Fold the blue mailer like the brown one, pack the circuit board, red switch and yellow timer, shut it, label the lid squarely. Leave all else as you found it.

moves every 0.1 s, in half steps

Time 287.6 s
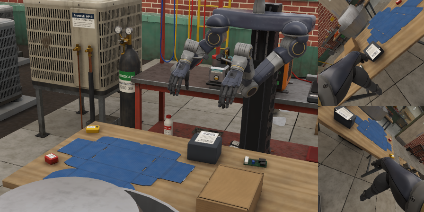C521 R535666752500600500446500416096t515488623i521606624m504606625r487607622l472604602e538662835 L579654679500600500554500584096t515512623i521394624m504394625r487393622l472396602e616657748

R502498501 L502498501
L503498499
L502494496498500504500
L502484492496498507500e503500490
L500474487493496510500e505502482
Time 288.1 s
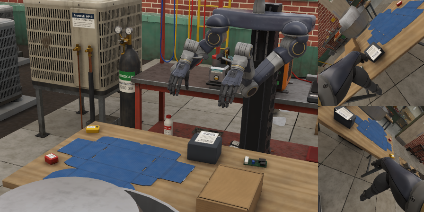C521 R534665752500600500446500416096t515488623i521606624m504606625r487607622l472604602e538662835 L579652678498600499554502584096t515512623i521394624m504394625r487393622l472396602e616657747

L498466481491496513500e505502478
L497458479489494517500e506500471
L497448476487494520500e507500463
L496440473486494522500e512500459
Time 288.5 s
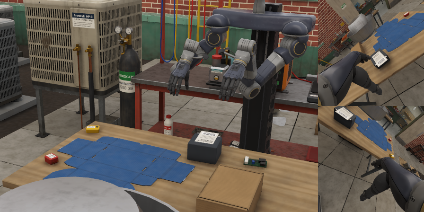C521 R534666752500600500446500416096t515488623i521606624m504606625r487607622l472604602e538662835 L577643672486599490549515586096t515512623i521394624m504394625r487393622l472396602e618658741

L497432474485496526500e515500454
L498428477484498528500e519502449
L498428481482500527500e525502446
L498428486481504524500e532500442
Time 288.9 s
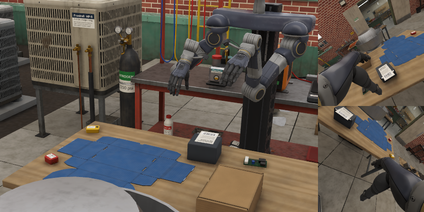C521 R534665752500600500446500416096t515488623i521606624m504606625r487607622l472604602e538662835 L575627667468592477543535583096t515512623i521394624m504394625r487393622l472396602e622658730

L500436491481510520500e537500440
L504448497480516512500e544502439
L506466501480520503500e550502440
L508484502480524495500e557500441
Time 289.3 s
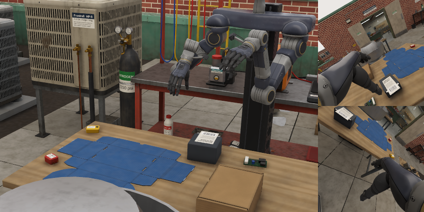C521 R534665752500600500446500416096t515488623i521606624m504606625r487607622l472604602e538662835 L575616665457585468548551572096t515512623i521394624m504394625r487393622l472396602e632658717

L513502502481528484500e564500445
L520520501482532478500e571500449
L527534500482534473500e575500453
L533546501485536468500e579500459
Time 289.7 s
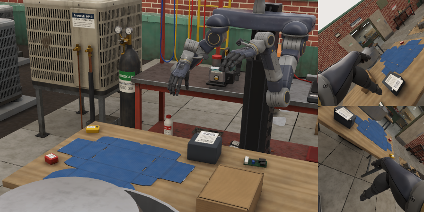C521 R534666752500600500446500416096t515488623i521606624m504606625r487607622l472604602e538662835 L578620665464587466571550551096t515512623i521394624m504394625r487393622l472396602e647658705

L538554504488538467500e583498466
L546560507491538469500e588498473
L553564511495538470500e589498480
L557566516498538472500e589496489
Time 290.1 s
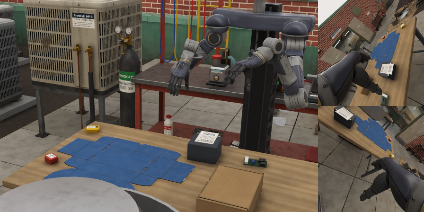C521 R535665752500600500446500416096t515488623i521606624m504606625r487607622l472604602e538662835 L588633667476591467592532524096t515512623i521394624m504394625r487393622l472396602e666658699

L560568519504538475500e589496496
L564566524506538479500e588496504
R502500501 L566562529509536482500e585496510
L566558534514534487500e580496516
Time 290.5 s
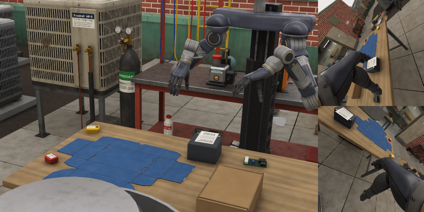C521 R535665752500600500446500416096t515488623i521606624m504606625r487607622l472604602e538662835 L602648672484596476599516497096t515512623i521394624m504394625r487393622l472396602e686657700

L565552535516530490500e575496520
L561546538516528495500e570494525
L558538541518526500500e566494529
L554530543519524503500e560494533
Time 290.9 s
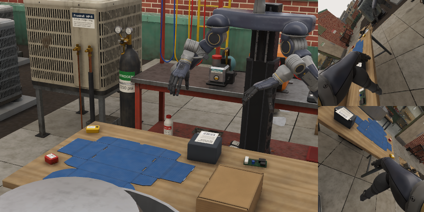C521 R535665752500600500446500416096t515488623i521606624m504606625r487607622l472604602e538662835 L615659681484598491596514477096t515512623i521394624m504394625r487393622l472396602e702657707

L550524543518522505500e551496533
L544520541517518506500e546496533
L537514537518514509500e542496532
L532508534515512510500e535496529
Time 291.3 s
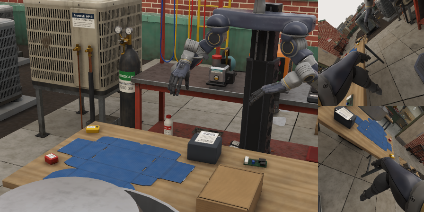C521 R535665752500600500446500416096t515488623i521606624m504606625r487607622l472604602e538662835 L625664690478597507591523465096t515512623i521394624m504394625r487393622l472396602e713656715

L529506531513510509500e529496526
L525502526512508511500e525496526
L520500523511506510500e520498522
L515500519507504508500e514498516
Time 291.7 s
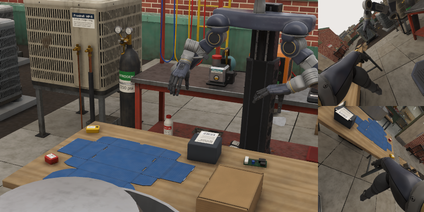C521 R535665752500600500446500416096t515488623i521606624m504606625r487607622l472604602e538662835 L630664696471594517586533462096t515512623i521394624m504394625r487393622l472396602e718656721

L511500514506504505500e510498512
L507498508e505498507
L504498506502500501500e503500504
Le502500501
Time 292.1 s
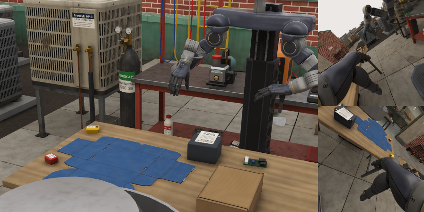C521 R535665752500600500446500416096t515488623i521606624m504606625r487607622l472604602e538662835 L632664698469593520585537462096t515512623i521394624m504394625r487393622l472396602e720655723

hold
L500500500
hold
R504498502498494499500t500507501i500493501m500492500r500493500l500495503 Lt500493501i500507501m500508500r500508500l500505503
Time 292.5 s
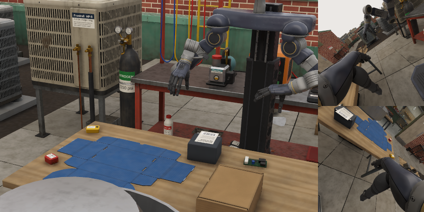C521 R535665752500600500446500416096t515488623i521605624m504606625r487606622l472604602e538662835 L631664698469593520585537462096t515512623i521395624m504394625r487393622l472396602e720655723

R508498502494482499500t500512501i500488501m500488500r500488500l500491505 Lt500489501i500512501m500512500r500512500l500509505
R513498505490468497500t500512501i500487501m500488500r500488500l501491504 Lt500488501i500513501m500512500r500512500l500509504
R519498503487452495500t500512500i500489500m500488500r500488500l501490504 Lt500488500i500511500m500512500r500512500l501510504
R521498502484442496500t500512500i500489500m500488500r500488500l500492503 Lt500488500i500511500m500512500r500512500l501508503
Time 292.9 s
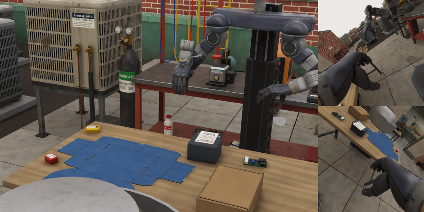C521 R538665752504600493473494404070t515504624i521589626m504590625r488590622l473592608e544664840 L632664699469593520585537462070t515496624i521411626m504410625r488410622l472408608e720655723

R521498502482438495500t500512500i500489500m500488500r500488500l500487502 Lt500488500i500511500m500512500r500512500l500514502
R523498503480438495500t500512500i500489500m500488500r500488500l500486501 Lt500488500i500511500m500512500r500512500l500514501
R521498502480438495500t500511500i500488500m500488500r500488500l500489500 Lt500489500i500512500m500512500r500512500
R521498502482438495500t500510500i500488500m500488500r500488500l500491499 Lt500490500i500512500m500512500r500512500l500509499
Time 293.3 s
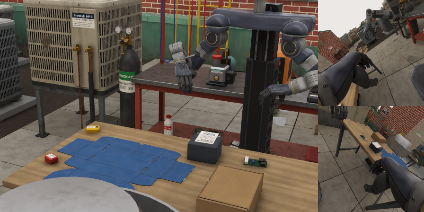C521 R543665752514598483519480404040t515518624i521574626m504574625r488575622l472576610e549666844 L632664698469593520585537462041t515482624i521426626m504426625r488426622l472423610e720655723

R524498501482436495500t500509500i500488500m500488500r500488500l500490500e476488494 Lt500491500i500512500m500512500r500511500l500510500
R522498500482438495500t500509500i500494500m500495500r500495500l500496500 L501498503499502502500t500490500i500506500m500505500r500505500l500504500
R521498502482438495500t500503500i500496500m500496500r500496500l500495500 Lt500499499i500503499r500504500l500505500
R520498501484444496500t500504500 Lt501487496i500509497m500505498
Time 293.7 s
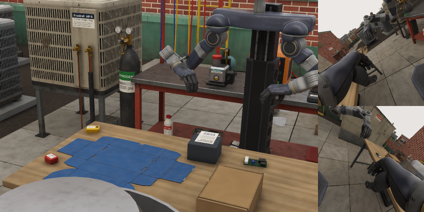C521 R548664751526594479559467426023t515527625i521565626m504566626r488566622l472568609e543663841 L631664699468593520584537461024t515474624i521435625m504433625r488434622l472432609e720655723

R516498499488458496500t500504499i500496499m500497499 L502500501t500498500i500502500m500501500
R511498501493474496500t500502500i500499500m500499500 Lt501487497i500506499m500503499
R505498503496488498500t500501500 Lt502479493i499510497m500505498
Lt500502501i500498500m500500501
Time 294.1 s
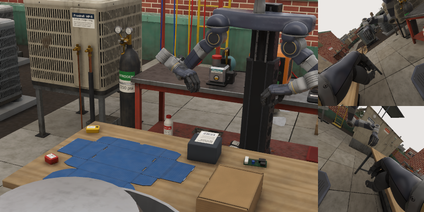C521 R550664751532593479570463439019t515529624i521564626m504564625r488565622l472567609e539662837 L632664698468593520584537461000t517456620i520445623m504439623r488435622l472433609e720656723

Ri500501500 Lt499511504i500493502
hold
Lm500499500
hold
L501498503
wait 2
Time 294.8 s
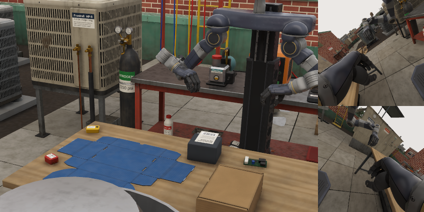C521 R550664751532593480570463439020t515529624i521564626m504564626r488565622l472567609e539662837 L632664699468593520584537461019t515470625i521436625m504436625r488435622l472433609e720656723

hold
B501499500
B505497501
R501500503 B512493501
B519490502
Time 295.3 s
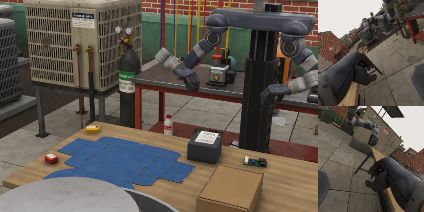C521 R549664750531593479570463439020t515529624i521564626m504564626r488565622l472567609e537662836 L630664698468593520584538461019t515470625i521436625m504436625r488435622l472433609e718655722

B526486503
B532482504
B538479504
B542477505
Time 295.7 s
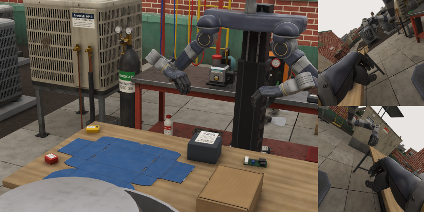C521 R535664742532593480570463440020t515529624i521564626m504564626r488565622l472567609e523662827 L617664690468593520585537462019t515470625i521436625m504436625r488435622l472433609e705655715

B547474505
B551472506
B555470506
B557469507
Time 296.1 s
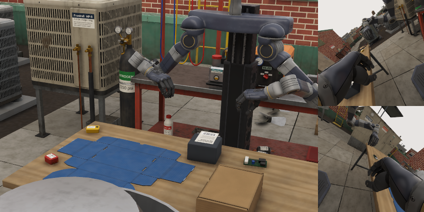C521 R517664730532593480571463441020t515529624i521564626m504564626r488565622l472567609e500662813 L599664679468593519585537464019t515470625i521436625m504436625r488435622l472433609e684655704

B559468507
B561467507
B562466507
B561466507
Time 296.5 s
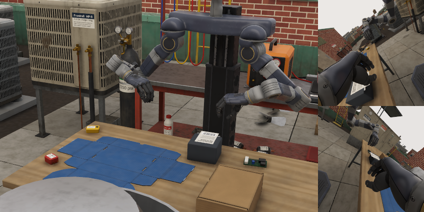C521 R488664710533593481573463442020t515529624i521564626m504564626r488565622l472567609e473662795 L572664662467593518586537466019t515470625i521436625m504436625r488435622l472433609e659655691

B560467507
B559468506
B556469506
B553470506
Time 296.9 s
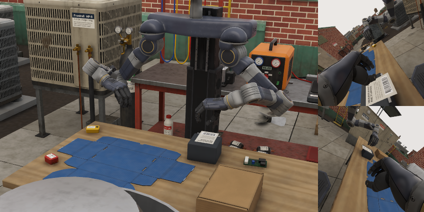C521 R464664693533593482574463444020t515529624i521564626m504564626r488565622l472567609e447662778 L549664646467593518587537467019t515470625i521436625m504436625r488435622l472433609e635655677

B549473506
B545475505
B541478505
B536481504
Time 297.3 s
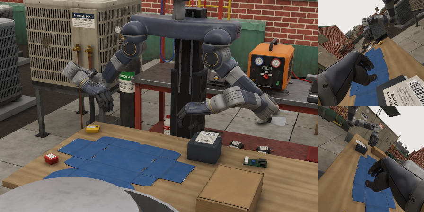C521 R445664679533593482575463445020t515529624i521564626m504564626r488565622l472567609e427662764 L530664634467593517587537469019t515470625i521436625m504436625r488435622l472433609e617656666

B529484503
B523487502
L504498505 B516491502
B510495502
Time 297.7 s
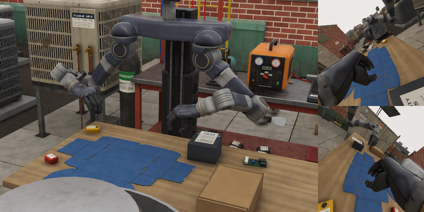C521 R435664672534593483575463446020t515529624i521564626m504564626r488565622l472567609e416662756 L521664627467593517588537470019t515470625i521436625m504436625r488435622l472433609e607656660

hold
hold
hold
hold
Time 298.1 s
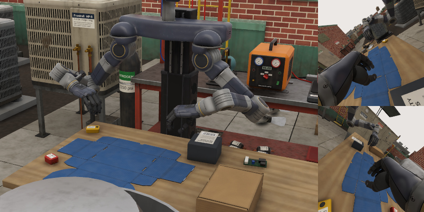C521 R435664671533593483575463446020t515529624i521564626m504564626r488565622l472567609e416662755 L521664627466593517588537470019t515470625i521436625m504436625r488435622l472433609e606656659

hold
hold
hold
hold
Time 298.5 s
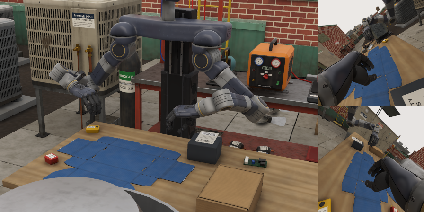C521 R435664671534593483575463446020t515529624i521564626m504564626r488565622l472567609e415662755 L521664626467593517588537470019t515470625i521436625m504436625r488435622l472433609e606656659

R502522501 L501522503
R502550501 L501550503
R503582499 L502582501e485530533
R504604500 L502604501e483532538
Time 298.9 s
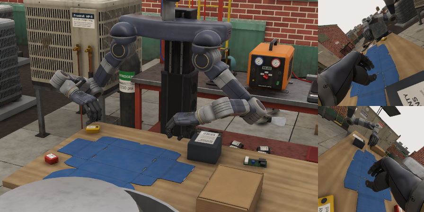C521 R435675670534593483575463446020t515529624i521564626m504564626r488565622l472567609e422667756 L521675626466593517588537470019t515470625i521436625m504436625r488435622l472433609e604660664

R504602500 L501600503e480530535
R503582499 L501580503e483522525
R502544501 L501546503
R501512503
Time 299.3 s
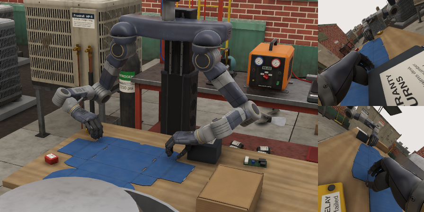C521 R436692670534592483575462446020t515529624i521564626m504564626r488565622l472567609e430672756 L521692626466593517588538470019t515470625i521436625m504436625r488435622l472434609e601665670

R501500503
Lt500501500
L502500501500498500500
hold
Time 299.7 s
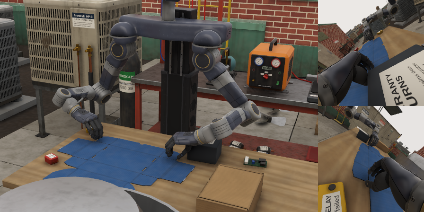C521 R436692670534593483575463446020t515529624i521564626m504564626r488565622l472567609e430672756 L521692626467593517588537470019t515471625i521436625m504436625r488435622l472434609e601665670

R499498502 L499498502
R499496502
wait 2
Lt500500499
hold
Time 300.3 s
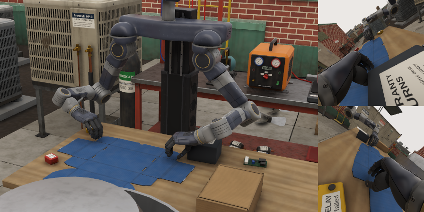C521 R436692670533593483575463446020t515529624i521564626m504564626r488565622l472567609e430672756 L521692626466593517588537471020t515471624i521436625m504436625r488435622l472434609e601665670

R502502501 L501502503
R502508501 L501506503
R502510501 L502510501
R504510502 L503510504t500500501
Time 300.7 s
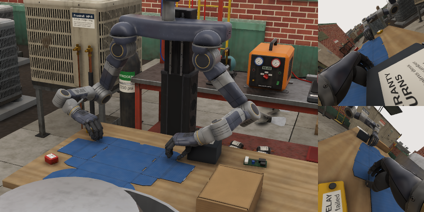C521 R436694670533593483575463446020t515529624i521564626m504564626r488565622l472567609e431672756 L521694626467593517588537470019t515471624i521436625m504436625r488435622l472434609e600665670

R504510502 L502510505
R501498503 L501498503
hold
R502498501 Lt500501500
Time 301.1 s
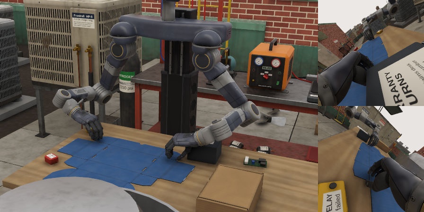C521 R436694670533593483575463446019t515530624i521564626m504564626r488565622l472567609e431672756 L521694626467593518588537470020t515471625i521436625m504436625r488435622l472434609e600665670

Rt500499500
hold
Lt501500500
R502500501
R508502497 L495502509
R516504495 L488504514
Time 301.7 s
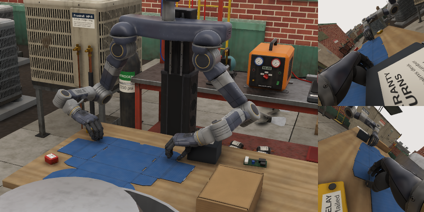C521 R436694670534593483575463446019t515530624i521564626m504564626r488565622l472567609e431672756 L520694627467593517588537470020t514471624i521436625m504436625r488435622l472433609e600665670

R520504492 L482504518t501499500
R521502490 L478504520
R519496494 L480496517t502499500
R513488496500498500500 L484490514t504496500
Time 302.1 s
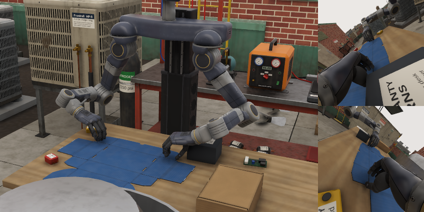C521 R440693668533593483576464446025t513524625i521564626m504564626r488565622l472567609e432673755 L518693628467593517588537470026t512477625i521436625m504436625r488435622l472433609e599666670

R509478496t502506500 L488480510t505492499
R511468496t502510499 L491468509t504489499
R513464497t503513499 L491462509499498502500t503486498
R513462496t503516498 L488460510t503484498
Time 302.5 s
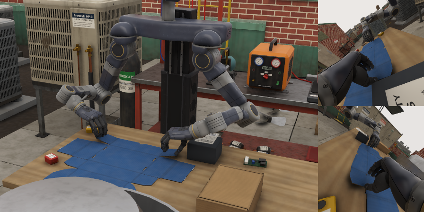C521 R441687667532593484576464446030t513520626i521564626m504564626r488565622l472567609e430672754 L516687629467593516588536471028t514479626i521436625m504436625r488435622l472433609e600666669

R519464494t504517497 L483464512t503483497
R522468491t504518496 L478468513t503483496e502492483
R523474489499500497500t504519496 L478474513t503483496
R522482491t505518496 L480482512t503483496
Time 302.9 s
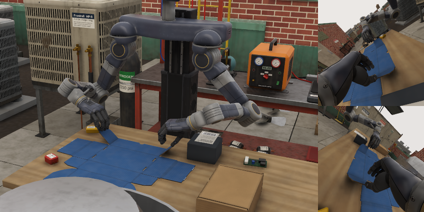C521 R444680666532593484576464446022t514527625i521564626m504564626r488565622l472567609e427671752 L513680631468593516589536471021t515472625i521436625m504436625r488435622l472434609e601664666

R507490499t504516496e495498502 L495490504
R484498510e495494511 L517496493
R466512519497502496500t501499500e506498514 L535510484502500505500t500502500
R460528525495500493500t498490503 L542528483503500508500t498509502
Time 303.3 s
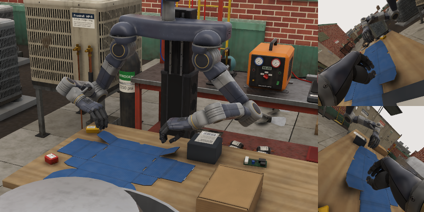C521 R442679667533593483576463446007t518542621i521564626m504564626r488565622l472567609e426670754 L515679630467593516588537471008t518459622i521436625m504436625r488435622l472433609e601663667

R469544520495500488500t497489503 L534544486505500512500t498510503
R478554513494500486500t498492502 L523554489509500513500t498508502
R487550507493500487500 L512550495507500513500
R498540504496500491500 L503540499504500509500
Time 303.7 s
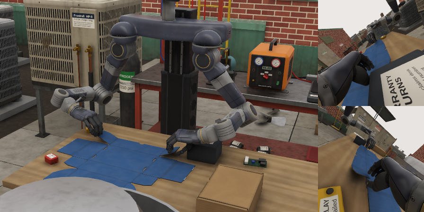C521 R436690670542588478571453448019t515530624i521564626m504564626r488565622l472567609e432673755 L521690627457588521584548473019t515470624i521436625m504436625r488435622l472434609e598667673

R502524501498500495500 L501524503
L501510503
hold
R501498503499500502500 L503500504499500502500
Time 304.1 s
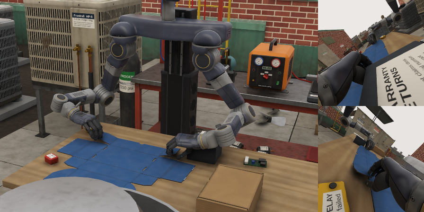C521 R436693670545587478570451448019t515530624i521564626m504564626r488565622l472567609e434674754 L521693627456587523583549473019t515470624i521436625m504436625r488435622l472434609e597668673

hold
L500500504
R507498499500498500500 L495500511
R515498497 L486500518497496501500e498506517
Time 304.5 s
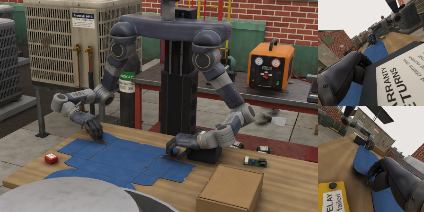C521 R437693670544587478570451449019t515530624i521565626m504564626r488565622l472567609e434674754 L520693627456587523583549473020t514471624i521436625m504436625r488435622l472434609e597668673

R519498494499498502500 L480500521
R520496492501500503500e498500499 L477496522496498498500t501500500
R520488492504500506500 L477488520495496493500t502500500
R519482494504500511500 L478478516492496489500
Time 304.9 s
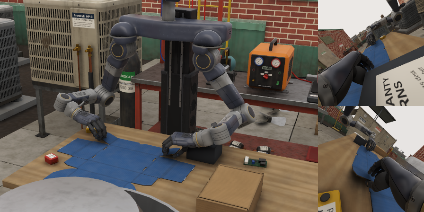C521 R441692667542588479572453449019t515530624i521565626m504564626r488565622l472567609e434674754 L516692630458588522584547473020t514471624i521436625m504436625r488435622l472434609e597669674

R525472490506500514500 L475468519490498488500
R536462487508500515500 L465462520489498486500t501499500
R540464482504500509500 L461464520492498489500
R539470481501500503500 L462470521
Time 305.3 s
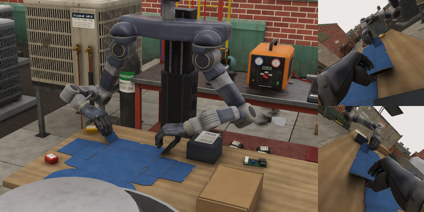C521 R447686665534593483576463447020t515529625i521565626m504564626r488565622l472567609e431673752 L511686633466593517588538471021t516472624i521436625m504436625r488435622l472434609e597667670

R541480481 L460478522t500498500
R544488480 L457486523e488502485
R544498480 L457498523t500497500e487504486
R544508480 L459508524
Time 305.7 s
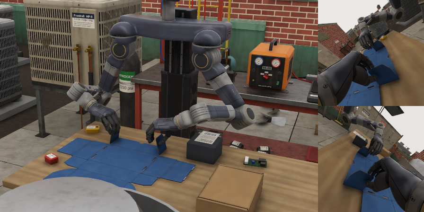C521 R457683660533593483576463447021t515528625i521565626m504564626r488565622l472567609e431674749 L500683638467593516589537471021t516472625i521436625m504436625r488435622l472434609e595668667

R540516482 L462516521
R537522485e514506494 L465522520t499497499
R529526488t500502500 L472526515
R521528490 L480526512
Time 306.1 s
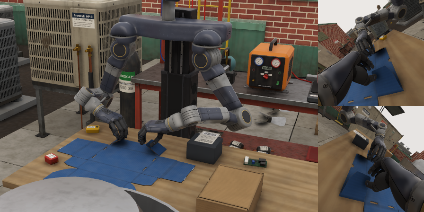C521 R464686656533593484576463447021t515528625i521565626m504564626r488565622l472567609e434676747 L493687642466593516588537472019t515470625i521436625m504436625r488435622l472434609e591671667

R514524494t500502499 L487524509
R511520496t500502499 L490520506
R507512499 L495512504
Lt500501500
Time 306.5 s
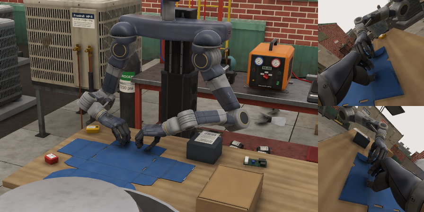C521 R467691655533593483576463447018t515531624i521565626m504564626r488565622l472567609e437677747 L490691643466593516588537472017t515469624i521436625m504436625r488435622l472434609e589672669

R498488504t500499500 L503490499
R494472504 L507474499
R487464512492498507500 L518464500492502503500t501502501
R483464525482494513500t500499501 L529462501479506505500
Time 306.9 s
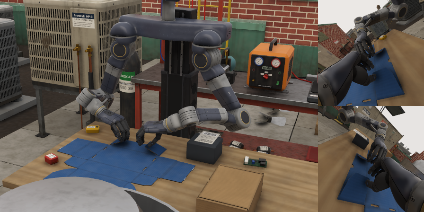C521 R465687656531593481577463448019t515531624i521565626m504564626r488565622l472567609e435676747 L492687643466593514588537470019t515470624i521436625m504436625r488435622l472434609e591671668

R478466534475492523500t500499501 L539466502466508505500
R477472540472490533500 L547472504455510504500
R476482542469492543500e496482561 L549480505448508501500e557468533
R475490541467494548500e471456588 L546490506443506498500e581442526
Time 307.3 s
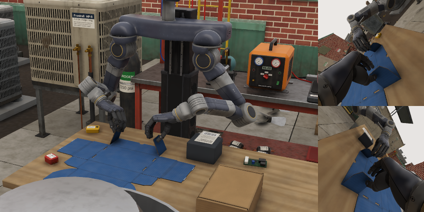C521 R459681663511592463588474460020t515529625i521565626m504564626r488565622l472567609e436674757 L501681642463592486585527454020t515471625i521436625m504436625r488435622l472434609e600667674

R481500537469498547500e455432601 L538500508444502496500e588424522
R491508531474500543500e437406598 L529508510448498496500e578422524
R497508523479500532500e439408572 L520508510461498498500e556430513
R499502511489500517500e467448535 L510502507480500499500e529460501
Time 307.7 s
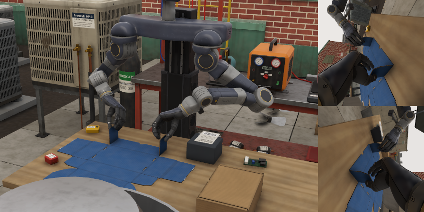C521 R455681669483582445593495464020t515530625i521565626m504564626r488565622l472567609e424656777 L508681643466581452585505448020t515471625i521436625m504436625r488435622l472434609e617650679

hold
R501500498
hold
hold
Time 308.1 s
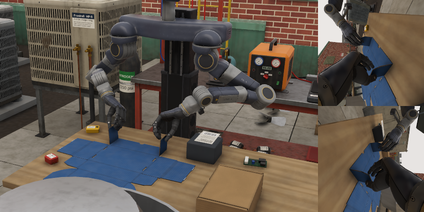C521 R455681669481580444593497464020t515530625i521565626m504564626r488565622l472567609e423655777 L508681643466580451585504448020t515471625i521436625m504436625r488435622l472434609e618649679

R501510503501502503500t500504500i500496500m500496500r500496500l500496500e496496500 L499508502500498496500t500495500i500503500m500503500r500504500l500504500
R501518503504506506500t500506500i500494500m500495500r500495500l500495500e492494498 L500518500497496492500t500493500i500505500m500505500r500505500l500505500e496504487
R501520503505506507500t500506500i500494500m500494500r500494500l500495500e491496495 L502520501496496491500i500505500m500505500r500505500l500505500e497498483
R501518503504504506500t500505500i500493500m500494500r500494500l500495500e493498496 L502518501497496492500t500494500i500505500m500505500r500505500l500506500e497502487
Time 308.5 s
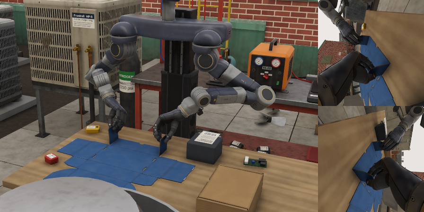C521 R455684669477581446592501461010t515535625i521559626m504559626r488560622l472562609e421654777 L509684642471581449586499450010t515465625i521441625m504440625r488440622l472438609e617649677

R501512503502504505500t500505500i500494500m500494500r500494500l500495500e496498498 L501512503498496495500t500494500i500505500m500505500r500505500l500505500e496504494
Rt500505500i500493500m500494500r500494500l500495500e498500499 L501504503t500494500i500505500m500505500r500505500l500506500
R501498503500500500500t500506499m500495499r500495500l500494500 Lt500494499i500506500m500505500r500506500l501505500
R499498502501500498500t501507498i500495498m500499499r500493500l500493500 L500498500503500499500t500496499i500502500m500500499r500506500l501505500
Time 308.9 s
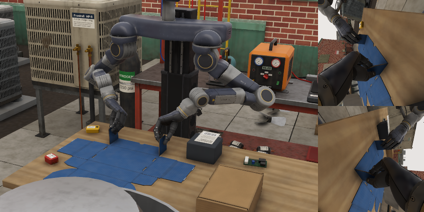C521 R455686669474581447591503460000t515538625i521554627m504553626r487553622l472555609e421654777 L509686643474581448587496451000t515461625i521445626m504446626r487446622l472445609e616650676

R499496497510500494500t502518492i499489495m500497497e475500474 L497496496512500495500t501485494i500507497m500502498e495494462
R496492491522500489500t503529486i498485492m501494496l501497500e449498442 L496492491521500490500t502474488i499512494m500505497r501504498e487488424
R490490484536500482500t504532484i498485493m501494497r501495498e436504409 L493490483534500481500t504467484i499516492m500507497r501505498e468492396
R488486476548500477500t504532484i499483492m500493497r501493497l501498500e446516385 L488486476546500476500t503469485i499517492e443508390
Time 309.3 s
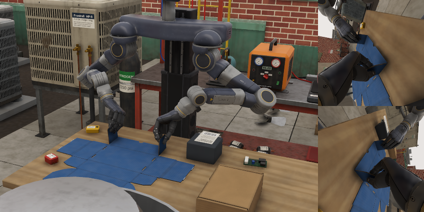C521 R454685668481590461592502460000t515539624i517552625m505552624r487550623l472550609e412654765 L508685641481590461587497451000t516458624i521446626m504447624r488449622l473448609e613649661

R487484469549500473500t504531485e456508379 L484486469550500476500m501507497e434504397
R486488466548500475500 L482488469548500475500t502469484e434490404
R482494464551500474500m501495498 L481494466549500473500m501506497e433480407
R481500461551500474500 L481500463551500474500e432478418
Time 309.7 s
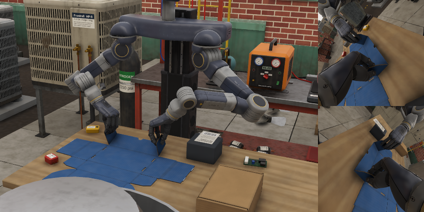C521 R451683662500600498592500462000t517539625i524551626m504550624r487548622l473548609e402652740 L505683635500600498586500450000t517459625i527447625m504448624r488449622l473448609e599647639

R481506461542500479500 L481506461542500479500
R482516464530502486500 L482514464531498484500i493517492m500505498r501505498
R484522469517502493500 L484522469516498490500
R484528474 L486528470m500506497r501507496
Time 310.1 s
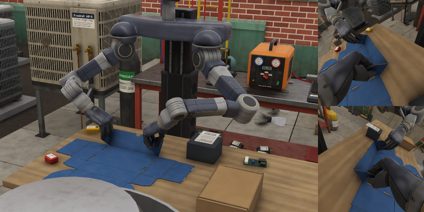C521 R448683655512597522592497461000t518539624i524551626m504551624r486549623l473548609e400648724 L502683629511597524587502450000t517458624i519446625m504446625r487447623l473448609e587644629

R485534477502500501500 L489532472501500498500t501471485i501516492m500508496r501509495
R487540482502500501500i495484492m500493496 L489536477t502470485i503516493r501507496
R490538488 L492538485498498499500
R494534495 L497534492498498499500
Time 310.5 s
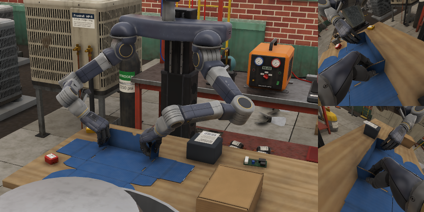C521 R446687650513596524592497461000t517539624i524551626m504551624r486549623l473548609e401648719 L499687624512596525586502450000t517458624i523446625m503446625r487447623l473448609e583645627

R497530501499500502500 L501528498
R498526504 L502524501
L504520502i494517492m501507496r501506497
R501516507
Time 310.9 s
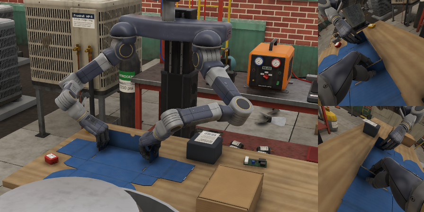C521 R445690649514596525592497460000t517539624i524551625m504551624r486549623l473548609e401649718 L498690622512596526587503450000t518458624i527447625m503446625r487447623l473448609e581646627

hold
Lt500468484i491519491m501506497r501504498
Rt502524489i496487494m501495497r502496498 Lt500475489i490518491m501505498r501503499
R502514505t500509497i498496498m500498499r501499499 L504512505498500499500t500492497i499505498m500502499r500501499
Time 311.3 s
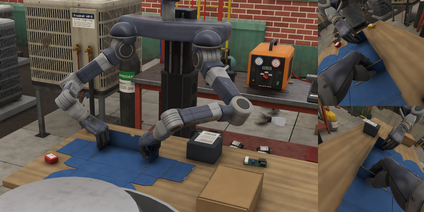C521 R445690649514596525592497460000t517539624i524551625m504551624r486549623l473548609e401649719 L498690622512596526587503450000t518458624i522447625m504446625r488447622l473448609e581646627

R500510504t500499500i500501500m500501500r500501500l500501500 L502510501t501501500i506500500m499500500r500500499l500499500
R500508504500500500500t500498500i501502500m500502500r499502500l500502500 L502508501t501502500i504499500m499498500r500498500l500497500
R500504504t500497500i501503500m500504500r499503500l500504500 L502504501t500503500i503497500m500496500r500497500l500496500
R501498503498500499500t500497500i501504500m500505500r500505500l499505500 L501498503499500502500t500503500i503497499m500495500r500495500l500495500
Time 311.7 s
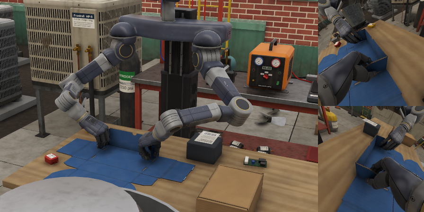C521 R445690649514596525592497460002t517536625i524554626m504553624r486551623l473550609e401649719 L498690622513596526587502451002t519462625i529445625m503444625r488445622l473446609e581646627

R498494499t499491500i499511500m500511501r500515499l500514500 L499494497t498511499i499489499m500491500r500491500l500491500
R490490484499500502500t498494500i498509500r500514500l499513500 L494490481t497508499i495491500m500493500r500491500l500492500e488482485
R475486469496500503500i497506500r501508499l500510500 L495484462496500503500i493494501m501496501l500493500
R440474481481506493500l500505500e489490517 L524472440494494521500t498501500l500495500
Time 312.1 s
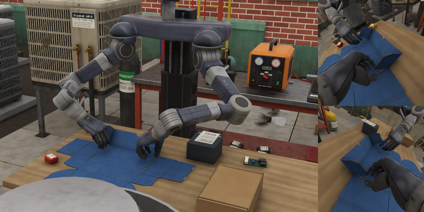C521 R442688645514596524592497460019t516529625i523564625m504564625r486565622l472564609e401647716 L497688618511596525587503450020t517471624i525435625m504436625r488436622l473437609e580643625

R403464505463512481500e491510570 L561464428493486541500i497501500
R385466536452516476500i499500500e505530601 L596466434492482552500t499500500i498501500
R384482560451518477500e521540600 L618480445490482551500t499500500
R389506573468512484500e521528578 L625506458493486537500i499500500
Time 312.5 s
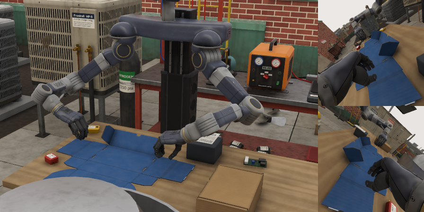C521 R419682649530595490584468456020t515529625i521564625m504564625r487565622l472567609e402652735 L514681603474595518586531460020t515471624i522436625m504436625r488435622l473433609e596650639

R404530574484506492500e510510547 L616528469497494519500
R439550550 L577548481
R474556525 L535556493
R495538511 L511538501
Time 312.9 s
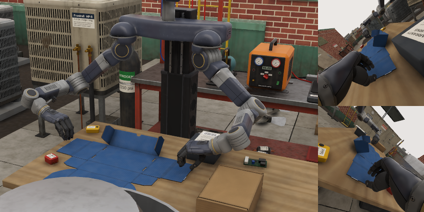C521 R405690660534592481581461456020t515529625i521564625m504564625r487565622l472567609e404655742 L532690598465592516584538462020t515471624i521436625m504436625r488435622l473433609e599653646

L503512504
hold
hold
R502508501 L498510504
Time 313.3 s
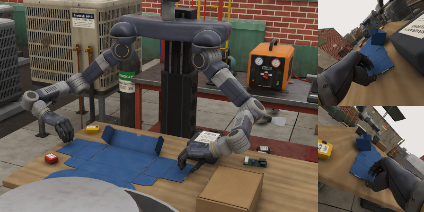C521 R405692661533593482582462456020t515529625i521564625m504564625r487565622l472567609e405655742 L532692598466593516585537462020t515471624i521436625m504436625r488435622l473433609e599654646

R503514499 L497518505497498501500
R511512496 L491512509
R519504494 L483504512
R522504491 L478504511
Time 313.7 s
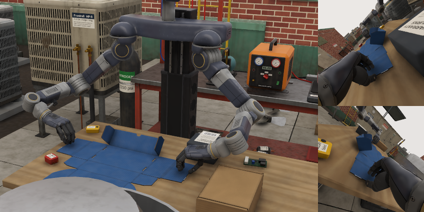C521 R407694660533593482582462456019t515530624i521564625m504564625r487565622l472567609e406656742 L530694600466593514585537462019t515470624i521436625m504436625r488435622l473433609e599655648

R522502491500498500500 L478502511
R518494491 L484494510e499498497
R513486493 L487488507e503494495
R512474495t501506499 L490476506t501493500
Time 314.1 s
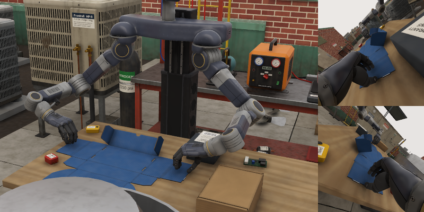C521 R409692658533593483582463456027t515522626i521564625m504564625r487565622l472567609e406657741 L527693601466593514585536463027t514478625i521436625m504436625r488435622l473433609e599655648

R513464497t501510498e492490503 L492464507t501490499
R514462498t501512498 L490460511t501487498
R518466496t501514497 L485464512t502485498
R522468491t502516497 L480468512t502483497
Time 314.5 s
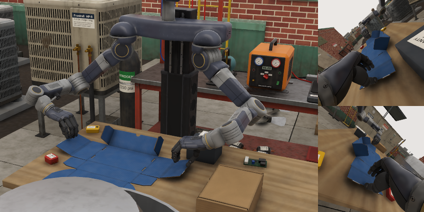C521 R411686658532593483582463456028t514521626i521564625m504564625r487565622l472567609e405655742 L526686601466593514585536463029t513480626i521436625m504436625r488435622l473433609e600654647

R526470489t502517497 L475470514t503482497
R531474487t502518496 L471474517t503480496
R534480486t502519496 L469480518t504479495
R535488484t503520495 L466488519t504477495
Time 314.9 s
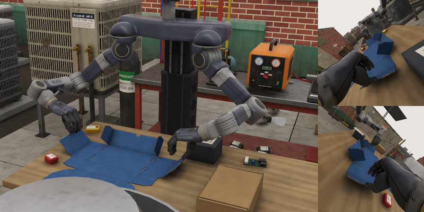C521 R415678656532593483582464456025t514524625i521564625m504564625r487565622l472567609e404654741 L522678603467593513586536463027t513478626i521436625m504436625r488435622l473433609e600652646

R538496483t503520495 L463494519t504478494e494504495
R535502484 L466502519t504482495
R525502490t502503500e503502499 L475504514t504494498
R515498497t501496502e500498500 L487500512t502502502
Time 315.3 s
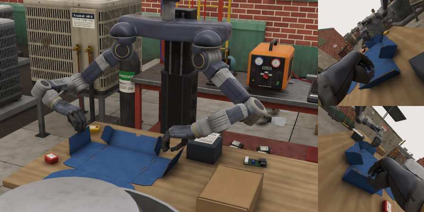C521 R421677653533593483582463457004t516545619i521564625m504564625r487565622l472567609e404655740 L516677606466593514585536462004t517455619i521436625m504436625r488435622l473433609e599653645

R508494502t500493504 L499492506t499511504
R498472499t499489504 L504470497t498514504
R489454490500502500500t499490503 L499452484t498512503
R480466452503506499500t499492501 L472466454503496499500
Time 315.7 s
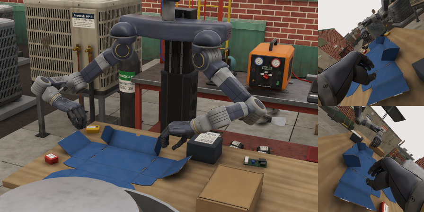C521 R421672651533593482582463456015t516534624i521564625m504564625r487565622l472567609e402653739 L515672605466593515585537462017t516468624i521436625m504436625r488435622l473433609e599651643

R471490411505508498500e473460421 L447490424505492498500e452464431
R468510392505510498500e480460407 L434510410506490496500e438464428
R470526395504510497500e495468408 L434524413504488497500e431474438
R481556427501508498500e509492429 L452558440503492499500e438496464
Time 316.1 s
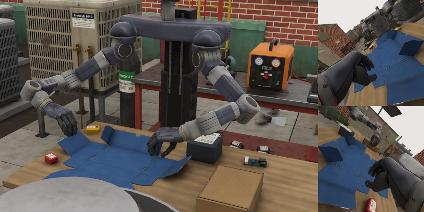C521 R414673630534593484578463449019t515529624i521564625m504564625r487565622l472567609e399645720 L502673587467593517588537470019t515470624i521436625m504436625r488435622l473433609e586644628

R490584461500506500500e519512454 L476586468500496500500e453516487
R497588487e520520474 L492586489e468524502
R500570500 L500566500e479520505
R500536504 L504538502
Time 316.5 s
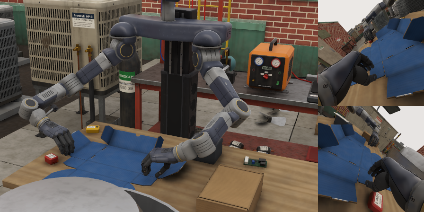C521 R413690624534593484576463447019t515529624i521564625m504564625r487565622l472567609e402648714 L498690582466593516588537472019t515470624i521436625m504436625r488435622l473433609e578648627

R501510503 L504512502500498500500
hold
L501498503
R501500503 L501500503
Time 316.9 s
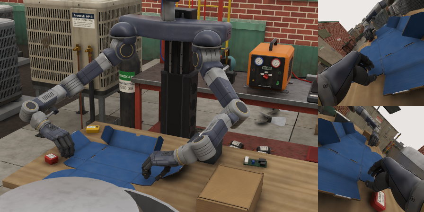C521 R413692624534593484577463447019t515529624i521564625m504564625r487565622l472567609e403648714 L499692582466593516589537472019t515470624i521436625m504436625r488435622l473433609e578648628

R500510500 L499508502
R501518498 L496516503
R506512496 L490514506
R514504494 L484506510
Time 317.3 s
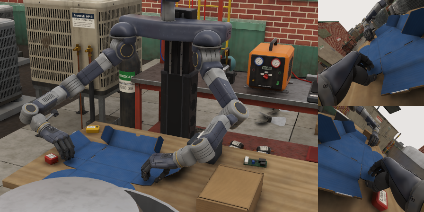C521 R413694624534593483576463447019t515530624i521564625m504564625r487565622l472567609e403649713 L498694582466593516589537473019t515470624i521436625m504436625r488435622l473433609e577649628

R522502491 L479502514
R524500492 L478500513t499502500
R519494494 L483494512500502500500
R513488496 L487488507500502500500t501496500
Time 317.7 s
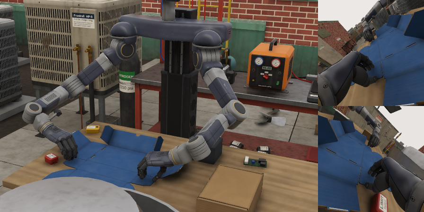C521 R416693622533593484577464447026t513523625i521564625m504564625r487565622l472567609e404650712 L494693584467593516589536472026t513477625i521436625m504436625r488435622l473433609e576650628

R511476496t502508500 L490476506t502492499
R512464499t502510499 L491464509t502489499e505486494
R514460498t502513498 L490460511t503486498
R517460497t503515498 L487460512t503484497
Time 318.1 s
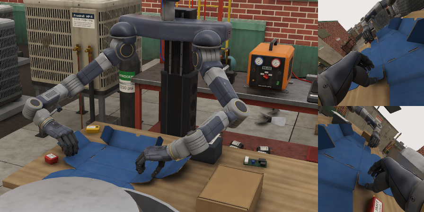C521 R417687621533593484577464447028t513521626i521564625m504564625r487565622l472567609e403648713 L493687585467593516589536472028t513480626i521436625m504436625r488435622l473433609e578647627

R521464495t503517497 L483462512t504483497
R522468491t504517497e494488495 L479468514t504483497
R525476490t504517496 L477476515t504484497
R521484495t504515496 L482484513t504486496
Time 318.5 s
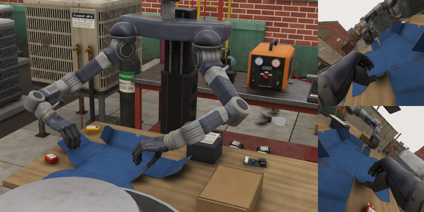C521 R420679620533593483577464447019t514530625i521564625m504564625r487565622l472567609e401646713 L490679586467593515589536472019t514470624i521436625m504436625r488435622l473433609e578645626

R501492503 L501492503
R480500512 L522500491
R465512520498500495500t500495501 L538512483502500505500t500505502
R461530523497500492500t498491503 L541530485504500509500t498509503
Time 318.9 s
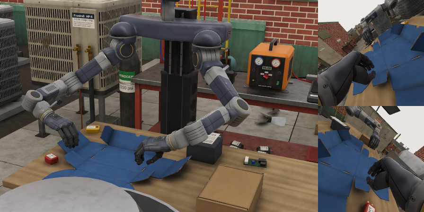C521 R417680621535592483576462447009t517539622i521564625m504564625r487565622l472567609e401646713 L493680584466592517588538472010t517461622i521436625m504436625r488435622l473433609e579646626

R470546519495500488500t498490503 L533546488505500512500t498509503e495514506
R480554512491500487500 L521552490507500513500t498506501e486514506
R492550507493500487500 L511548496507500513500e479514503
R498536504496500491500 L502538501504500509500
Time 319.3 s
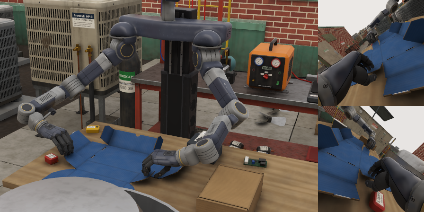C521 R412690624543588479572452450019t515530625i521564625m504564625r487565622l472567609e404650712 L498690582457588521584547474019t515470624i521436625m504436625r488435622l473433609e577650628

R504520502 L501520503
L501504503
L501498503500500500500
hold
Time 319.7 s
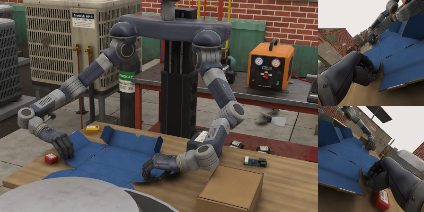C521 R413693624545587478571451450019t515530625i521564625m504564625r487565622l472567609e405650711 L498693582456587522583549475020t515471624i521436625m504436626r488435622l473433609e575650628

R502498501 L498498504
R507498495 L490500506
R515496492 L480500508
R521496490501500503500 L478496509
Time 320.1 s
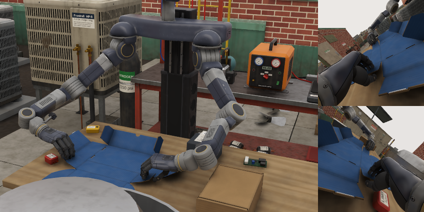C521 R414693623545587478571451450019t515530625i521564625m504564625r487565622l472567609e406651710 L496693583456587522583549475020t515471624i521436625m504436626r488435622l473433609e574651628

R521494490 L480494512499500497500
R520488492504500506500 L483488512496500494500
R522480493505500512500 L483480512494500490500
R528468489506500514500e487486504 L474466516493498487500
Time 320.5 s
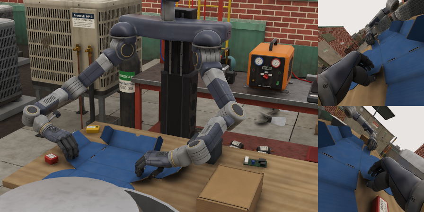C521 R418691620540590481574456449020t515529625i521564625m504564625r487565622l472567609e405651711 L491691585460589520586545473020t515471624i521436625m504436626r488435622l473433609e575651628

R537460485506502514500e487482500 L465460520492498485500
R540464482504502509500e493486492 L462464521
R540472482 L462470521
R541480481 L460482522500502500500t501498500
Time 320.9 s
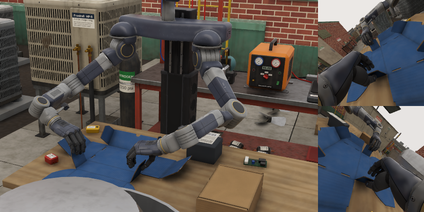C521 R426684617533593484576463447021t515528625i521564625m504564625r487565622l472567609e404648711 L484684589466593517589537473021t515472624i521436625m504436626r488435622l473433609e575648626

R544488480t500502499 L457488523e482494491
R546500481 L456498525t501497500e481496493
R545510482t500503499 L459508524
R539516484 L462518521t501497500
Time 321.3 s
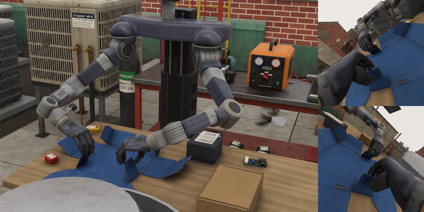C521 R436683612534593484576463447021t515528624i521564625m504564625r487565622l472567609e406649707 L474683593466593517588537472021t515472625i521436625m504436626r488435622l473433609e571648625

R534522486 L468524519
R529526488t500503499 L474526516t500497500
R522526491 L480526512
R515524497 L487522509t500499499
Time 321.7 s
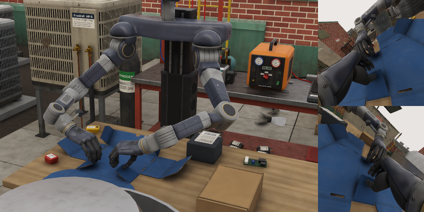C521 R442689609534593484576463447018t515531624i521564625m504564625r487565622l472567609e409651705 L468689597466593517588537472018t515469625i521436625m504436626r488435622l473433609e567650626

R508520497t500501500 L493518505
R504510500t500500501 L498510504
R501500503t500499501 L501500503t500501500
R498484504 L504484500
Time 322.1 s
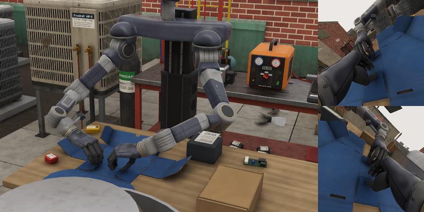C521 R443691608534593484576463447017t515531624i521564625m504564625r487565622l472567609e410652704 L467691597466593517588537472018t515469624i521436625m504436626r488435622l473433609e566651626

R493468505500498500500e486482497 L508468497t499502500e510484489
R484462510501496503500t500498500 L517462493499502497500
R477462515504492505500 L527464491500506496500t499502501
R469466520508490506500 L533468488498510490500
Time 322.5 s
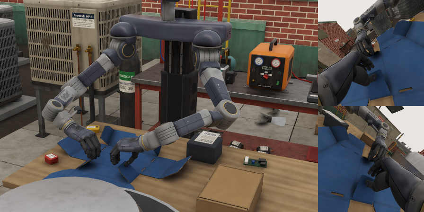C521 R440684610532594486579465449019t515530624i521564625m504564625r487565622l472567609e407648704 L470684596468593517588536470019t515470624i521436625m504436626r488435622l473433609e568648624

R465472520511488510500 L537472485497514483500
R465480520514486516500 L537480485496516478500
R469488520517484520500 L536488487495516475500
R475496519520484519500 L530496490496516473500
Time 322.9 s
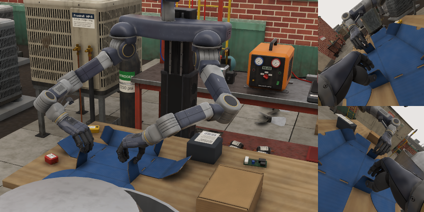C521 R432680615523597499587479455020t515529624i521564625m504564625r487565622l472567609e403640700 L479680592485597517589521459020t514471625i521436625m504436626r488435622l473433609e567639619

R482502513518484518500 L521502495497514476500
R491502509512490513500 L513502497498508486500
hold
L501498503499502497500
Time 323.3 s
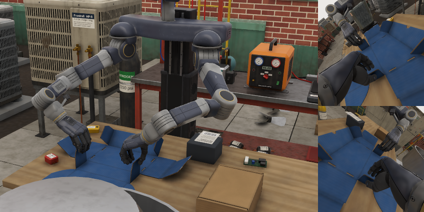C521 R429681617514599509591491460020t515529624i521564625m504564625r487565622l472567609e404635696 L482681591498599517588510453020t514471625i521436625m504436626r488435622l473433609e563634617

hold
L501498503500500500500
R502500501t500504500i500495500m500495500r500496500l500495500 L501500503t501494500i500504500m500505500r500505500l500504500
R504506502503498504500t500505500r500495500 L501506503497500496500t501493500i500505500r500506500l500505500e495492497
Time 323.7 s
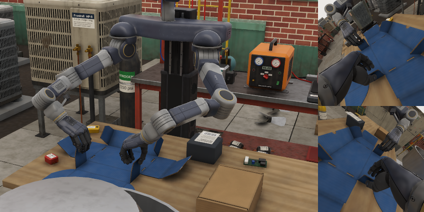C521 R429681617513599509591491460018t515530624i521563626m504563625r487564622l472566609e404635696 L482681591498599517588509453018t515470625i521437625m504437626r488436622l473434609e563634616

R504512502504498506500i500494500m500495500r500495500l500494500 L503512504495502493500t500493500i500505500m500506500r500506500l500505500
R504516502504498509500t500504500i500494500m500494500r500495500l500494500 L504514505496502491500t500494500i500505500m500506500r500506500l500505500
R503514504504498509500t500504500i500494500m500495500r500495500l500494500 L503514504496502491500t500494500i500505500m500506500r500506500l500505500
R503508504t500504500i500494500m500494500r500495500l500494500 L502508501t500494500i500505500m500506500r500506500l500506500
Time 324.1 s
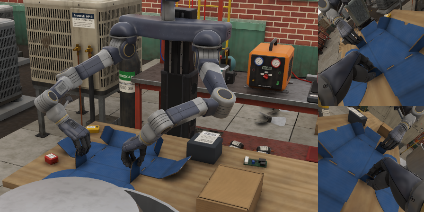C521 R429684617507599513592498461005t515535624i521555626m504555626r487557622l472557610e405634694 L483684591505599513587502451003t515462625i521443626m504445626r487444622l472441609e562633616

Rt500504500i500495500m500495500r500494500l501495500 L502502501t500495499i500505500r500505500l500506500
Rt500505500 Lt500493498i499503499m500502499r500505500l500506500
R501498503497500501500t501510496i499493497m501498498r500493500l500495500 L503500504497500501500t502481492i499508496m500505497
R504498506490500506500t503522490i499488494m501495496e486498518 L505500507488500505500t503470486i499513494m500507496r501505498
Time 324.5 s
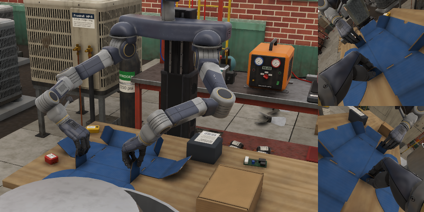C521 R429684617507599512592498461000t515537625i521552626m504552626r487551622l472552610e405635694 L483684591505599512587501451000t515460625i521446625m504447626r487448623l472448610e562633616

R507496513478500511500t504530485i499483492m501492495r501495498 L507498513479500510500t504467483i499515493m500509495r501507497
R509494522464500518500m500493496r502493497 L511496522464500518500t504468484l500501500
R512494529452500523500 L514494530452498523500e588528534
R516496535449500526500 L516496535449498526500r502508496e590530544
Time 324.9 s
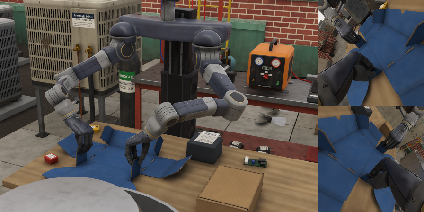C521 R430684620494599487592501462000t514539624i517551625m503551625r487550623l472549610e399640710 L485684594493599486587499451000t515459624i521447625m503447626r487448623l472449610e577637621

R518498536449500526500r502492496 L518502536449500526500
R519506537446500526500 L519508537446500526500
R520512539443500527500e534566614 L519514541446500526500
R522518540455500522500 L519520541455500522500
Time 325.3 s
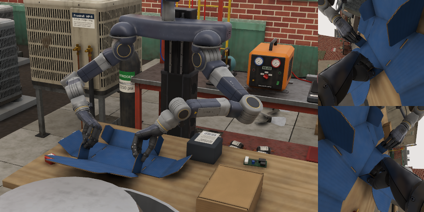C521 R433684627475582449592503461000t514539624i517551625m503551625r487550623l472549610e402652734 L488684600475582449588497452000t515459624i521447625m503447626r487448623l472449610e594648636

R520522535473500513500 L515524537470500514500
R517522529495500502500 L512526529494500504500
R514524525515500492500i503483492m501494497r501494497 L512526524515500492500
R511526522529500488500m501495498l500498499 L511528522528500485500
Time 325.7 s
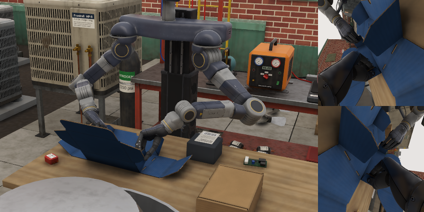C521 R437686633472576441592503461000t513539624i517551625m503551624r487549622l472549610e407657744 L490686607471575441588497452000t514459625i521447625m503448625r487449622l472449610e599653646

R508526520535500484500 L511528519534498481500
R505524516533502483500 L509526513533498483500
R504522511530502486500 L509524509530500486500e486482470
R502520510524500488500 L508522506524498488500
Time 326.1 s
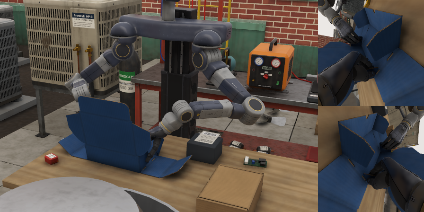C521 R439690636480589458592503461000t513539624i518551625m504551624r487549622l472548609e404654738 L492690610479588458587498451000t513459624i521447625m503448625r487449622l472449610e597650640

R501518507519500489500t506529486l499500500 L507518504519498489500r501506497l500502499
L506514501513500493500
hold
Lt508468484l499500500
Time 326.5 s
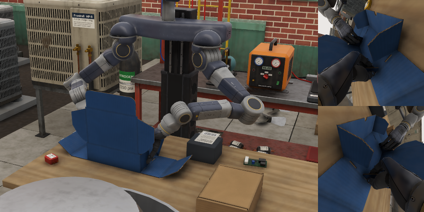C521 R439692637484592464592501462000t514539624i518551625m504551624r487549622l471549609e403654736 L492692611482592465587498451000t513459624i521446625m503448625r487449622l472450609e595649638

hold
Rt505522491i501486494m501497499r501496498
Rt501508498i501496499m500499500r500499499
R500504504t500499500i500501500m500501500r500501500l500501500
R501502503503500499500t500498500i500502500m500502500r500502500l499502500
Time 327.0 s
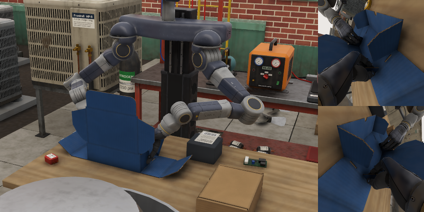C521 R439692637484592464592501461001t513537624i518553626m504552625r487550622l471549609e403654736 L492692611482592465587498451000t514459624i521446625m503448625r487449622l471449609e595649638

R500500500t500497499i499503499m500503499r500503500l500503500
R503498499500500500500t500497500i499504500m500504500r500504500l500505500
R503494499t501489500i501513500m500513500r500512500l500517500
R502476505i502514500m500514501r500518500l500517500
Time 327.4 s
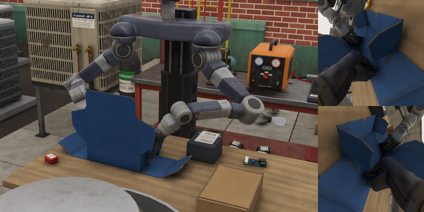C521 R439691637484592464592502461016t514530624i518561625m504561624r487559622l471561610e403654735 L492692611482592465587498451000t514459624i521446625m503448625r487449622l471449609e595649638

R500452509503500499500i503511500m500511501r501513500l501513500
R503418513505500498500t501497500r501507500l501507500e471460485
R508392515505500491500l501504500e467452485 L504508500
R516408535508500471500m500501500
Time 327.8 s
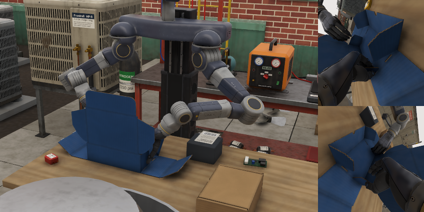C521 R440672640489594467592497462029t515525624i520569625m504569625r487570622l472572609e398646734 L492692611482592465587498451000t514459624i521446625m503448625r487449622l471449609e595649638

R523442557512498450500 L504508500504498497500
R525474566513496439500
R525496566512496437500 Lt509468484m502507497r501505498l499501500
R522504554511498447500
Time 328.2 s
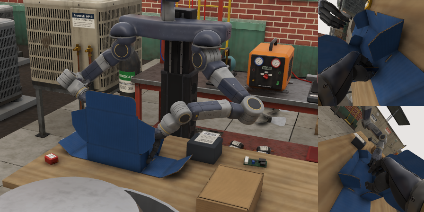C521 R446667653526593475586466462029t515525624i520569625m504569625r488570622l472572609e404655744 L492692611482592465587498451000t514459624i521446625m503448625r487449622l471450609e595649638

R517504538507498463500e534530531
R511504519505498480500
hold
hold
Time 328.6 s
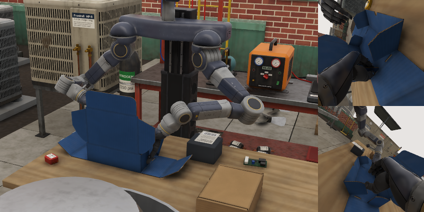C521 R449668658543588479579453461029t515525624i520569625m504569625r488570622l472572609e409659748 L492692611482592465587498451000t514459625i521446625m505447625r487449622l470450610e595649638

hold
Ll501500499
hold
hold
R502500501 Lm500507497l501502500
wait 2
Rt505502501i501504501m500501500
Rt528515498i502523500m500513503r500505501l500501500
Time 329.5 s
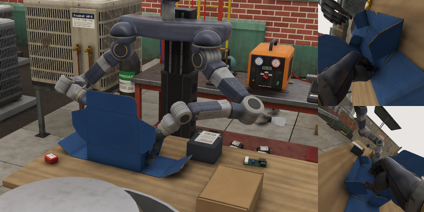C521 R449668658542588480579453461030t516525624i521570626m504570625r488570622l472572609e409659748 L492692611482592465587498451000t515459625i521446625m505447625r487449622l471450609e595649638

Rt547534485i503546493m500542502r498526501l497509500
Rt546552469i505562475m500560493r497546496l492527494
Rt520559457i504547475m501565475r496557483l489541483
Rt493548463i502523483r497547476l492538478
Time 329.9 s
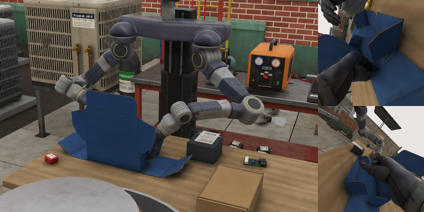C521 R449668658542588480579453461043t570566603i525627612m504622625r485606622l467591607e409659748 L492692611482592465587498451000t515459625i521446625m505447625r487449622l471450609e595649638

Rt484527480i501508492l496520486
Rt489510494i501505495m500506493r499512489l499507493
Rt494503500l499504496
R502510501t498501499
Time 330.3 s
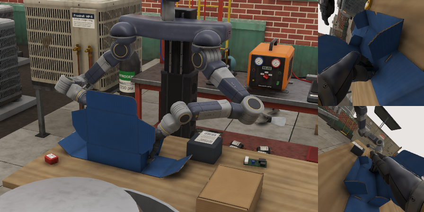C521 R449668658542588480579453461030t557603575i527643598m504652603r482644599l461620589e409659748 L492692611482592465587498451000t515459625i521446625m505447625r487449622l471450609e595649638

R500526500i500501498r500501499
R497552501r500500499
R495580502
R495590502499498502500i500501498e529522506
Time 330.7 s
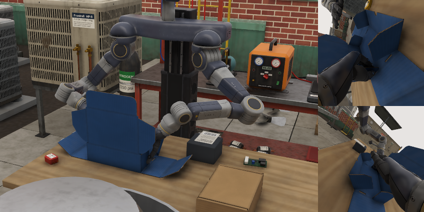C521 R448679658543588480579453461029t556604574i527642599m504653602r482645597l460623585e414663749 L492692611482592465587498451000t515459625i521446625m505447625r487449622l471450609e595649638

R497580501e519514503
R497560501
R499540502r500500501 Lt509469484m500506498l502500499
R501522498
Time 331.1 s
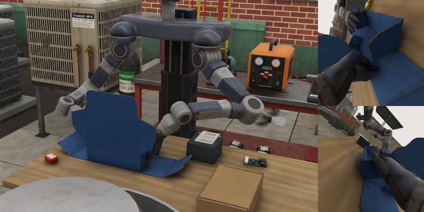C521 R447693658543588479579453462028t556604574i527641600m504653602r482645597l460623585e418666750 L492692611482592465587498451000t515459624i521446625m505447625r487449622l472450609e595649638

R498512495t499500501i500501498
R496508489i500502497r500499500
R493506483t499500502i500503496r500501499
R492506476t498500502r500500499
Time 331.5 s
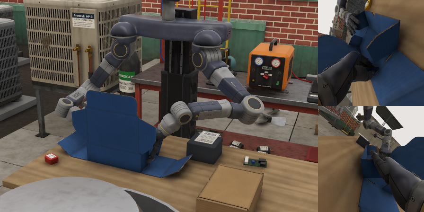C521 R447694656543588480580453462028t558604573i526641600m504653602r482645597l460623585e417666747 L492692611482592465587498451000t515458624i521446625m504447626r487449622l473450609e595649638

R492506471502500501500t496500503i500503495
R492508471505500498500i501503495
R491510473508502497500i501503496 Lt508470485i499517493m500507497r501505497l499500500
R491514473508502497500t499498503i500502497
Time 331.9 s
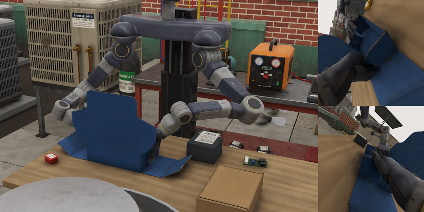C521 R445694650544588483579453460027t555605573i527642599m504653602r482645597l460623585e413664741 L492692611482592465587498451000t515458624i522445625m504447626r487449622l472450609e595649638

R493516474509500496500i500500499 L504506500
R495518475509500496500t500498503
R496520478510500498500t499499503i500501499e486488466
R501518485508500497500t500499503i500501499e489490474
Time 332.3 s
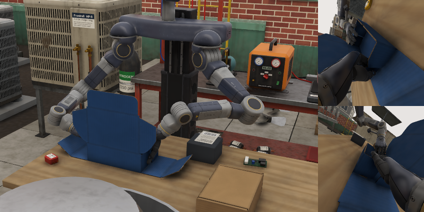C521 R443696645548587490577453457027t554604575i526640602m504653602r482645597l460623585e410662733 L492692611483592465587498451000t516458624i524446626m504447626r488449621l472449609e595649638

R505514494508500497500t500499502i500501498l500498502e497496485 Li495517492r501504498l501501500
R508514497t500499502i500502498
Rt500499502i500501498l499498501
Ri500501498l499500499 Lm501508496
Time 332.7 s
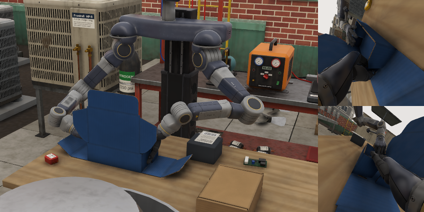C521 R444697644549587491576453456029t557603575i526641600m504653602r482645597l461622586e410661732 L492692611483592465587498451000t516458624i517445625m504447626r488449621l472450609e595649638

Rt498500502i500502497
R503512499t500499502i500503497
Rl499500500 Lt503485494i502509496m500504498r500502499
L503504499t499500500i500500501m499500500r500501500
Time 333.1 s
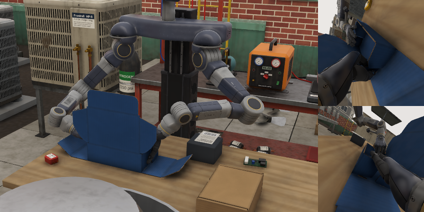C521 R444697644549587491576453456030t557603574i526644597m504653602r482645597l460623584e410661732 L492692611483592465587498451000t516458624i517445625m504447626r488449621l472450609e595649638

L502502501t500501500i499498500m500499500r500498500l500498500
L502502501500500500500t500502500i499497500m500497500r500497500
Rt499499502l498500500 L500500500t501503499i499496499m500496500r500496500l500495500
Rt498499502 L499498502t500508500i500493500m500492500r500492500l500488500
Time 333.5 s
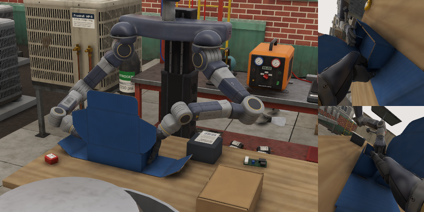C521 R445697644549587491576453456030t557603575i526644597m504653602r482645597l460624583e410661732 L493692611483592465587498451003t516461624i517442625m504444626r488446621l472447609e595649638

Rt497500502l499499502 L500486504t500516500i500486500m500485501r500489500l499482500
Rt497500501l500499502 L506464505t499522500i502480500m500484499r500479500l499479501
Rl500498503 L518436505508498502500t500518500i502483500m500483499l500485501
Rl500497504 L534412504521498506500r500488500l501489500
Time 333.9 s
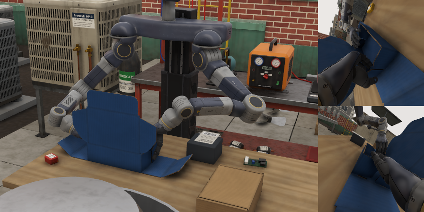C521 R445697644549587491577453456029t554604575i526644597m504653602r482645597l460625583e410661732 L494684613482593467588500452043t515482625i518423625m504425625r488426621l471425610e597646637

Rt497500501 L552416495538498513500t500505500i503497500r500493500l501493499
Rt499500501l500497503 L565446482554496518500r500496500
Rl500496504 L583480466557496520500e521514533
L599506456549496518500l500499500e519514532
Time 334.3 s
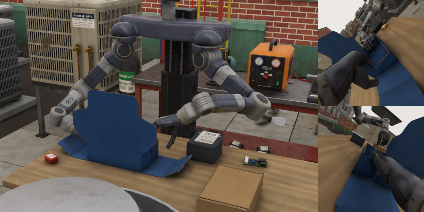C521 R445697644548587491577453456029t553604575i526644597m504653602r482645597l460622586e410661732 L508672610471596500587527459052t515487625i521420625m504419625r488419621l472418609e602646642

Rt499500501l499500500 L602534453534496513500e512514529
Rt499500501 L595564459515498505500e507514522
Rt500500501l499501499 L565578473e499516515
Rt501500501 L523576489e489520508
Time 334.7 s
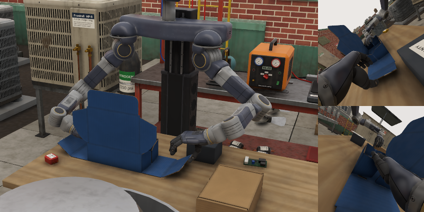C521 R445697644548587491577453456029t554604575i526644597m504653602r482645597l460623585e410661732 L527683602464592514585539465052t515487625i521420625m504419625r488419621l472417609e604650648

Rt501499501 L497556501e487516503
Rt501499501l500499500 L494526504
Rt500499501
hold
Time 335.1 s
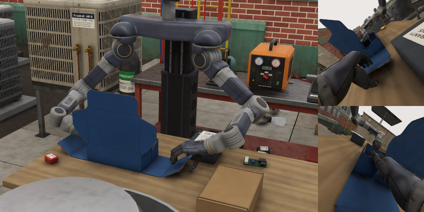C521 R445697644548587491577453456029t556604574i526644597m504653602r482645597l460623584e410661732 L527691602465593514586538465052t515487625i521420625m504419625r488419621l472417609e603652649

Rl500499501
Rt499500501l500498503 L492498503
Rt500499501 L477496506501502498500
Rt499500502l499498502 L465492511
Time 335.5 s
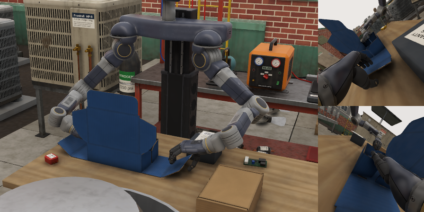C521 R445697644548587491577453456029t555604574i526644597m504653602r482645597l461622585e410661732 L525690603465593514586537465052t515487625i521420625m504419625r488419621l472417609e602652648

L462486517
Rt499500502l499499502 L461490519
Rt499499501l499499502 L461500519e493504496
Rt499499501l499499502 L464504518t500499500
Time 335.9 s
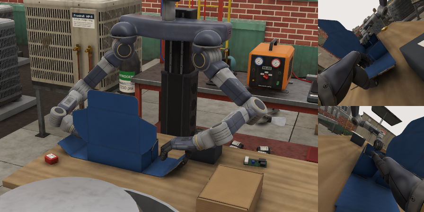C521 R445697644549587491577453456029t557604574i526644597m504653602r482645597l460623585e410661732 L518689606466593514586537464053t515487625i521420625m504419625r488419621l472417609e600653647

Rt495501501l499499500 L470500514
Rt496501502l499500500 L477492511
Rt494502502 L482478509
Rt497500502 L482468509
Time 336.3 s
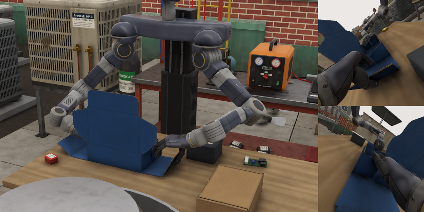C521 R445697644549587491577453456029t555604575i526644597m504653602r482645597l460624584e410661732 L512687609466593514586537464055t515489625i521420625m504419625r488419621l472417609e599653646

Rt499500501l500499500 L482466509t500496500
Rt500499501l499500500 L479464510e502488487
Rt501499501l500499501 L476464512t500494500e501486485
Rl500498502 L470462514e497488485
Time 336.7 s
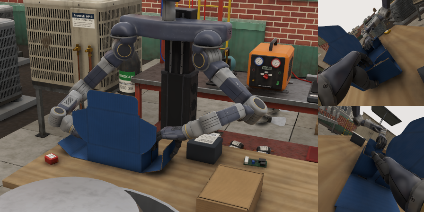C521 R445697644549587491576453456029t555604574i526644597m504653602r482645597l459625583e410661732 L508679611466593514586537464056t515490625i521420625m504419625r488419621l472417609e599651644

Rt501499501l500498502 L462460517t500493499e491488482
Rl500498502 L456462520t500493499e488490480
L452468523t500493499e484492478
L452476523t500495500e484494478
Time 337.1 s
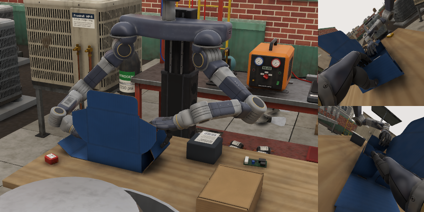C521 R445697644549587491576453456029t555604574i526644597m504653602r482645597l460623585e410661732 L499671614466593514586537464051t515486624i521420625m504419625r488419621l472417609e597648639

Rl500498503 L456484520e482496482
L476472512e492490485
Rl500498502 L506444501t500499500e506476488
L542434483e522470496
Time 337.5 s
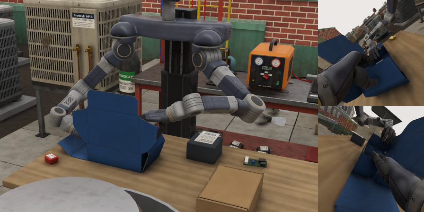C521 R444697644548587491577453456029t555604574i526644597m504653602r482645597l461622586e410661732 L494664617466593514586537464049t515483624i521420625m504419625r488419621l472417609e596645635

Rl499499501 L575446467t500501500e535474511
Rt501499502 L596470457e538484522
L604494454t500502500e536492527
Rl499499501 L602520453t500503500e528500528
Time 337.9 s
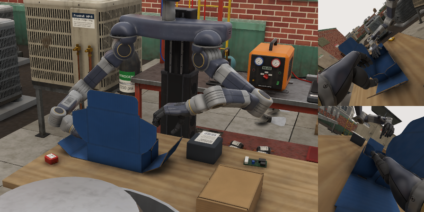C521 R445697644549587491576453456029t556604574i526644597m504653602r482645597l460622586e410661732 L513656608465593514586538465050t515484624i521420625m504419625r488419621l472417609e604641640

L594546456e520506526
Rl499500500 L583570461e511514523
L568586467e501522521
L546588481e495524515
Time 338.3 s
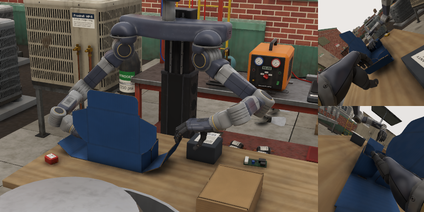C521 R445697644548587491576453456029t556604574i526644597m504653602r482645597l460623585e410661732 L532670600465592514585538465052t515486624i521420625m504419625r488419621l472417609e606644645

L519578494e490522511
L503552499e491516504
L496522503
L497504501
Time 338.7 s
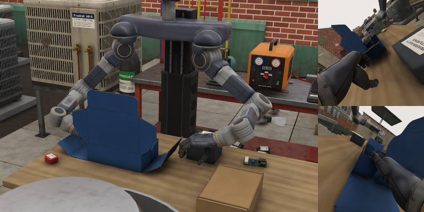C521 R445697644549587491576453456029t556604574i526644597m504653602r482645597l460623585e410661732 L535682599465593515586538464052t515486624i521420625m504419625r488419621l472417609e605648647

Rt499499501
Rl500498502
hold
Rt502498502
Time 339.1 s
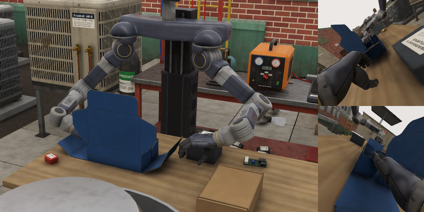C521 R445697644549587491576453456029t554604574i526644597m504653602r482645597l460622585e410661732 L535682599466593515586537464052t515486624i521420625m504419625r488419621l472417609e605648647

Rt503498501 L497498501
Rt504498501
Rt504498501
Rt504498501
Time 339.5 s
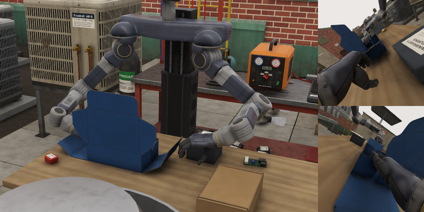C521 R445696644549587491576453456030t557603574i526644597m504653602r482645597l460622586e410661732 L534682599466593514586537464052t515486624i521420625m504419625r488419621l472417609e605648647

hold
L494498504
Rt502498502 L475496514
L454492524
Rl499500501 L443484527e494506499
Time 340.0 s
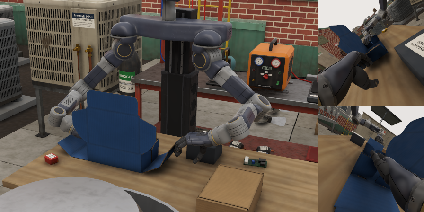C521 R445696644549587491576453456030t557603574i526644597m504653602r482645597l460622586e410661732 L529681601466593515586537464052t515487624i521420625m504419625r488419621l472417609e604650647

Rt501499502 L441474528e495500493
Rl499499501 L439472527e490500488
Rt498500502l499497503 L435472527e485502486
Rt495501502l499499501 L429476529e482502482
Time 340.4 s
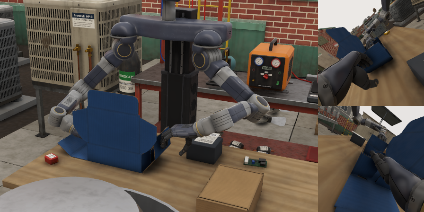C521 R445696644548587491577453456030t558603574i526644597m504653602r482645597l460622587e410661732 L516675607466593514586537464052t515487624i521420625m504420625r488419621l472417609e602650645

L426482530e479502480
Rl499501497 L426488530e477502479
Rt497500502l499501498 L429496529e474504480
L435506527e474510485
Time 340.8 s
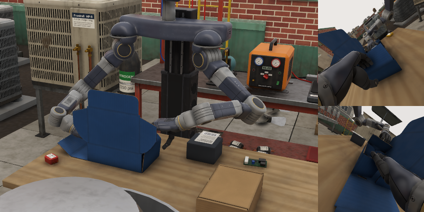C521 R445696644548587491577453456029t555604575i526644597m504653602r482645597l460622587e410661732 L502673612466593515586537464051t515487624i521422625m504420625r488419621l472417609e597650640

Rt497500501l499501498 L443516525i500497500e474512489
Rt497500501l499501497 L456528520i500496500e479514498
Rt499500501l499501497 L470534514i500498500e486514502
Rt502499500l499501497 L485534508497500492500
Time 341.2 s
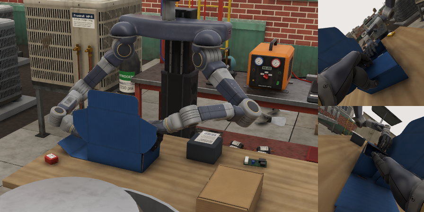C521 R445696644548587490577453457029t552604576i526644597m504653602r482645597l460622586e410661732 L490678617466593514586537465055t515489624i521419625m504419625r488419621l472417609e592652639

Rl499501496 L493532505493500483500i500501500r500503500l500502500
Rt502499500 L497526501490500479500t501493500i500503500m500502500r500506500l500505500
L500522500490500479500t501491500i500504500m500503500r500505500
Rt501499501l499502495 L502512501i500504500r500503500l500504500
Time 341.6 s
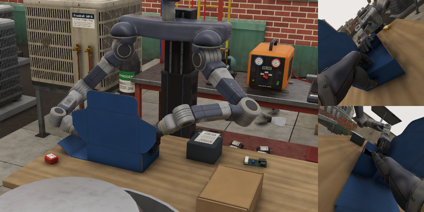C521 R444697644549587491576453456029t554605574i526644597m504653602r482645597l460623582e410661732 L490684617479597509590523462050t515486624i521421625m504420625r488424621l472421609e590649634

Rl500500499 Lt500493500i500503500m500503500r500502500l500503500
Rl500500501 L500502500i500503500m500503500r500503500l500503500
Rl500499503 Lt500496500i500502500
Rl500499503 Lt500498500i500501500
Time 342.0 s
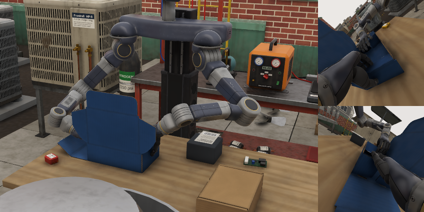C521 R445697644549587492576453456029t554605574i526644597m504653602r482645597l460625580e410661732 L490684617480598508590521462047t515484624i521423625m504422625r488426622l472425609e590649634

Rl500498503 L499502502m500501500r499500500
Rt501499502l500498503 L499502502500500500500t500495500i500501500m500502500
Rl500498503 L498506499497500496500t500493499i500502499
Rt502498501l500498503 L496510498496500494500t501492499i500504500m500504500r501501500l500502500
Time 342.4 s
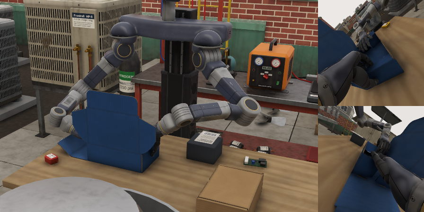C521 R445697644549587491576453456029t555604574i526644597m504653602r482645597l460624583e410661732 L490684617482598507590520462046t515484624i521424625m504423625r487426622l472425609e590648634

Rt502498501l500498503 L496512498495500493500t500492499
L498514499491500495500t500491499i500503500m500503499
Rt500499502l500498503 L500514500488500496500t500489498i500504499m500503499r500501500l500502500
Rt501499502l499499502 L503512499488500496500t500488498i500504499
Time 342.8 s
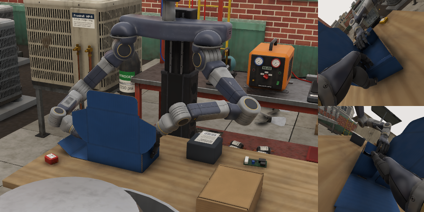C521 R445697644549587491576453456029t555604574i526644597m504653602r482645597l460623584e410661732 L491687616486599501591513461038t515480624i521427625m504427625r488427622l472427609e590647633

Rl499498503 L503512499488500496500t500489499i500504500m500503500r500501500
Rl499498502 L503512499489498499500t500489499i500505500m500503500r500502500l501502500
Rl499499501 L503512499492500503500t501489499i499506500m500503500
Rt500499501l500499501 L503512499491500504500t501488498i499507499m500504500r500502500l500503500e510504512
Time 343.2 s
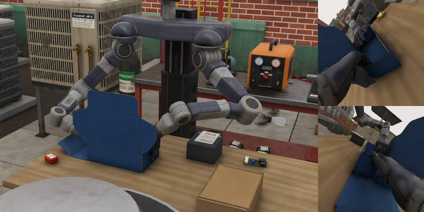C521 R445697644548587491576453456029t556604575i526644597m504653602r482645597l460622586e410661732 L492689616487599493591509461028t515474624i521431625m504430624r488429622l473430609e592648634

L504512497492500507500t501487497i500507498m500504499r500502500l500504500
L505512496494500508500t501486496i500508498m500505499
Rt501499501 L505514496498500508500t501486496i500509498r500502500
Rt500499501 L505514496501502507500t501486496m500505499r500502500l500501500
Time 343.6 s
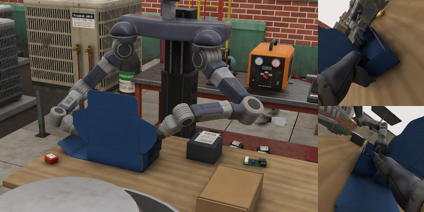C521 R445697644549587491576453456029t554604574i526644597m504653602r482645597l460622586e410661732 L493690615482598489591512460022t515470622i521433624m504433624r488431621l473433609e594649638

L505514496t501486497i499510498r500502499l500501500
Rt500499501 L504512497t502486497i499510498m500505499r500503499
L501512498502500501500t502486496i499511497m500506498l500502500
Rt502499501l499500500 Lt502485496i500511497m500506499r500501500l500502500
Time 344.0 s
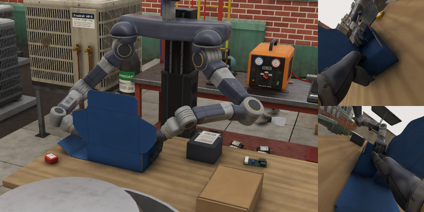C521 R445697644548587491576453456029t553604574i526644597m504653602r482645597l460622586e410661732 L494691615480597490590515460015t514466622i521437624m504436624r488434621l472434609e595651639

Lt503484495i500511497m500506499r500501500l500503500
Rt501499501 Lt503483495i500511497
Rt499500501 Lt503482494i499511497m501506498r500501500
Rt498500501 Lt503481493i499512496r500501500
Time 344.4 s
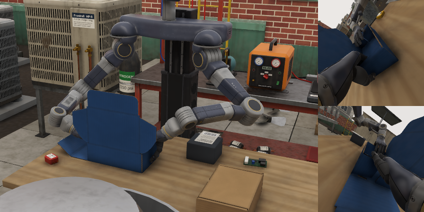C521 R445697644548587491576453456029t553604574i526644597m504653602r482645597l460623585e410661732 L494692615480597490590515460012t515465622i521438624m504438624r488435621l472437609e595651640

Rt498500502
Rt497500502l499499502 L496508500500500500500t503480492i500512496m500506497r500502500
hold
Rt498499501l500499501 Lt503479491i499513495m500507497r500502500
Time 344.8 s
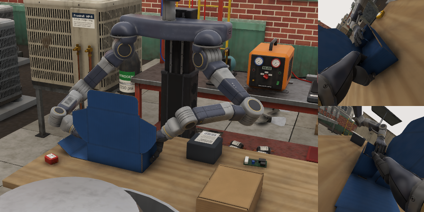C521 R445696644548587491577453456028t552605575i526644597m504653602r482645597l459624585e410661732 L494692615480597490590514460010t515464622i521439624m504438624r488437621l472437609e595651639

L496506500t504478491i499513495r500502500
Rt498500501 Lt504477490i499514495m500507497r500503500
Rt499500501l500498501
Rt500500501l500498502 L497506501490500506500t504476489i499514494m500507497r500503499
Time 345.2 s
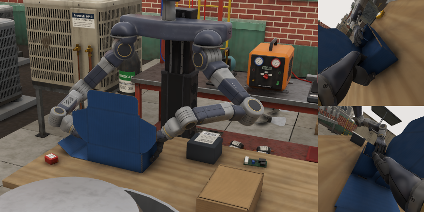C521 R445697644549587491576453456028t550605574i526644597m504653602r482645597l460623585e410661732 L494692615480597490590514460009t515463622i521440624m504439624r488438621l472437609e595651639

Rt498500501 L500506500477500515500t504475489i499515494m500507497r500504499
L500506500472500519500
L500506500469502520500t504475488m501508496r500504499e522528558
Rl500498502 L500508500469502520500t504474488i499516493r501505498
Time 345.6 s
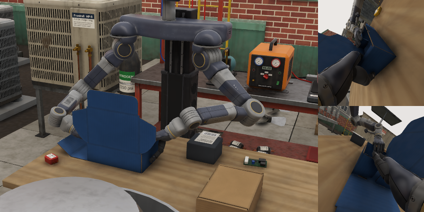C521 R445697644549587491576453456028t550605574i526644597m504653602r482645597l460622585e410661732 L494692614470592474589517457007t515462621i521441624m504440624r487439621l472437609e599656650

L498510499470502519500t505472487i499519493m501511496r501506498l500504500
Rt499500501l500499501 L498510499476502517500l500503499
L497512501483502512500
Rl499500500 L498514499489502508500i500516493r500505498l501504499
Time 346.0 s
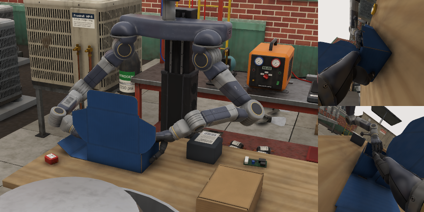C521 R445697644549587491576453456028t550606574i526644597m504653602r482645597l460622586e410661732 L494692614459581458586519452003t515461621i520444623m505442624r488441621l472438609e601660660

L496520498l501503500
Lt505470484i501515493m499506497r500503499l501502500
Rl500500501
hold
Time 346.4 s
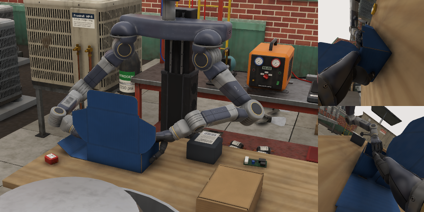C521 R445697644549587491576453456027t550606574i526644597m504653602r482645597l460623585e410661731 L494692614458581458586519452003t515461621i522444624m504442624r488441621l472438609e601660660

hold
Rl500499501
hold
L498522499t504474488i497512495m501505498
Rt499499502l500499502 L498524499t503480492i498508497m501503498r500502499
L498526499t502485495i499506498m500502499
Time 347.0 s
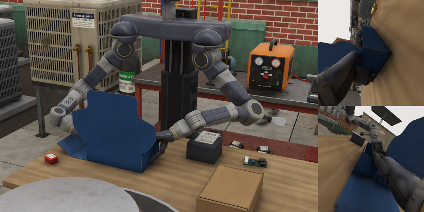C521 R445697644549587491576453456027t550606574i526644597m504653602r482645597l460623585e410661732 L494692614458580457586519452004t515461621i521443624m504442624r488441621l472438609e601661660

Rl500499502 L496528498t502488496i500504498m500501499r500501500
Rl501497504 L496530498t502491497i499503499l500502500
Rl501496504 L499534497t502492498i499502499m500501500
R501506498504500500500l501496504 L499534497t502493498i500501500m499500500
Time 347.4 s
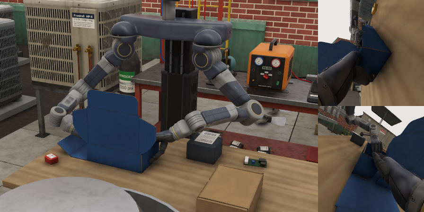C521 R445696644548587491576453456028t549605575i526644597m504653602r482645597l461621587e410661732 L494692614458580458586520452006t514463622i520443624m504442624r488440621l472438610e601661661

R497478496499500502500t499500500l500500499 L499534497t502493498m500499500
R496440494491498504500l499502497 Lt502493498
R491394491486498506500t504500499e471472508 Lt502494499l501502499
R488376496485500508500t505499499l499502498e465462507 Li500500499
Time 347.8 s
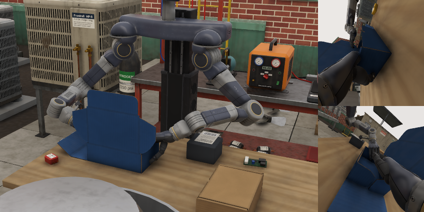C521 R443684643545588486579453460028t550605575i526644597m504653602r482645597l460622586e407658733 L494693614458581459586520453007t514464622i521443624m504441624r488441621l472439609e601661661

R490394497488500505500t506499499l500501499e471468503
R495428497492500503500e482478500 Ll501501500
R498466499 Lt502494498
hold
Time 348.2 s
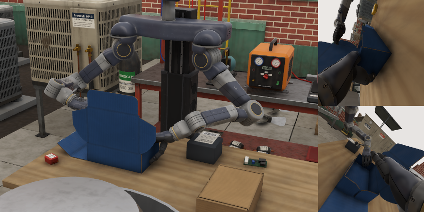C521 R441667643542588480580453463029t556604574i526644597m504653602r482645597l460623585e402653733 L494693614458581459586520452008t514464623i521442623m504441624r488441621l472439609e601661660

hold
hold
hold
R500502496
hold
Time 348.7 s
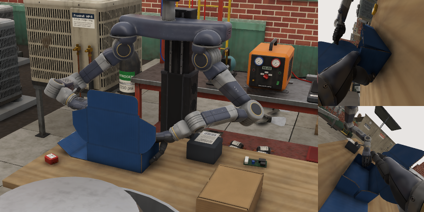C521 R441667643543588480580453463029t556604574i526644597m504653602r482645597l460623585e402653733 L494693614458581459586520452008t514465623i521442623m504441624r488441621l472439609e601661660

hold
hold
R494526504505498498500 L499520497
R484558510509498496500 L499510497
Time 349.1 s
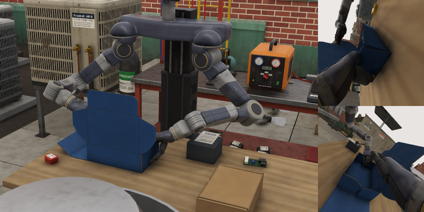C521 R440671643544588482580453462029t556604574i526644597m504653602r482645597l460623585e403653733 L494693614458581459585520452008t514465623i521442623m504441624r488441621l472439609e601661660

R478592518514500494500e516520508 L499510497i500501500
R477612524517500493500e518520505
R492600516514500494500e519520494 L501510498
R513576502508498497500e518518487 Lm500501500
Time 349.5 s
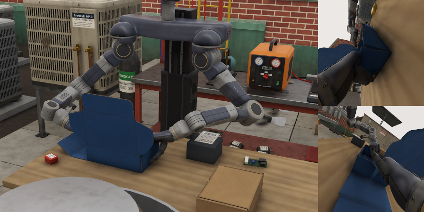C521 R438693647548587492577453457029t556604574i526644597m504653602r482645597l460623585e407658733 L494692614458580458585519451008t516465623i521443623m504441624r488441621l473439609e601661661

R522548491e514512487 Li500501500
R525524490e507508490
R522516491t500499501i500500499
R522516491t501499501l499499502 Lt500493498
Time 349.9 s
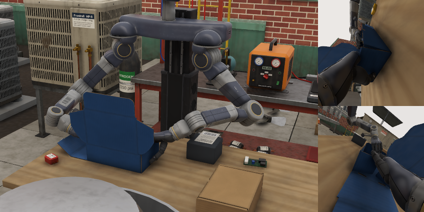C521 R442696645549587491577452458028t556605573i526643597m504653602r482645597l461625583e409660731 L494692614458580458585519451007t516464623i521443624m504441624r488441621l473439609e601661661

R520516492t500499502
R514514494l499498503
R508514497t499499503
Rt500498503
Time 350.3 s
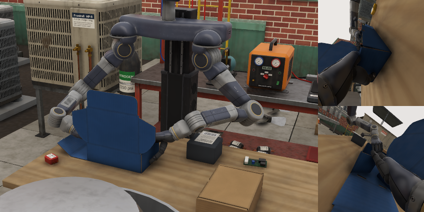C521 R445697644549587490577452459029t557604573i526643596m504653602r482645597l460626581e410661731 L494692614458580457585519451007t515464623i521443624m504441624r488441621l473439609e601661661

Rt501498503l499496505
Rt500498503
hold
Rt499499502l500496505
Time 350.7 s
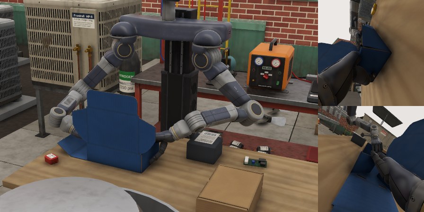C521 R445696644549587490577452459029t556604574i526643596m504653602r482645597l460624583e410661731 L494692614458580457585519451007t515464623i521443624m504441624r488441621l473439609e601661661

Rt499499502 Lt501493498
Rt499499502l500496505
hold
Rt499499502l500496504 L501516498
Rt498499502 L501520498i500502500
Rl500496504 L501524498i500501500
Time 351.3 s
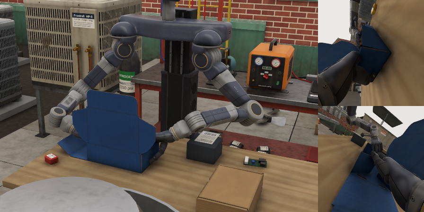C521 R445697644549587490577452459029t554604574i526643596m504653602r482645597l460622586e410661731 L494693614458580457585520452007t515464623i521443624m504441624r488441621l473439609e601661661

Rt499499502l500496504 L501526498
Rt500499502 L501530498
R500508500t501499502l499496504 L499532497
R498484499501500503500t501499502l499497502
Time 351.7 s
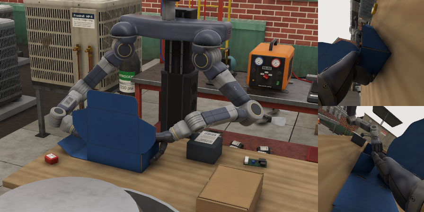C521 R445697644549587491577452458029t552605575i526643596m504653602r482645597l461621587e410661731 L494693614458580458586520452007t514464623i521443624m504441624r488441621l473439609e601661661

R494450495495500504500l499498502
R488402492490500506500t503499500l500501499e473472509
R487374495487500509500t502500498l500504497e464460509
R489390499487500507500l501503497e470464505
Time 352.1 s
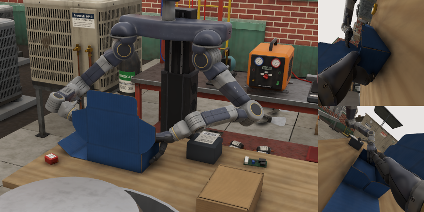C521 R442678643544588484580454462030t555603576i526643596m504653602r482645597l460620588e405656732 L494693614458581458586520452007t514464623i521443624m504441624r488441621l473439609e601661661

R492422498491500504500l501502498e479474501
R496460498l500501499e489488499
R499488497498500499500l500501499e496496498
hold
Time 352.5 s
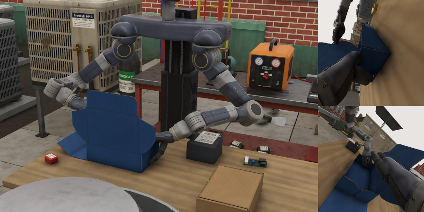C521 R441667643542589480581453464030t555604574i526643596m504653602r482645597l460623585e402652732 L494693614458581458586520452007t514464623i521443624m504441624r488441621l473439609e601661661

hold
Ri500500501
Rt511493504i499495506m500498502r500500501
Rt523468520i498486514m500487511r501495506l501499502
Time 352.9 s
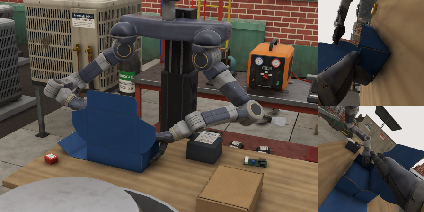C521 R441667642543588480581453464031t562600577i526641600m504652603r482645597l460623585e402652732 L494693614458581458586520452007t514464623i521443624m504441624r488441621l473439609e601661661

Rt514438539i496471523m500476518r502487512l503497504
Rt479415545i496471520m500464519r504473519l506491510
Rt441415530i497481512m500468512r504476515l510485514
Rt446445511i498488505m500479505r503484509l508488510
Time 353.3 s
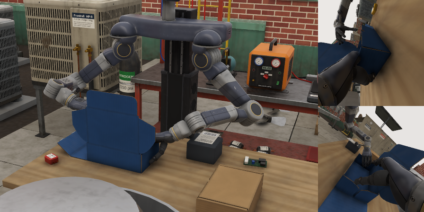C521 R441667642543588480581453464090t536505626i521610623m505612625r487618617l469611597e402652732 L494693614458581458586520452007t514464623i521443624m504441624r488441621l473439609e601661661

Rt468471498r501487505
Rt488489497i500498501l502496503
Rr500494502l501497502
Rl501497502
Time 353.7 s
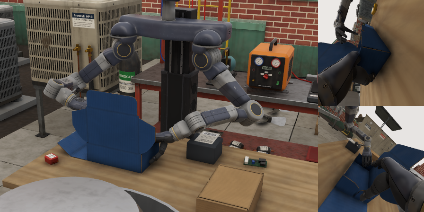C521 R441667642543588480581453464096t515487623i521605624m505607625r487607621l472605602e402652732 L494693614458581458586520452007t514464623i521443624m504441624r488441621l473439609e601661661

R497500501t499509501i500496500m499495500r500495500l501496502 Lt502491498i500502500m500501500
R480500508501502503500t500512501i500488501m499487500r500487500l501492505 L499526497t503486495i499505498m500502499r500502500
R458500517504504506500t500514501i500486501m500487500r500488500 L497520496t503485495m500503499
R427504528506504510500t500513500i500488500m500488500r500488500 L495516497492504503500t503484495i500505498
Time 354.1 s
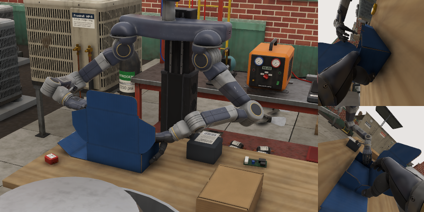C521 R435668645539590481581456461077t515501624i521592626m504594625r487595621l472597606e401651734 L494693614458581458585519452005t514464623i520444624m504442624r488441622l473439609e601661661

R404508539506504510500t500513500i500489500m500488500r500487500l500495502e483474529 L495514497r500502499
R398524542505506507500t500506500i500490500m500488500r500488500l500488503e488480532 L495512497r500503499
R404546543504504506500t500506500i500495500m500495500r500495500l500488502e496492525
R420570538i500497500m500496500r500497500l500492501e504504513
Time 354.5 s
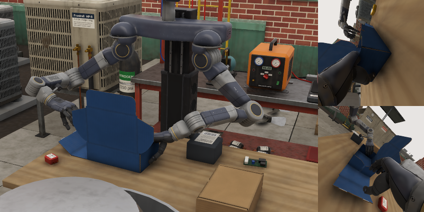C521 R413675654534592483582462458056t515511624i521581626m504583625r487583621l473584609e399648740 L493693614457580458585519450005t515463623i521444624m504442624r487441622l473438610e601661660

R440584530t500505500i500498500m500499500r500498500e509510505
R472580515t500501500i500499500m500498500
R499564502t500505500i500496500m500498500
R506534496t500499500i500501500m500499500
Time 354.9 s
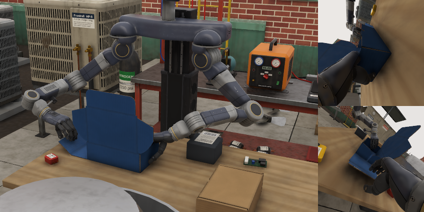C521 R407690657534592483582462458050t515515624i521579626m504581625r487581621l472583609e402652740 L493693614457580458585519450005t515463623i521444624m504442624r487441622l473438610e601661660

Ri500501500
hold
R502500501
R502496501
R500470500
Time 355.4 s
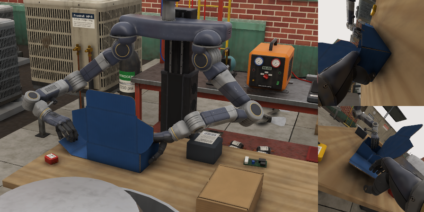C521 R408691657534593483582462458052t515513624i521580626m504581625r487581621l472583609e402652740 L493693614457580458585519450005t515463623i521444624m504442624r487441622l473438610e601661660

R501446503
R504460513500504500500e495492522
R509490522502508501500
R506528519
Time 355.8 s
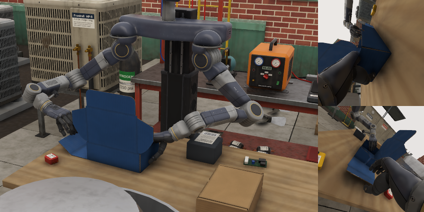C521 R409683659533593482581463455052t515513624i521580626m504581625r487581621l472583609e402651744 L493693614457580458585519450005t515463623i521444624m504442624r487441622l473438610e601661660

R501552507
R500540500
hold
hold
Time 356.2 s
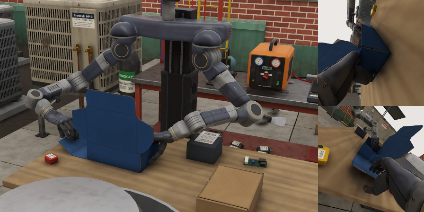C521 R409691660533593482581463455052t515513624i521580626m504581625r487581621l472583609e404654745 L493693614457580458585519450005t515463623i521444624m504442624r487441622l473438610e601661660

hold
hold
hold
R499498502
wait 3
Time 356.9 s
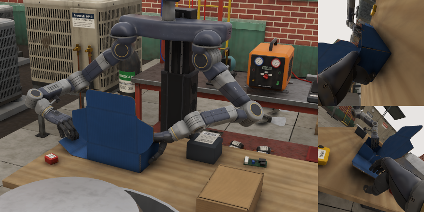C521 R409690660533593482581463455052t515513624i521580626m504581625r487581621l472583609e404654745 L493693614457580458585519450005t515463623i521444624m504442624r487441622l473438610e601661660

R515500492498500499500
R530498486
R536492482e504504500
R537488481e502502501
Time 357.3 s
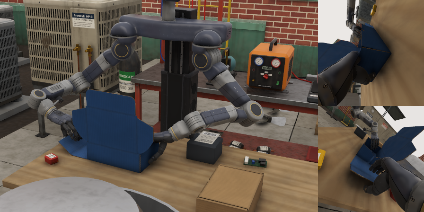C521 R414690658533593482581462455052t515513624i521580626m504581625r487581621l472583609e405655744 L493693614457580458585519450005t515463623i521444624m504442624r487441622l473438610e601661660

R538494479e504504497
R539502480
R533502483
R524498488
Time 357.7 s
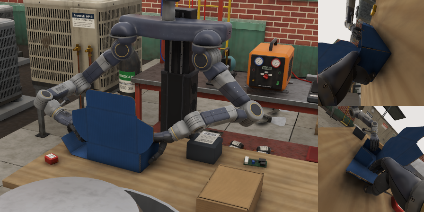C521 R422689654533593482581462455052t515513624i521580626m504581625r487581621l472583609e406656743 L493693614457580458585519450005t515463623i521444624m504442624r487441622l473438610e601661660

R518486491t500501500
R515472492
R515466492
R518466491
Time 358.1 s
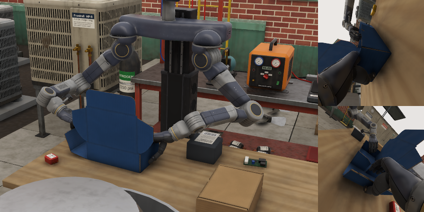C521 R425684652533593482581463455054t515511624i521580626m504581625r487581621l472583609e405656742 L493693614457580458585519450005t515463623i521444624m504442624r487441622l473438610e601661660

R522464491t500503500
R526464489t501504500e491488495
R531462484t501505500e488486492
R537462481t501506500e489490486
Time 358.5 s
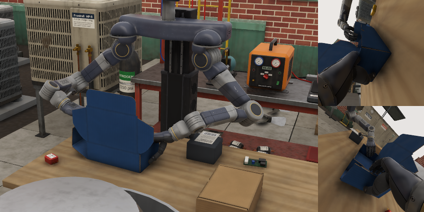C521 R430676649533593482581463455055t515510624i521580626m504581625r487581621l472583609e403653740 L493693614457580458585519450005t515463623i521444624m504442624r487441622l473438610e601661660

R543464477t501506500e493494483
R547470474t501506500e495496479
R545480478e497498480
R536482482e497498483
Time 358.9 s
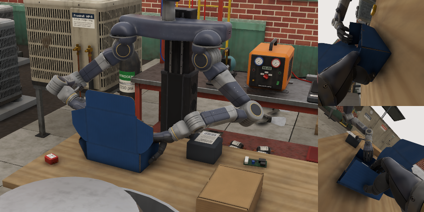C521 R440670644533593482581463455051t515514625i521580626m504581625r487581621l472583609e402652736 L493693614457580458585519450005t515463623i521444624m504442624r487441622l473438610e601661660

R511460496e488484492
R479436514t500503500e481472506
R443438534t500502500e481472524
R416456547t500501500e486476536
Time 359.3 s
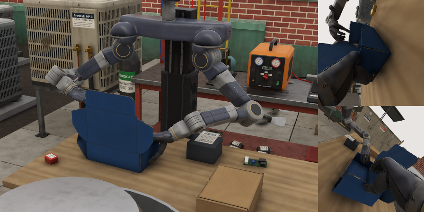C521 R436658647533593482581463455049t516516625i521580626m504581625r487581621l472583609e398647736 L493693614457580458585519450005t515463623i521444624m504442624r487441622l473438610e601661660

R403484554t500499500e493484541
R399508554500500500500t499497500e500492540
R402534551e504500531
R411556547e508506524
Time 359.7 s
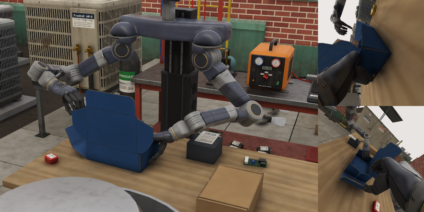C521 R417658657533592481581462455050t515515625i521580626m504581625r487581621l472583609e398645745 L493693614457580458585519450005t515463623i521444624m504442624r487441622l473438610e601661660

R426578539t500499500e512514517
R444590530e513518509
R469584516e513520500
R491568504e513520497
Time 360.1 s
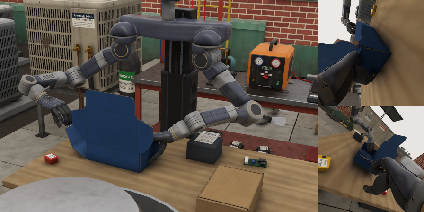C521 R402677664533592481581462455051t515514625i521580626m504581625r487581621l472583609e401649747 L493693614457580458585519450005t515463623i521444624m504442624r487441622l473438610e601661660

R502538501e507512499
R503512499
hold
hold
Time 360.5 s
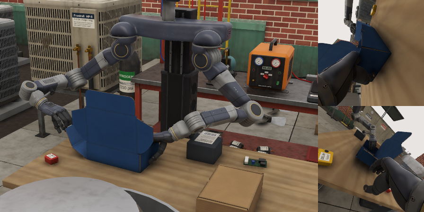C521 R402682664533593481581462455051t515514625i521580626m504581625r487581621l472583609e402650746 L493693614457580458585519450005t515463623i521444624m504442624r487441622l473438610e601661660

R524494488
R547490474502502501500
R557482471
R558474469e503504495
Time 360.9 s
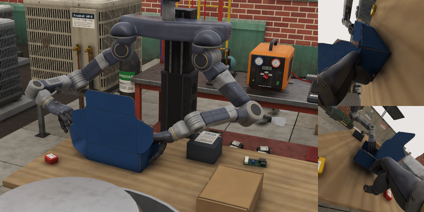C521 R410680660532593482581463454051t515514625i521580626m504581625r487581621l472583609e403652746 L493693614457580458585519450005t515463623i521444624m504442624r487441622l473438610e601661660

R560470466e498500490
R561472464e499502484
R565478461e500504478
R566482458e499504475
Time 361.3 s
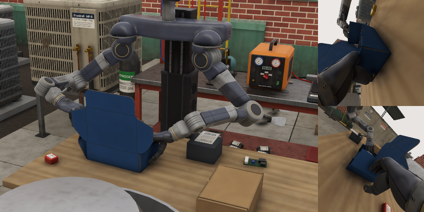C521 R425674651532593482581463454051t515514625i521580626m504580625r487581621l472583609e403652742 L493693614457580458585519450005t515463623i521444624m504442624r487441622l473438610e601661660

R566488459e500506473
R565496461e503508472
R560508466e506510474
R553516471i500502500e511512479
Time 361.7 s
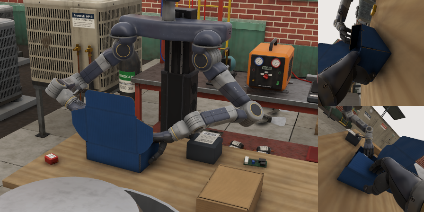C521 R439674643532593482581463454051t515514625i521579625m504580625r487581621l472583609e403654736 L493693614457580458585519450005t515463623i521444624m504442624r487441622l473438610e601661660

R542526479e512514486
R530534486i500503500
R514534494503500508500i500501500
R504530497509500518500
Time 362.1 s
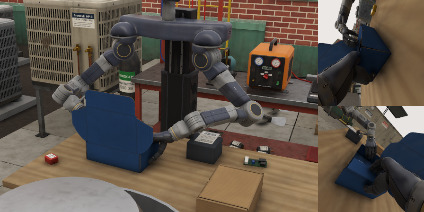C521 R444680640528594484582467453052t515513625i521581625m504580625r487581621l472583609e405656733 L493693614457580458585519450005t515463623i521444624m504442624r487441622l473438610e601661660

R500528500512500520500i500499500
R499522502511500519500
R499514502505500512500
Rm500499501
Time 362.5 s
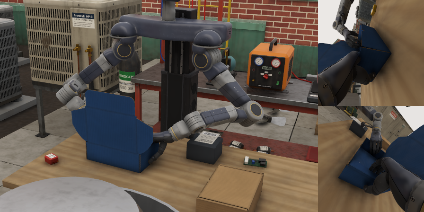C521 R444684641518598489585479452052t515513625i521581625m504581625r487581621l472583609e403653730 L493693614457580458585519450005t515463623i521444624m504442624r487441622l473438610e601661660

hold
hold
hold
Rm500499500
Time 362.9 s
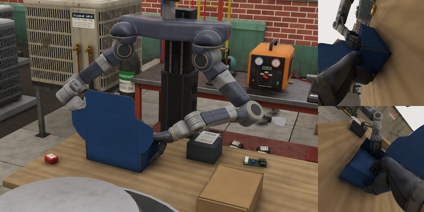C521 R444684641518598489585479452052t515513625i521580625m504581626r487581621l472583609e403653730 L493693614457580458585519450005t515463623i521444624m504442624r487441622l473438610e601661660

R498502499502500501500t500505500i500495500r500495500l500494500
R498504495504500505500
R499508493503500508500t500505500i500499500r500495500l500494500
R497512496499500511500t500507499i500497500m500497499r500496500
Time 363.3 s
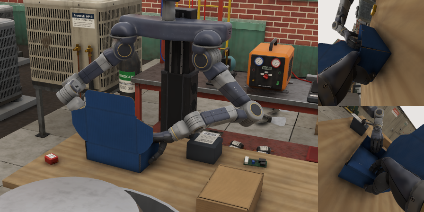C521 R443686640514599491586483451047t515517625i521578625m504580626r487576621l472577609e402652729 L493693614457580458585519450005t515463623i521444624m504442624r487441622l473438610e601661660

R499512502498500513500
R496512503498500513500t500506499i500495499m500496499r500499500l500498500e495492504
R496512503496500512500t500506499i500495499m500497500r500499500l500497500e495494506
R496512503495500511500t500506499i500495499m500497500
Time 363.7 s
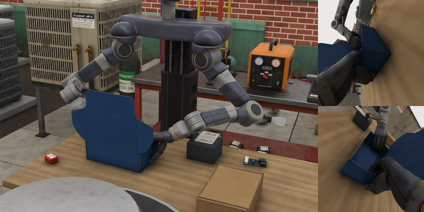C521 R443688640506599489587489452038t515521624i521574625m504576625r487574622l472574609e401651730 L493693614457580458585519450005t515463623i521444624m504442624r487441622l473438610e601661660

R495512502494500508500t500506499i500495500m500497500l500498500
R495510502493500505500t500505500i499495500m500497500r500499500l500498500
R495510502491500504500t500506500i499494500m500497500l500497500
R494510504492500503500t500507499i500494499m500497500r500499500l500497500
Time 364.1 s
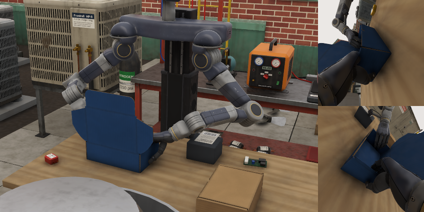C521 R441690640501598483587490452028t515528623i521571625m504572625r488573621l472571609e402653732 L493693614457580458585519450005t515463623i521444624m504442624r487441622l473438610e601661660

R491510504491500500500t501508499i500492499m500496500r500498500l500497500
R491512504493500496500t501508498i500490498m500495499l500497500
R491512504496500495500t501508498i499489498m500494499r500498500
R492512503t501509498i499489498m500494499r500498500l500497500
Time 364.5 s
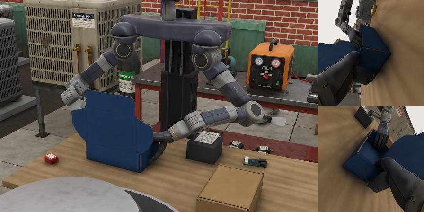C521 R440691641504597478587486453020t515533622i521568625m504569625r488571621l472568609e404655736 L493693614457580458585519450005t515463623i521444624m504442624r487441622l473438610e601661660

R495512502t501508498i500489497
Rt501509498i500489498m500495499r500498500
Rt501510497i500489497m500495498r500498500l501498500
R497506501t501511497i499489497m500495498r500498500
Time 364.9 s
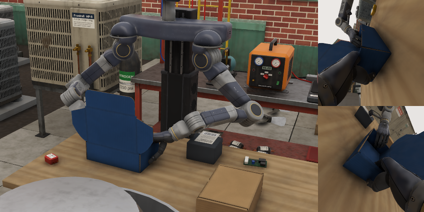C521 R440692641504597478587486453015t515535622i521564624m504566624r488568621l472565609e405656737 L493693614457580458585519450005t515463623i521444624m504442624r487441622l473438610e601661660

Rt501512496i499488496m500494498r500498499l500498500
Rt502513496r500497499
Rt502514495i500487496
Rt502515495m501494498l501498500
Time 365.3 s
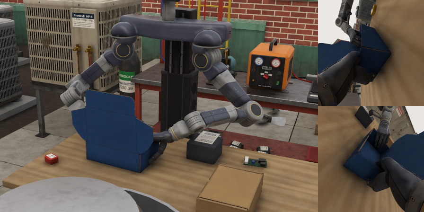C521 R440692641503597478587486453012t515536622i521563624m504564624r488565621l472564609e405656737 L493693614457580458585519450005t515463623i521444624m504442624r487441622l473438610e601661660

hold
Rt502517494i499486496m500494498r500499500
hold
Rt502519493i499485495m500493498r500498500l500497499
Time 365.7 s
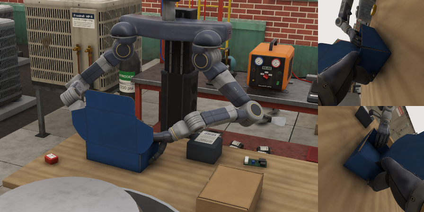C521 R440692641503597478587486453010t515537622i521562624m504563624r488565621l473564609e405656737 L493693614457580458585519450005t515463623i521444624m504442624r487441622l473438610e601661660

Rt503520492i499485494m501492497
R500504500498498499500t503521492i499484494r500498500
R499504502487498504500t503522491i499484494m500492497r500498500
R498504504473500509500t503523490i500483494r500497500
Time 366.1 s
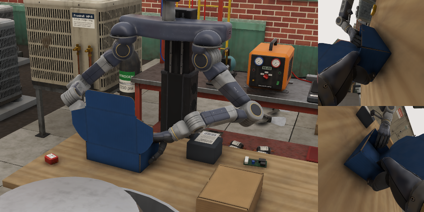C521 R439692641501596471588485455008t515538622i520561624m504562624r488563621l472563609e406657738 L493693614457580458585519450005t515463623i521444624m504442624r487441622l473438610e601661660

R498506504467500512500e535528551
R499506502466498514500t503523490i500482493m501491496r500496499l501497500
R500506500467498512500t503524489i499482492m501491496r501496499
R500508500468498511500
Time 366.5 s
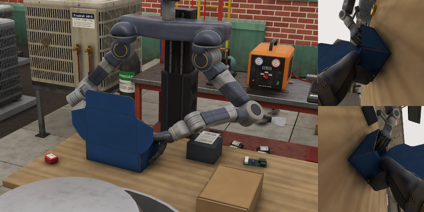C521 R439692641494587451590483459003t516540621i522558624m505559624r488561621l472563609e414663749 L493693614457580458585519450005t515463623i521444624m504442624r487441622l473438610e601661660

R500510500474498507500t503525488i498483493m500492496r500496499l501496499
R499512497482498504500t503526487l501495499
R499516497489498504500t503528487i498483493
R499520497t504532483m500493497r500496499l500497499
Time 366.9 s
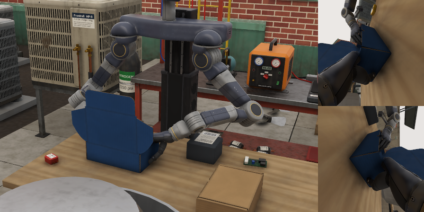C521 R439692641492581442590481461003t516539622i524557624m504559623r487560621l472562609e419666753 L493693614457580458585519450005t515463623i521444624m504442624r487441622l473438610e601661660

hold
hold
R499522497t503529485i496486494m500494497
R499524497t502522490i496490496m500496498r501497499l500498500
R499528497t501517493i498492497m500497499
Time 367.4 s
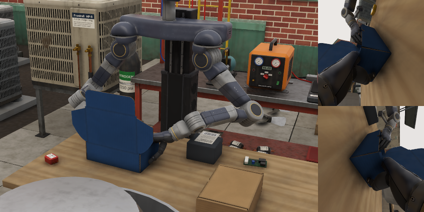C521 R439692641492581442590481461004t516539622i521557624m504559624r487560621l472563609e419666753 L493693614457580458585519450005t515463623i521444624m504442624r487441622l473438610e600661660

R497530496t501514495i500494498m500498499r500498499
R497532496t501511496i500495498
R497534496491496504500t501509497i499496499m500499500r500499500
R497534496t501508498 Lm500503499
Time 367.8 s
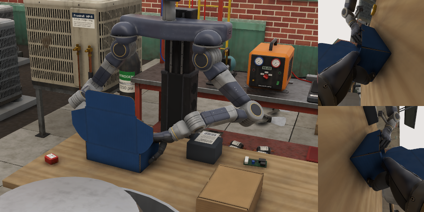C521 R439693641492581442590481461005t515538622i521557624m504559624r487561621l472563610e419666753 L493693614457580458585519451005t514463623i521444624m504442624r487441622l473438610e600661660

Rt501508498i500497499
Rt502508498
Rt502507498i500498499m500500499
hold
Rm500501500
Rt501505499i500499500 Lt502489496i499504499m500502499r500502499
R498522499494498504500t500502500m500499500l500499500 L499510497496500503500t501496499i500501500m500501500r500501500l500501500
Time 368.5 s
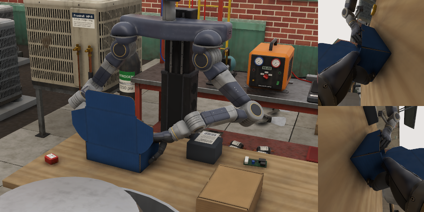C521 R439693641493581442590480461007t514537623i521558624m504560624r487560621l472562610e420666753 L493693614457580458585520451006t514463623i521443624m504442624r487441622l473438610e600661660

R498514499496498503500t500499500i500501500m500501500r500501500l500501500 L498506499497500501500t500501500i500499500m500499500r500499500l500499500
R498506499496500503500t500498500i500502500m500502500r500502500l500502500 L497502501497500501500t500502500i500498500m500498500r500498500l500498500
R498498499t500497500i500504500m500504500r500504500l500503500 L499496502t500503500i500497500m500496500r500496500l500497500e504496502
R500486500491498504500t500496500i500504500m500505500r500505500l500505500 L500476500t500504500i500495500m500495500r500495500l500495500
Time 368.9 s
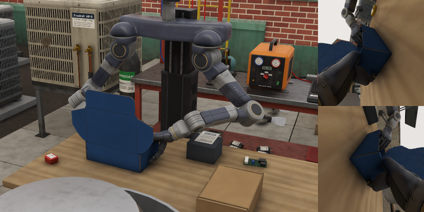C521 R439692641492582443590481461012t514534623i521561624m504563624r487563621l472565610e419666753 L493692614458581459585519450012t514467623i521441624m504439624r487438622l473435610e601661659

R501466503488496505500t501486501i500513501m500513501r500513500l499514500 L502452501494500504500t501513501i500487501m500487501r500487500l500487500
R503426508t501483501i500517501m500515501r500515500l499516500e479480503 L504416505494500504500t501521501i500479501m500481501r500482500l499484500
R503390513497502501500t501485501m500512501r500512500l501512499e456466493 L510386507498496504500t501526501i500473501m500475501r500476500l499479499
R493382519504512493500i500507500e455462495 L514380507505484503500t500523500i500477500m500480500r501482500l500482497
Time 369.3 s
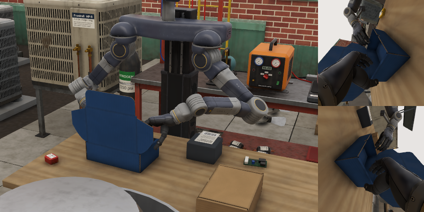C521 R439674643491579440590481461045t515517624i521577625m504578625r487579622l472581609e414662753 L494672615457579456586520452061t515491625i521415626m504415626r487415622l472413610e604656655

R480394526508524484500i500503500e467466503 L519390503514468503500m500486500r500486499
R465432534512540477500e493482523 L524418497521452506500r500493499l500495498
R452468541515552470500t500499500 L529444492527442509500l500498500
R446484544519556467500 L530454490529438510500
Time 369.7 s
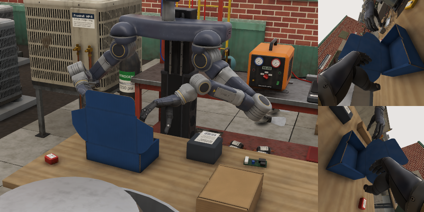C521 R430661651489587452568471432049t515515624i521579625m504579625r487579622l473582609e412658758 L500655614470585456595529491080t515501624i521406625m504406626r487405621l472405607e607651653

R443488545519556467500 L530456490529438510500
R439490545519556467500 L530458489529438510500l500499499
R434490550516556468500 L530458489529436508500
R425488563515556471500e520490544 L530458489529436508500
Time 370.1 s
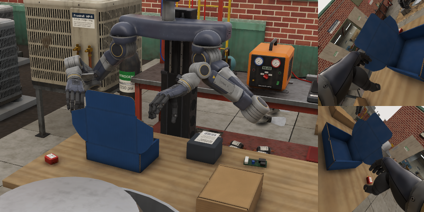C521 R416659662495595468526470408049t515515624i521579625m504579625r487579622l473582609e417658766 L508646611483592464585532542080t515501624i521406625m504405626r487405621l473405606e603652649

R415486575511554474500e526488551 L533460488529438510500l500499500
R409486586505544482500e544512533 L544470484531444509500
R409486591500534491500e556542499 L556490482532456507500
R414488586497528496500e552552473 L561536482522494505500
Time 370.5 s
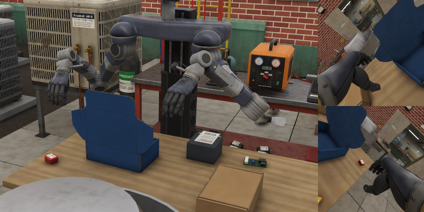C521 R396656681497596471491471405049t515514624i521579625m504579625r487579622l473582609e426661772 L518642608487597480562523575080t515501624i521406625m504405626r487405621l473404606e601647641

R417490584496522500500e538546461 L560578483510534503500
R415490587495520502500e519534458 L548580489500546504500
R414490589495520502500e503524459 L533562492497540505500
R423494576496518503500e493514465 L516536495497524501500
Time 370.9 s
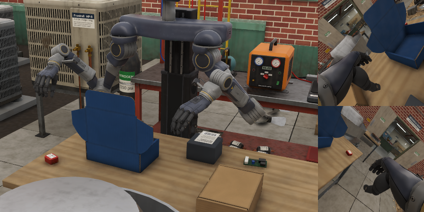C521 R377653699492594468476467409049t515514624i521579625m504579625r487579622l473582609e431669764 L527658606479597487580525554080t515501624i521406625m504405626r487405621l473404607e604660666

R442496556497514501500e489506472 L505512498498510499500
R468498531e490502484
R490498511
R501498503501500503500
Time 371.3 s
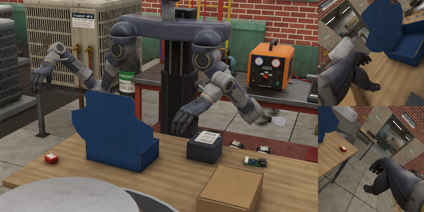C521 R371653705490594467472466410049t515514624i521579625m504579625r487579622l473582609e429670760 L527658606479597487582524552080t515501624i521406625m504405626r487405621l473404607e604661667

hold
hold
hold
L502500501
L505502503
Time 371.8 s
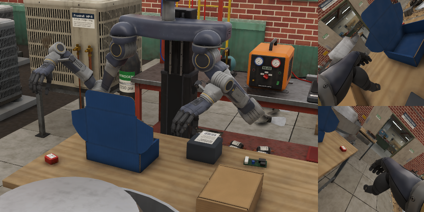C521 R371653705490594468472466410049t515514624i521579625m504579625r487579622l473582609e430670760 L527658605479597487582524552080t515501624i521406625m504405626r487405621l473404607e604661667

hold
hold
hold
B497500500
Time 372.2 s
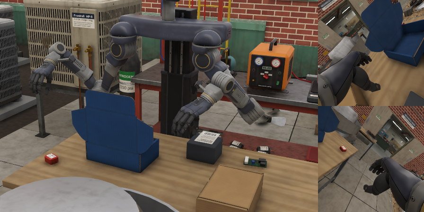C521 R371653705489594468472466410049t515514624i521579625m504579625r487579622l473582609e430670760 L528659606479597487582524552080t515501624i521406625m504405626r487405621l473404607e604661668

B486500500
B471501499
B459502499
B455502499
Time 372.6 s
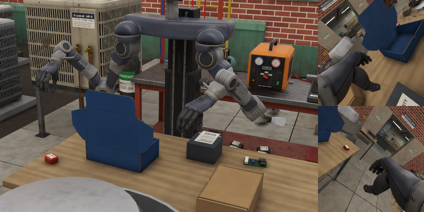C521 R377653717489594468472466410049t515514624i521579625m504579625r487579622l473582609e435670770 L534658618479597487582524552080t515501624i521406625m504405626r487405621l473404607e610661678

B461501500
B476500500
R493506487 L492506489
hold
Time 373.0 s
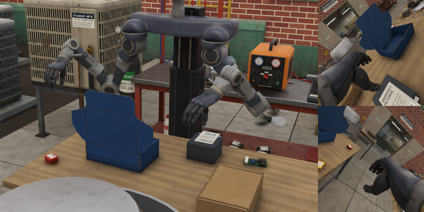C521 R382653726489594467472465410049t515514624i521579625m504579625r487579622l473582609e441670780 L539658626479597487582525552080t515501624i521406625m504405626r487405621l473404607e615661688

hold
hold
hold
hold
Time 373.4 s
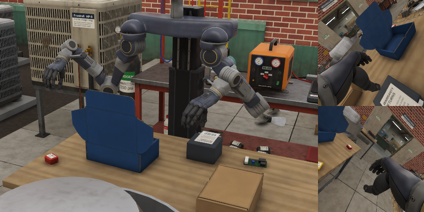C521 R381653725489594468472466410049t515514624i521579625m504579625r487579622l473582609e440670780 L538658625479597487582525552080t515501624i521406625m504405626r487405621l473404607e615661687

hold
hold
hold
hold
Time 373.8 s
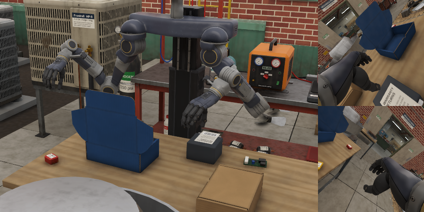C521 R381653724489594468472466410049t515514624i521579625m504579625r487579622l473582609e440670780 L538659625479597487582524552080t515501624i521406625m504405626r487405621l473404607e615661687

L528502503500492500500
L556506504501484498500
L586510503501474498500e466542561
L610514500503466499500e428564562
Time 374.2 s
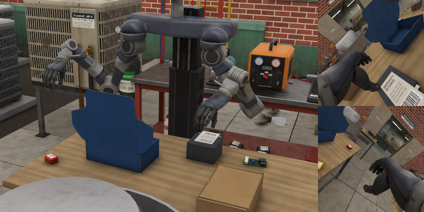C521 R381653725489594468472466410049t515514624i521579625m504579625r487579622l473582609e440670780 L552660625482597485573524564080t515501624i521406625m504405626r487405621l473404607e612666696

L623516502504462497500e411562547
L626516504505462496500e418546525
L627516502505462496500e431532508
L627518502504460497500e449520494
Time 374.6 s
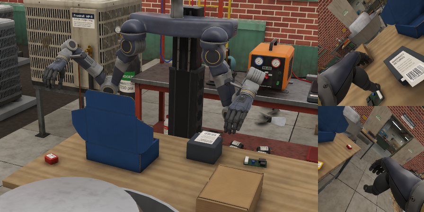C521 R381653725489594468472466410049t515514624i521579625m504579625r487579622l473582609e441670780 L580664625488598483551521583080t515501624i521406625m504405626r487405621l473404607e594677703

L625518501504460497500e464514486
L621516501505464496500e478506477
L596512502505472496500e487502478
L567510500502480496500e491502482
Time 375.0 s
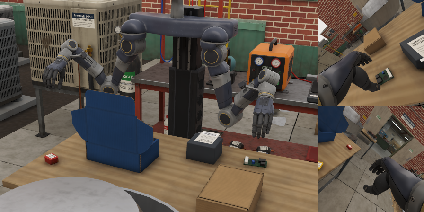C521 R381653725489594468472466410049t515514624i521579625m504579625r487579622l473582609e441670780 L603667626494598483530518594080t515501624i521406625m504405626r487405621l473404607e588678699

L536504500501488498500e495502488
hold
L502498501
hold
L501504498t500495500i500505500m500504499r500505500l500501501
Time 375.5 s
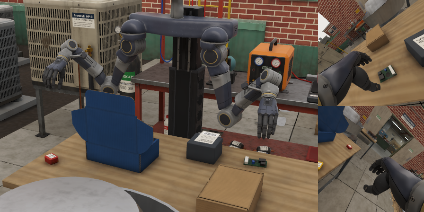C521 R381653725489594468472466410049t515514624i521579625m504579625r487579622l473582609e440670780 L606668626495599484527517595080t515501624i521406625m504405626r487405621l473404607e588679697

L505522487506500496500l500502501
L506544471513500496500t500495500i500506500m500505500r500506500l500503501
L507558461519500494500t500495500i500506500m500505500r500505500l500505502
L507564461519500494500t500495500i500506500m500505500r500505500l500503501
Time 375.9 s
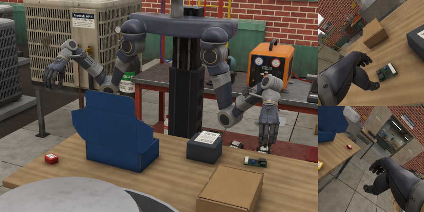C521 R381653725489594468472466410049t515514624i521579625m504579625r487579622l473582609e440670780 L607676620498600493527508596068t515495624i521413625m504411625r487412621l473408608e588678696

L506564474513498496500t500495500i500506500m500505500r500505500l500508501
L504560488506498496500t500495500i500505500m500505500r500505500l500505501
L502554496503500499500t500495500i500505500m500505500r500505500l499503500
L500546500t500495500i500505500m500505500r500505500l499503500
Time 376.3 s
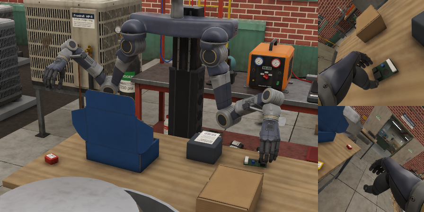C521 R381653724489594468472466410049t515514624i521579625m504579625r487579622l473582609e440670780 L608690617500600500527500596055t515489624i521420625m504418625r487418621l473414610e586679696

L501530503t500496500i500505500m500505500r500505500
L501518503t500501500i500505500m500505500r500505500l500504500
Lt500496500i500502500m500501500r500505500l500507500
L502504501t501487499i500505499m500501499r500503500
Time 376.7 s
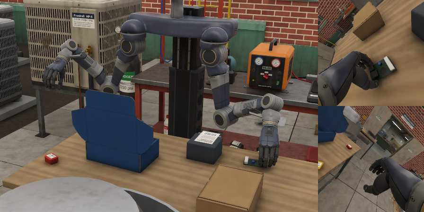C521 R381653725489594468472466410049t515514624i521579625m504579625r487579622l473582609e440670780 L607694617500600500527500596053t515490624i521422625m504421625r487424621l472420610e583680698

Lt501478498i500508499m500502500
Lt502477497i499510499m500504499
Li499512499m500506499r500501500l500501500
Li499514498m500508499
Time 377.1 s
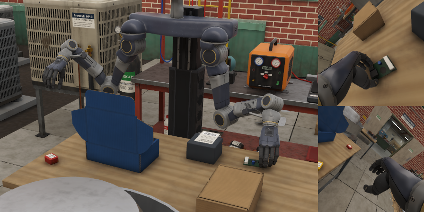C521 R381653725489594468472466410049t515514624i521579625m504579625r487579622l473582609e440670780 L608695617500600500527500596051t515486624i521421626m504420625r487426621l472424610e583680698

Li500514498r500501500
Lt501480497m500507499
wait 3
L501472503
L501440503
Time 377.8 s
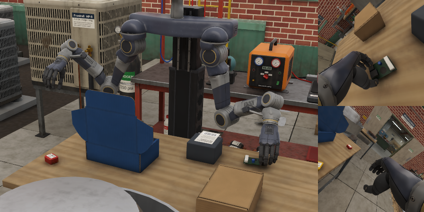C521 R381653725489594468472466410049t515514624i521579625m504579625r487579622l473582609e440670780 L608692617500600500527500596051t515486625i521421625m504420625r487427621l472425610e584680697

L502406501e553480471
L496384503499502502500
L472386506496508503500
L441404510494518504500
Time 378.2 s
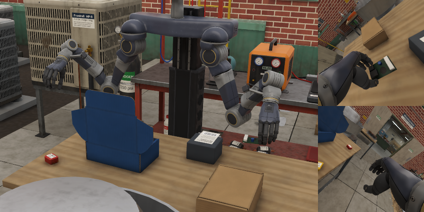C521 R381653724489594468472466410049t515514624i521579625m504579625r487579622l473582609e440670780 L603667617499600498531502595051t515486625i521421625m504420625r487427621l472425610e596674689

L409440516493528505500
L387474519492536507500
L377490521491538509500
L376492520491538509500e471514508
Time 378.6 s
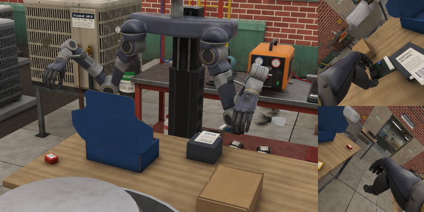C521 R381653724489594468472466410049t515514624i521579625m504579625r487579622l473582609e440670780 L578661621493599492555510583051t515486625i521421625m504420625r487427621l472425610e592675687

L378492519491538509500e475510505
L378492519488540510500e475510501
L376494518491542509500e477506493
L376496513493542505500e482500482
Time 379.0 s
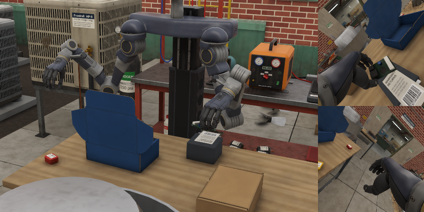C521 R381653725489594468472466410049t515514624i521579625m504579625r487579622l473582609e440670780 L550660624485598489577519561051t515486625i521421625m504420625r487427621l472425610e587677687

L377500509494544504500e489494470
L376504506495548502500e494486454
L376508502498552499500e492476436
L376510497500556496500
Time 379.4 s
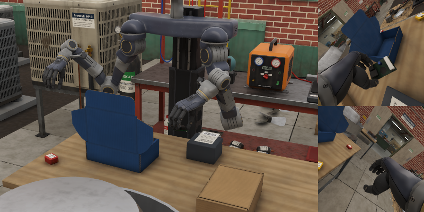C521 R381653725489594468472466410049t515514624i521579625m504579625r487579622l473582609e440670780 L522661625482598493594519528051t515486625i521421625m504420625r487427621l472425610e585674676

L375514495499558493500
L374516492500558491500
L374516492500558491500
L380516493500556491500
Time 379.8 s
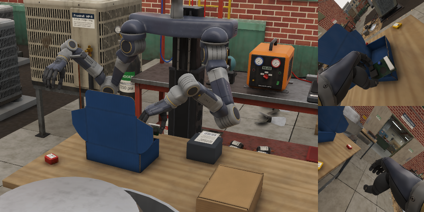C521 R381653724489594468472466410049t515514624i521579625m504579625r487579622l473582609e440670780 L494665624489599501598511484051t515486625i521421625m504420625r487427621l472425610e577663656

L400512494499546493500
L428508495499534497500
L463502497500518500500
hold
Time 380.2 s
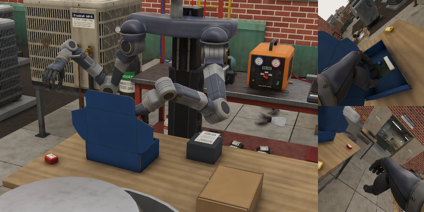C521 R381653725490594468472466410049t515514624i521579625m504579625r487579622l473582609e440670780 L480667623492600503593508463051t515486625i521421625m504420625r487427621l472425610e564653646

hold
hold
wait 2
L503500499
hold
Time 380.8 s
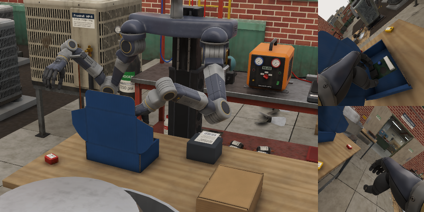C521 R381653725489594468472466410049t515514624i521579625m504579625r487579622l473582609e440670780 L480667623492600503593509464051t515486625i521421625m504420625r487427621l472425610e564653646

L504498500
hold
hold
hold
L495514493496500494500
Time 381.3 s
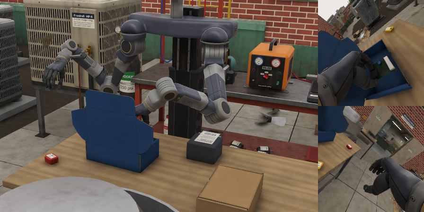C521 R381653725489594468472466410049t515514624i521579625m504579625r487579622l473582609e440670780 L481667623492600503593509464051t515486625i521421625m504420625r487427621l472425610e564653646

L490530484495500488500
L489538486496500489500
L493542487497498492500
L496556494e501508507
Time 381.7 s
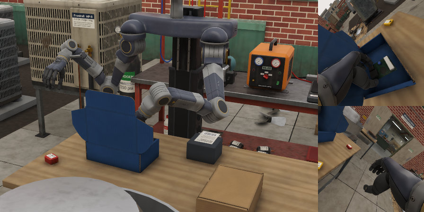C521 R381653725489594468472466410049t515514624i521579625m504579625r487579622l473582609e440670780 L479675619500600500593500464051t515486625i521421625m504420625r487427621l472425610e561652645

L501568498498500499500
L504566500
L504558502
L502544501
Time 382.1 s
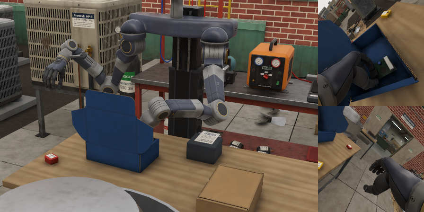C521 R381653725489594468472466410049t515514624i521579625m504579625r487579622l473582609e441670780 L479689619501600500593499464051t515486625i521421625m504420625r487427621l472425610e562656649

L502532501
L502518501
L502508501
hold
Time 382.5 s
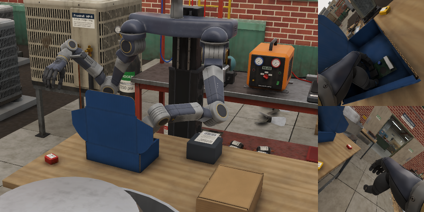C521 R381653725489594468472466410049t515514624i521579625m504579625r487579622l473582609e441670780 L478694619500600500593500464051t515487625i521421625m504420625r487427621l472425610e562658650

hold
hold
R503504477499502497500t500493500i500507500m500508500r500507500l500505501e496506482 Lt501490499i499507499m500504499
R506508449499504493500e491510464 Lt500499500i500500501m500500501
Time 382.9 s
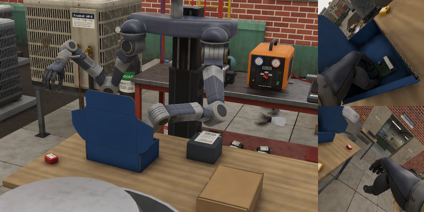C521 R381654721491594467470466411057t515511625i521583625m504583625r487583622l473586610e440670778 L478694619500600499593500464052t515487624i521421625m504420625r487427621l472425610e562658650

R508514419499506488500m500506500r500506500 Lt500501500i500498500m500498500r500498500l500498500
R508520396499506484500l500502499 L504496500t500502500i500497500m500497500r500497500l500497500
R509522386499508484500 L504472505t500503500i500496500m500496500r500495500l500495500
R510522384499508484500 L504440506t500507500i500494500m500494500r500489500l500489500
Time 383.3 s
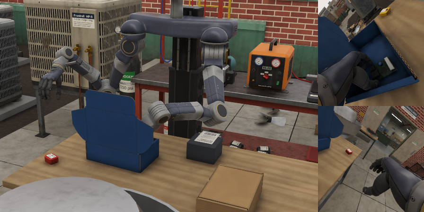C521 R383659698501595468462470412063t515508624i521586625m504586625r487587622l473589609e437671770 L479690619500600500593499464059t515490625i521417626m504416626r487423621l472420610e562658650

R510520384497508483500 L504406509t500505500m500496500r500489500l501492500
R510522384497508483500 L512384511499498502500r500492500e504464471
R508522383497508483500 L541388512500486504500l500497499e529480483
R508522383497510483500 L572410512501470507500t500499500e555508506
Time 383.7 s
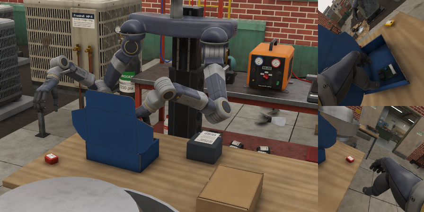C521 R385664672512593466453476415063t515508624i521586625m504586625r487587622l473589609e431669760 L484667621498600499596502471066t515494625i521413626m504413626r487413621l473412609e565653646

R510522384497510483500 L605446511501456512500
R510522384497508483500 L627474511499446515500
R510520384497508485500e469472442 L634486510499442515500
R507520389498508486500 L633490512499442515500
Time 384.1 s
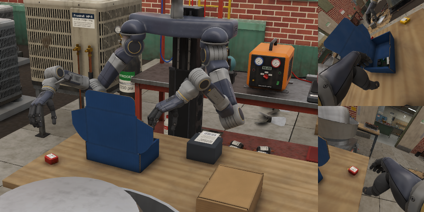C521 R388669646522591465446481418063t515508624i521586625m504586625r487587622l473589609e425665748 L511661623488599495598513512066t515494625i521413626m504413626r487413621l473410609e582665660

R504518412497508487500 L632490509499444515500
R503512441497506492500 L631490506500448513500
R501504471497504496500 L631490502498452513500
L632490496497458510500
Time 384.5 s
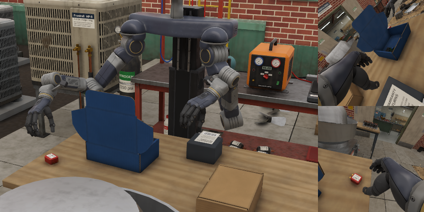C521 R388672635526589463442484420063t515508624i521586625m504586625r487587622l473589609e422661739 L539658624480597486585524548065t515493625i521413626m504413626r487413621l473410609e587675682

L632490488498464508500
R499498502500500500500 L630490483497470505500
L630492479497474505500e528494512
L629490476497476505500e535488506
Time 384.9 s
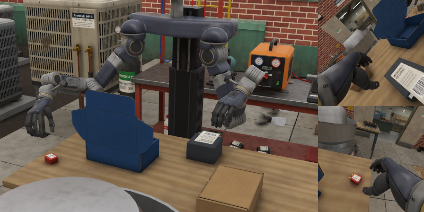C521 R388672635526589463442484420063t515508624i521586625m504586625r487587622l473589609e422661739 L568656620479595479570530565065t515493625i521413626m504413626r487413621l473410609e590676688

L629488476495478504500e536486500
L623490479495478504500e536486496
L600492484496482503500e530486495
L572492487497488501500e522488496
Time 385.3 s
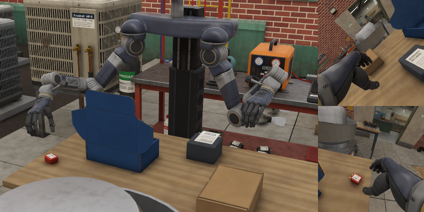C521 R388671635526589463442484420063t515508624i521586625m504586625r487587622l473589609e422661739 L592654615479594474559534573065t515493625i521413626m504413626r487413621l473410609e597673688

L537494494497494501500
L512498499
hold
hold
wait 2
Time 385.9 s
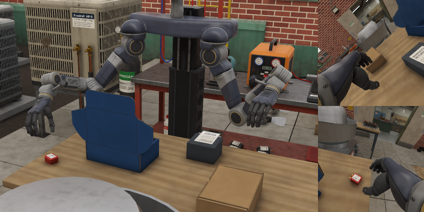C521 R388671635526589463442484420063t515508624i521586625m504586625r487587622l473589609e422661739 L595653614479594472558535574065t515493625i521413626m504413626r487413621l473410609e599672688

R501498503 L498500504
hold
R500498504 L498498504
hold
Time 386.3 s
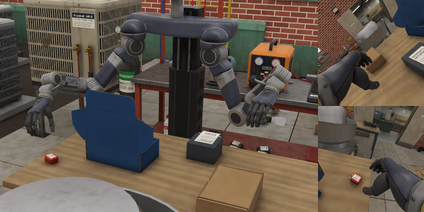C521 R388671635526589463442484420063t515508624i521586625m504586625r487587622l473589609e422661739 L595653615479594472558535574065t515493625i521413626m504413626r487413621l473410609e599672688

hold
hold
R506516483506498496500t500505500i500495500m500495500r500495500l500494500
R514534464513494493500
R516542454516492490500t500505500i500495500m500495500r500495500l500494500
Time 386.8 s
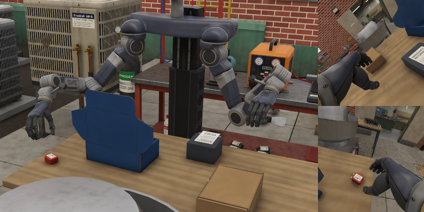C521 R390675631529590468443490418056t515511624i521582625m504583625r487583622l473584609e421658735 L595653615479594472558535574065t515493625i521413626m504413626r487413621l473410609e599672688

R516546454514492489500t500504500i500495500m500495500r500495500l500494500
R518550464510494494500t500504500i500495500m500495500r500495500l500494500
R521550477506496496500t500504500i500495500m500495500r500495500l500494500
R519546485t500504500i500495500m500495500r500495500l500494500
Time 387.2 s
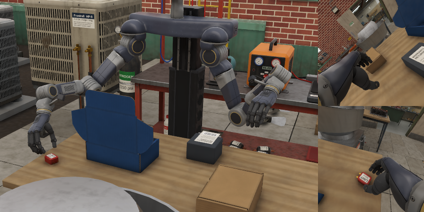C521 R394686623536591478447500415046t515516624i521577625m504577625r487577622l473577609e421655727 L594653615479594473558535574065t515493625i521413626m504413626r487413621l473410609e599672688

R516540490t500504500i500495500m500495500r500495500l500494500
R512528495t500504500i500495500m500495500r500495500l500495500
R507516499t500504500i500501500m500495500r500495500l500495500
R504508502t500499500i500501500m500495500r500495500l500495500
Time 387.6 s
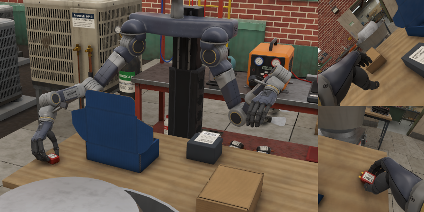C521 R397692621536591478447500415038t515518625i521573625m504571625r487572622l473571609e424656726 L595653615479594472558535574065t515493625i521413626m504413626r487413621l473410609e599672688

Rt500501500i500499500m500501500r500495500l500498500
Rt500509498i500495499m500499499
Rt501517497i500491499m500497499
Rt501522495i500489498m500495499r500497499
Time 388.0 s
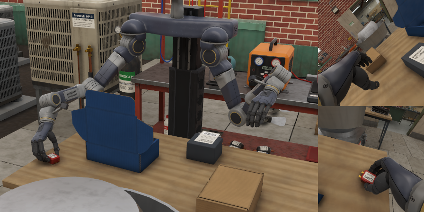C521 R397693621536591478447500415037t516520624i521572625m504571625r487567622l473568609e424657726 L595653615479594472558535574065t515493625i521413626m504413626r487413621l473410609e599672688

Rt501520496r500496499
Rt500521495i499488497m500493498l500499500
hold
hold
R489472508
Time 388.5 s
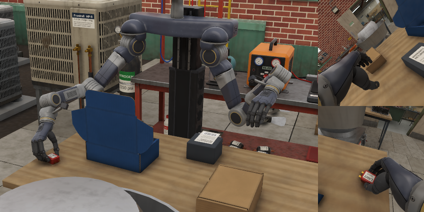C521 R397693621536591478447501415035t516521624i521572625m504570625r487567622l473567609e424657726 L595653615479594472558535574065t515493625i521413626m504413626r487413621l473410609e599672688

R478440518e476480508
R465408525
R461392536
R479402563497494501500
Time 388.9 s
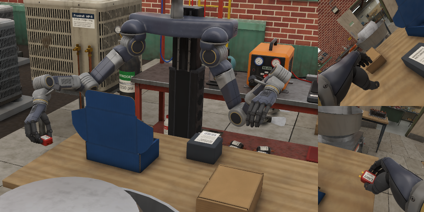C521 R390676626536591478447500415035t516521624i521572625m504570625r487567622l473567609e418651728 L594653615479594472558535574065t515493625i521413626m504413626r487413621l473410609e599673688

R505430592496488503500
R531464612496482500500e506538577
R551488616496480500500e524550582
R579500596495480502500e542556566
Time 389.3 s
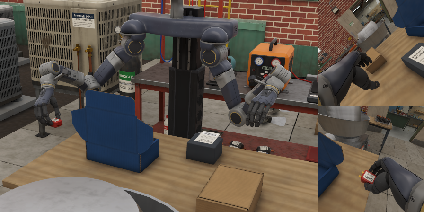C521 R397666652537591479458495409035t516521624i521572625m504570625r487567622l473567609e419659744 L594653615479594472558535574065t515493625i521413626m504413626r487413621l473410609e599673688

R605500567495480502500e551552546
R622500521497484501500
R626500481498488499500
R626502454
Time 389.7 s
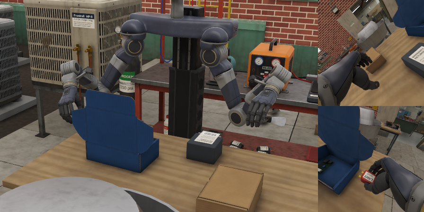C521 R423666654538590480468493406035t516521624i521572625m504570625r487567622l473567609e429668749 L595653615479594472558535574065t515493625i521413626m504413626r487413621l473410609e599673688

R623500444500494500500
R621500443498494499500e509500460
R618498444498494499500e507496456
R618498444t499520495r501496499e508492448
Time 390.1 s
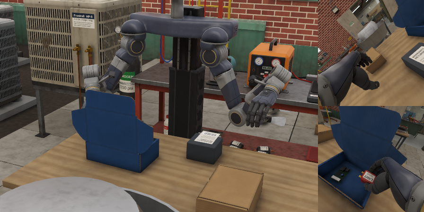C521 R450666641539590482472493404035t516521624i521572625m504570625r487567622l473567609e432669740 L595653615479594472558535574065t515493625i521413626m504413626r487413621l473410609e599673688

R616498444497496501500e509490442
R594500456497496501500e509490451
R567498469
R535498484
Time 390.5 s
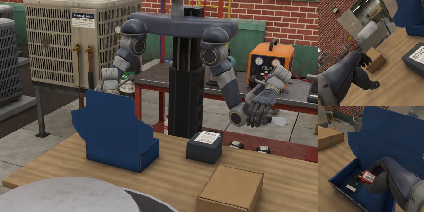C521 R469666632538591482474492404035t515521624i521571625m504570625r487567622l473567609e434666729 L595653614479594473558535574065t515493625i521413626m504413626r487413621l473410609e599672688

hold
hold
hold
hold
hold
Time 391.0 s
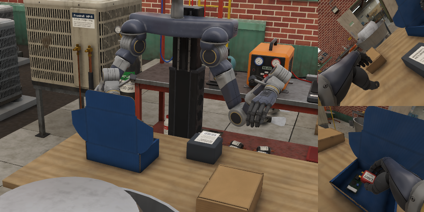C521 R469666631538590481473491404035t515521624i521571625m504570625r487567622l473567609e435666728 L595653615479594472558535574065t515493625i521413626m504413626r487413621l473410609e599673688

R494510495505500498500
R488524487511500496500
R488532487511500496500
R491540491508500497500
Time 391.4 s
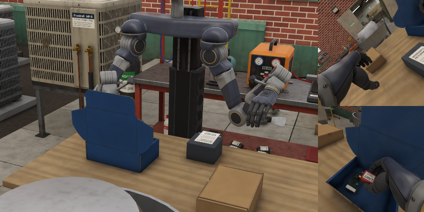C521 R467671629540591487473498404035t515521624i521571625m504570625r487567622l473567609e434665726 L595653615479594473558535574065t515493625i521413626m504413626r487413621l473410609e599672688

R495554497
R497566501
R499566502
R498560504
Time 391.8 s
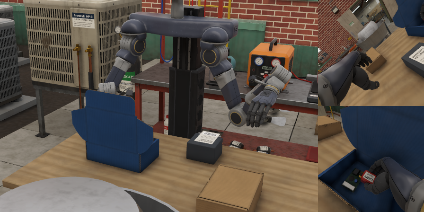C521 R467684628541591489474500404035t515521624i521571625m504570625r487567622l473567609e438670731 L595653615479594472558535574065t515493625i521413626m504413626r487413621l473410609e599673688

R498546504e508510515
R499532502
R499518502
R499508502
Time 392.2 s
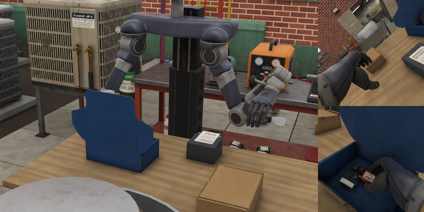C521 R467692628541591489473500404035t515521624i521571625m504570625r487567622l473567609e440672733 L595653615479594473558535574065t515493625i521413626m504413626r487413621l473410609e599673688

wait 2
Rt499516497i500492499m501496499r500497499
Rt500505500i500497500m500498500r500499500
R502498501t500499500i500501500m500501500r500501500l500501500
R502494501t500498500i500502500m500502500r500502500l500503500
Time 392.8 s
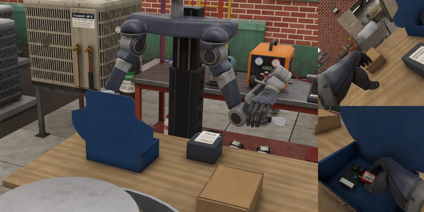C521 R467692628541591489473500404038t515518625i521573626m504571625r487568622l473567609e440672733 L595653615479594473558535574065t515493625i521413626m504413626r487413621l473410609e599673688

R500472504t500497500i500503500m500504500r500504500l500504500
R500440509t500497500i500504500m500504500r500505500l500505500
R503406513t500490500i500512500m500513500r500516500l500518500
R500384518500498500500t500483500i500519500m500519500r500518501l499524498
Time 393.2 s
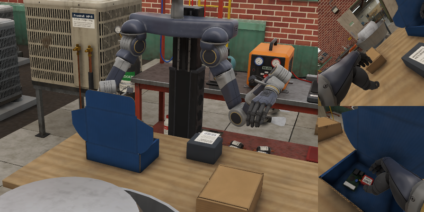C521 R467677630540591488473499404054t515511625i521582626m504580626r487580622l473582610e437669730 L595653615479594472558535574065t515493625i521413626m504413626r487413621l473410609e599673688

R481394542498494508500m500517500r500517500e460468486
R456420569495492515500r500512499e462484521
R436452591493490519500e478506556
R423476602491486522500l500501500e493520580
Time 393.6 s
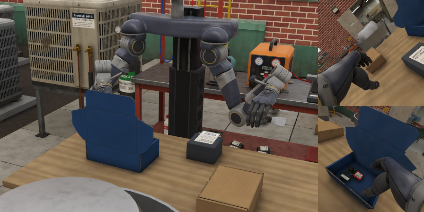C521 R456662645530594486480492402079t515499625i521594626m504594626r487595622l472595607e430666734 L595653615479594473558535574065t515493625i521413626m504413626r487413621l473410609e599673688

R421490608490484524500e507526589
R421492608492486525500e518526588
R421492606492486525500e528524582
R421494606492486525500e538522575
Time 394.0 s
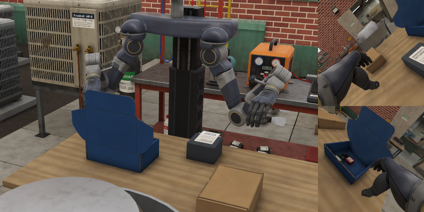C521 R440660665516597482491483402079t515499625i521594626m504594626r487595621l472595607e434672753 L595653615479594472558535574065t515493625i521413626m504413626r487413621l473410609e599672688

R426500610493488523500e547522567
R435506615495488520500
R454520618499492515500
R474532617506496510500
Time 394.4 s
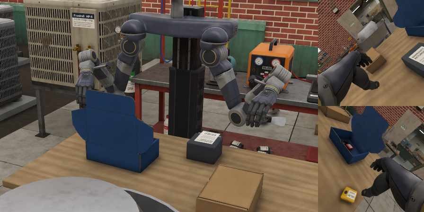C521 R425663693502598478502478402079t515499625i521594626m504594626r487595621l472595607e448677765 L594653615479594472558535574065t515493625i521413626m504413626r487413621l473410609e599673688

R492534595509500505500
R501530568
R502518537504500500500
hold
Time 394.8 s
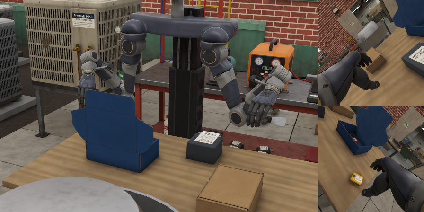C521 R425667705500598482502482402079t515499625i521594626m504594626r487595621l472595607e461681764 L595653615479594473558535574065t515493625i521413626m504413626r487413621l473410609e599673688

hold
hold
hold
R501500503
R503512495504500500500t500504500i500496500m500495500r500495500l500495502
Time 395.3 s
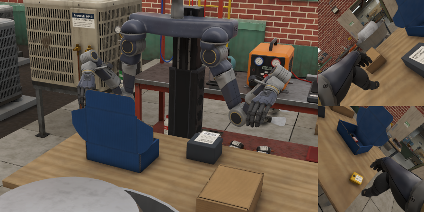C521 R425668705500599483502483402079t515499625i521594626m504594626r487595621l472595607e461681765 L595653615479594473558535574065t515493625i521413626m504413626r487413621l473410609e599673688

R508534484511500501500
R514554473516500499500i500496500m500495500r500495500l500495502
R515562467520500501500t500503500i500496500m500495500r500495500l500495501
R512564472518500500500t500503500i500496500m500495500r500495500l500496500
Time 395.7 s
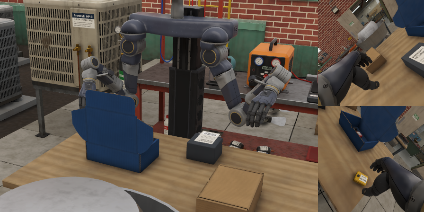C521 R427678700500600495502495400069t515504625i521589626m504588626r487589621l473588610e466682761 L595653615479594473558535574065t515493625i521413626m504413626r487413621l473410609e599673688

R508562484511500501500t500503500i500496500m500495500r500495500l500497500
R505558496t500503500i500496500m500495500r500495500l500497499
R502550501t500503500i500496500m500495500r500495500l500496500
R500538500500500500500t500503500i500496500m500495500r500495500l500496500
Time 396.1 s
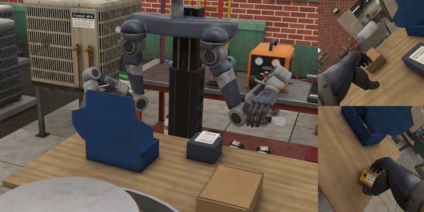C521 R429691697500600499502499400060t515507625i521584626m504581626r487582621l473583609e479682756 L595653615479594472558535574065t515493625i521413626m504413626r487413621l473410609e599673688

R499524502t500504500i500495500m500495500r500495500l500495500
R498512504t500504500i500495500m500494500r500495500
Rt500504500i500495500m500494500r500495500l500496500
Rt500504500i500495500m500494500r500495500l500495500
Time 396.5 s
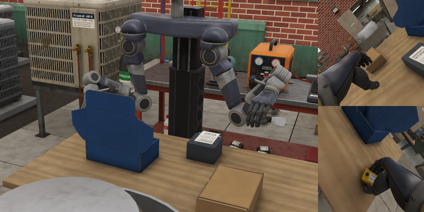C521 R428695697500600500502500400049t515512625i521578626m504574626r487576621l473577609e482682754 L595653615479594472558535574065t515493625i521413626m504413626r487413621l473410609e599673688

Rt500504500i500495500m500494500r500495500l500495500
Rt500505500i500494500m500494500r500495500l500495500
Rt500501500i500494500m500499500r500495500l500495500
Ri500494500m500500499r500495500l500495500
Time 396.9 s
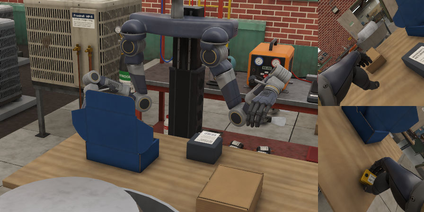C521 R428695697500600500502500400041t516514625i521571626m504570626r487570621l473571609e482682754 L595653615479594473558535574065t515493625i521413626m504413626r487413621l473410609e599673688

Rt499502500i500499500m500498499r500495500l500495500
Rt500511499i500497499m500496499r500495500
Rt501520497i500493498m500494499r500499500
Rt501525495i500490497m501494498r500497499
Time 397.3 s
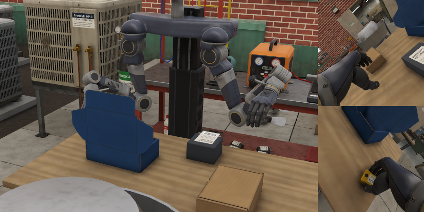C521 R428695697500600500502500400039t516514625i521570625m504568625r487567622l473566609e482682754 L595653615479594472558535574065t515493625i521413626m504413626r487413621l473410609e599673688

R500486500m501493498
R500460500i500488497m500492497r501496499l500498500
R499426502
R498394504t499523495
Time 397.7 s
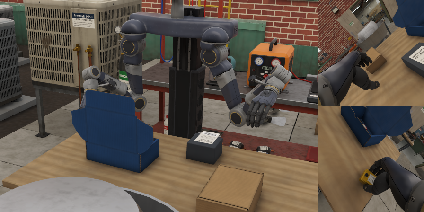C521 R429689697500600500502500400038t517516625i521570625m504569625r487567622l473565609e472682759 L595653615479594473558535574065t515493625i521413626m504413626r487413621l473410609e599673688

R494380495494500499500
R487384478482498500500
R491410446474500498500
R505450411472506497500
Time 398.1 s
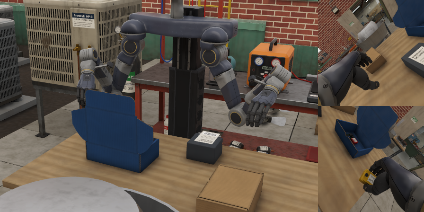C521 R427662691500599489503489401038t517515624i521570625m503568625r488567622l473564609e442675763 L594653615479594472558535574065t515493625i521413626m504413626r487413621l473410609e599673688

R524484391480512499500
R546504387493516501500
R562514388501520498500
R567518390505520498500
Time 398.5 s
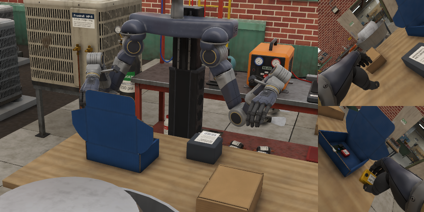C521 R436662666500599483492483402038t517515624i521570625m503568625r488567622l473564609e437673752 L595653615479594472558535574065t515493625i521413626m504413626r487413621l473410609e599673688

R569518391507520499500e464466408
R568518393509520500500e472460396
R561516406506518501500e492462402
R548512428504514500500
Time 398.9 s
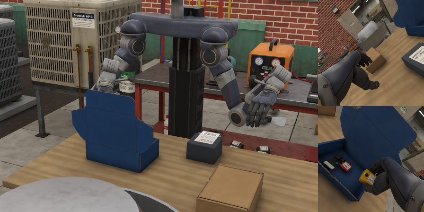C521 R450665643498599490478490403038t517516624i521570625m503568625r488567622l473564609e431665730 L595653614479594473558535574065t515493625i521413626m504413626r487413621l473410609e599673688

R528508458503510499500t498523496m501492498
R510504485
hold
hold
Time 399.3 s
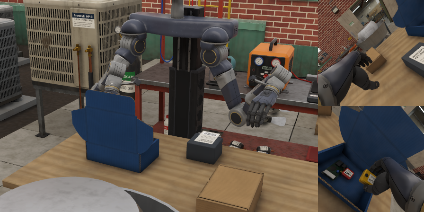C521 R454666638498600491474491404038t516515625i521569625m504568626r488567622l473564609e432663724 L595653615479594472558535574065t515493625i521413626m504413626r487413621l473410609e599673688

hold
hold
hold
R498500504
hold
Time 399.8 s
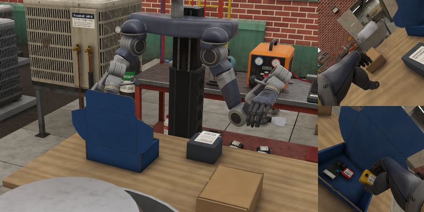C521 R454667638498600491474491404038t516515625i521569625m504568626r488567622l473564609e432663724 L595653615479594473558535574065t515493625i521413626m504413626r487413621l473410609e599673688

hold
hold
R495514493505500498500
R491530482511500496500
R491538482511500496500
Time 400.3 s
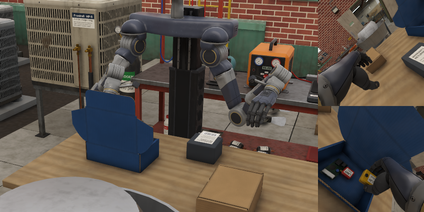C521 R453670636499600496474495404038t516515625i521569625m504568626r488567622l473564609e432662723 L595653615479594472558535574065t515493625i521413626m504413626r487413621l473410609e599673688

R492542485510500498500
R495556493
R500568500
R500566504e514524530
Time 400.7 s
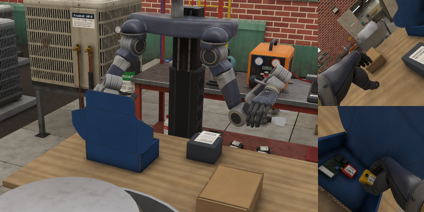C521 R453683633500600500474500403038t516515625i521569625m504568626r488567622l473564609e435665725 L595653615479594473558535574065t515493625i521413626m504413626r487413621l473410609e599673688

R498558504e510518525
R498544504
R501532503
R499518502
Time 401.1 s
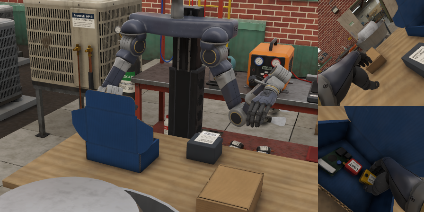C521 R452693634500600500474500403038t516515625i521569625m504568626r488567622l473564609e437669730 L595653615479594473558535574065t515493625i521413626m504413626r487413621l473410609e599673688

R499508502
Ri500490498r500496498
hold
hold
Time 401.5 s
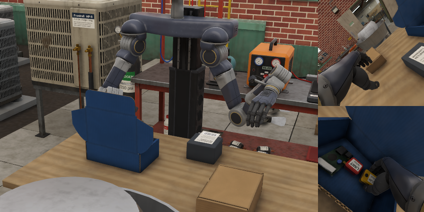C521 R452694634500600500474500404038t516515625i521569625m504568626r487567621l473564609e437669730 L595653615479594472558535574065t515493625i521413626m504413626r487413621l473410609e599673688

R499500502t500512499i500495499m500496499r500498500 L475494501503504508500t500496500i500504500m500505500r500505500l500506500
Rt500499500i499500500m500499500r500500501 L445486497505510516500
Rt500499500i500502500m500502500r500501500l500502500 L415480495505516525500t500496500i500504500m500505500r500505500l500505500
R498496504t500498500i500503500m500503500r500503500l500503500 L392476492506522532500t500496500i500504500m500504500r500504500l500502500
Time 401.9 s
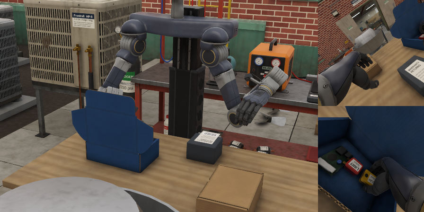C521 R452694634500600500474500404042t516513625i521571626m504570626r487568622l473565609e437669730 L580650613463590478559541570057t515490625i521417626m504418626r487418622l473417609e597673686

R500478504t500497500i500504500m500504500r500504500l500505500 L383476492507524535500t500496500i500504500
R502452505t500495500i500508500m500510500r500511500l500511500 L381476491509524536500t500498500i500501500l500501500
R503420508t500499500l500515500 L380474493508524538500t501492499i500504499m500503499
R506396510t499503500l500511500 L380474493508524538500t500498500i500502500m500501500e472506488
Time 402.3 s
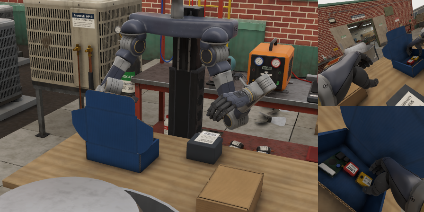C521 R453681635500600500473500404054t516510625i521579626m504579626r487579622l473579609e435666727 L553644611437577493558553562047t515483624i521421625m504422625r487420622l473418609e591674681

R525392513497500501500 L379476490508522538500t500501500i500501500m500499500e472504488
R549408514496498500500 L379478490508522538500t500503500i500499500e470504485
R580452514493496501500 L381478491508524538500m500499500
R605496515489498504500t500501500e527504478 L380478488509522536500
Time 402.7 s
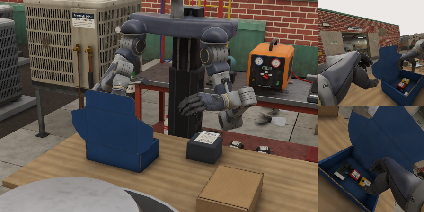C521 R466666637499600495475495403052t515513625i521579626m504580626r487580622l473581609e434661718 L525639609418557512553564555050t515486624i521421625m504420625r487420622l473418609e584675677

R616518514489498504500 L379480481506520532500
R610520513487496503500 L381482473505518530500
R587516510490496502500 L389488453503512520500
R559510508493498501500 L400494436501504512500
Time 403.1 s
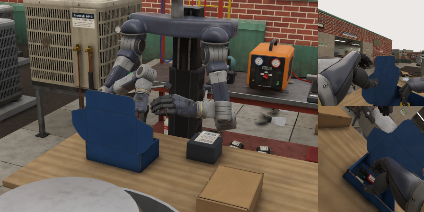C521 R486670639497599488477487404051t515513625i521579626m504580626r487580622l473581609e442663714 L502635603412541524547571552050t515486624i521421625m504420625r487420622l473418609e577671668

R529506506 L423498440
R509502505 L447500455
L474498476
hold
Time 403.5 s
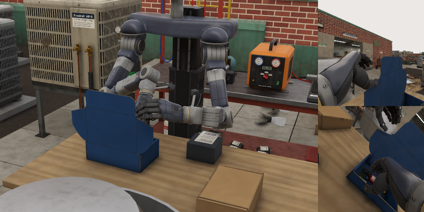C521 R490671639497599486477486404051t515514625i521579626m504580626r487580622l473581609e444664714 L490635592411539524546572552050t515486624i521421625m504420625r487420622l473418609e571666659

hold
hold
R504532506t500505500i500496500m500495500r500496500l499497500 L476498512501500498500
R506562510500498500500i500495500m500494500r500495500l499496500 L452498523504500497500e494500499
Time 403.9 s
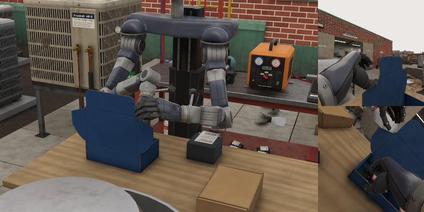C521 R491676640497599487477486404046t515516625i521577626m504578626r487578622l473580609e445665715 L486635594411540524546571553050t515486624i521421625m504420625r487420622l473418609e570666659

R507558517t500505500i500495500m500494500r500495500l500496500 L446498531504500497500
R508538520t500501500i500499500m500499500r500496500l500496500e502516528 L455498531496500503500
R509518518t500507498i500496499m500498499 L469504525469500516500
R506506514t500503500i500498500 L486512515443500529500
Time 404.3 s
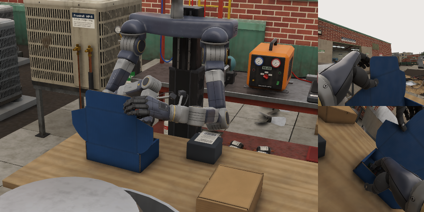C521 R492683643497599486478486403036t515522624i521573625m504574625r487573622l472575609e445670722 L478636599409536519541581541050t515486624i521421625m504420625r487420622l473418609e567668661

R504502509t500506499i500496499m500497499 L499510515436500533500
Rt500499500i500501500m500501500 L507506522440500530500
Ri500501500m500500501 L509508522443500529500
L509510522443500527500t496499500
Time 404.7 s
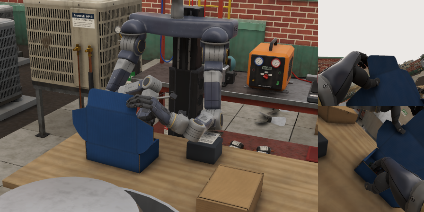C521 R493683644497599486478486403036t515522624i521573625m504573625r487573622l472575609e446670723 L479637602402520506520598501051t521486624i520419625m504420625r487420622l473418609e561670665

Rm500499500 L511518526444496517500t493500500
Ri500499500 L513524531448492505500t491500501
L513532531450488497500t489502500i501504501
Ri500498500 L510540530453486492500t490504500i502505501e518514522
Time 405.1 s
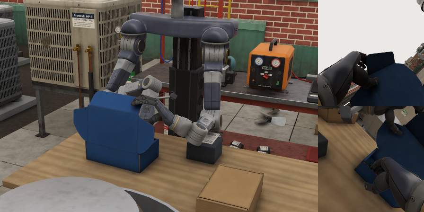C521 R493683644497599486478486403036t515522624i521573625m504572625r487573622l472575609e446670723 L483641608402516492518592466048t516482625i520418625m504420625r487420622l473418609e561672668

L503546521457486487500t491505500
L498546513463486488500t494505500i502506500
L495538506476490490500
R497498501 L494524504489498495500t497505500i502510500
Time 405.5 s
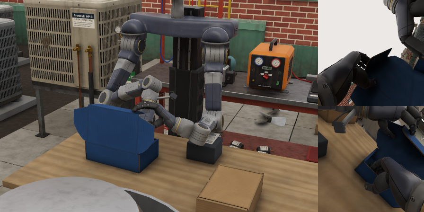C521 R493683644497599486478486403036t515522624i521573625m504572625r487573622l472575609e446670723 L484648610404519480526582449050t511483624i521416626m504420625r487420622l473418609e564675673

R495486493 L500492509508506502500t498506500
R491470487i500497500 L505464512529512506500t499506500i501510499
R492442489i500499500 L501444494549514505500t501503500i500508499
R487418500497504496500i500501500 L500440469564514501500t504498500
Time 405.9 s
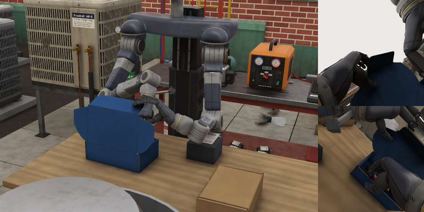C521 R491674641498599486478486404035t515521624i521571625m504572625r487573622l472575609e445667718 L483640609402519494520594472051t511489625i522426625m504420625r487420622l473418609e563674672

R451418513486516479500 L525458459555510497500t504497500
R410432524474528462500e479528572 L558478457538504492500i500497500
R383452532468536452500e497552617 L584486450534502490500i499495500
R373468534465540449500e536562637 L593488444539502489500t501499500i499495500e540480469
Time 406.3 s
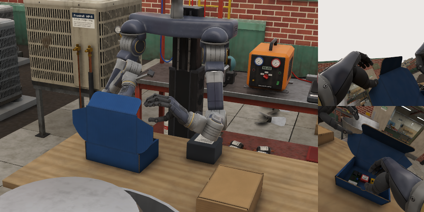C521 R471660645521591465452479415035t515521624i521572625m504572625r487573622l472575609e442672730 L498636599403524505524597503050t514486625i521423625m504420625r487420622l473418609e567671666

R369476532464542448500e572556628 L586496445554500482500e546482476
R372478531462542447500e589540599 L567508451567494478500
R374480532462542447500 L533522470574490475500i500499500
R373482530465540446500 L505532487576488474500
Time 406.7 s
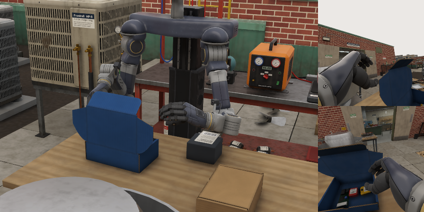C521 R444654651538564433421485441035t515521624i521572625m504572625r487573622l472575609e460681753 L509639590408535516538578550050t515486625i521421625m504420625r487420622l473418609e575669664

R372486513470524449500 L490536493577486472500
R375488495475504456500 L488536494575486471500
R398492471487478473500 L489532495566486475500
R424498450495456488500 L491526495555488481500
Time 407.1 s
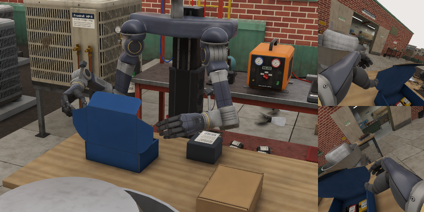C521 R420652646556542429422499438035t515521624i521572625m504572625r487573622l472575609e451679752 L507647589413541527542533585050t515486625i521421625m504420625r487420622l473418609e579669665

R439500444497446496500 L493522496549490482500e515484483
R451500446498448499500 L495520497544492484500
R463498454500456500500 L498516499536494487500
R482496473499474502500 L500510500520496492500
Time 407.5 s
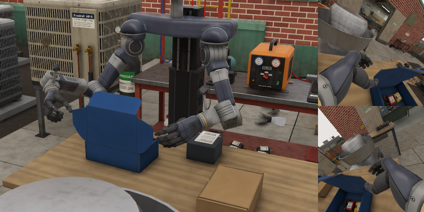C521 R409652636578540452448500415035t515521624i521572625m504572625r487573622l472575609e426665742 L506652588416541534538502592050t515486625i521421625m504420625r487420622l473418609e582666662

hold
R504500502
hold
R502500501 L499498502
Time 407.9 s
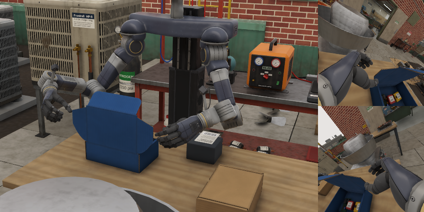C521 R410651636578541453449499414035t515521624i521572625m504572625r487573622l472575609e425663741 L506652588416541534538501593050t515486625i521421625m504420625r487420622l473418609e582666662

hold
R504500500
R504498500
hold
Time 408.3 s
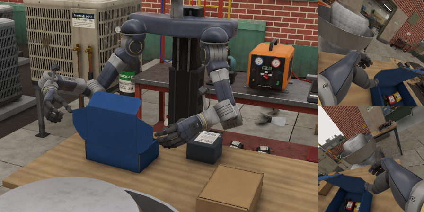C521 R410652636578541453449499414035t515521624i521572625m504572625r487573622l472575609e425664741 L506652588416541534538501593050t515486625i521421625m504420625r487420622l473418609e582666661

L499498502
hold
hold
R519500498t500504500i500495500m500495500r500494500l500495500e503502504 L484498510499504502500t500495500i500505500m500505500r500505500l500506500
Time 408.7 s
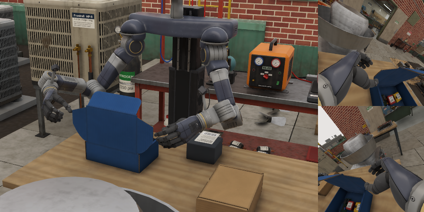C521 R410652635578541453449499414035t515522624i521572625m504572625r487573622l472575609e425663740 L505652588416541534538501592050t515486625i521421625m504420625r487420622l473418609e581666661

R537500494497498501500e509510505 L466498519498508504500
R547500486i500495500m500495500r500494500l500495500e513510497 L457500523498508504500t500495500i500505500m500505500r500505500l500505500
R548500482497496501500t500503500i500495500m500495500r500494500l500495500 L456500525499506502500t500496500i500504500m500505500r500505500l500505500
R538498483t500503500i500495500m500495500r500494500l500495500 L464498522t500496500i500504500m500505500r500505500l500505500
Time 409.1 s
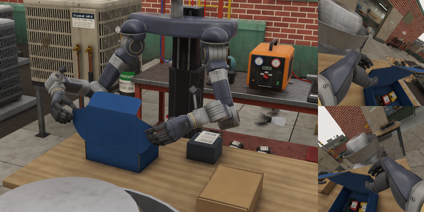C521 R420652632579540454451497413024t515526624i521565625m504565625r487564622l472568609e427665741 L496652593417540539543502590037t515480625i521427625m504428625r487427622l473426609e579666661

R526498489i500495500m500495500r500494500l500494500 L477498515t500496500i500504500m500505500r500505500l500505500
R513498496500502500500t500503500i500495500m500495500r500494500l500494500 L489498508500496500500t500495500i500504500m500505500r500505500l500505500
R506498501500506500500t500503500i500495500m500495500r500494500l500494500 L498498504500494500500t500495500i500504500m500505500r500505500l500505500
R501498503500508500500t500504500i500495500m500495500r500494500l500494500 L503498504500494500500t500495500i500504500m500505500r500505500l500505500
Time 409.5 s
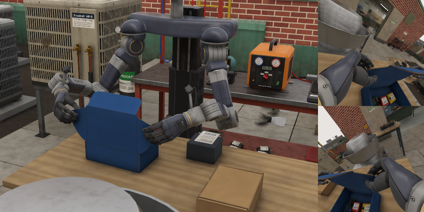C521 R422652631578541452448497414014t515529624i521559626m504559625r487556622l472560609e429667740 L494652594416540537541502591026t515474625i521433625m504434625r487434622l473432609e577667662

R500500504500506500500t500504500i500495500m500495500r500494500l500494500 L503498504500494500500t500495500i500504500m500505500r500505500l500505500
R501500503500506500500t500504500i500494500m500495500l500494500 L502500501500494500500t500495500i500504500m500505500r500505500l500505500
R501498503500506500500t500504500i500494500m500495500 L502498501499494502500t500495500i500504500m500505500r500505500l500505500
R503498504500506500500t500504501m500496500 L503498504500494500500t500495500i500504500m500506500r500505500l500504500
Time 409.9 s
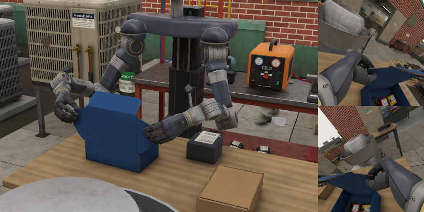C521 R422652631576541448445498417003t515534624i521552626m504552626r487552622l472554610e430668741 L494652594414540533537502593014t515468625i521438625m504440626r487440622l473439609e577669664

R503498504500506500500t500504501 L503498504500494500500t500494500i500504500m500506500r500505500l500505500
R501498503500506500500t500505500 L501498503500494500500t500494500i500504500m500506500r500505500l500505500
R503500504500510500500t500505498i500496499m500498499r501498499l500495500 L501500503500490500500t500494500i500505500m500506500r500505500l500505500
R507502508500522500500t500508497i500494498m500497498r501497499 L504502511500476500500t500494499i500505500r500505500l500505500
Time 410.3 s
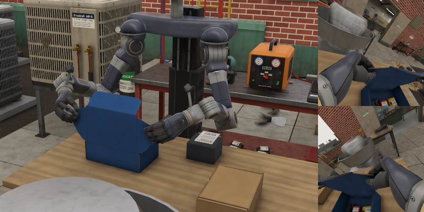C521 R422652631571541443438498421000t515536625i521551626m504552626r487552622l472551610e432669743 L494652594412540526529502596003t515463625i521443625m504447626r487445622l473445609e577670666

R512502513501536498500t501511496i499492497m500496498 L506502519500462500500t500499499i500505500m500501499r500501500
R515500519499548497500 L505500525502452501500i500505500
R521502520498554499500t501513496m501496499 L503502529502446501500t500495499i500501500m500503499r500503499l500504500
R526502520500554500500r500496498 L502502532502446501500t500490498i500501499m500504499
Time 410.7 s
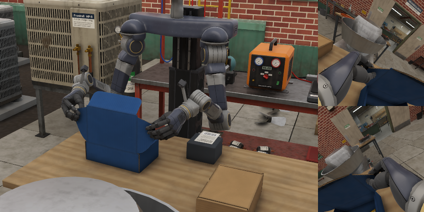C521 R424652634546540421414497449000t515536625i521549625m504551626r487553623l472549610e447677748 L495652598409540492492502600001t515463625i521447625m504446626r487444623l473449609e574678681

R531502518501552498500 L500502536502448501500t501486496i500503498m501505498r501505498
R535502515499550497500 L494502538502450501500t501485495m501506497r502507497
R538502513499550497500 L490502537501450503500t501487495
R538502508499544497500 L485502537501456503500t501487496m500507497r501506497
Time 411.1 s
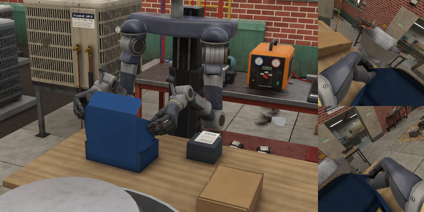C521 R429652637518540410402498480000t515537624i521550625m505551626r487553622l472549609e461681749 L495652603416539462459502591000t515461625i521447625m504446626r487444623l472451609e568681694

R538500506498536499500t501512496m500495497 L481500533501466503500i500504498l500499500
R534500499498526499500 L480500526501476503500t501488496r500504498
R529500497500516500500 L482500522501482503500
R519500498500508500500 L487498516r500501500
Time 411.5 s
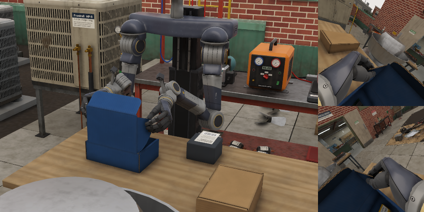C521 R435652638498539408400498502000t515537624i521551626m504550625r487550621l472549609e462681747 L492652608426538445440501580000t516460625i521446625m503447626r487447621l472450609e566681693

R512500499 L492498507500498500500
Ri500491497r500500501
hold
R507498499t501509497i499493497m500497499 L497500505t501491497m501505498
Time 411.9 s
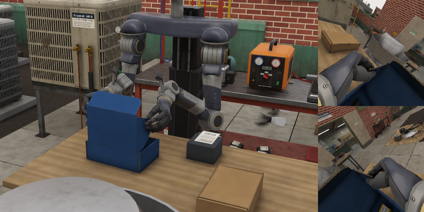C521 R435652638497538408400499503000t516537625i522551626m504550625r487550622l472549609e462681747 L492652608426538444440501580000t516460625i521446625m503447626r487447621l472450609e565681693

R514496498t500504499i499498499m500499500r500500499 L493496510t500496499i500502499m500502499
R526492497t499500500i499501500m500501500l500501500 L488494514t500501500i500499500m500499500r500499500l500499500
R531494496501496498500t500499500i500506502m500503500r500502499l500502500 L485494517500506500500t500502500i500498500m500498500r500497500l500498500
R530498495501492498500t500498500i500507502m500504500r500504500l500504500 L481496520500510500500t500503500i500498500m500497500r500496500l500496500
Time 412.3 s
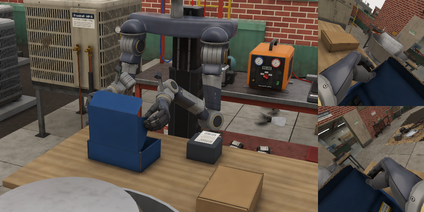C521 R439651637498539408400499501004t516535625i521555627m504553626r487551621l472550609e461681745 L490651611425538446441501581005t516463625i522442626m503444627r487446621l472449609e565681692

R529500492502486501500t500497499i500505500m500504500r500505500l499505500 L478498520501514498500t500504499i500498499m500497499r500495500l500495500
R527500491501482503500t500490499i500510498m500513499r500514501l499517500 L477500520501518498500t499510499i500491499m500488498r500488500l500487500
R524500492500480500500t500483499i500518496m500521500r500518501l499519500 L480500517500522500500t499518499i500483499m501486499l500481500
R521500495500480500500t499485500i500518494m500516500l500514500 L484500514500522500500t499515500i499484499m501484499r500490500l500487501
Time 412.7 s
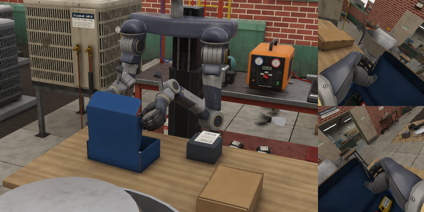C521 R445651636510539408401499489034t516522624i520573625m504570625r487567622l471568610e462681747 L486651614419539456453501588033t515477624i522426625m504431625r487434621l472432609e566681694

R515498497500480500500t499495500i501515495m500507500r500509500l501510500 L487500512500520500500t500507500i499490499m500493500r500492500l500490500
R512498499500480500500t500502500 L491500509500518500500t500499500m500498500l500495500
R508498502500484500500i500497501 L496498507500514500500t500498500
R507500504500488500500t500502500i500492503m500496499 L501498507500512500500i500502500m501503500
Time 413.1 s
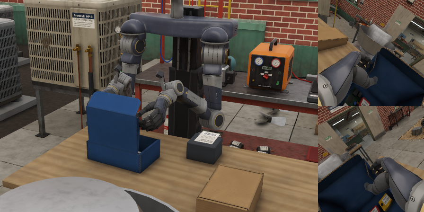C521 R447651636521539410403499476042t515521624i521580623m504575626r487573622l472575610e463681749 L484651616414539466463501593043t515479624i520417624m504424625r487428621l472426609e567681695

R495500511500488500500i500491503m500495499 L513500502500514500500i500504500m501504500
R478502520503482499500i500491502 L528500494501518498500i500506500
R457502536503476499500i500492500m500500501 L555502485501524498500i500506501m500503500
R442502551502470501500i500493500 L575502480501530498500i500505501
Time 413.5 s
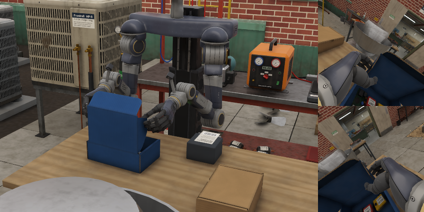C521 R440652642535540415407500462035t515521624i521572625m504572625r487573622l472575610e466682753 L493652614411540480478500598038t515479624i520423625m504428625r487428621l472426609e568682699

R438496547500464500500m500501500e481498506 L574498473500536500500i501504501
R442494531500456500500i500501500 L559494467500544500500i501504500m499500500e521494446
R441494519500452500500 L548494464500548500500m500499500
R445494503504448497500i500503500e396472465 L533494456504552500500i500501500m500499500
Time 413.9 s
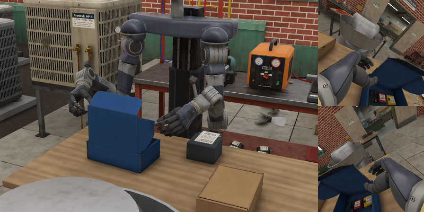C521 R427651648560541431425500434035t515521624i521571625m504572625r487573622l472575610e456680752 L505651607409540510511499599036t515479624i521428625m504428625r487428621l472426609e572680690

R449494485508440493500e375452450 L516494450512560499500
R456492471511438488500 L505494446515562497500
R464494464513446488500 L490494450515554497500
R473498460513454488500 L480496456518548496500
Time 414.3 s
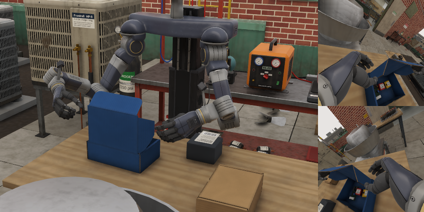C521 R419650642586539468460512409036t515521624i521572625m504572625r487573622l472575610e430667740 L505650597424538552552488585036t515479624i521428625m504428625r487428621l472426609e579667662

R479500458513456488500 L475500460518544496500
R481500461513462488500 L478500464515538497500
R488500467512468490500e458412434 L481502470512530495500
R493500483507482495500 L488500483506518496500
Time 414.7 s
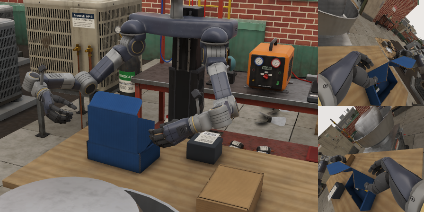C521 R416650635594533496488522403036t515521624i521572625m504572625r487573622l472575610e417648724 L501650591443534575572478566036t515479624i521428625m504428625r487428621l472426609e573648643

L497498496503506499500
R500500504
hold
hold
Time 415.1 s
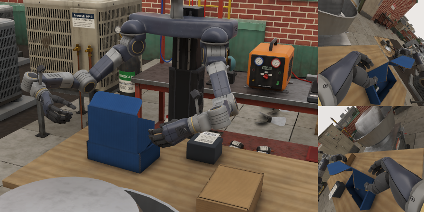C521 R416650635594533497489523403036t515521624i521572625m504572625r487573622l472575610e416646723 L502650591443533575573478565036t515479624i521428625m504428625r487428621l472426609e571646641

hold
L502502501
R501500503
hold
hold
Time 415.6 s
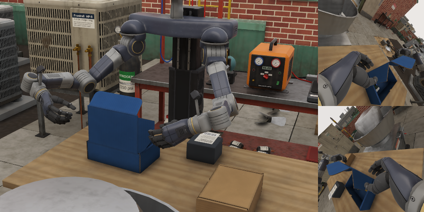C521 R416650635594533496488523403036t515521624i521572625m504572625r487573622l472575610e416646723 L502650590443533575573478565036t515479624i521428625m504428625r487428621l472426609e571646641

hold
R539498489500498500500 L470498519500506500500
R575496475498496499500 L443498536500510500500
R575498475498496499500 L442498540502508501500
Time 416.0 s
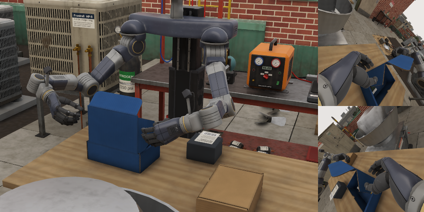C521 R426650632594533498490522403036t515521624i521572625m504572625r487573622l472575610e419649722 L494650595447533578576477561036t515479624i521428625m504428625r487428621l472426609e568647642

R558498483498496499500 L453498535501506503500
R547498486499492497500 L461498532501508503500
R541498490499488497500 L469498529501512503500
R533498492499488497500 L477500522501512503500
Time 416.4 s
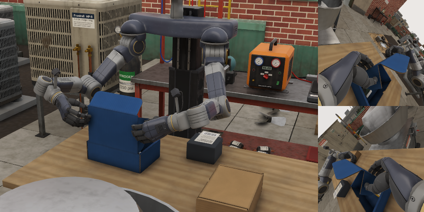C521 R436650629595532504497522402036t514521624i521572625m504572625r487573622l472575610e423651719 L486650601452531582580478555037t514479624i521428625m504428625r487428621l472426609e564648643

R524500497496492498500 L485500517499508502500t501499500
R518500509489496504500 L498500521492504507500
R518502522481498511500t502501500 L511502528483502512500
R520506535475500514500e511538539 L519506534475500514500t501498500
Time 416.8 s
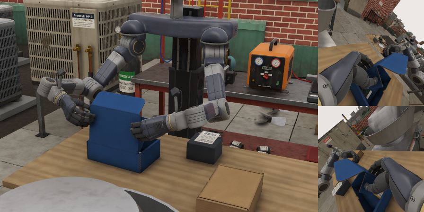C521 R439651631593536504500512401037t514520624i521572625m504573625r487573622l472575610e424654720 L486651606453536580583488554037t515480624i521428625m504427625r487428621l472426609e564652645

R524512541469500518500 L521512542467500517500
R525520544463500519500 L524518546463500519500t501498500
R525526544462500521500t501502501 L524524546462500521500t501497500
R524530541460500522500 L523532543460500522500
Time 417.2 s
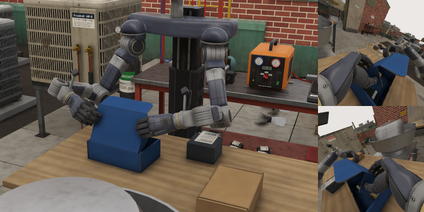C521 R444656640586550492500483401037t515520625i521572625m504573625r487573622l472575610e431665731 L491656614446550568583517554038t515480625i521428625m504427626r487427621l472426609e569664656

R523534539460500522500 L522536540460500522500
R520538535462500521500 L518538536462500521500m499502499
R517538529466500519500t500503499m500498500 L514538530466500519500
R512534520472498515500 L510536521472500515500
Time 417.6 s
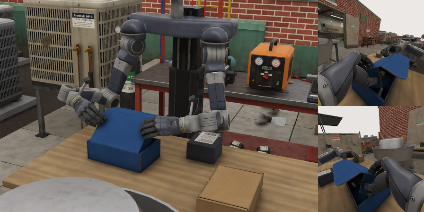C521 R447664647578558476504457410038t515520625i521572625m504573625r487574622l472575610e442675741 L494664621437558552578543546038t515480625i521428625m504427625r488427621l472426609e571674671

R509530513478498513500 L508530515478502511500t501496500m500503500
R506524510484500510500t501504499 L505524512484502510500t501496499
R505518507490500506500m500498500 L503518508490500506500t501495499r500501501
Rr501499500 L500510504496500503500
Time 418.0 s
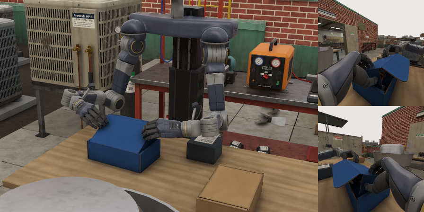C521 R448668648574560469508447416037t515520624i521572625m504573625r487574622l472575610e448677744 L495668623433559545575553540037t514479624i521428625m504427625r488427622l472426609e570676677

R502504501500500500500m500497500
Rr500498499 Lr500501500
Rt502504500
L503500499t502500500i500496500m500498500r500497499l500495500e508496493
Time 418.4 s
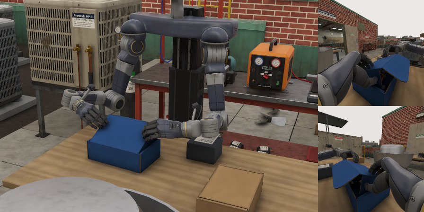C521 R448668648574560469508447416037t515520624i521572625m504573626r488573621l472575610e448677744 L495668623433559546575554539036t514479624i521428626m504427625r488427622l472425609e570677677

Rt502505500 L521490486501500498500t502510500i500488500m500488499r500492500l500487500
Rt502505499 L540476475499498493500t502516500i500486500m500485499r500483499l501488500
Rm499497499r500498500 L535458489493488465500m500488500r500488500
L520448510485476436500t499507500l501498500
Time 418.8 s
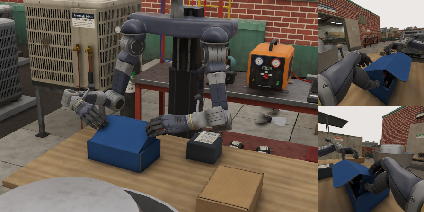C521 R448668648574560469508447416036t515521624i521572625m504573626r488573621l472575610e448677744 L502662620443572539581540543065t516493624i521414626m504413625r488412622l473412609e574674673

L506454519483474435500l500498500
L497466519488480449500t499500500r500501500
Rr500498500 L493472519489484456500
Rt501504500 L490474520490484454500m500501500
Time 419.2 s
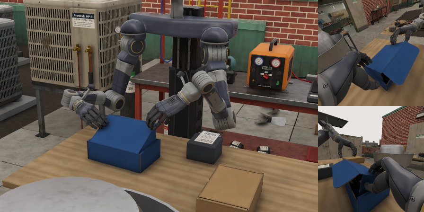C521 R448668648574559469508447416036t515522624i521572625m504573626r488573621l472575610e448677744 L502656623472593524584512553067t515494624i521413626m504412625r488412622l473412610e575669664

L473470536487478442500
L448468550483474433500e440406398
Rm500496499 L416480560488482453500e428410416
L393500565494492481500e420442459
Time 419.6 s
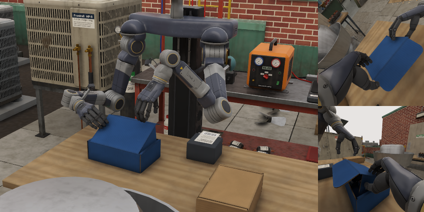C521 R448668648574559469508447416036t515522624i521572625m504573626r488573622l472575610e448678744 L489651633507599513575486565066t515494624i521413626m504413625r488412622l473412610e564652645

L394510563e420470489
L412510554499500502500
L455518540489500508500
R498500504m500496498r499497500 L494528529480500512500
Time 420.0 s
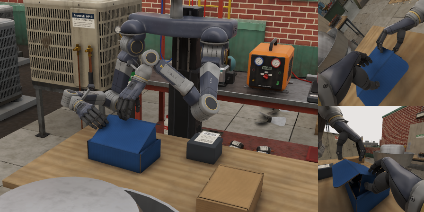C521 R448668648574559469508447416035t515522624i521572625m504573626r488573622l472575610e448677744 L474655643505600507575492566066t515494624i521413626m504413625r488412622l473412610e551649645

R479490510t500503499 L510520516483500512500
R460480513498498504500 L507508508492500507500
R455476495484482528500t500501500 L503504504496500503500
R463476472470468550500t500497501r501501500e420450455
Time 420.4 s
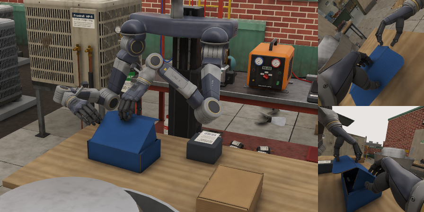C521 R440665648568567471523442422031t516524624i521572625m504569624r487571622l472575610e441674741 L475657645500600500575500566066t515494624i521413626m504413625r488412622l473412610e555653647

R480482465469468552500m500501501r501502500
R493490470476474542500m500503501
R498494472478478538500t500499500m500503501 Lt500499500
R498494472479478537500
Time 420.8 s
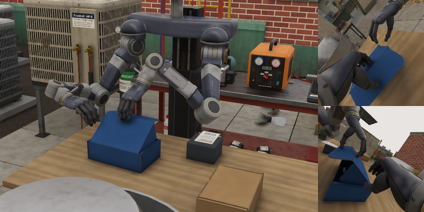C521 R437663641550581468557442441035t515522625i521572625m504572625r488572622l472575610e430665732 L475657645500600501575499566067t515494624i521412625m504413625r488412622l473412610e555653647

R499494470477478536500
R501496467477478536500
R503500468479478537500
R506504462480478535500
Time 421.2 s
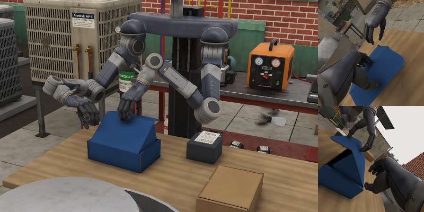C521 R436663633533586462580453462036t515522625i521572625m504572625r488572622l472575610e426658725 L475657645500600501575499566066t515494624i521412625m504413625r488412622l473412610e555653647

R524520436483482529500 Li499501500
R544540408486488522500
R558560404492494512500
R562570417 L503502499496500503500
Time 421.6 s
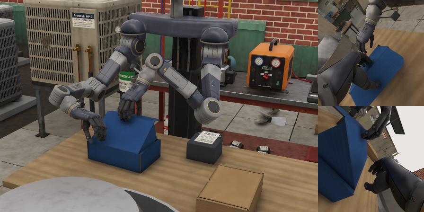C521 R445674614525587457588461473036t515521625i521572625m504572625r488572622l472575610e429652712 L475658644500600500575500566066t515494624i520413625m504413625r488412622l473412610e555653647

R552568455e528498472 L503508499481500511500i500501500
R537558490 L501516498463500519500
R520536505 L497514496463500519500t499499500i501500500
L495512493475500514500e528536530
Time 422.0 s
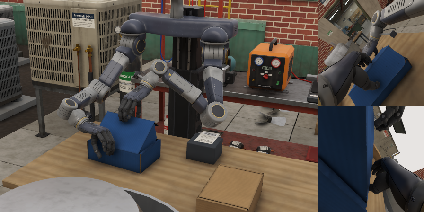C521 R452684610525587457588461473035t515521625i521572625m504572625r488572622l472575610e434654709 L474660643488597478573523564067t516496624i521413625m504413625r488412622l473412610e561659652

L492516485485500508500
L489518481t499497500
L491520482
L493520483t499495500
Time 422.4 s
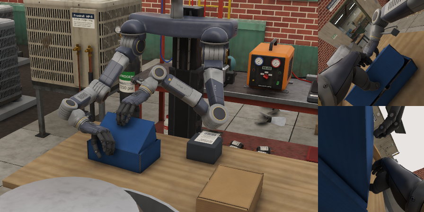C521 R452684610525587457588461473036t515521625i521572625m504572625r488572622l472575610e434654710 L472664639487596474573527563069t516497624i521413625m504413625r488412622l473412610e564663655

L496520489499500502500
L498518495495500504500t498494501
L502518501490500506500
L505518507487500507500t498493501
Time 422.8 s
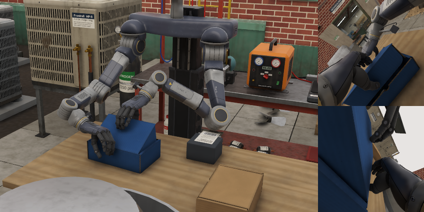C521 R452684610525587457588461472036t515521625i521572625m504572625r488572622l472575610e434654710 L471668638484594470572532561068t515496625i521413625m504413625r488412622l473412610e566666658

L508518511487500507500
L508514511487500507500t498494500
L504508509t500498500i500503500m500501500r500506500l500504500
L503502504496500503500t500495500i500506500m500502500l500504500
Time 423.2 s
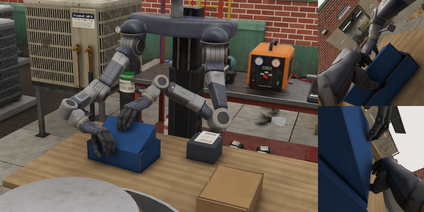C521 R452684610525587457588461472035t515521625i521572625m504572625r488572622l472575610e434654710 L472670640481591464571539559066t515493625i521412625m504413625r488416622l473416611e570670664

Lt501496500l499503499
Lt500494500m500502500r500502500
Lt500496500i500503500m500501500l500500499
L503504504503500499500t500499500i500501500m500499500r500499500l501500501
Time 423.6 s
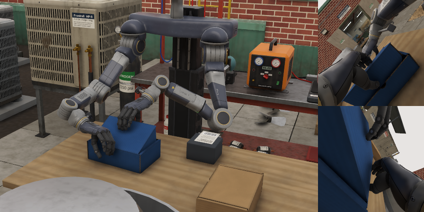C521 R452684610525587457588461472035t515521625i521572625m504572625r488572622l472575610e434654710 L473670640480591463570539559064t515493625i521413625m504415625r488419622l473417610e571670665

L505506507t500501500i500499500m500498500r500498500l500496501
L507506508504500497500t500502500i500498500m500497500r500497500l500499500
Ri501501500 L507506508505500496500t499503500i500498500m500496500r500496500l500499500e503496495
L505508507506502496500t499504500i500498500m500495500r500495500l500498499e502494492
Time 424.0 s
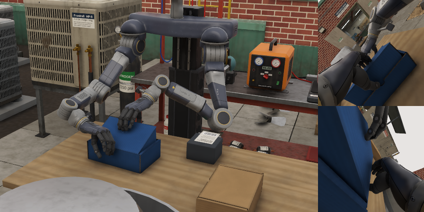C521 R452684610525587457588461472036t515522625i521572625m504572625r488572622l472575610e434654710 L474671641482592466571536560073t515497625i521407625m504410625r488415622l473417611e571670665

L507510508506502496500t500506500i500495500m500491500r500488500l500492498
L506510510507500495500t500505500i500496501m500491500l500492497
L504512509509500496500i500497501m500493500l500492498
Ri501500500 L502512505509500496500i501501501m500498500l499492497
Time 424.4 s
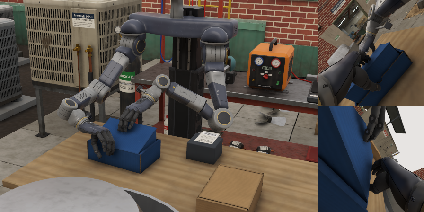C521 R452684610525587457588461472036t515522625i521572625m504572625r488572622l472575610e434654710 L475673643484594471572532562087t515502625i520399625m504401625r488404622l474409609e571670665

L502514505508500493500i501504501m500502500l499492497
L502514505508500493500l499495498
L503514504506500496500i501505501
L503514504506500496500i501505501
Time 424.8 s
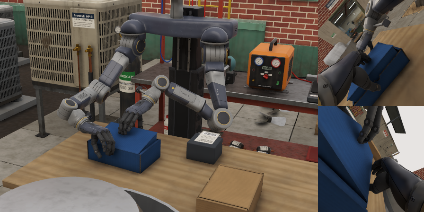C521 R452684610525587457588461472035t515522625i522572625m504572625r488572622l472575610e434654710 L475675643486596475573527563086t515503625i521401625m504403625r488404622l472403606e570670665

L502514505506500496500
L503512504i500505501m501501500
Ri499500500 L503514504504500497500i500505500m501502500
L503514504
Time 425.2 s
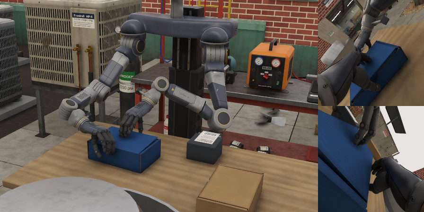C521 R452684610525587457588461473036t515522625i521572625m504572625r488572622l472575610e434654710 L475678644488597478573524564084t515503625i521404625m504403625r488404622l472403606e571671665

L501512503
L501512503
L500514504
hold
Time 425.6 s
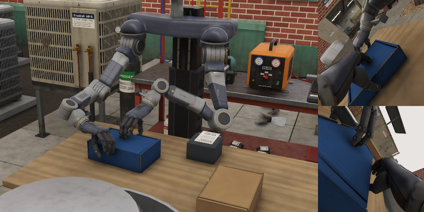C521 R452684610525587457588461473035t515522625i521572625m504572625r488572622l472575610e434654710 L475679644487597477573524564084t515503625i521405625m504403625r488404622l472403606e571671667

Ri501500500 L503508504
Li500502501
Li500502501m500503501
R501496503t500504500i500497500m500497500r500496500l500498500 L501504503t500498500i500506501m500505501r500503500l500502501
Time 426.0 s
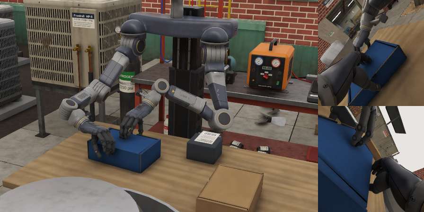C521 R452684610525587457588461473035t515522625i521572625m504572625r488572622l472575610e434654710 L476680644487597477573525564084t515502625i521404626m504402625r488404622l472403606e572672667

R501478503t500505500i500495500m500496500r500495500l500496500 L501480503t500489500i500512500m500513500r500511500l500510503
R501452503t500505500i500495500m500496500r500495500 L504452502m500512500r500512500l500510503e481474459
R499418511504502502500t500505500i500495500m500496500r500496500l501496500 L528424494503502499500t500490500i500510500m500512500r500512500l500509502
R500396527509506500500m500496500r500497500l501496500 L559414485502506501500t500490500i500511500m500512500r500512500l500512500
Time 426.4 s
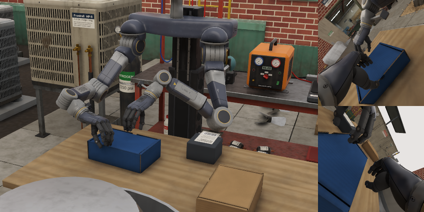C521 R451671612524588458588462471023t516528625i521566625m504567625r488566622l472570610e432652710 L479668643488597479574523563058t515491625i521418626m504417625r488418622l472415609e570668661

R498410562517514497500t500504499m500499500 L593438476504508502500t500490500i500512500m500512500r500512500l500512500
R494438596528524498500t499501500i500499500m500498500 L618470466504508502500t500491500i500512500m500512500r500512500l500511500e592516544
R494460614535528498500t500502499i500498499m501500500e475526566 L629486462503510504500t500490500i500506500m500511500r500505500l500506500e600522573
R493470615535528498500t500499500i500499500m500499500e479522563 L630490465503510504500t500490500i500506500m500505500r500506500l500505500e585518584
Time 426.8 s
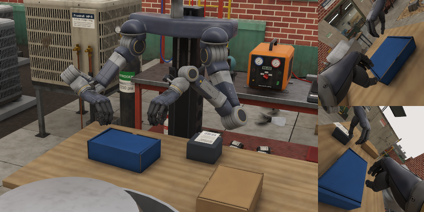C521 R450658633519595473580470448018t515531624i521563625m504565625r488565622l473567610e426656720 L505661635484597482578524558032t515478625i521431626m504433626r488430622l472428609e587670670

R492480595529524497500t500499500 L629490467503508504500t500499499l500505500
R493486566521518497500 L629492471502506505500t500495499i500506499m500503500
R498492535513508497500i500501500 L627494488495498509500t500499500i500502500m500501500e481540612
L623496509489490512500t500494499i500502499m500501499e405556625
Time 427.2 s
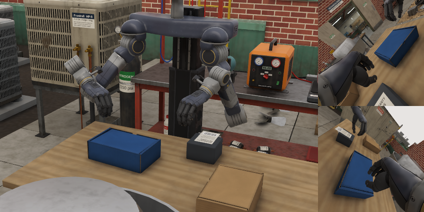C521 R449656645518597484573476436020t515530624i521564625m504565625r488565622l473567610e425659728 L533659631477595480576530557024t515474624i521436625m504434625r488434622l472432609e593676692

L603500528486484513500t500500501i500499500m500500499e354548610
R499500502500500500500 L577504539486482513500t500499500i500500499m500501500e333522586
R499500502 L561508542486480513500t500495499i500502500m500502500e336498562
L560508546486478513500t500499500i500499501m500500501e357482544
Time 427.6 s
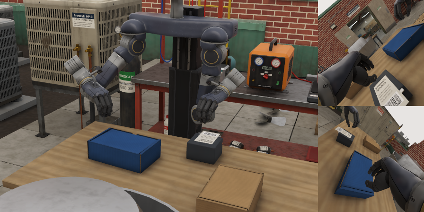C521 R448656645518597484573476436020t515530624i521565625m504565625r488565622l473567610e425658728 L549659638470589464563546562019t515470624i521437625m504436625r488434622l472432609e558681712

L560510555483476516500e365466532
L560512564482472518500i500498500m500499500e367454515
L559514568481470520500e388452490
L554512566481472520500e426462483
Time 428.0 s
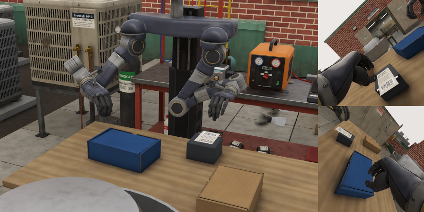C521 R448656645518597484573476436020t515530624i521565625m504565625r488565622l473567610e424659728 L562660651469577444541564565022t515472624i521435625m504435625r488434622l472432609e530672714

L547510558482474518500e457476492
L530508538490484511500e482490500
L512504515e496498503
L503502504e501500503
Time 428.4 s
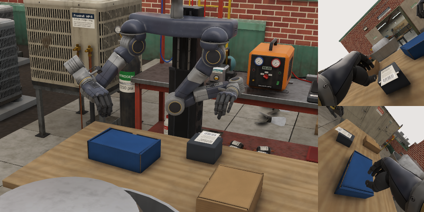C521 R448656645518597484573476436020t515530624i521565625m504565625r488565622l473567610e424659728 L567661657470571436531571563022t515472624i521435625m504435625r488434622l472432609e524669713

Le501500503
hold
hold
L503500504499500502500
R503496504
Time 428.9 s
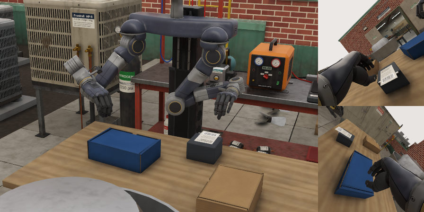C521 R448656645518597484573476436020t515530624i521565625m504565625r488565622l473567610e425659728 L567661657470571436531571564022t515472624i521435625m504435625r488434622l472432609e524669713

hold
hold
hold
L498530513490500506500e479484519
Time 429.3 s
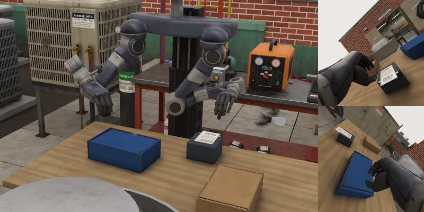C521 R449656646518597484573476436020t515530624i521565625m504565625r488565622l473567610e425659728 L567662658469570435530572563022t515472624i521435625m504435625r488434622l472432609e524669713

L492560525478500511500e467470539
L489570530473500513500e476472548
L492566525474500511500e493482548
L492552507479500510500e505490543
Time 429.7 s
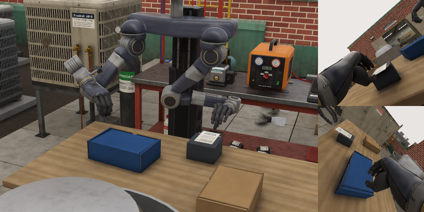C521 R448656646518597484573476436020t515530624i521565625m504565625r488565622l473567610e424659728 L565674662464554424524584549022t515472624i521435625m504435625r488434622l472432609e520664722

L491534487485500508500e509494536
L489518474e510494534
L486506470497500501500e508492533
L487500473e506492528
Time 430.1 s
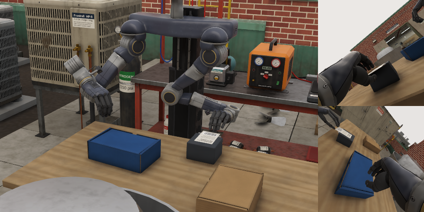C521 R449656646518597484573476436020t515530624i521565625m504565625r488565622l473567610e424659728 L561679656461547421520588542022t515472624i521435625m504435625r488434622l472432609e521662730

L490498479500500500500e505494521
L495500488e505496516
L496500494e506496514
Le504498509
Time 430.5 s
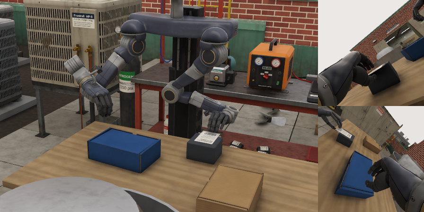C521 R449656646518597484573476436020t515530624i521565625m504565625r488565622l473567610e424659728 L560679654461547421521588543022t515472624i521435625m504435625r488434622l472432609e522661734

hold
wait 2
Lt500494500i500504500m500505500r500505500l500505500
hold
Li500504500m500505500r500506500l500506500
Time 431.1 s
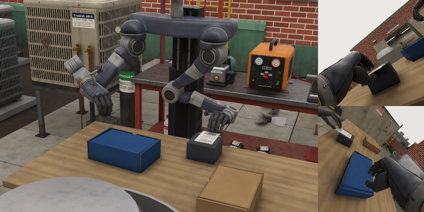C521 R449656646518597484573476436020t515530624i521565625m504565625r488565622l473567610e424659728 L560679654461547421521588543015t515468625i521438625m504438625r488437622l472436609e523661734

Lt500495500i500505500m500505500r500506500l500506500
Lt500495500m500505500r500506500l500506500
Lt500495500i500505500m500505500r500506500l501506500
Lt500495500i500505500m500505500r500506500l501506500
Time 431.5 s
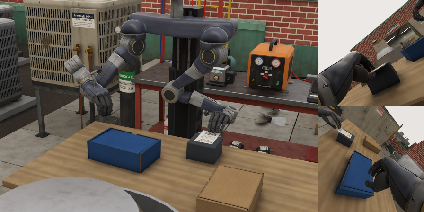C521 R449656646518597484573476436020t515530624i521565625m504565625r488565622l473567610e424659728 L560679654461547421521588543004t515462625i521443625m504444625r488445622l472443610e523661734

Lt500495500i500505500m500505500
Lt500498500i500505500m500500499
L503500499t500493498i500502499m500501499r500502499l500502500
Lt501487495i500504498m500503498r500503499
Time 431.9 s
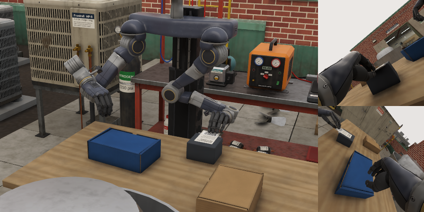C521 R449656646518597484573476436020t515530624i521565625m504565625r488565622l473567610e424659728 L560679654461547421521588542000t515461625i521446626m504446625r487448622l473448610e523661734

Lt501483493i499506496m500504498
Lt501485494i499507497
Li499507497m500505498r501504498l500501500
L502498501
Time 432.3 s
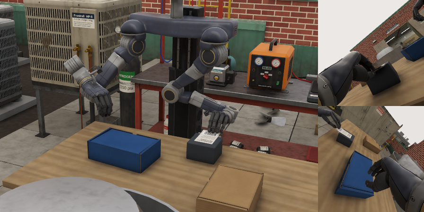C521 R448656646518597484573476436020t515530624i521565625m504565625r488565622l473567610e424659728 L560679654462547421521588542000t515458624i521446625m504446625r487448622l473449610e523661734

L504492502
L505482503
L506470505
L509458513
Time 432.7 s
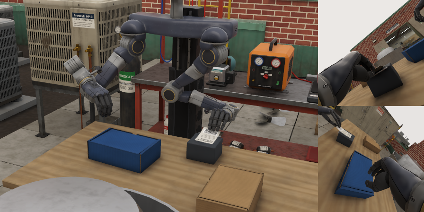C521 R448656646518597484573476436020t515530624i521565625m504565625r488565622l473567610e424659728 L560675654462547421521588543000t515457624i521446625m503447625r488450621l473450610e522661735

L510446516
L509434518
L509426518
L509428518
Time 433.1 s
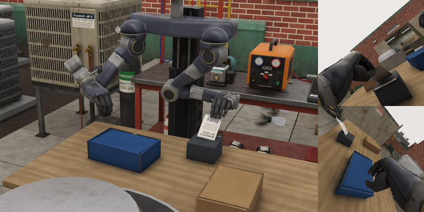C521 R449656646518597484573476436020t515530624i521565625m504565625r488565622l473567610e424659728 L562661658462548421521588543000t515457624i521446625m503447625r488451620l473450610e521660735

L508436515
L490454497497512501500
L461478471497532501500
L438494450499550502500
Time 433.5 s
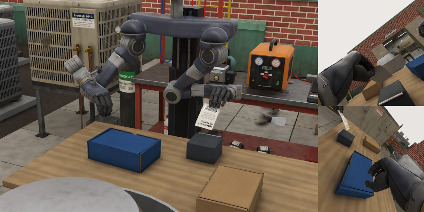C521 R448656646518597484573476436020t515530624i521565625m504565625r488565622l473567610e424659728 L558651657453547425525588540000t515457624i521446625m503447625r488451620l473450610e526663736

L425496440500560500500
L418496436498564499500
L413496433497564501500
L411498432497564501500
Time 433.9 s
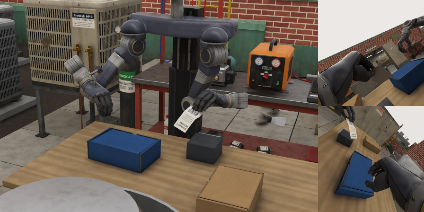C521 R449656646518597484573476436020t515530624i521565625m504565625r488565622l473567610e424659728 L539650643424546455540589523000t515457624i521446625m503447625r488451620l473450610e551678727

L411498432498564499500
R498500499501500503500 L409496431498564499500
R495500497504498506500 L407496431498564499500t501488496i500508497r500499500
R492502494508494511500 L410496434498562499500e555472335
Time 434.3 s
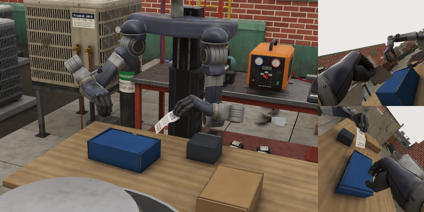C521 R448656645516598485574478437020t515530624i521565625m504565625r488565622l473567610e424658727 L519650630412547496547588500000t515457624i521446625m503447625r488451620l473450610e571682696

R488506489512492515500 L413498438498560499500
R482506486517490520500 L412500444500554500500
R476506481519488525500 L398504462499548502500
R474508480519486528500 L387512488497540501500
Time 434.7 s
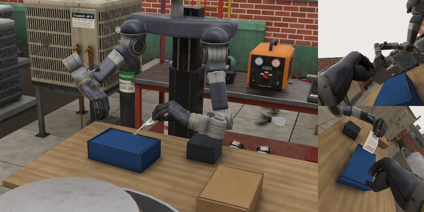C521 R443658642502600498581497441020t515530624i521565625m504565625r488565622l473567610e420648720 L499650619418546534542589480000t515457624i521446625m503447625r488451620l473450610e571669664

R475508483519488528500 L388520522498522499500
R480506487517490524500 L399524545498506499500
R488502492510492516500 L424522544
R493500496506496510500 L452514532e487506509
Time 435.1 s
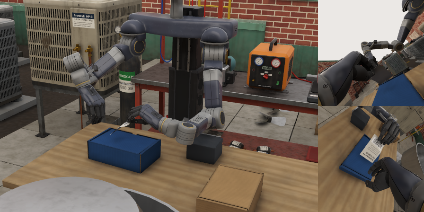C521 R438659639485598509584517448020t515530624i521565625m504565625r488565622l473567610e419639712 L478654625423547542540588475000t515457624i521446625m503447625r488451620l473450610e561667660

L478508516
R500500500 L495502504
hold
hold
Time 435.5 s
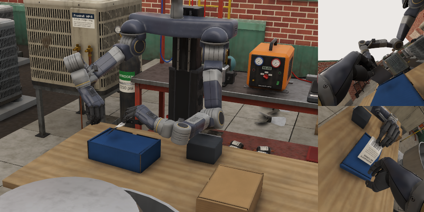C521 R437659638482598511584521449020t515530624i521565625m504565625r488565622l473567610e419638711 L474656627422547541540588475000t515457624i521446625m503447625r488451620l473450610e561667661

hold
hold
L501498503
L501496503
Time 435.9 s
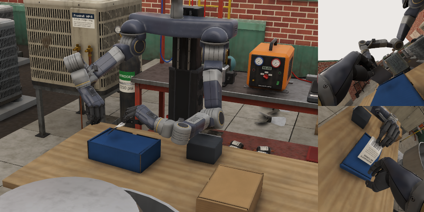C521 R437659638482598511584521449020t515530624i521565625m504565625r488565622l473567610e419638711 L474656627422547541540588475000t515457624i521446625m503447625r488451620l473450610e561667661

hold
Lt500489496m501505498
hold
hold
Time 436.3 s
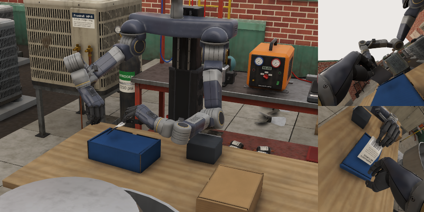C521 R437659638482598511584521449020t515530624i521565625m504565625r488565622l473567610e419638711 L474656628422547541540588475000t515457624i521446625m504447625r488451620l473450610e561667661

L504510502496502503500
L505524503490502506500
L509530500487500498500
L513528497488500485500
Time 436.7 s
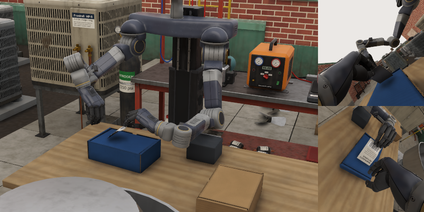C521 R437659638482598511584521449020t515530624i521565625m504565625r488565622l473567610e419638711 L475661627423551538541586469000t515457624i521446625m504447625r488451620l473450610e561667661

L513524496486500475500
L511522496481498470500
L507520499483498471500
L504520500487500478500
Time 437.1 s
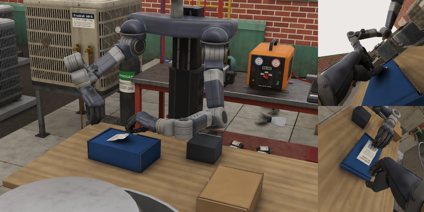C521 R437659638482598511584521449020t515530624i521565625m504565625r488565622l473567610e419638711 L477667626435570531557571460000t515457624i521446625m504447625r488451620l473450610e564666659

L504514502492500485500
L504508502496500491500
L502504501
hold
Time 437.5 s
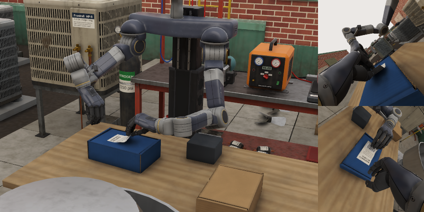C521 R437659638482598511584521449020t515530624i521565625m504565625r488565622l473567610e419638711 L478669626439574529561567458000t515457624i521446625m504447625r488451620l473450610e565665658

hold
R534510504
R565524504
R578528506499498502500
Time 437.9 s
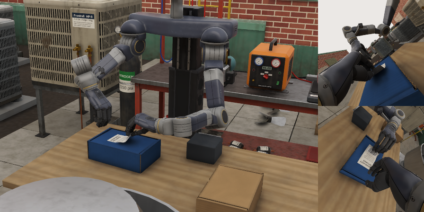C521 R446663639482598511584521449020t515530624i521565625m504565625r488565622l473567610e421641711 L478669626439574529561567458000t515457624i521446625m504447625r488451620l473450610e565665658

R574530504e518522496
R555538497
R536546491
R520542492
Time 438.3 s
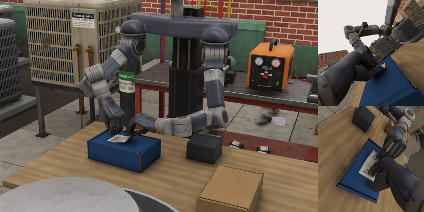C521 R457672638482598511584521450020t515530624i521565625m504565625r488565622l473567610e425646710 L478669626439574529561567458000t515457624i521446625m504447625r488451620l473450610e565666658

R508532497 Lm501506497
R502522501
R501514503
R499512502
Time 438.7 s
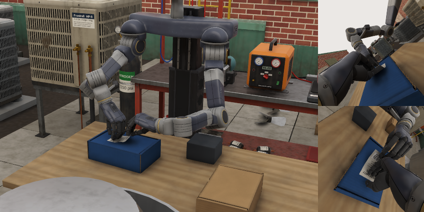C521 R458675637482598510584520450018t515530624i521562624m504564624r488565622l473567610e427648711 L478669626439574529561567458000t515457624i521446625m505447625r488451620l473450610e565665658

R499512502i500502501m500500501
R499512502
R499510502i500504502m500502502 L502500501
R502506501i500506502 L505506498504500509500
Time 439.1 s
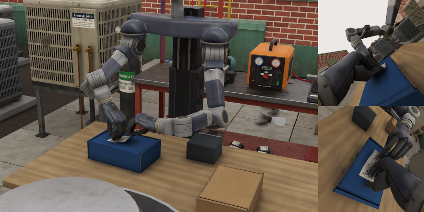C521 R459676637482598510584520450016t515529624i521560624m504561624r488565622l473567610e427648711 L478669626438573529561568458000t515457624i521446625m505447625r488451620l473450610e565665658

R505500498m500504502 L509512496510500516500
R515498492i500508502m500505502 L512514495513500522500
R523496489i500508502m500505502 L512514495512500524500
R526500489 L508510497508500515500
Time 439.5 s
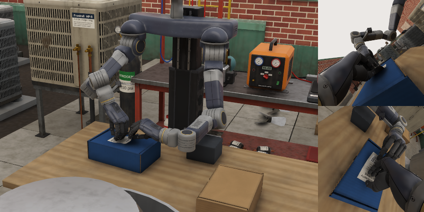C521 R462675635482598510584521450020t515529624i521565626m504564626r488565622l473567610e428647708 L480672624428560535549580465000t515457624i521446625m505447625r488451620l473450610e564667660

R523504489m500503501
R516510495 L501498503
R507516499 L501498503500500500500
Ri500508502m500505501 L499498502
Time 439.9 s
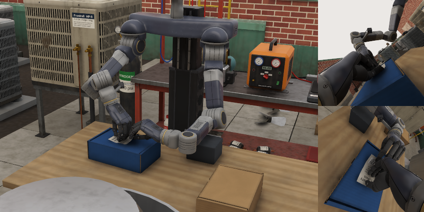C521 R465675633482598510584520450016t515529624i521561624m504562625r488565622l473567610e430647707 L480672625427558535548581465000t515458624i521447625m505448625r488450621l473450610e564668661

R502514501
Ri501511502m500507501
Ri501511503m500508502
Ri501512503 Lt501491496i499505498m500503498
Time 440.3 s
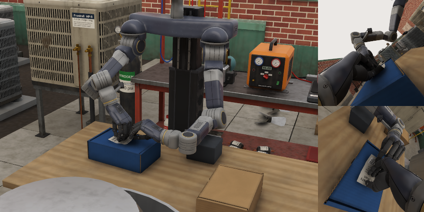C521 R464675633483598509584520449017t515529624i521561624m504562624r488565622l473567610e430647707 L480672625427558535548581465000t515458624i521447625m505448625r488450621l473450610e564667661

R502518501i501513503m500508502 Lt500497499i500502499m500501499
R502520501m500509502 Lt500501500i500499500m500499500r500499500l500499500
R501520503i500514503 L500496500t500501500i500497500m500497500r500497500l500497500
R498520504i500515503m500509503 Lt500502500i500495501m500495501r500496500l500496500
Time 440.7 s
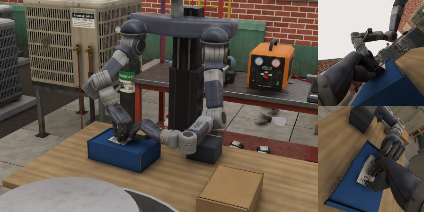C521 R464676633483598509584519449017t515529624i521561624m504563624r488565622l473567610e430648707 L480672625427558535548581465001t516463625i521445625m505450623r488448620l473448610e563667661

R497520505i500516503m499509503 L504496497t500501499i500495500m500492501r500495500l500495500
R495520504i500516503m499509503 L507496495t499506498i500494500m500487502r500490501l501491500
R495520506i501516503 L513496491t499505498m499486502l500491500e509492491
R493522505i501516503m500508503 L520494488t499503498m499487502l500492500
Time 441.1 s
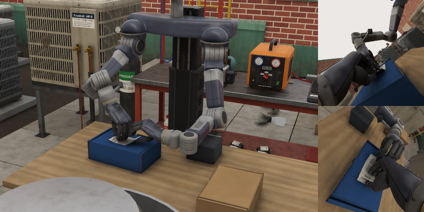C521 R464675634484598509584518449022t515529624i521566625m504568625r488565622l473567610e430648708 L481672624427559536548581465018t515472625i521439625m504439624r488439621l473438610e564667660

R492524507 L530494481i500498501m499490503
R491524509m500504502 L542494474t499498499m499494502r500499500
Ri500507502m500501502 L549492469t499496499m500502500
Ri500502501m500496500 L553490466m500505499
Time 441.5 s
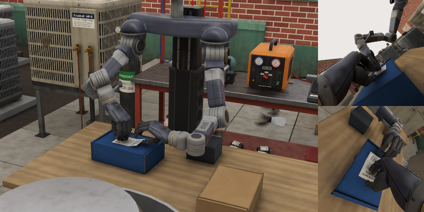C521 R464674634485599508585517449031t515529624i521579627m504572628r488565622l473567610e429648708 L489671619427558535547581465020t515470624i521437626m504433626r488437621l473435610e566666658

R491532509m500493498 L548494473t500497500m500506499
Ri500494500m500494498 L531498482t501499501
Ri500493500m500496498 L513498491
Ri500491500 L501498498
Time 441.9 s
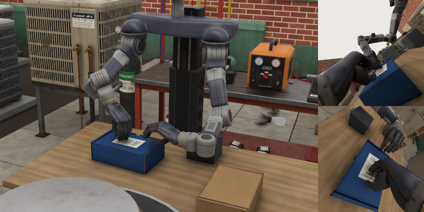C521 R464674633486599507585516449026t515529624i521577627m504565625r488565622l473567610e429648708 L496670616427558535548581465016t515469624i521437626m504438625r488437621l473435610e569664656

Ri500488499
Ri500485498
Ri500483497
Ri500484497
Ri500493498 L495500502
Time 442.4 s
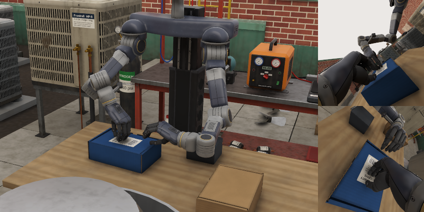C521 R464675634485598508585517449018t515529624i521562625m504564625r488565622l473567610e429648708 L496671616427559535548581465016t515469625i521437626m504438625r488437621l473435610e569664656

Ri500498500 L492500503
Ri500502501m500502502
Ri500504501
Ri500505502m500503503
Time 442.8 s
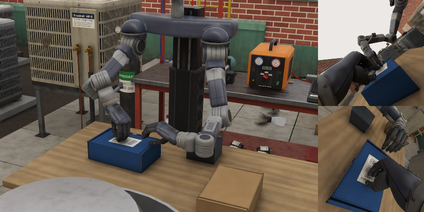C521 R464676634483598509584519450015t515529624i521557623m504562623r488565622l473567610e429648708 L495671616427559535548581465016t515469625i521437626m504438625r488437621l473435610e568664656

Ri500507502
R492516507i500508502m500504503
R491508504i501509503m500505504 L517488502501492494500
R493498501i501510503 L541474503503480486500
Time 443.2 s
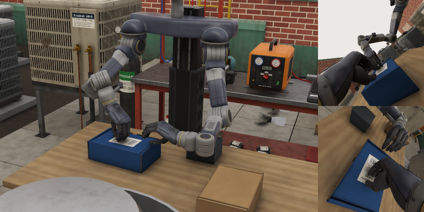C521 R463676634483598509584520450016t515529624i521559624m504563624r488565622l473567610e429648708 L496670616427560534550580466016t515469625i521437626m504438625r488437621l473435610e570665657

R503494495i501510503m499505504 L564462506503466477500
R519496489502498501500i500508502 L580454509504456471500e556534562
R533498483i500506501 L584458516504450466500
R545500478m500503501 L578470524506446462500
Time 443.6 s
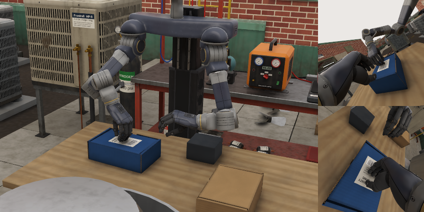C521 R467675631482598510585521451022t515529624i521567627m504565627r488565622l473567610e431646705 L512662617435574513573567488016t515469625i521437626m504438625r488437621l473435610e580672671

R544502480i500502500m500503501e520486474 L569482528507444461500
R533506483e514488480 L563488530506444462500
R519512489i500500499m500503500 L561490531506446462500
R511520496m500503500 L560490528507446461500
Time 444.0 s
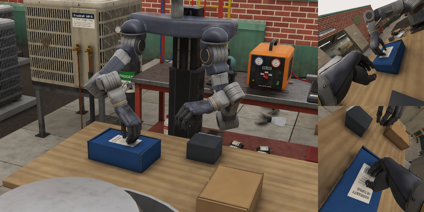C521 R474675627482598510585521451019t515529624i521564625m504563626r488565622l473567610e435644700 L528659622457590494586543527016t515469625i521437626m504438625r488437621l473435610e582677684

R504520500i500503500 L552492522504452466500
R502516501i500505502m500506502 L539494515504464475500
R504514500m500508502 L522496509504480484500
R508512497m500508503 L510498503
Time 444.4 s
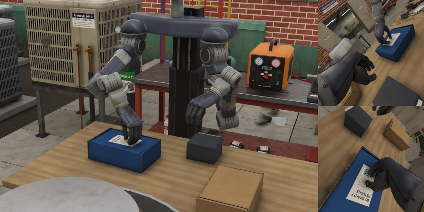C521 R475676627482598510585520451016t515529624i521559624m504561624r488565622l473567610e436644700 L538658626479597487582525552016t515469625i521437626m504438625r488437621l473435610e583677685

R511502496i500510503m500509503 L502500501
R513486496i500512503m500510504 L500500500500500500500
R503464499500502500500i500511502
R484436510i500503501m500503501
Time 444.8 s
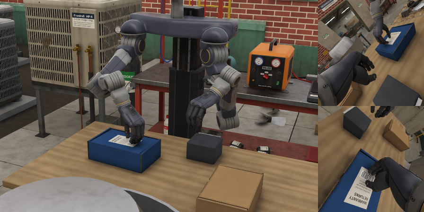C521 R477672626482598510584521450025t515529624i521569626m504570627r488565622l473567610e436642698 L538659625479597488582524552016t515469625i521437626m504438625r488437621l473435610e583677685

R458436539495514497500i500496499m500496499
R432456573486532493500i500494499m500494498
R415476596483542489500e441566611
R412486603481544488500e458570622
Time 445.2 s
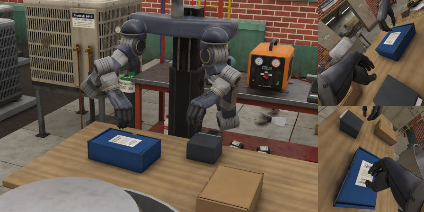C521 R464662639488599505573512433021t515529624i521565625m504565625r488565622l473567610e426649712 L538658625479597488582524552016t515469625i521437626m504438625r488437621l473435610e583677685

R414492602481546488500e483572626
R414492602481546488500
R414492602483546489500
R416494603483546489500
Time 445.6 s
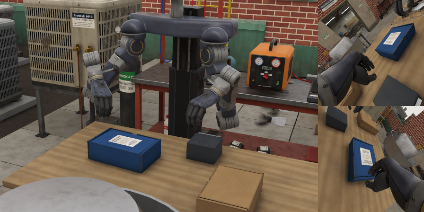C521 R447660658496600493550496413020t515529624i521564625m504565625r488565622l473567610e427665740 L538658625479597488582524552016t515469625i521437626m504438625r488437621l473435610e583677685

R416494603481546488500
R417492601481546488500
R427494586487540491500
R446496567490530493500
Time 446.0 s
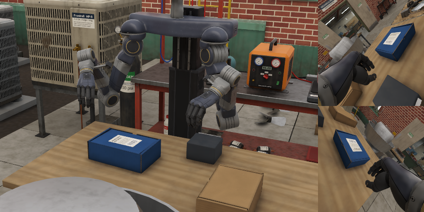C521 R427658681500598478513478403020t515529624i521564625m504565625r488565622l473567610e442675757 L538658626479597487582524552016t515469625i521437626m504438625r488437621l473435610e583677685

R468500540494518495500
R487500516
hold
R499500502
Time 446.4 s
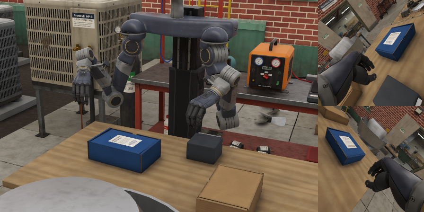C521 R423658686501597475504475403020t515529624i521564625m504565625r488565622l473567610e446677758 L538658625479597488582524552016t515469625i521437626m504438625r488437621l473435610e583677685

hold
hold
hold
L505500503
hold
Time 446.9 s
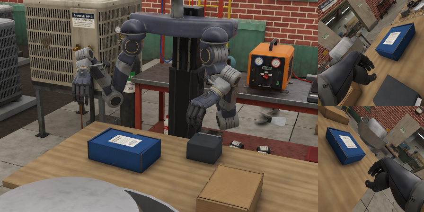C521 R423658686501597476504476403020t515529624i521564625m504565625r488565622l473567610e445677758 L539658626479597487582524552016t515469625i521437626m504438625r488437621l473435610e583677685

hold
hold
hold
hold
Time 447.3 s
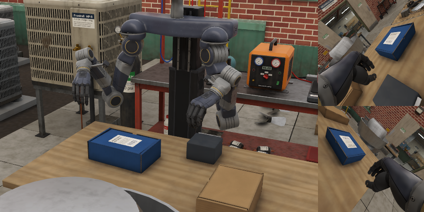C521 R423658686501597476504476403020t515529624i521564625m504565625r488565622l473567610e445677758 L539658626479597487582524552016t515469625i521437626m504438625r488437621l473435610e583677685

hold
hold
hold
hold
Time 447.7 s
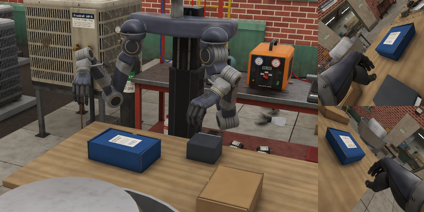C521 R423658686501597476504476403020t515529624i521564625m504565625r488565622l473567610e445677758 L539658626479597487582524552016t515469625i521437626m504438625r488437621l473435610e583677685

done
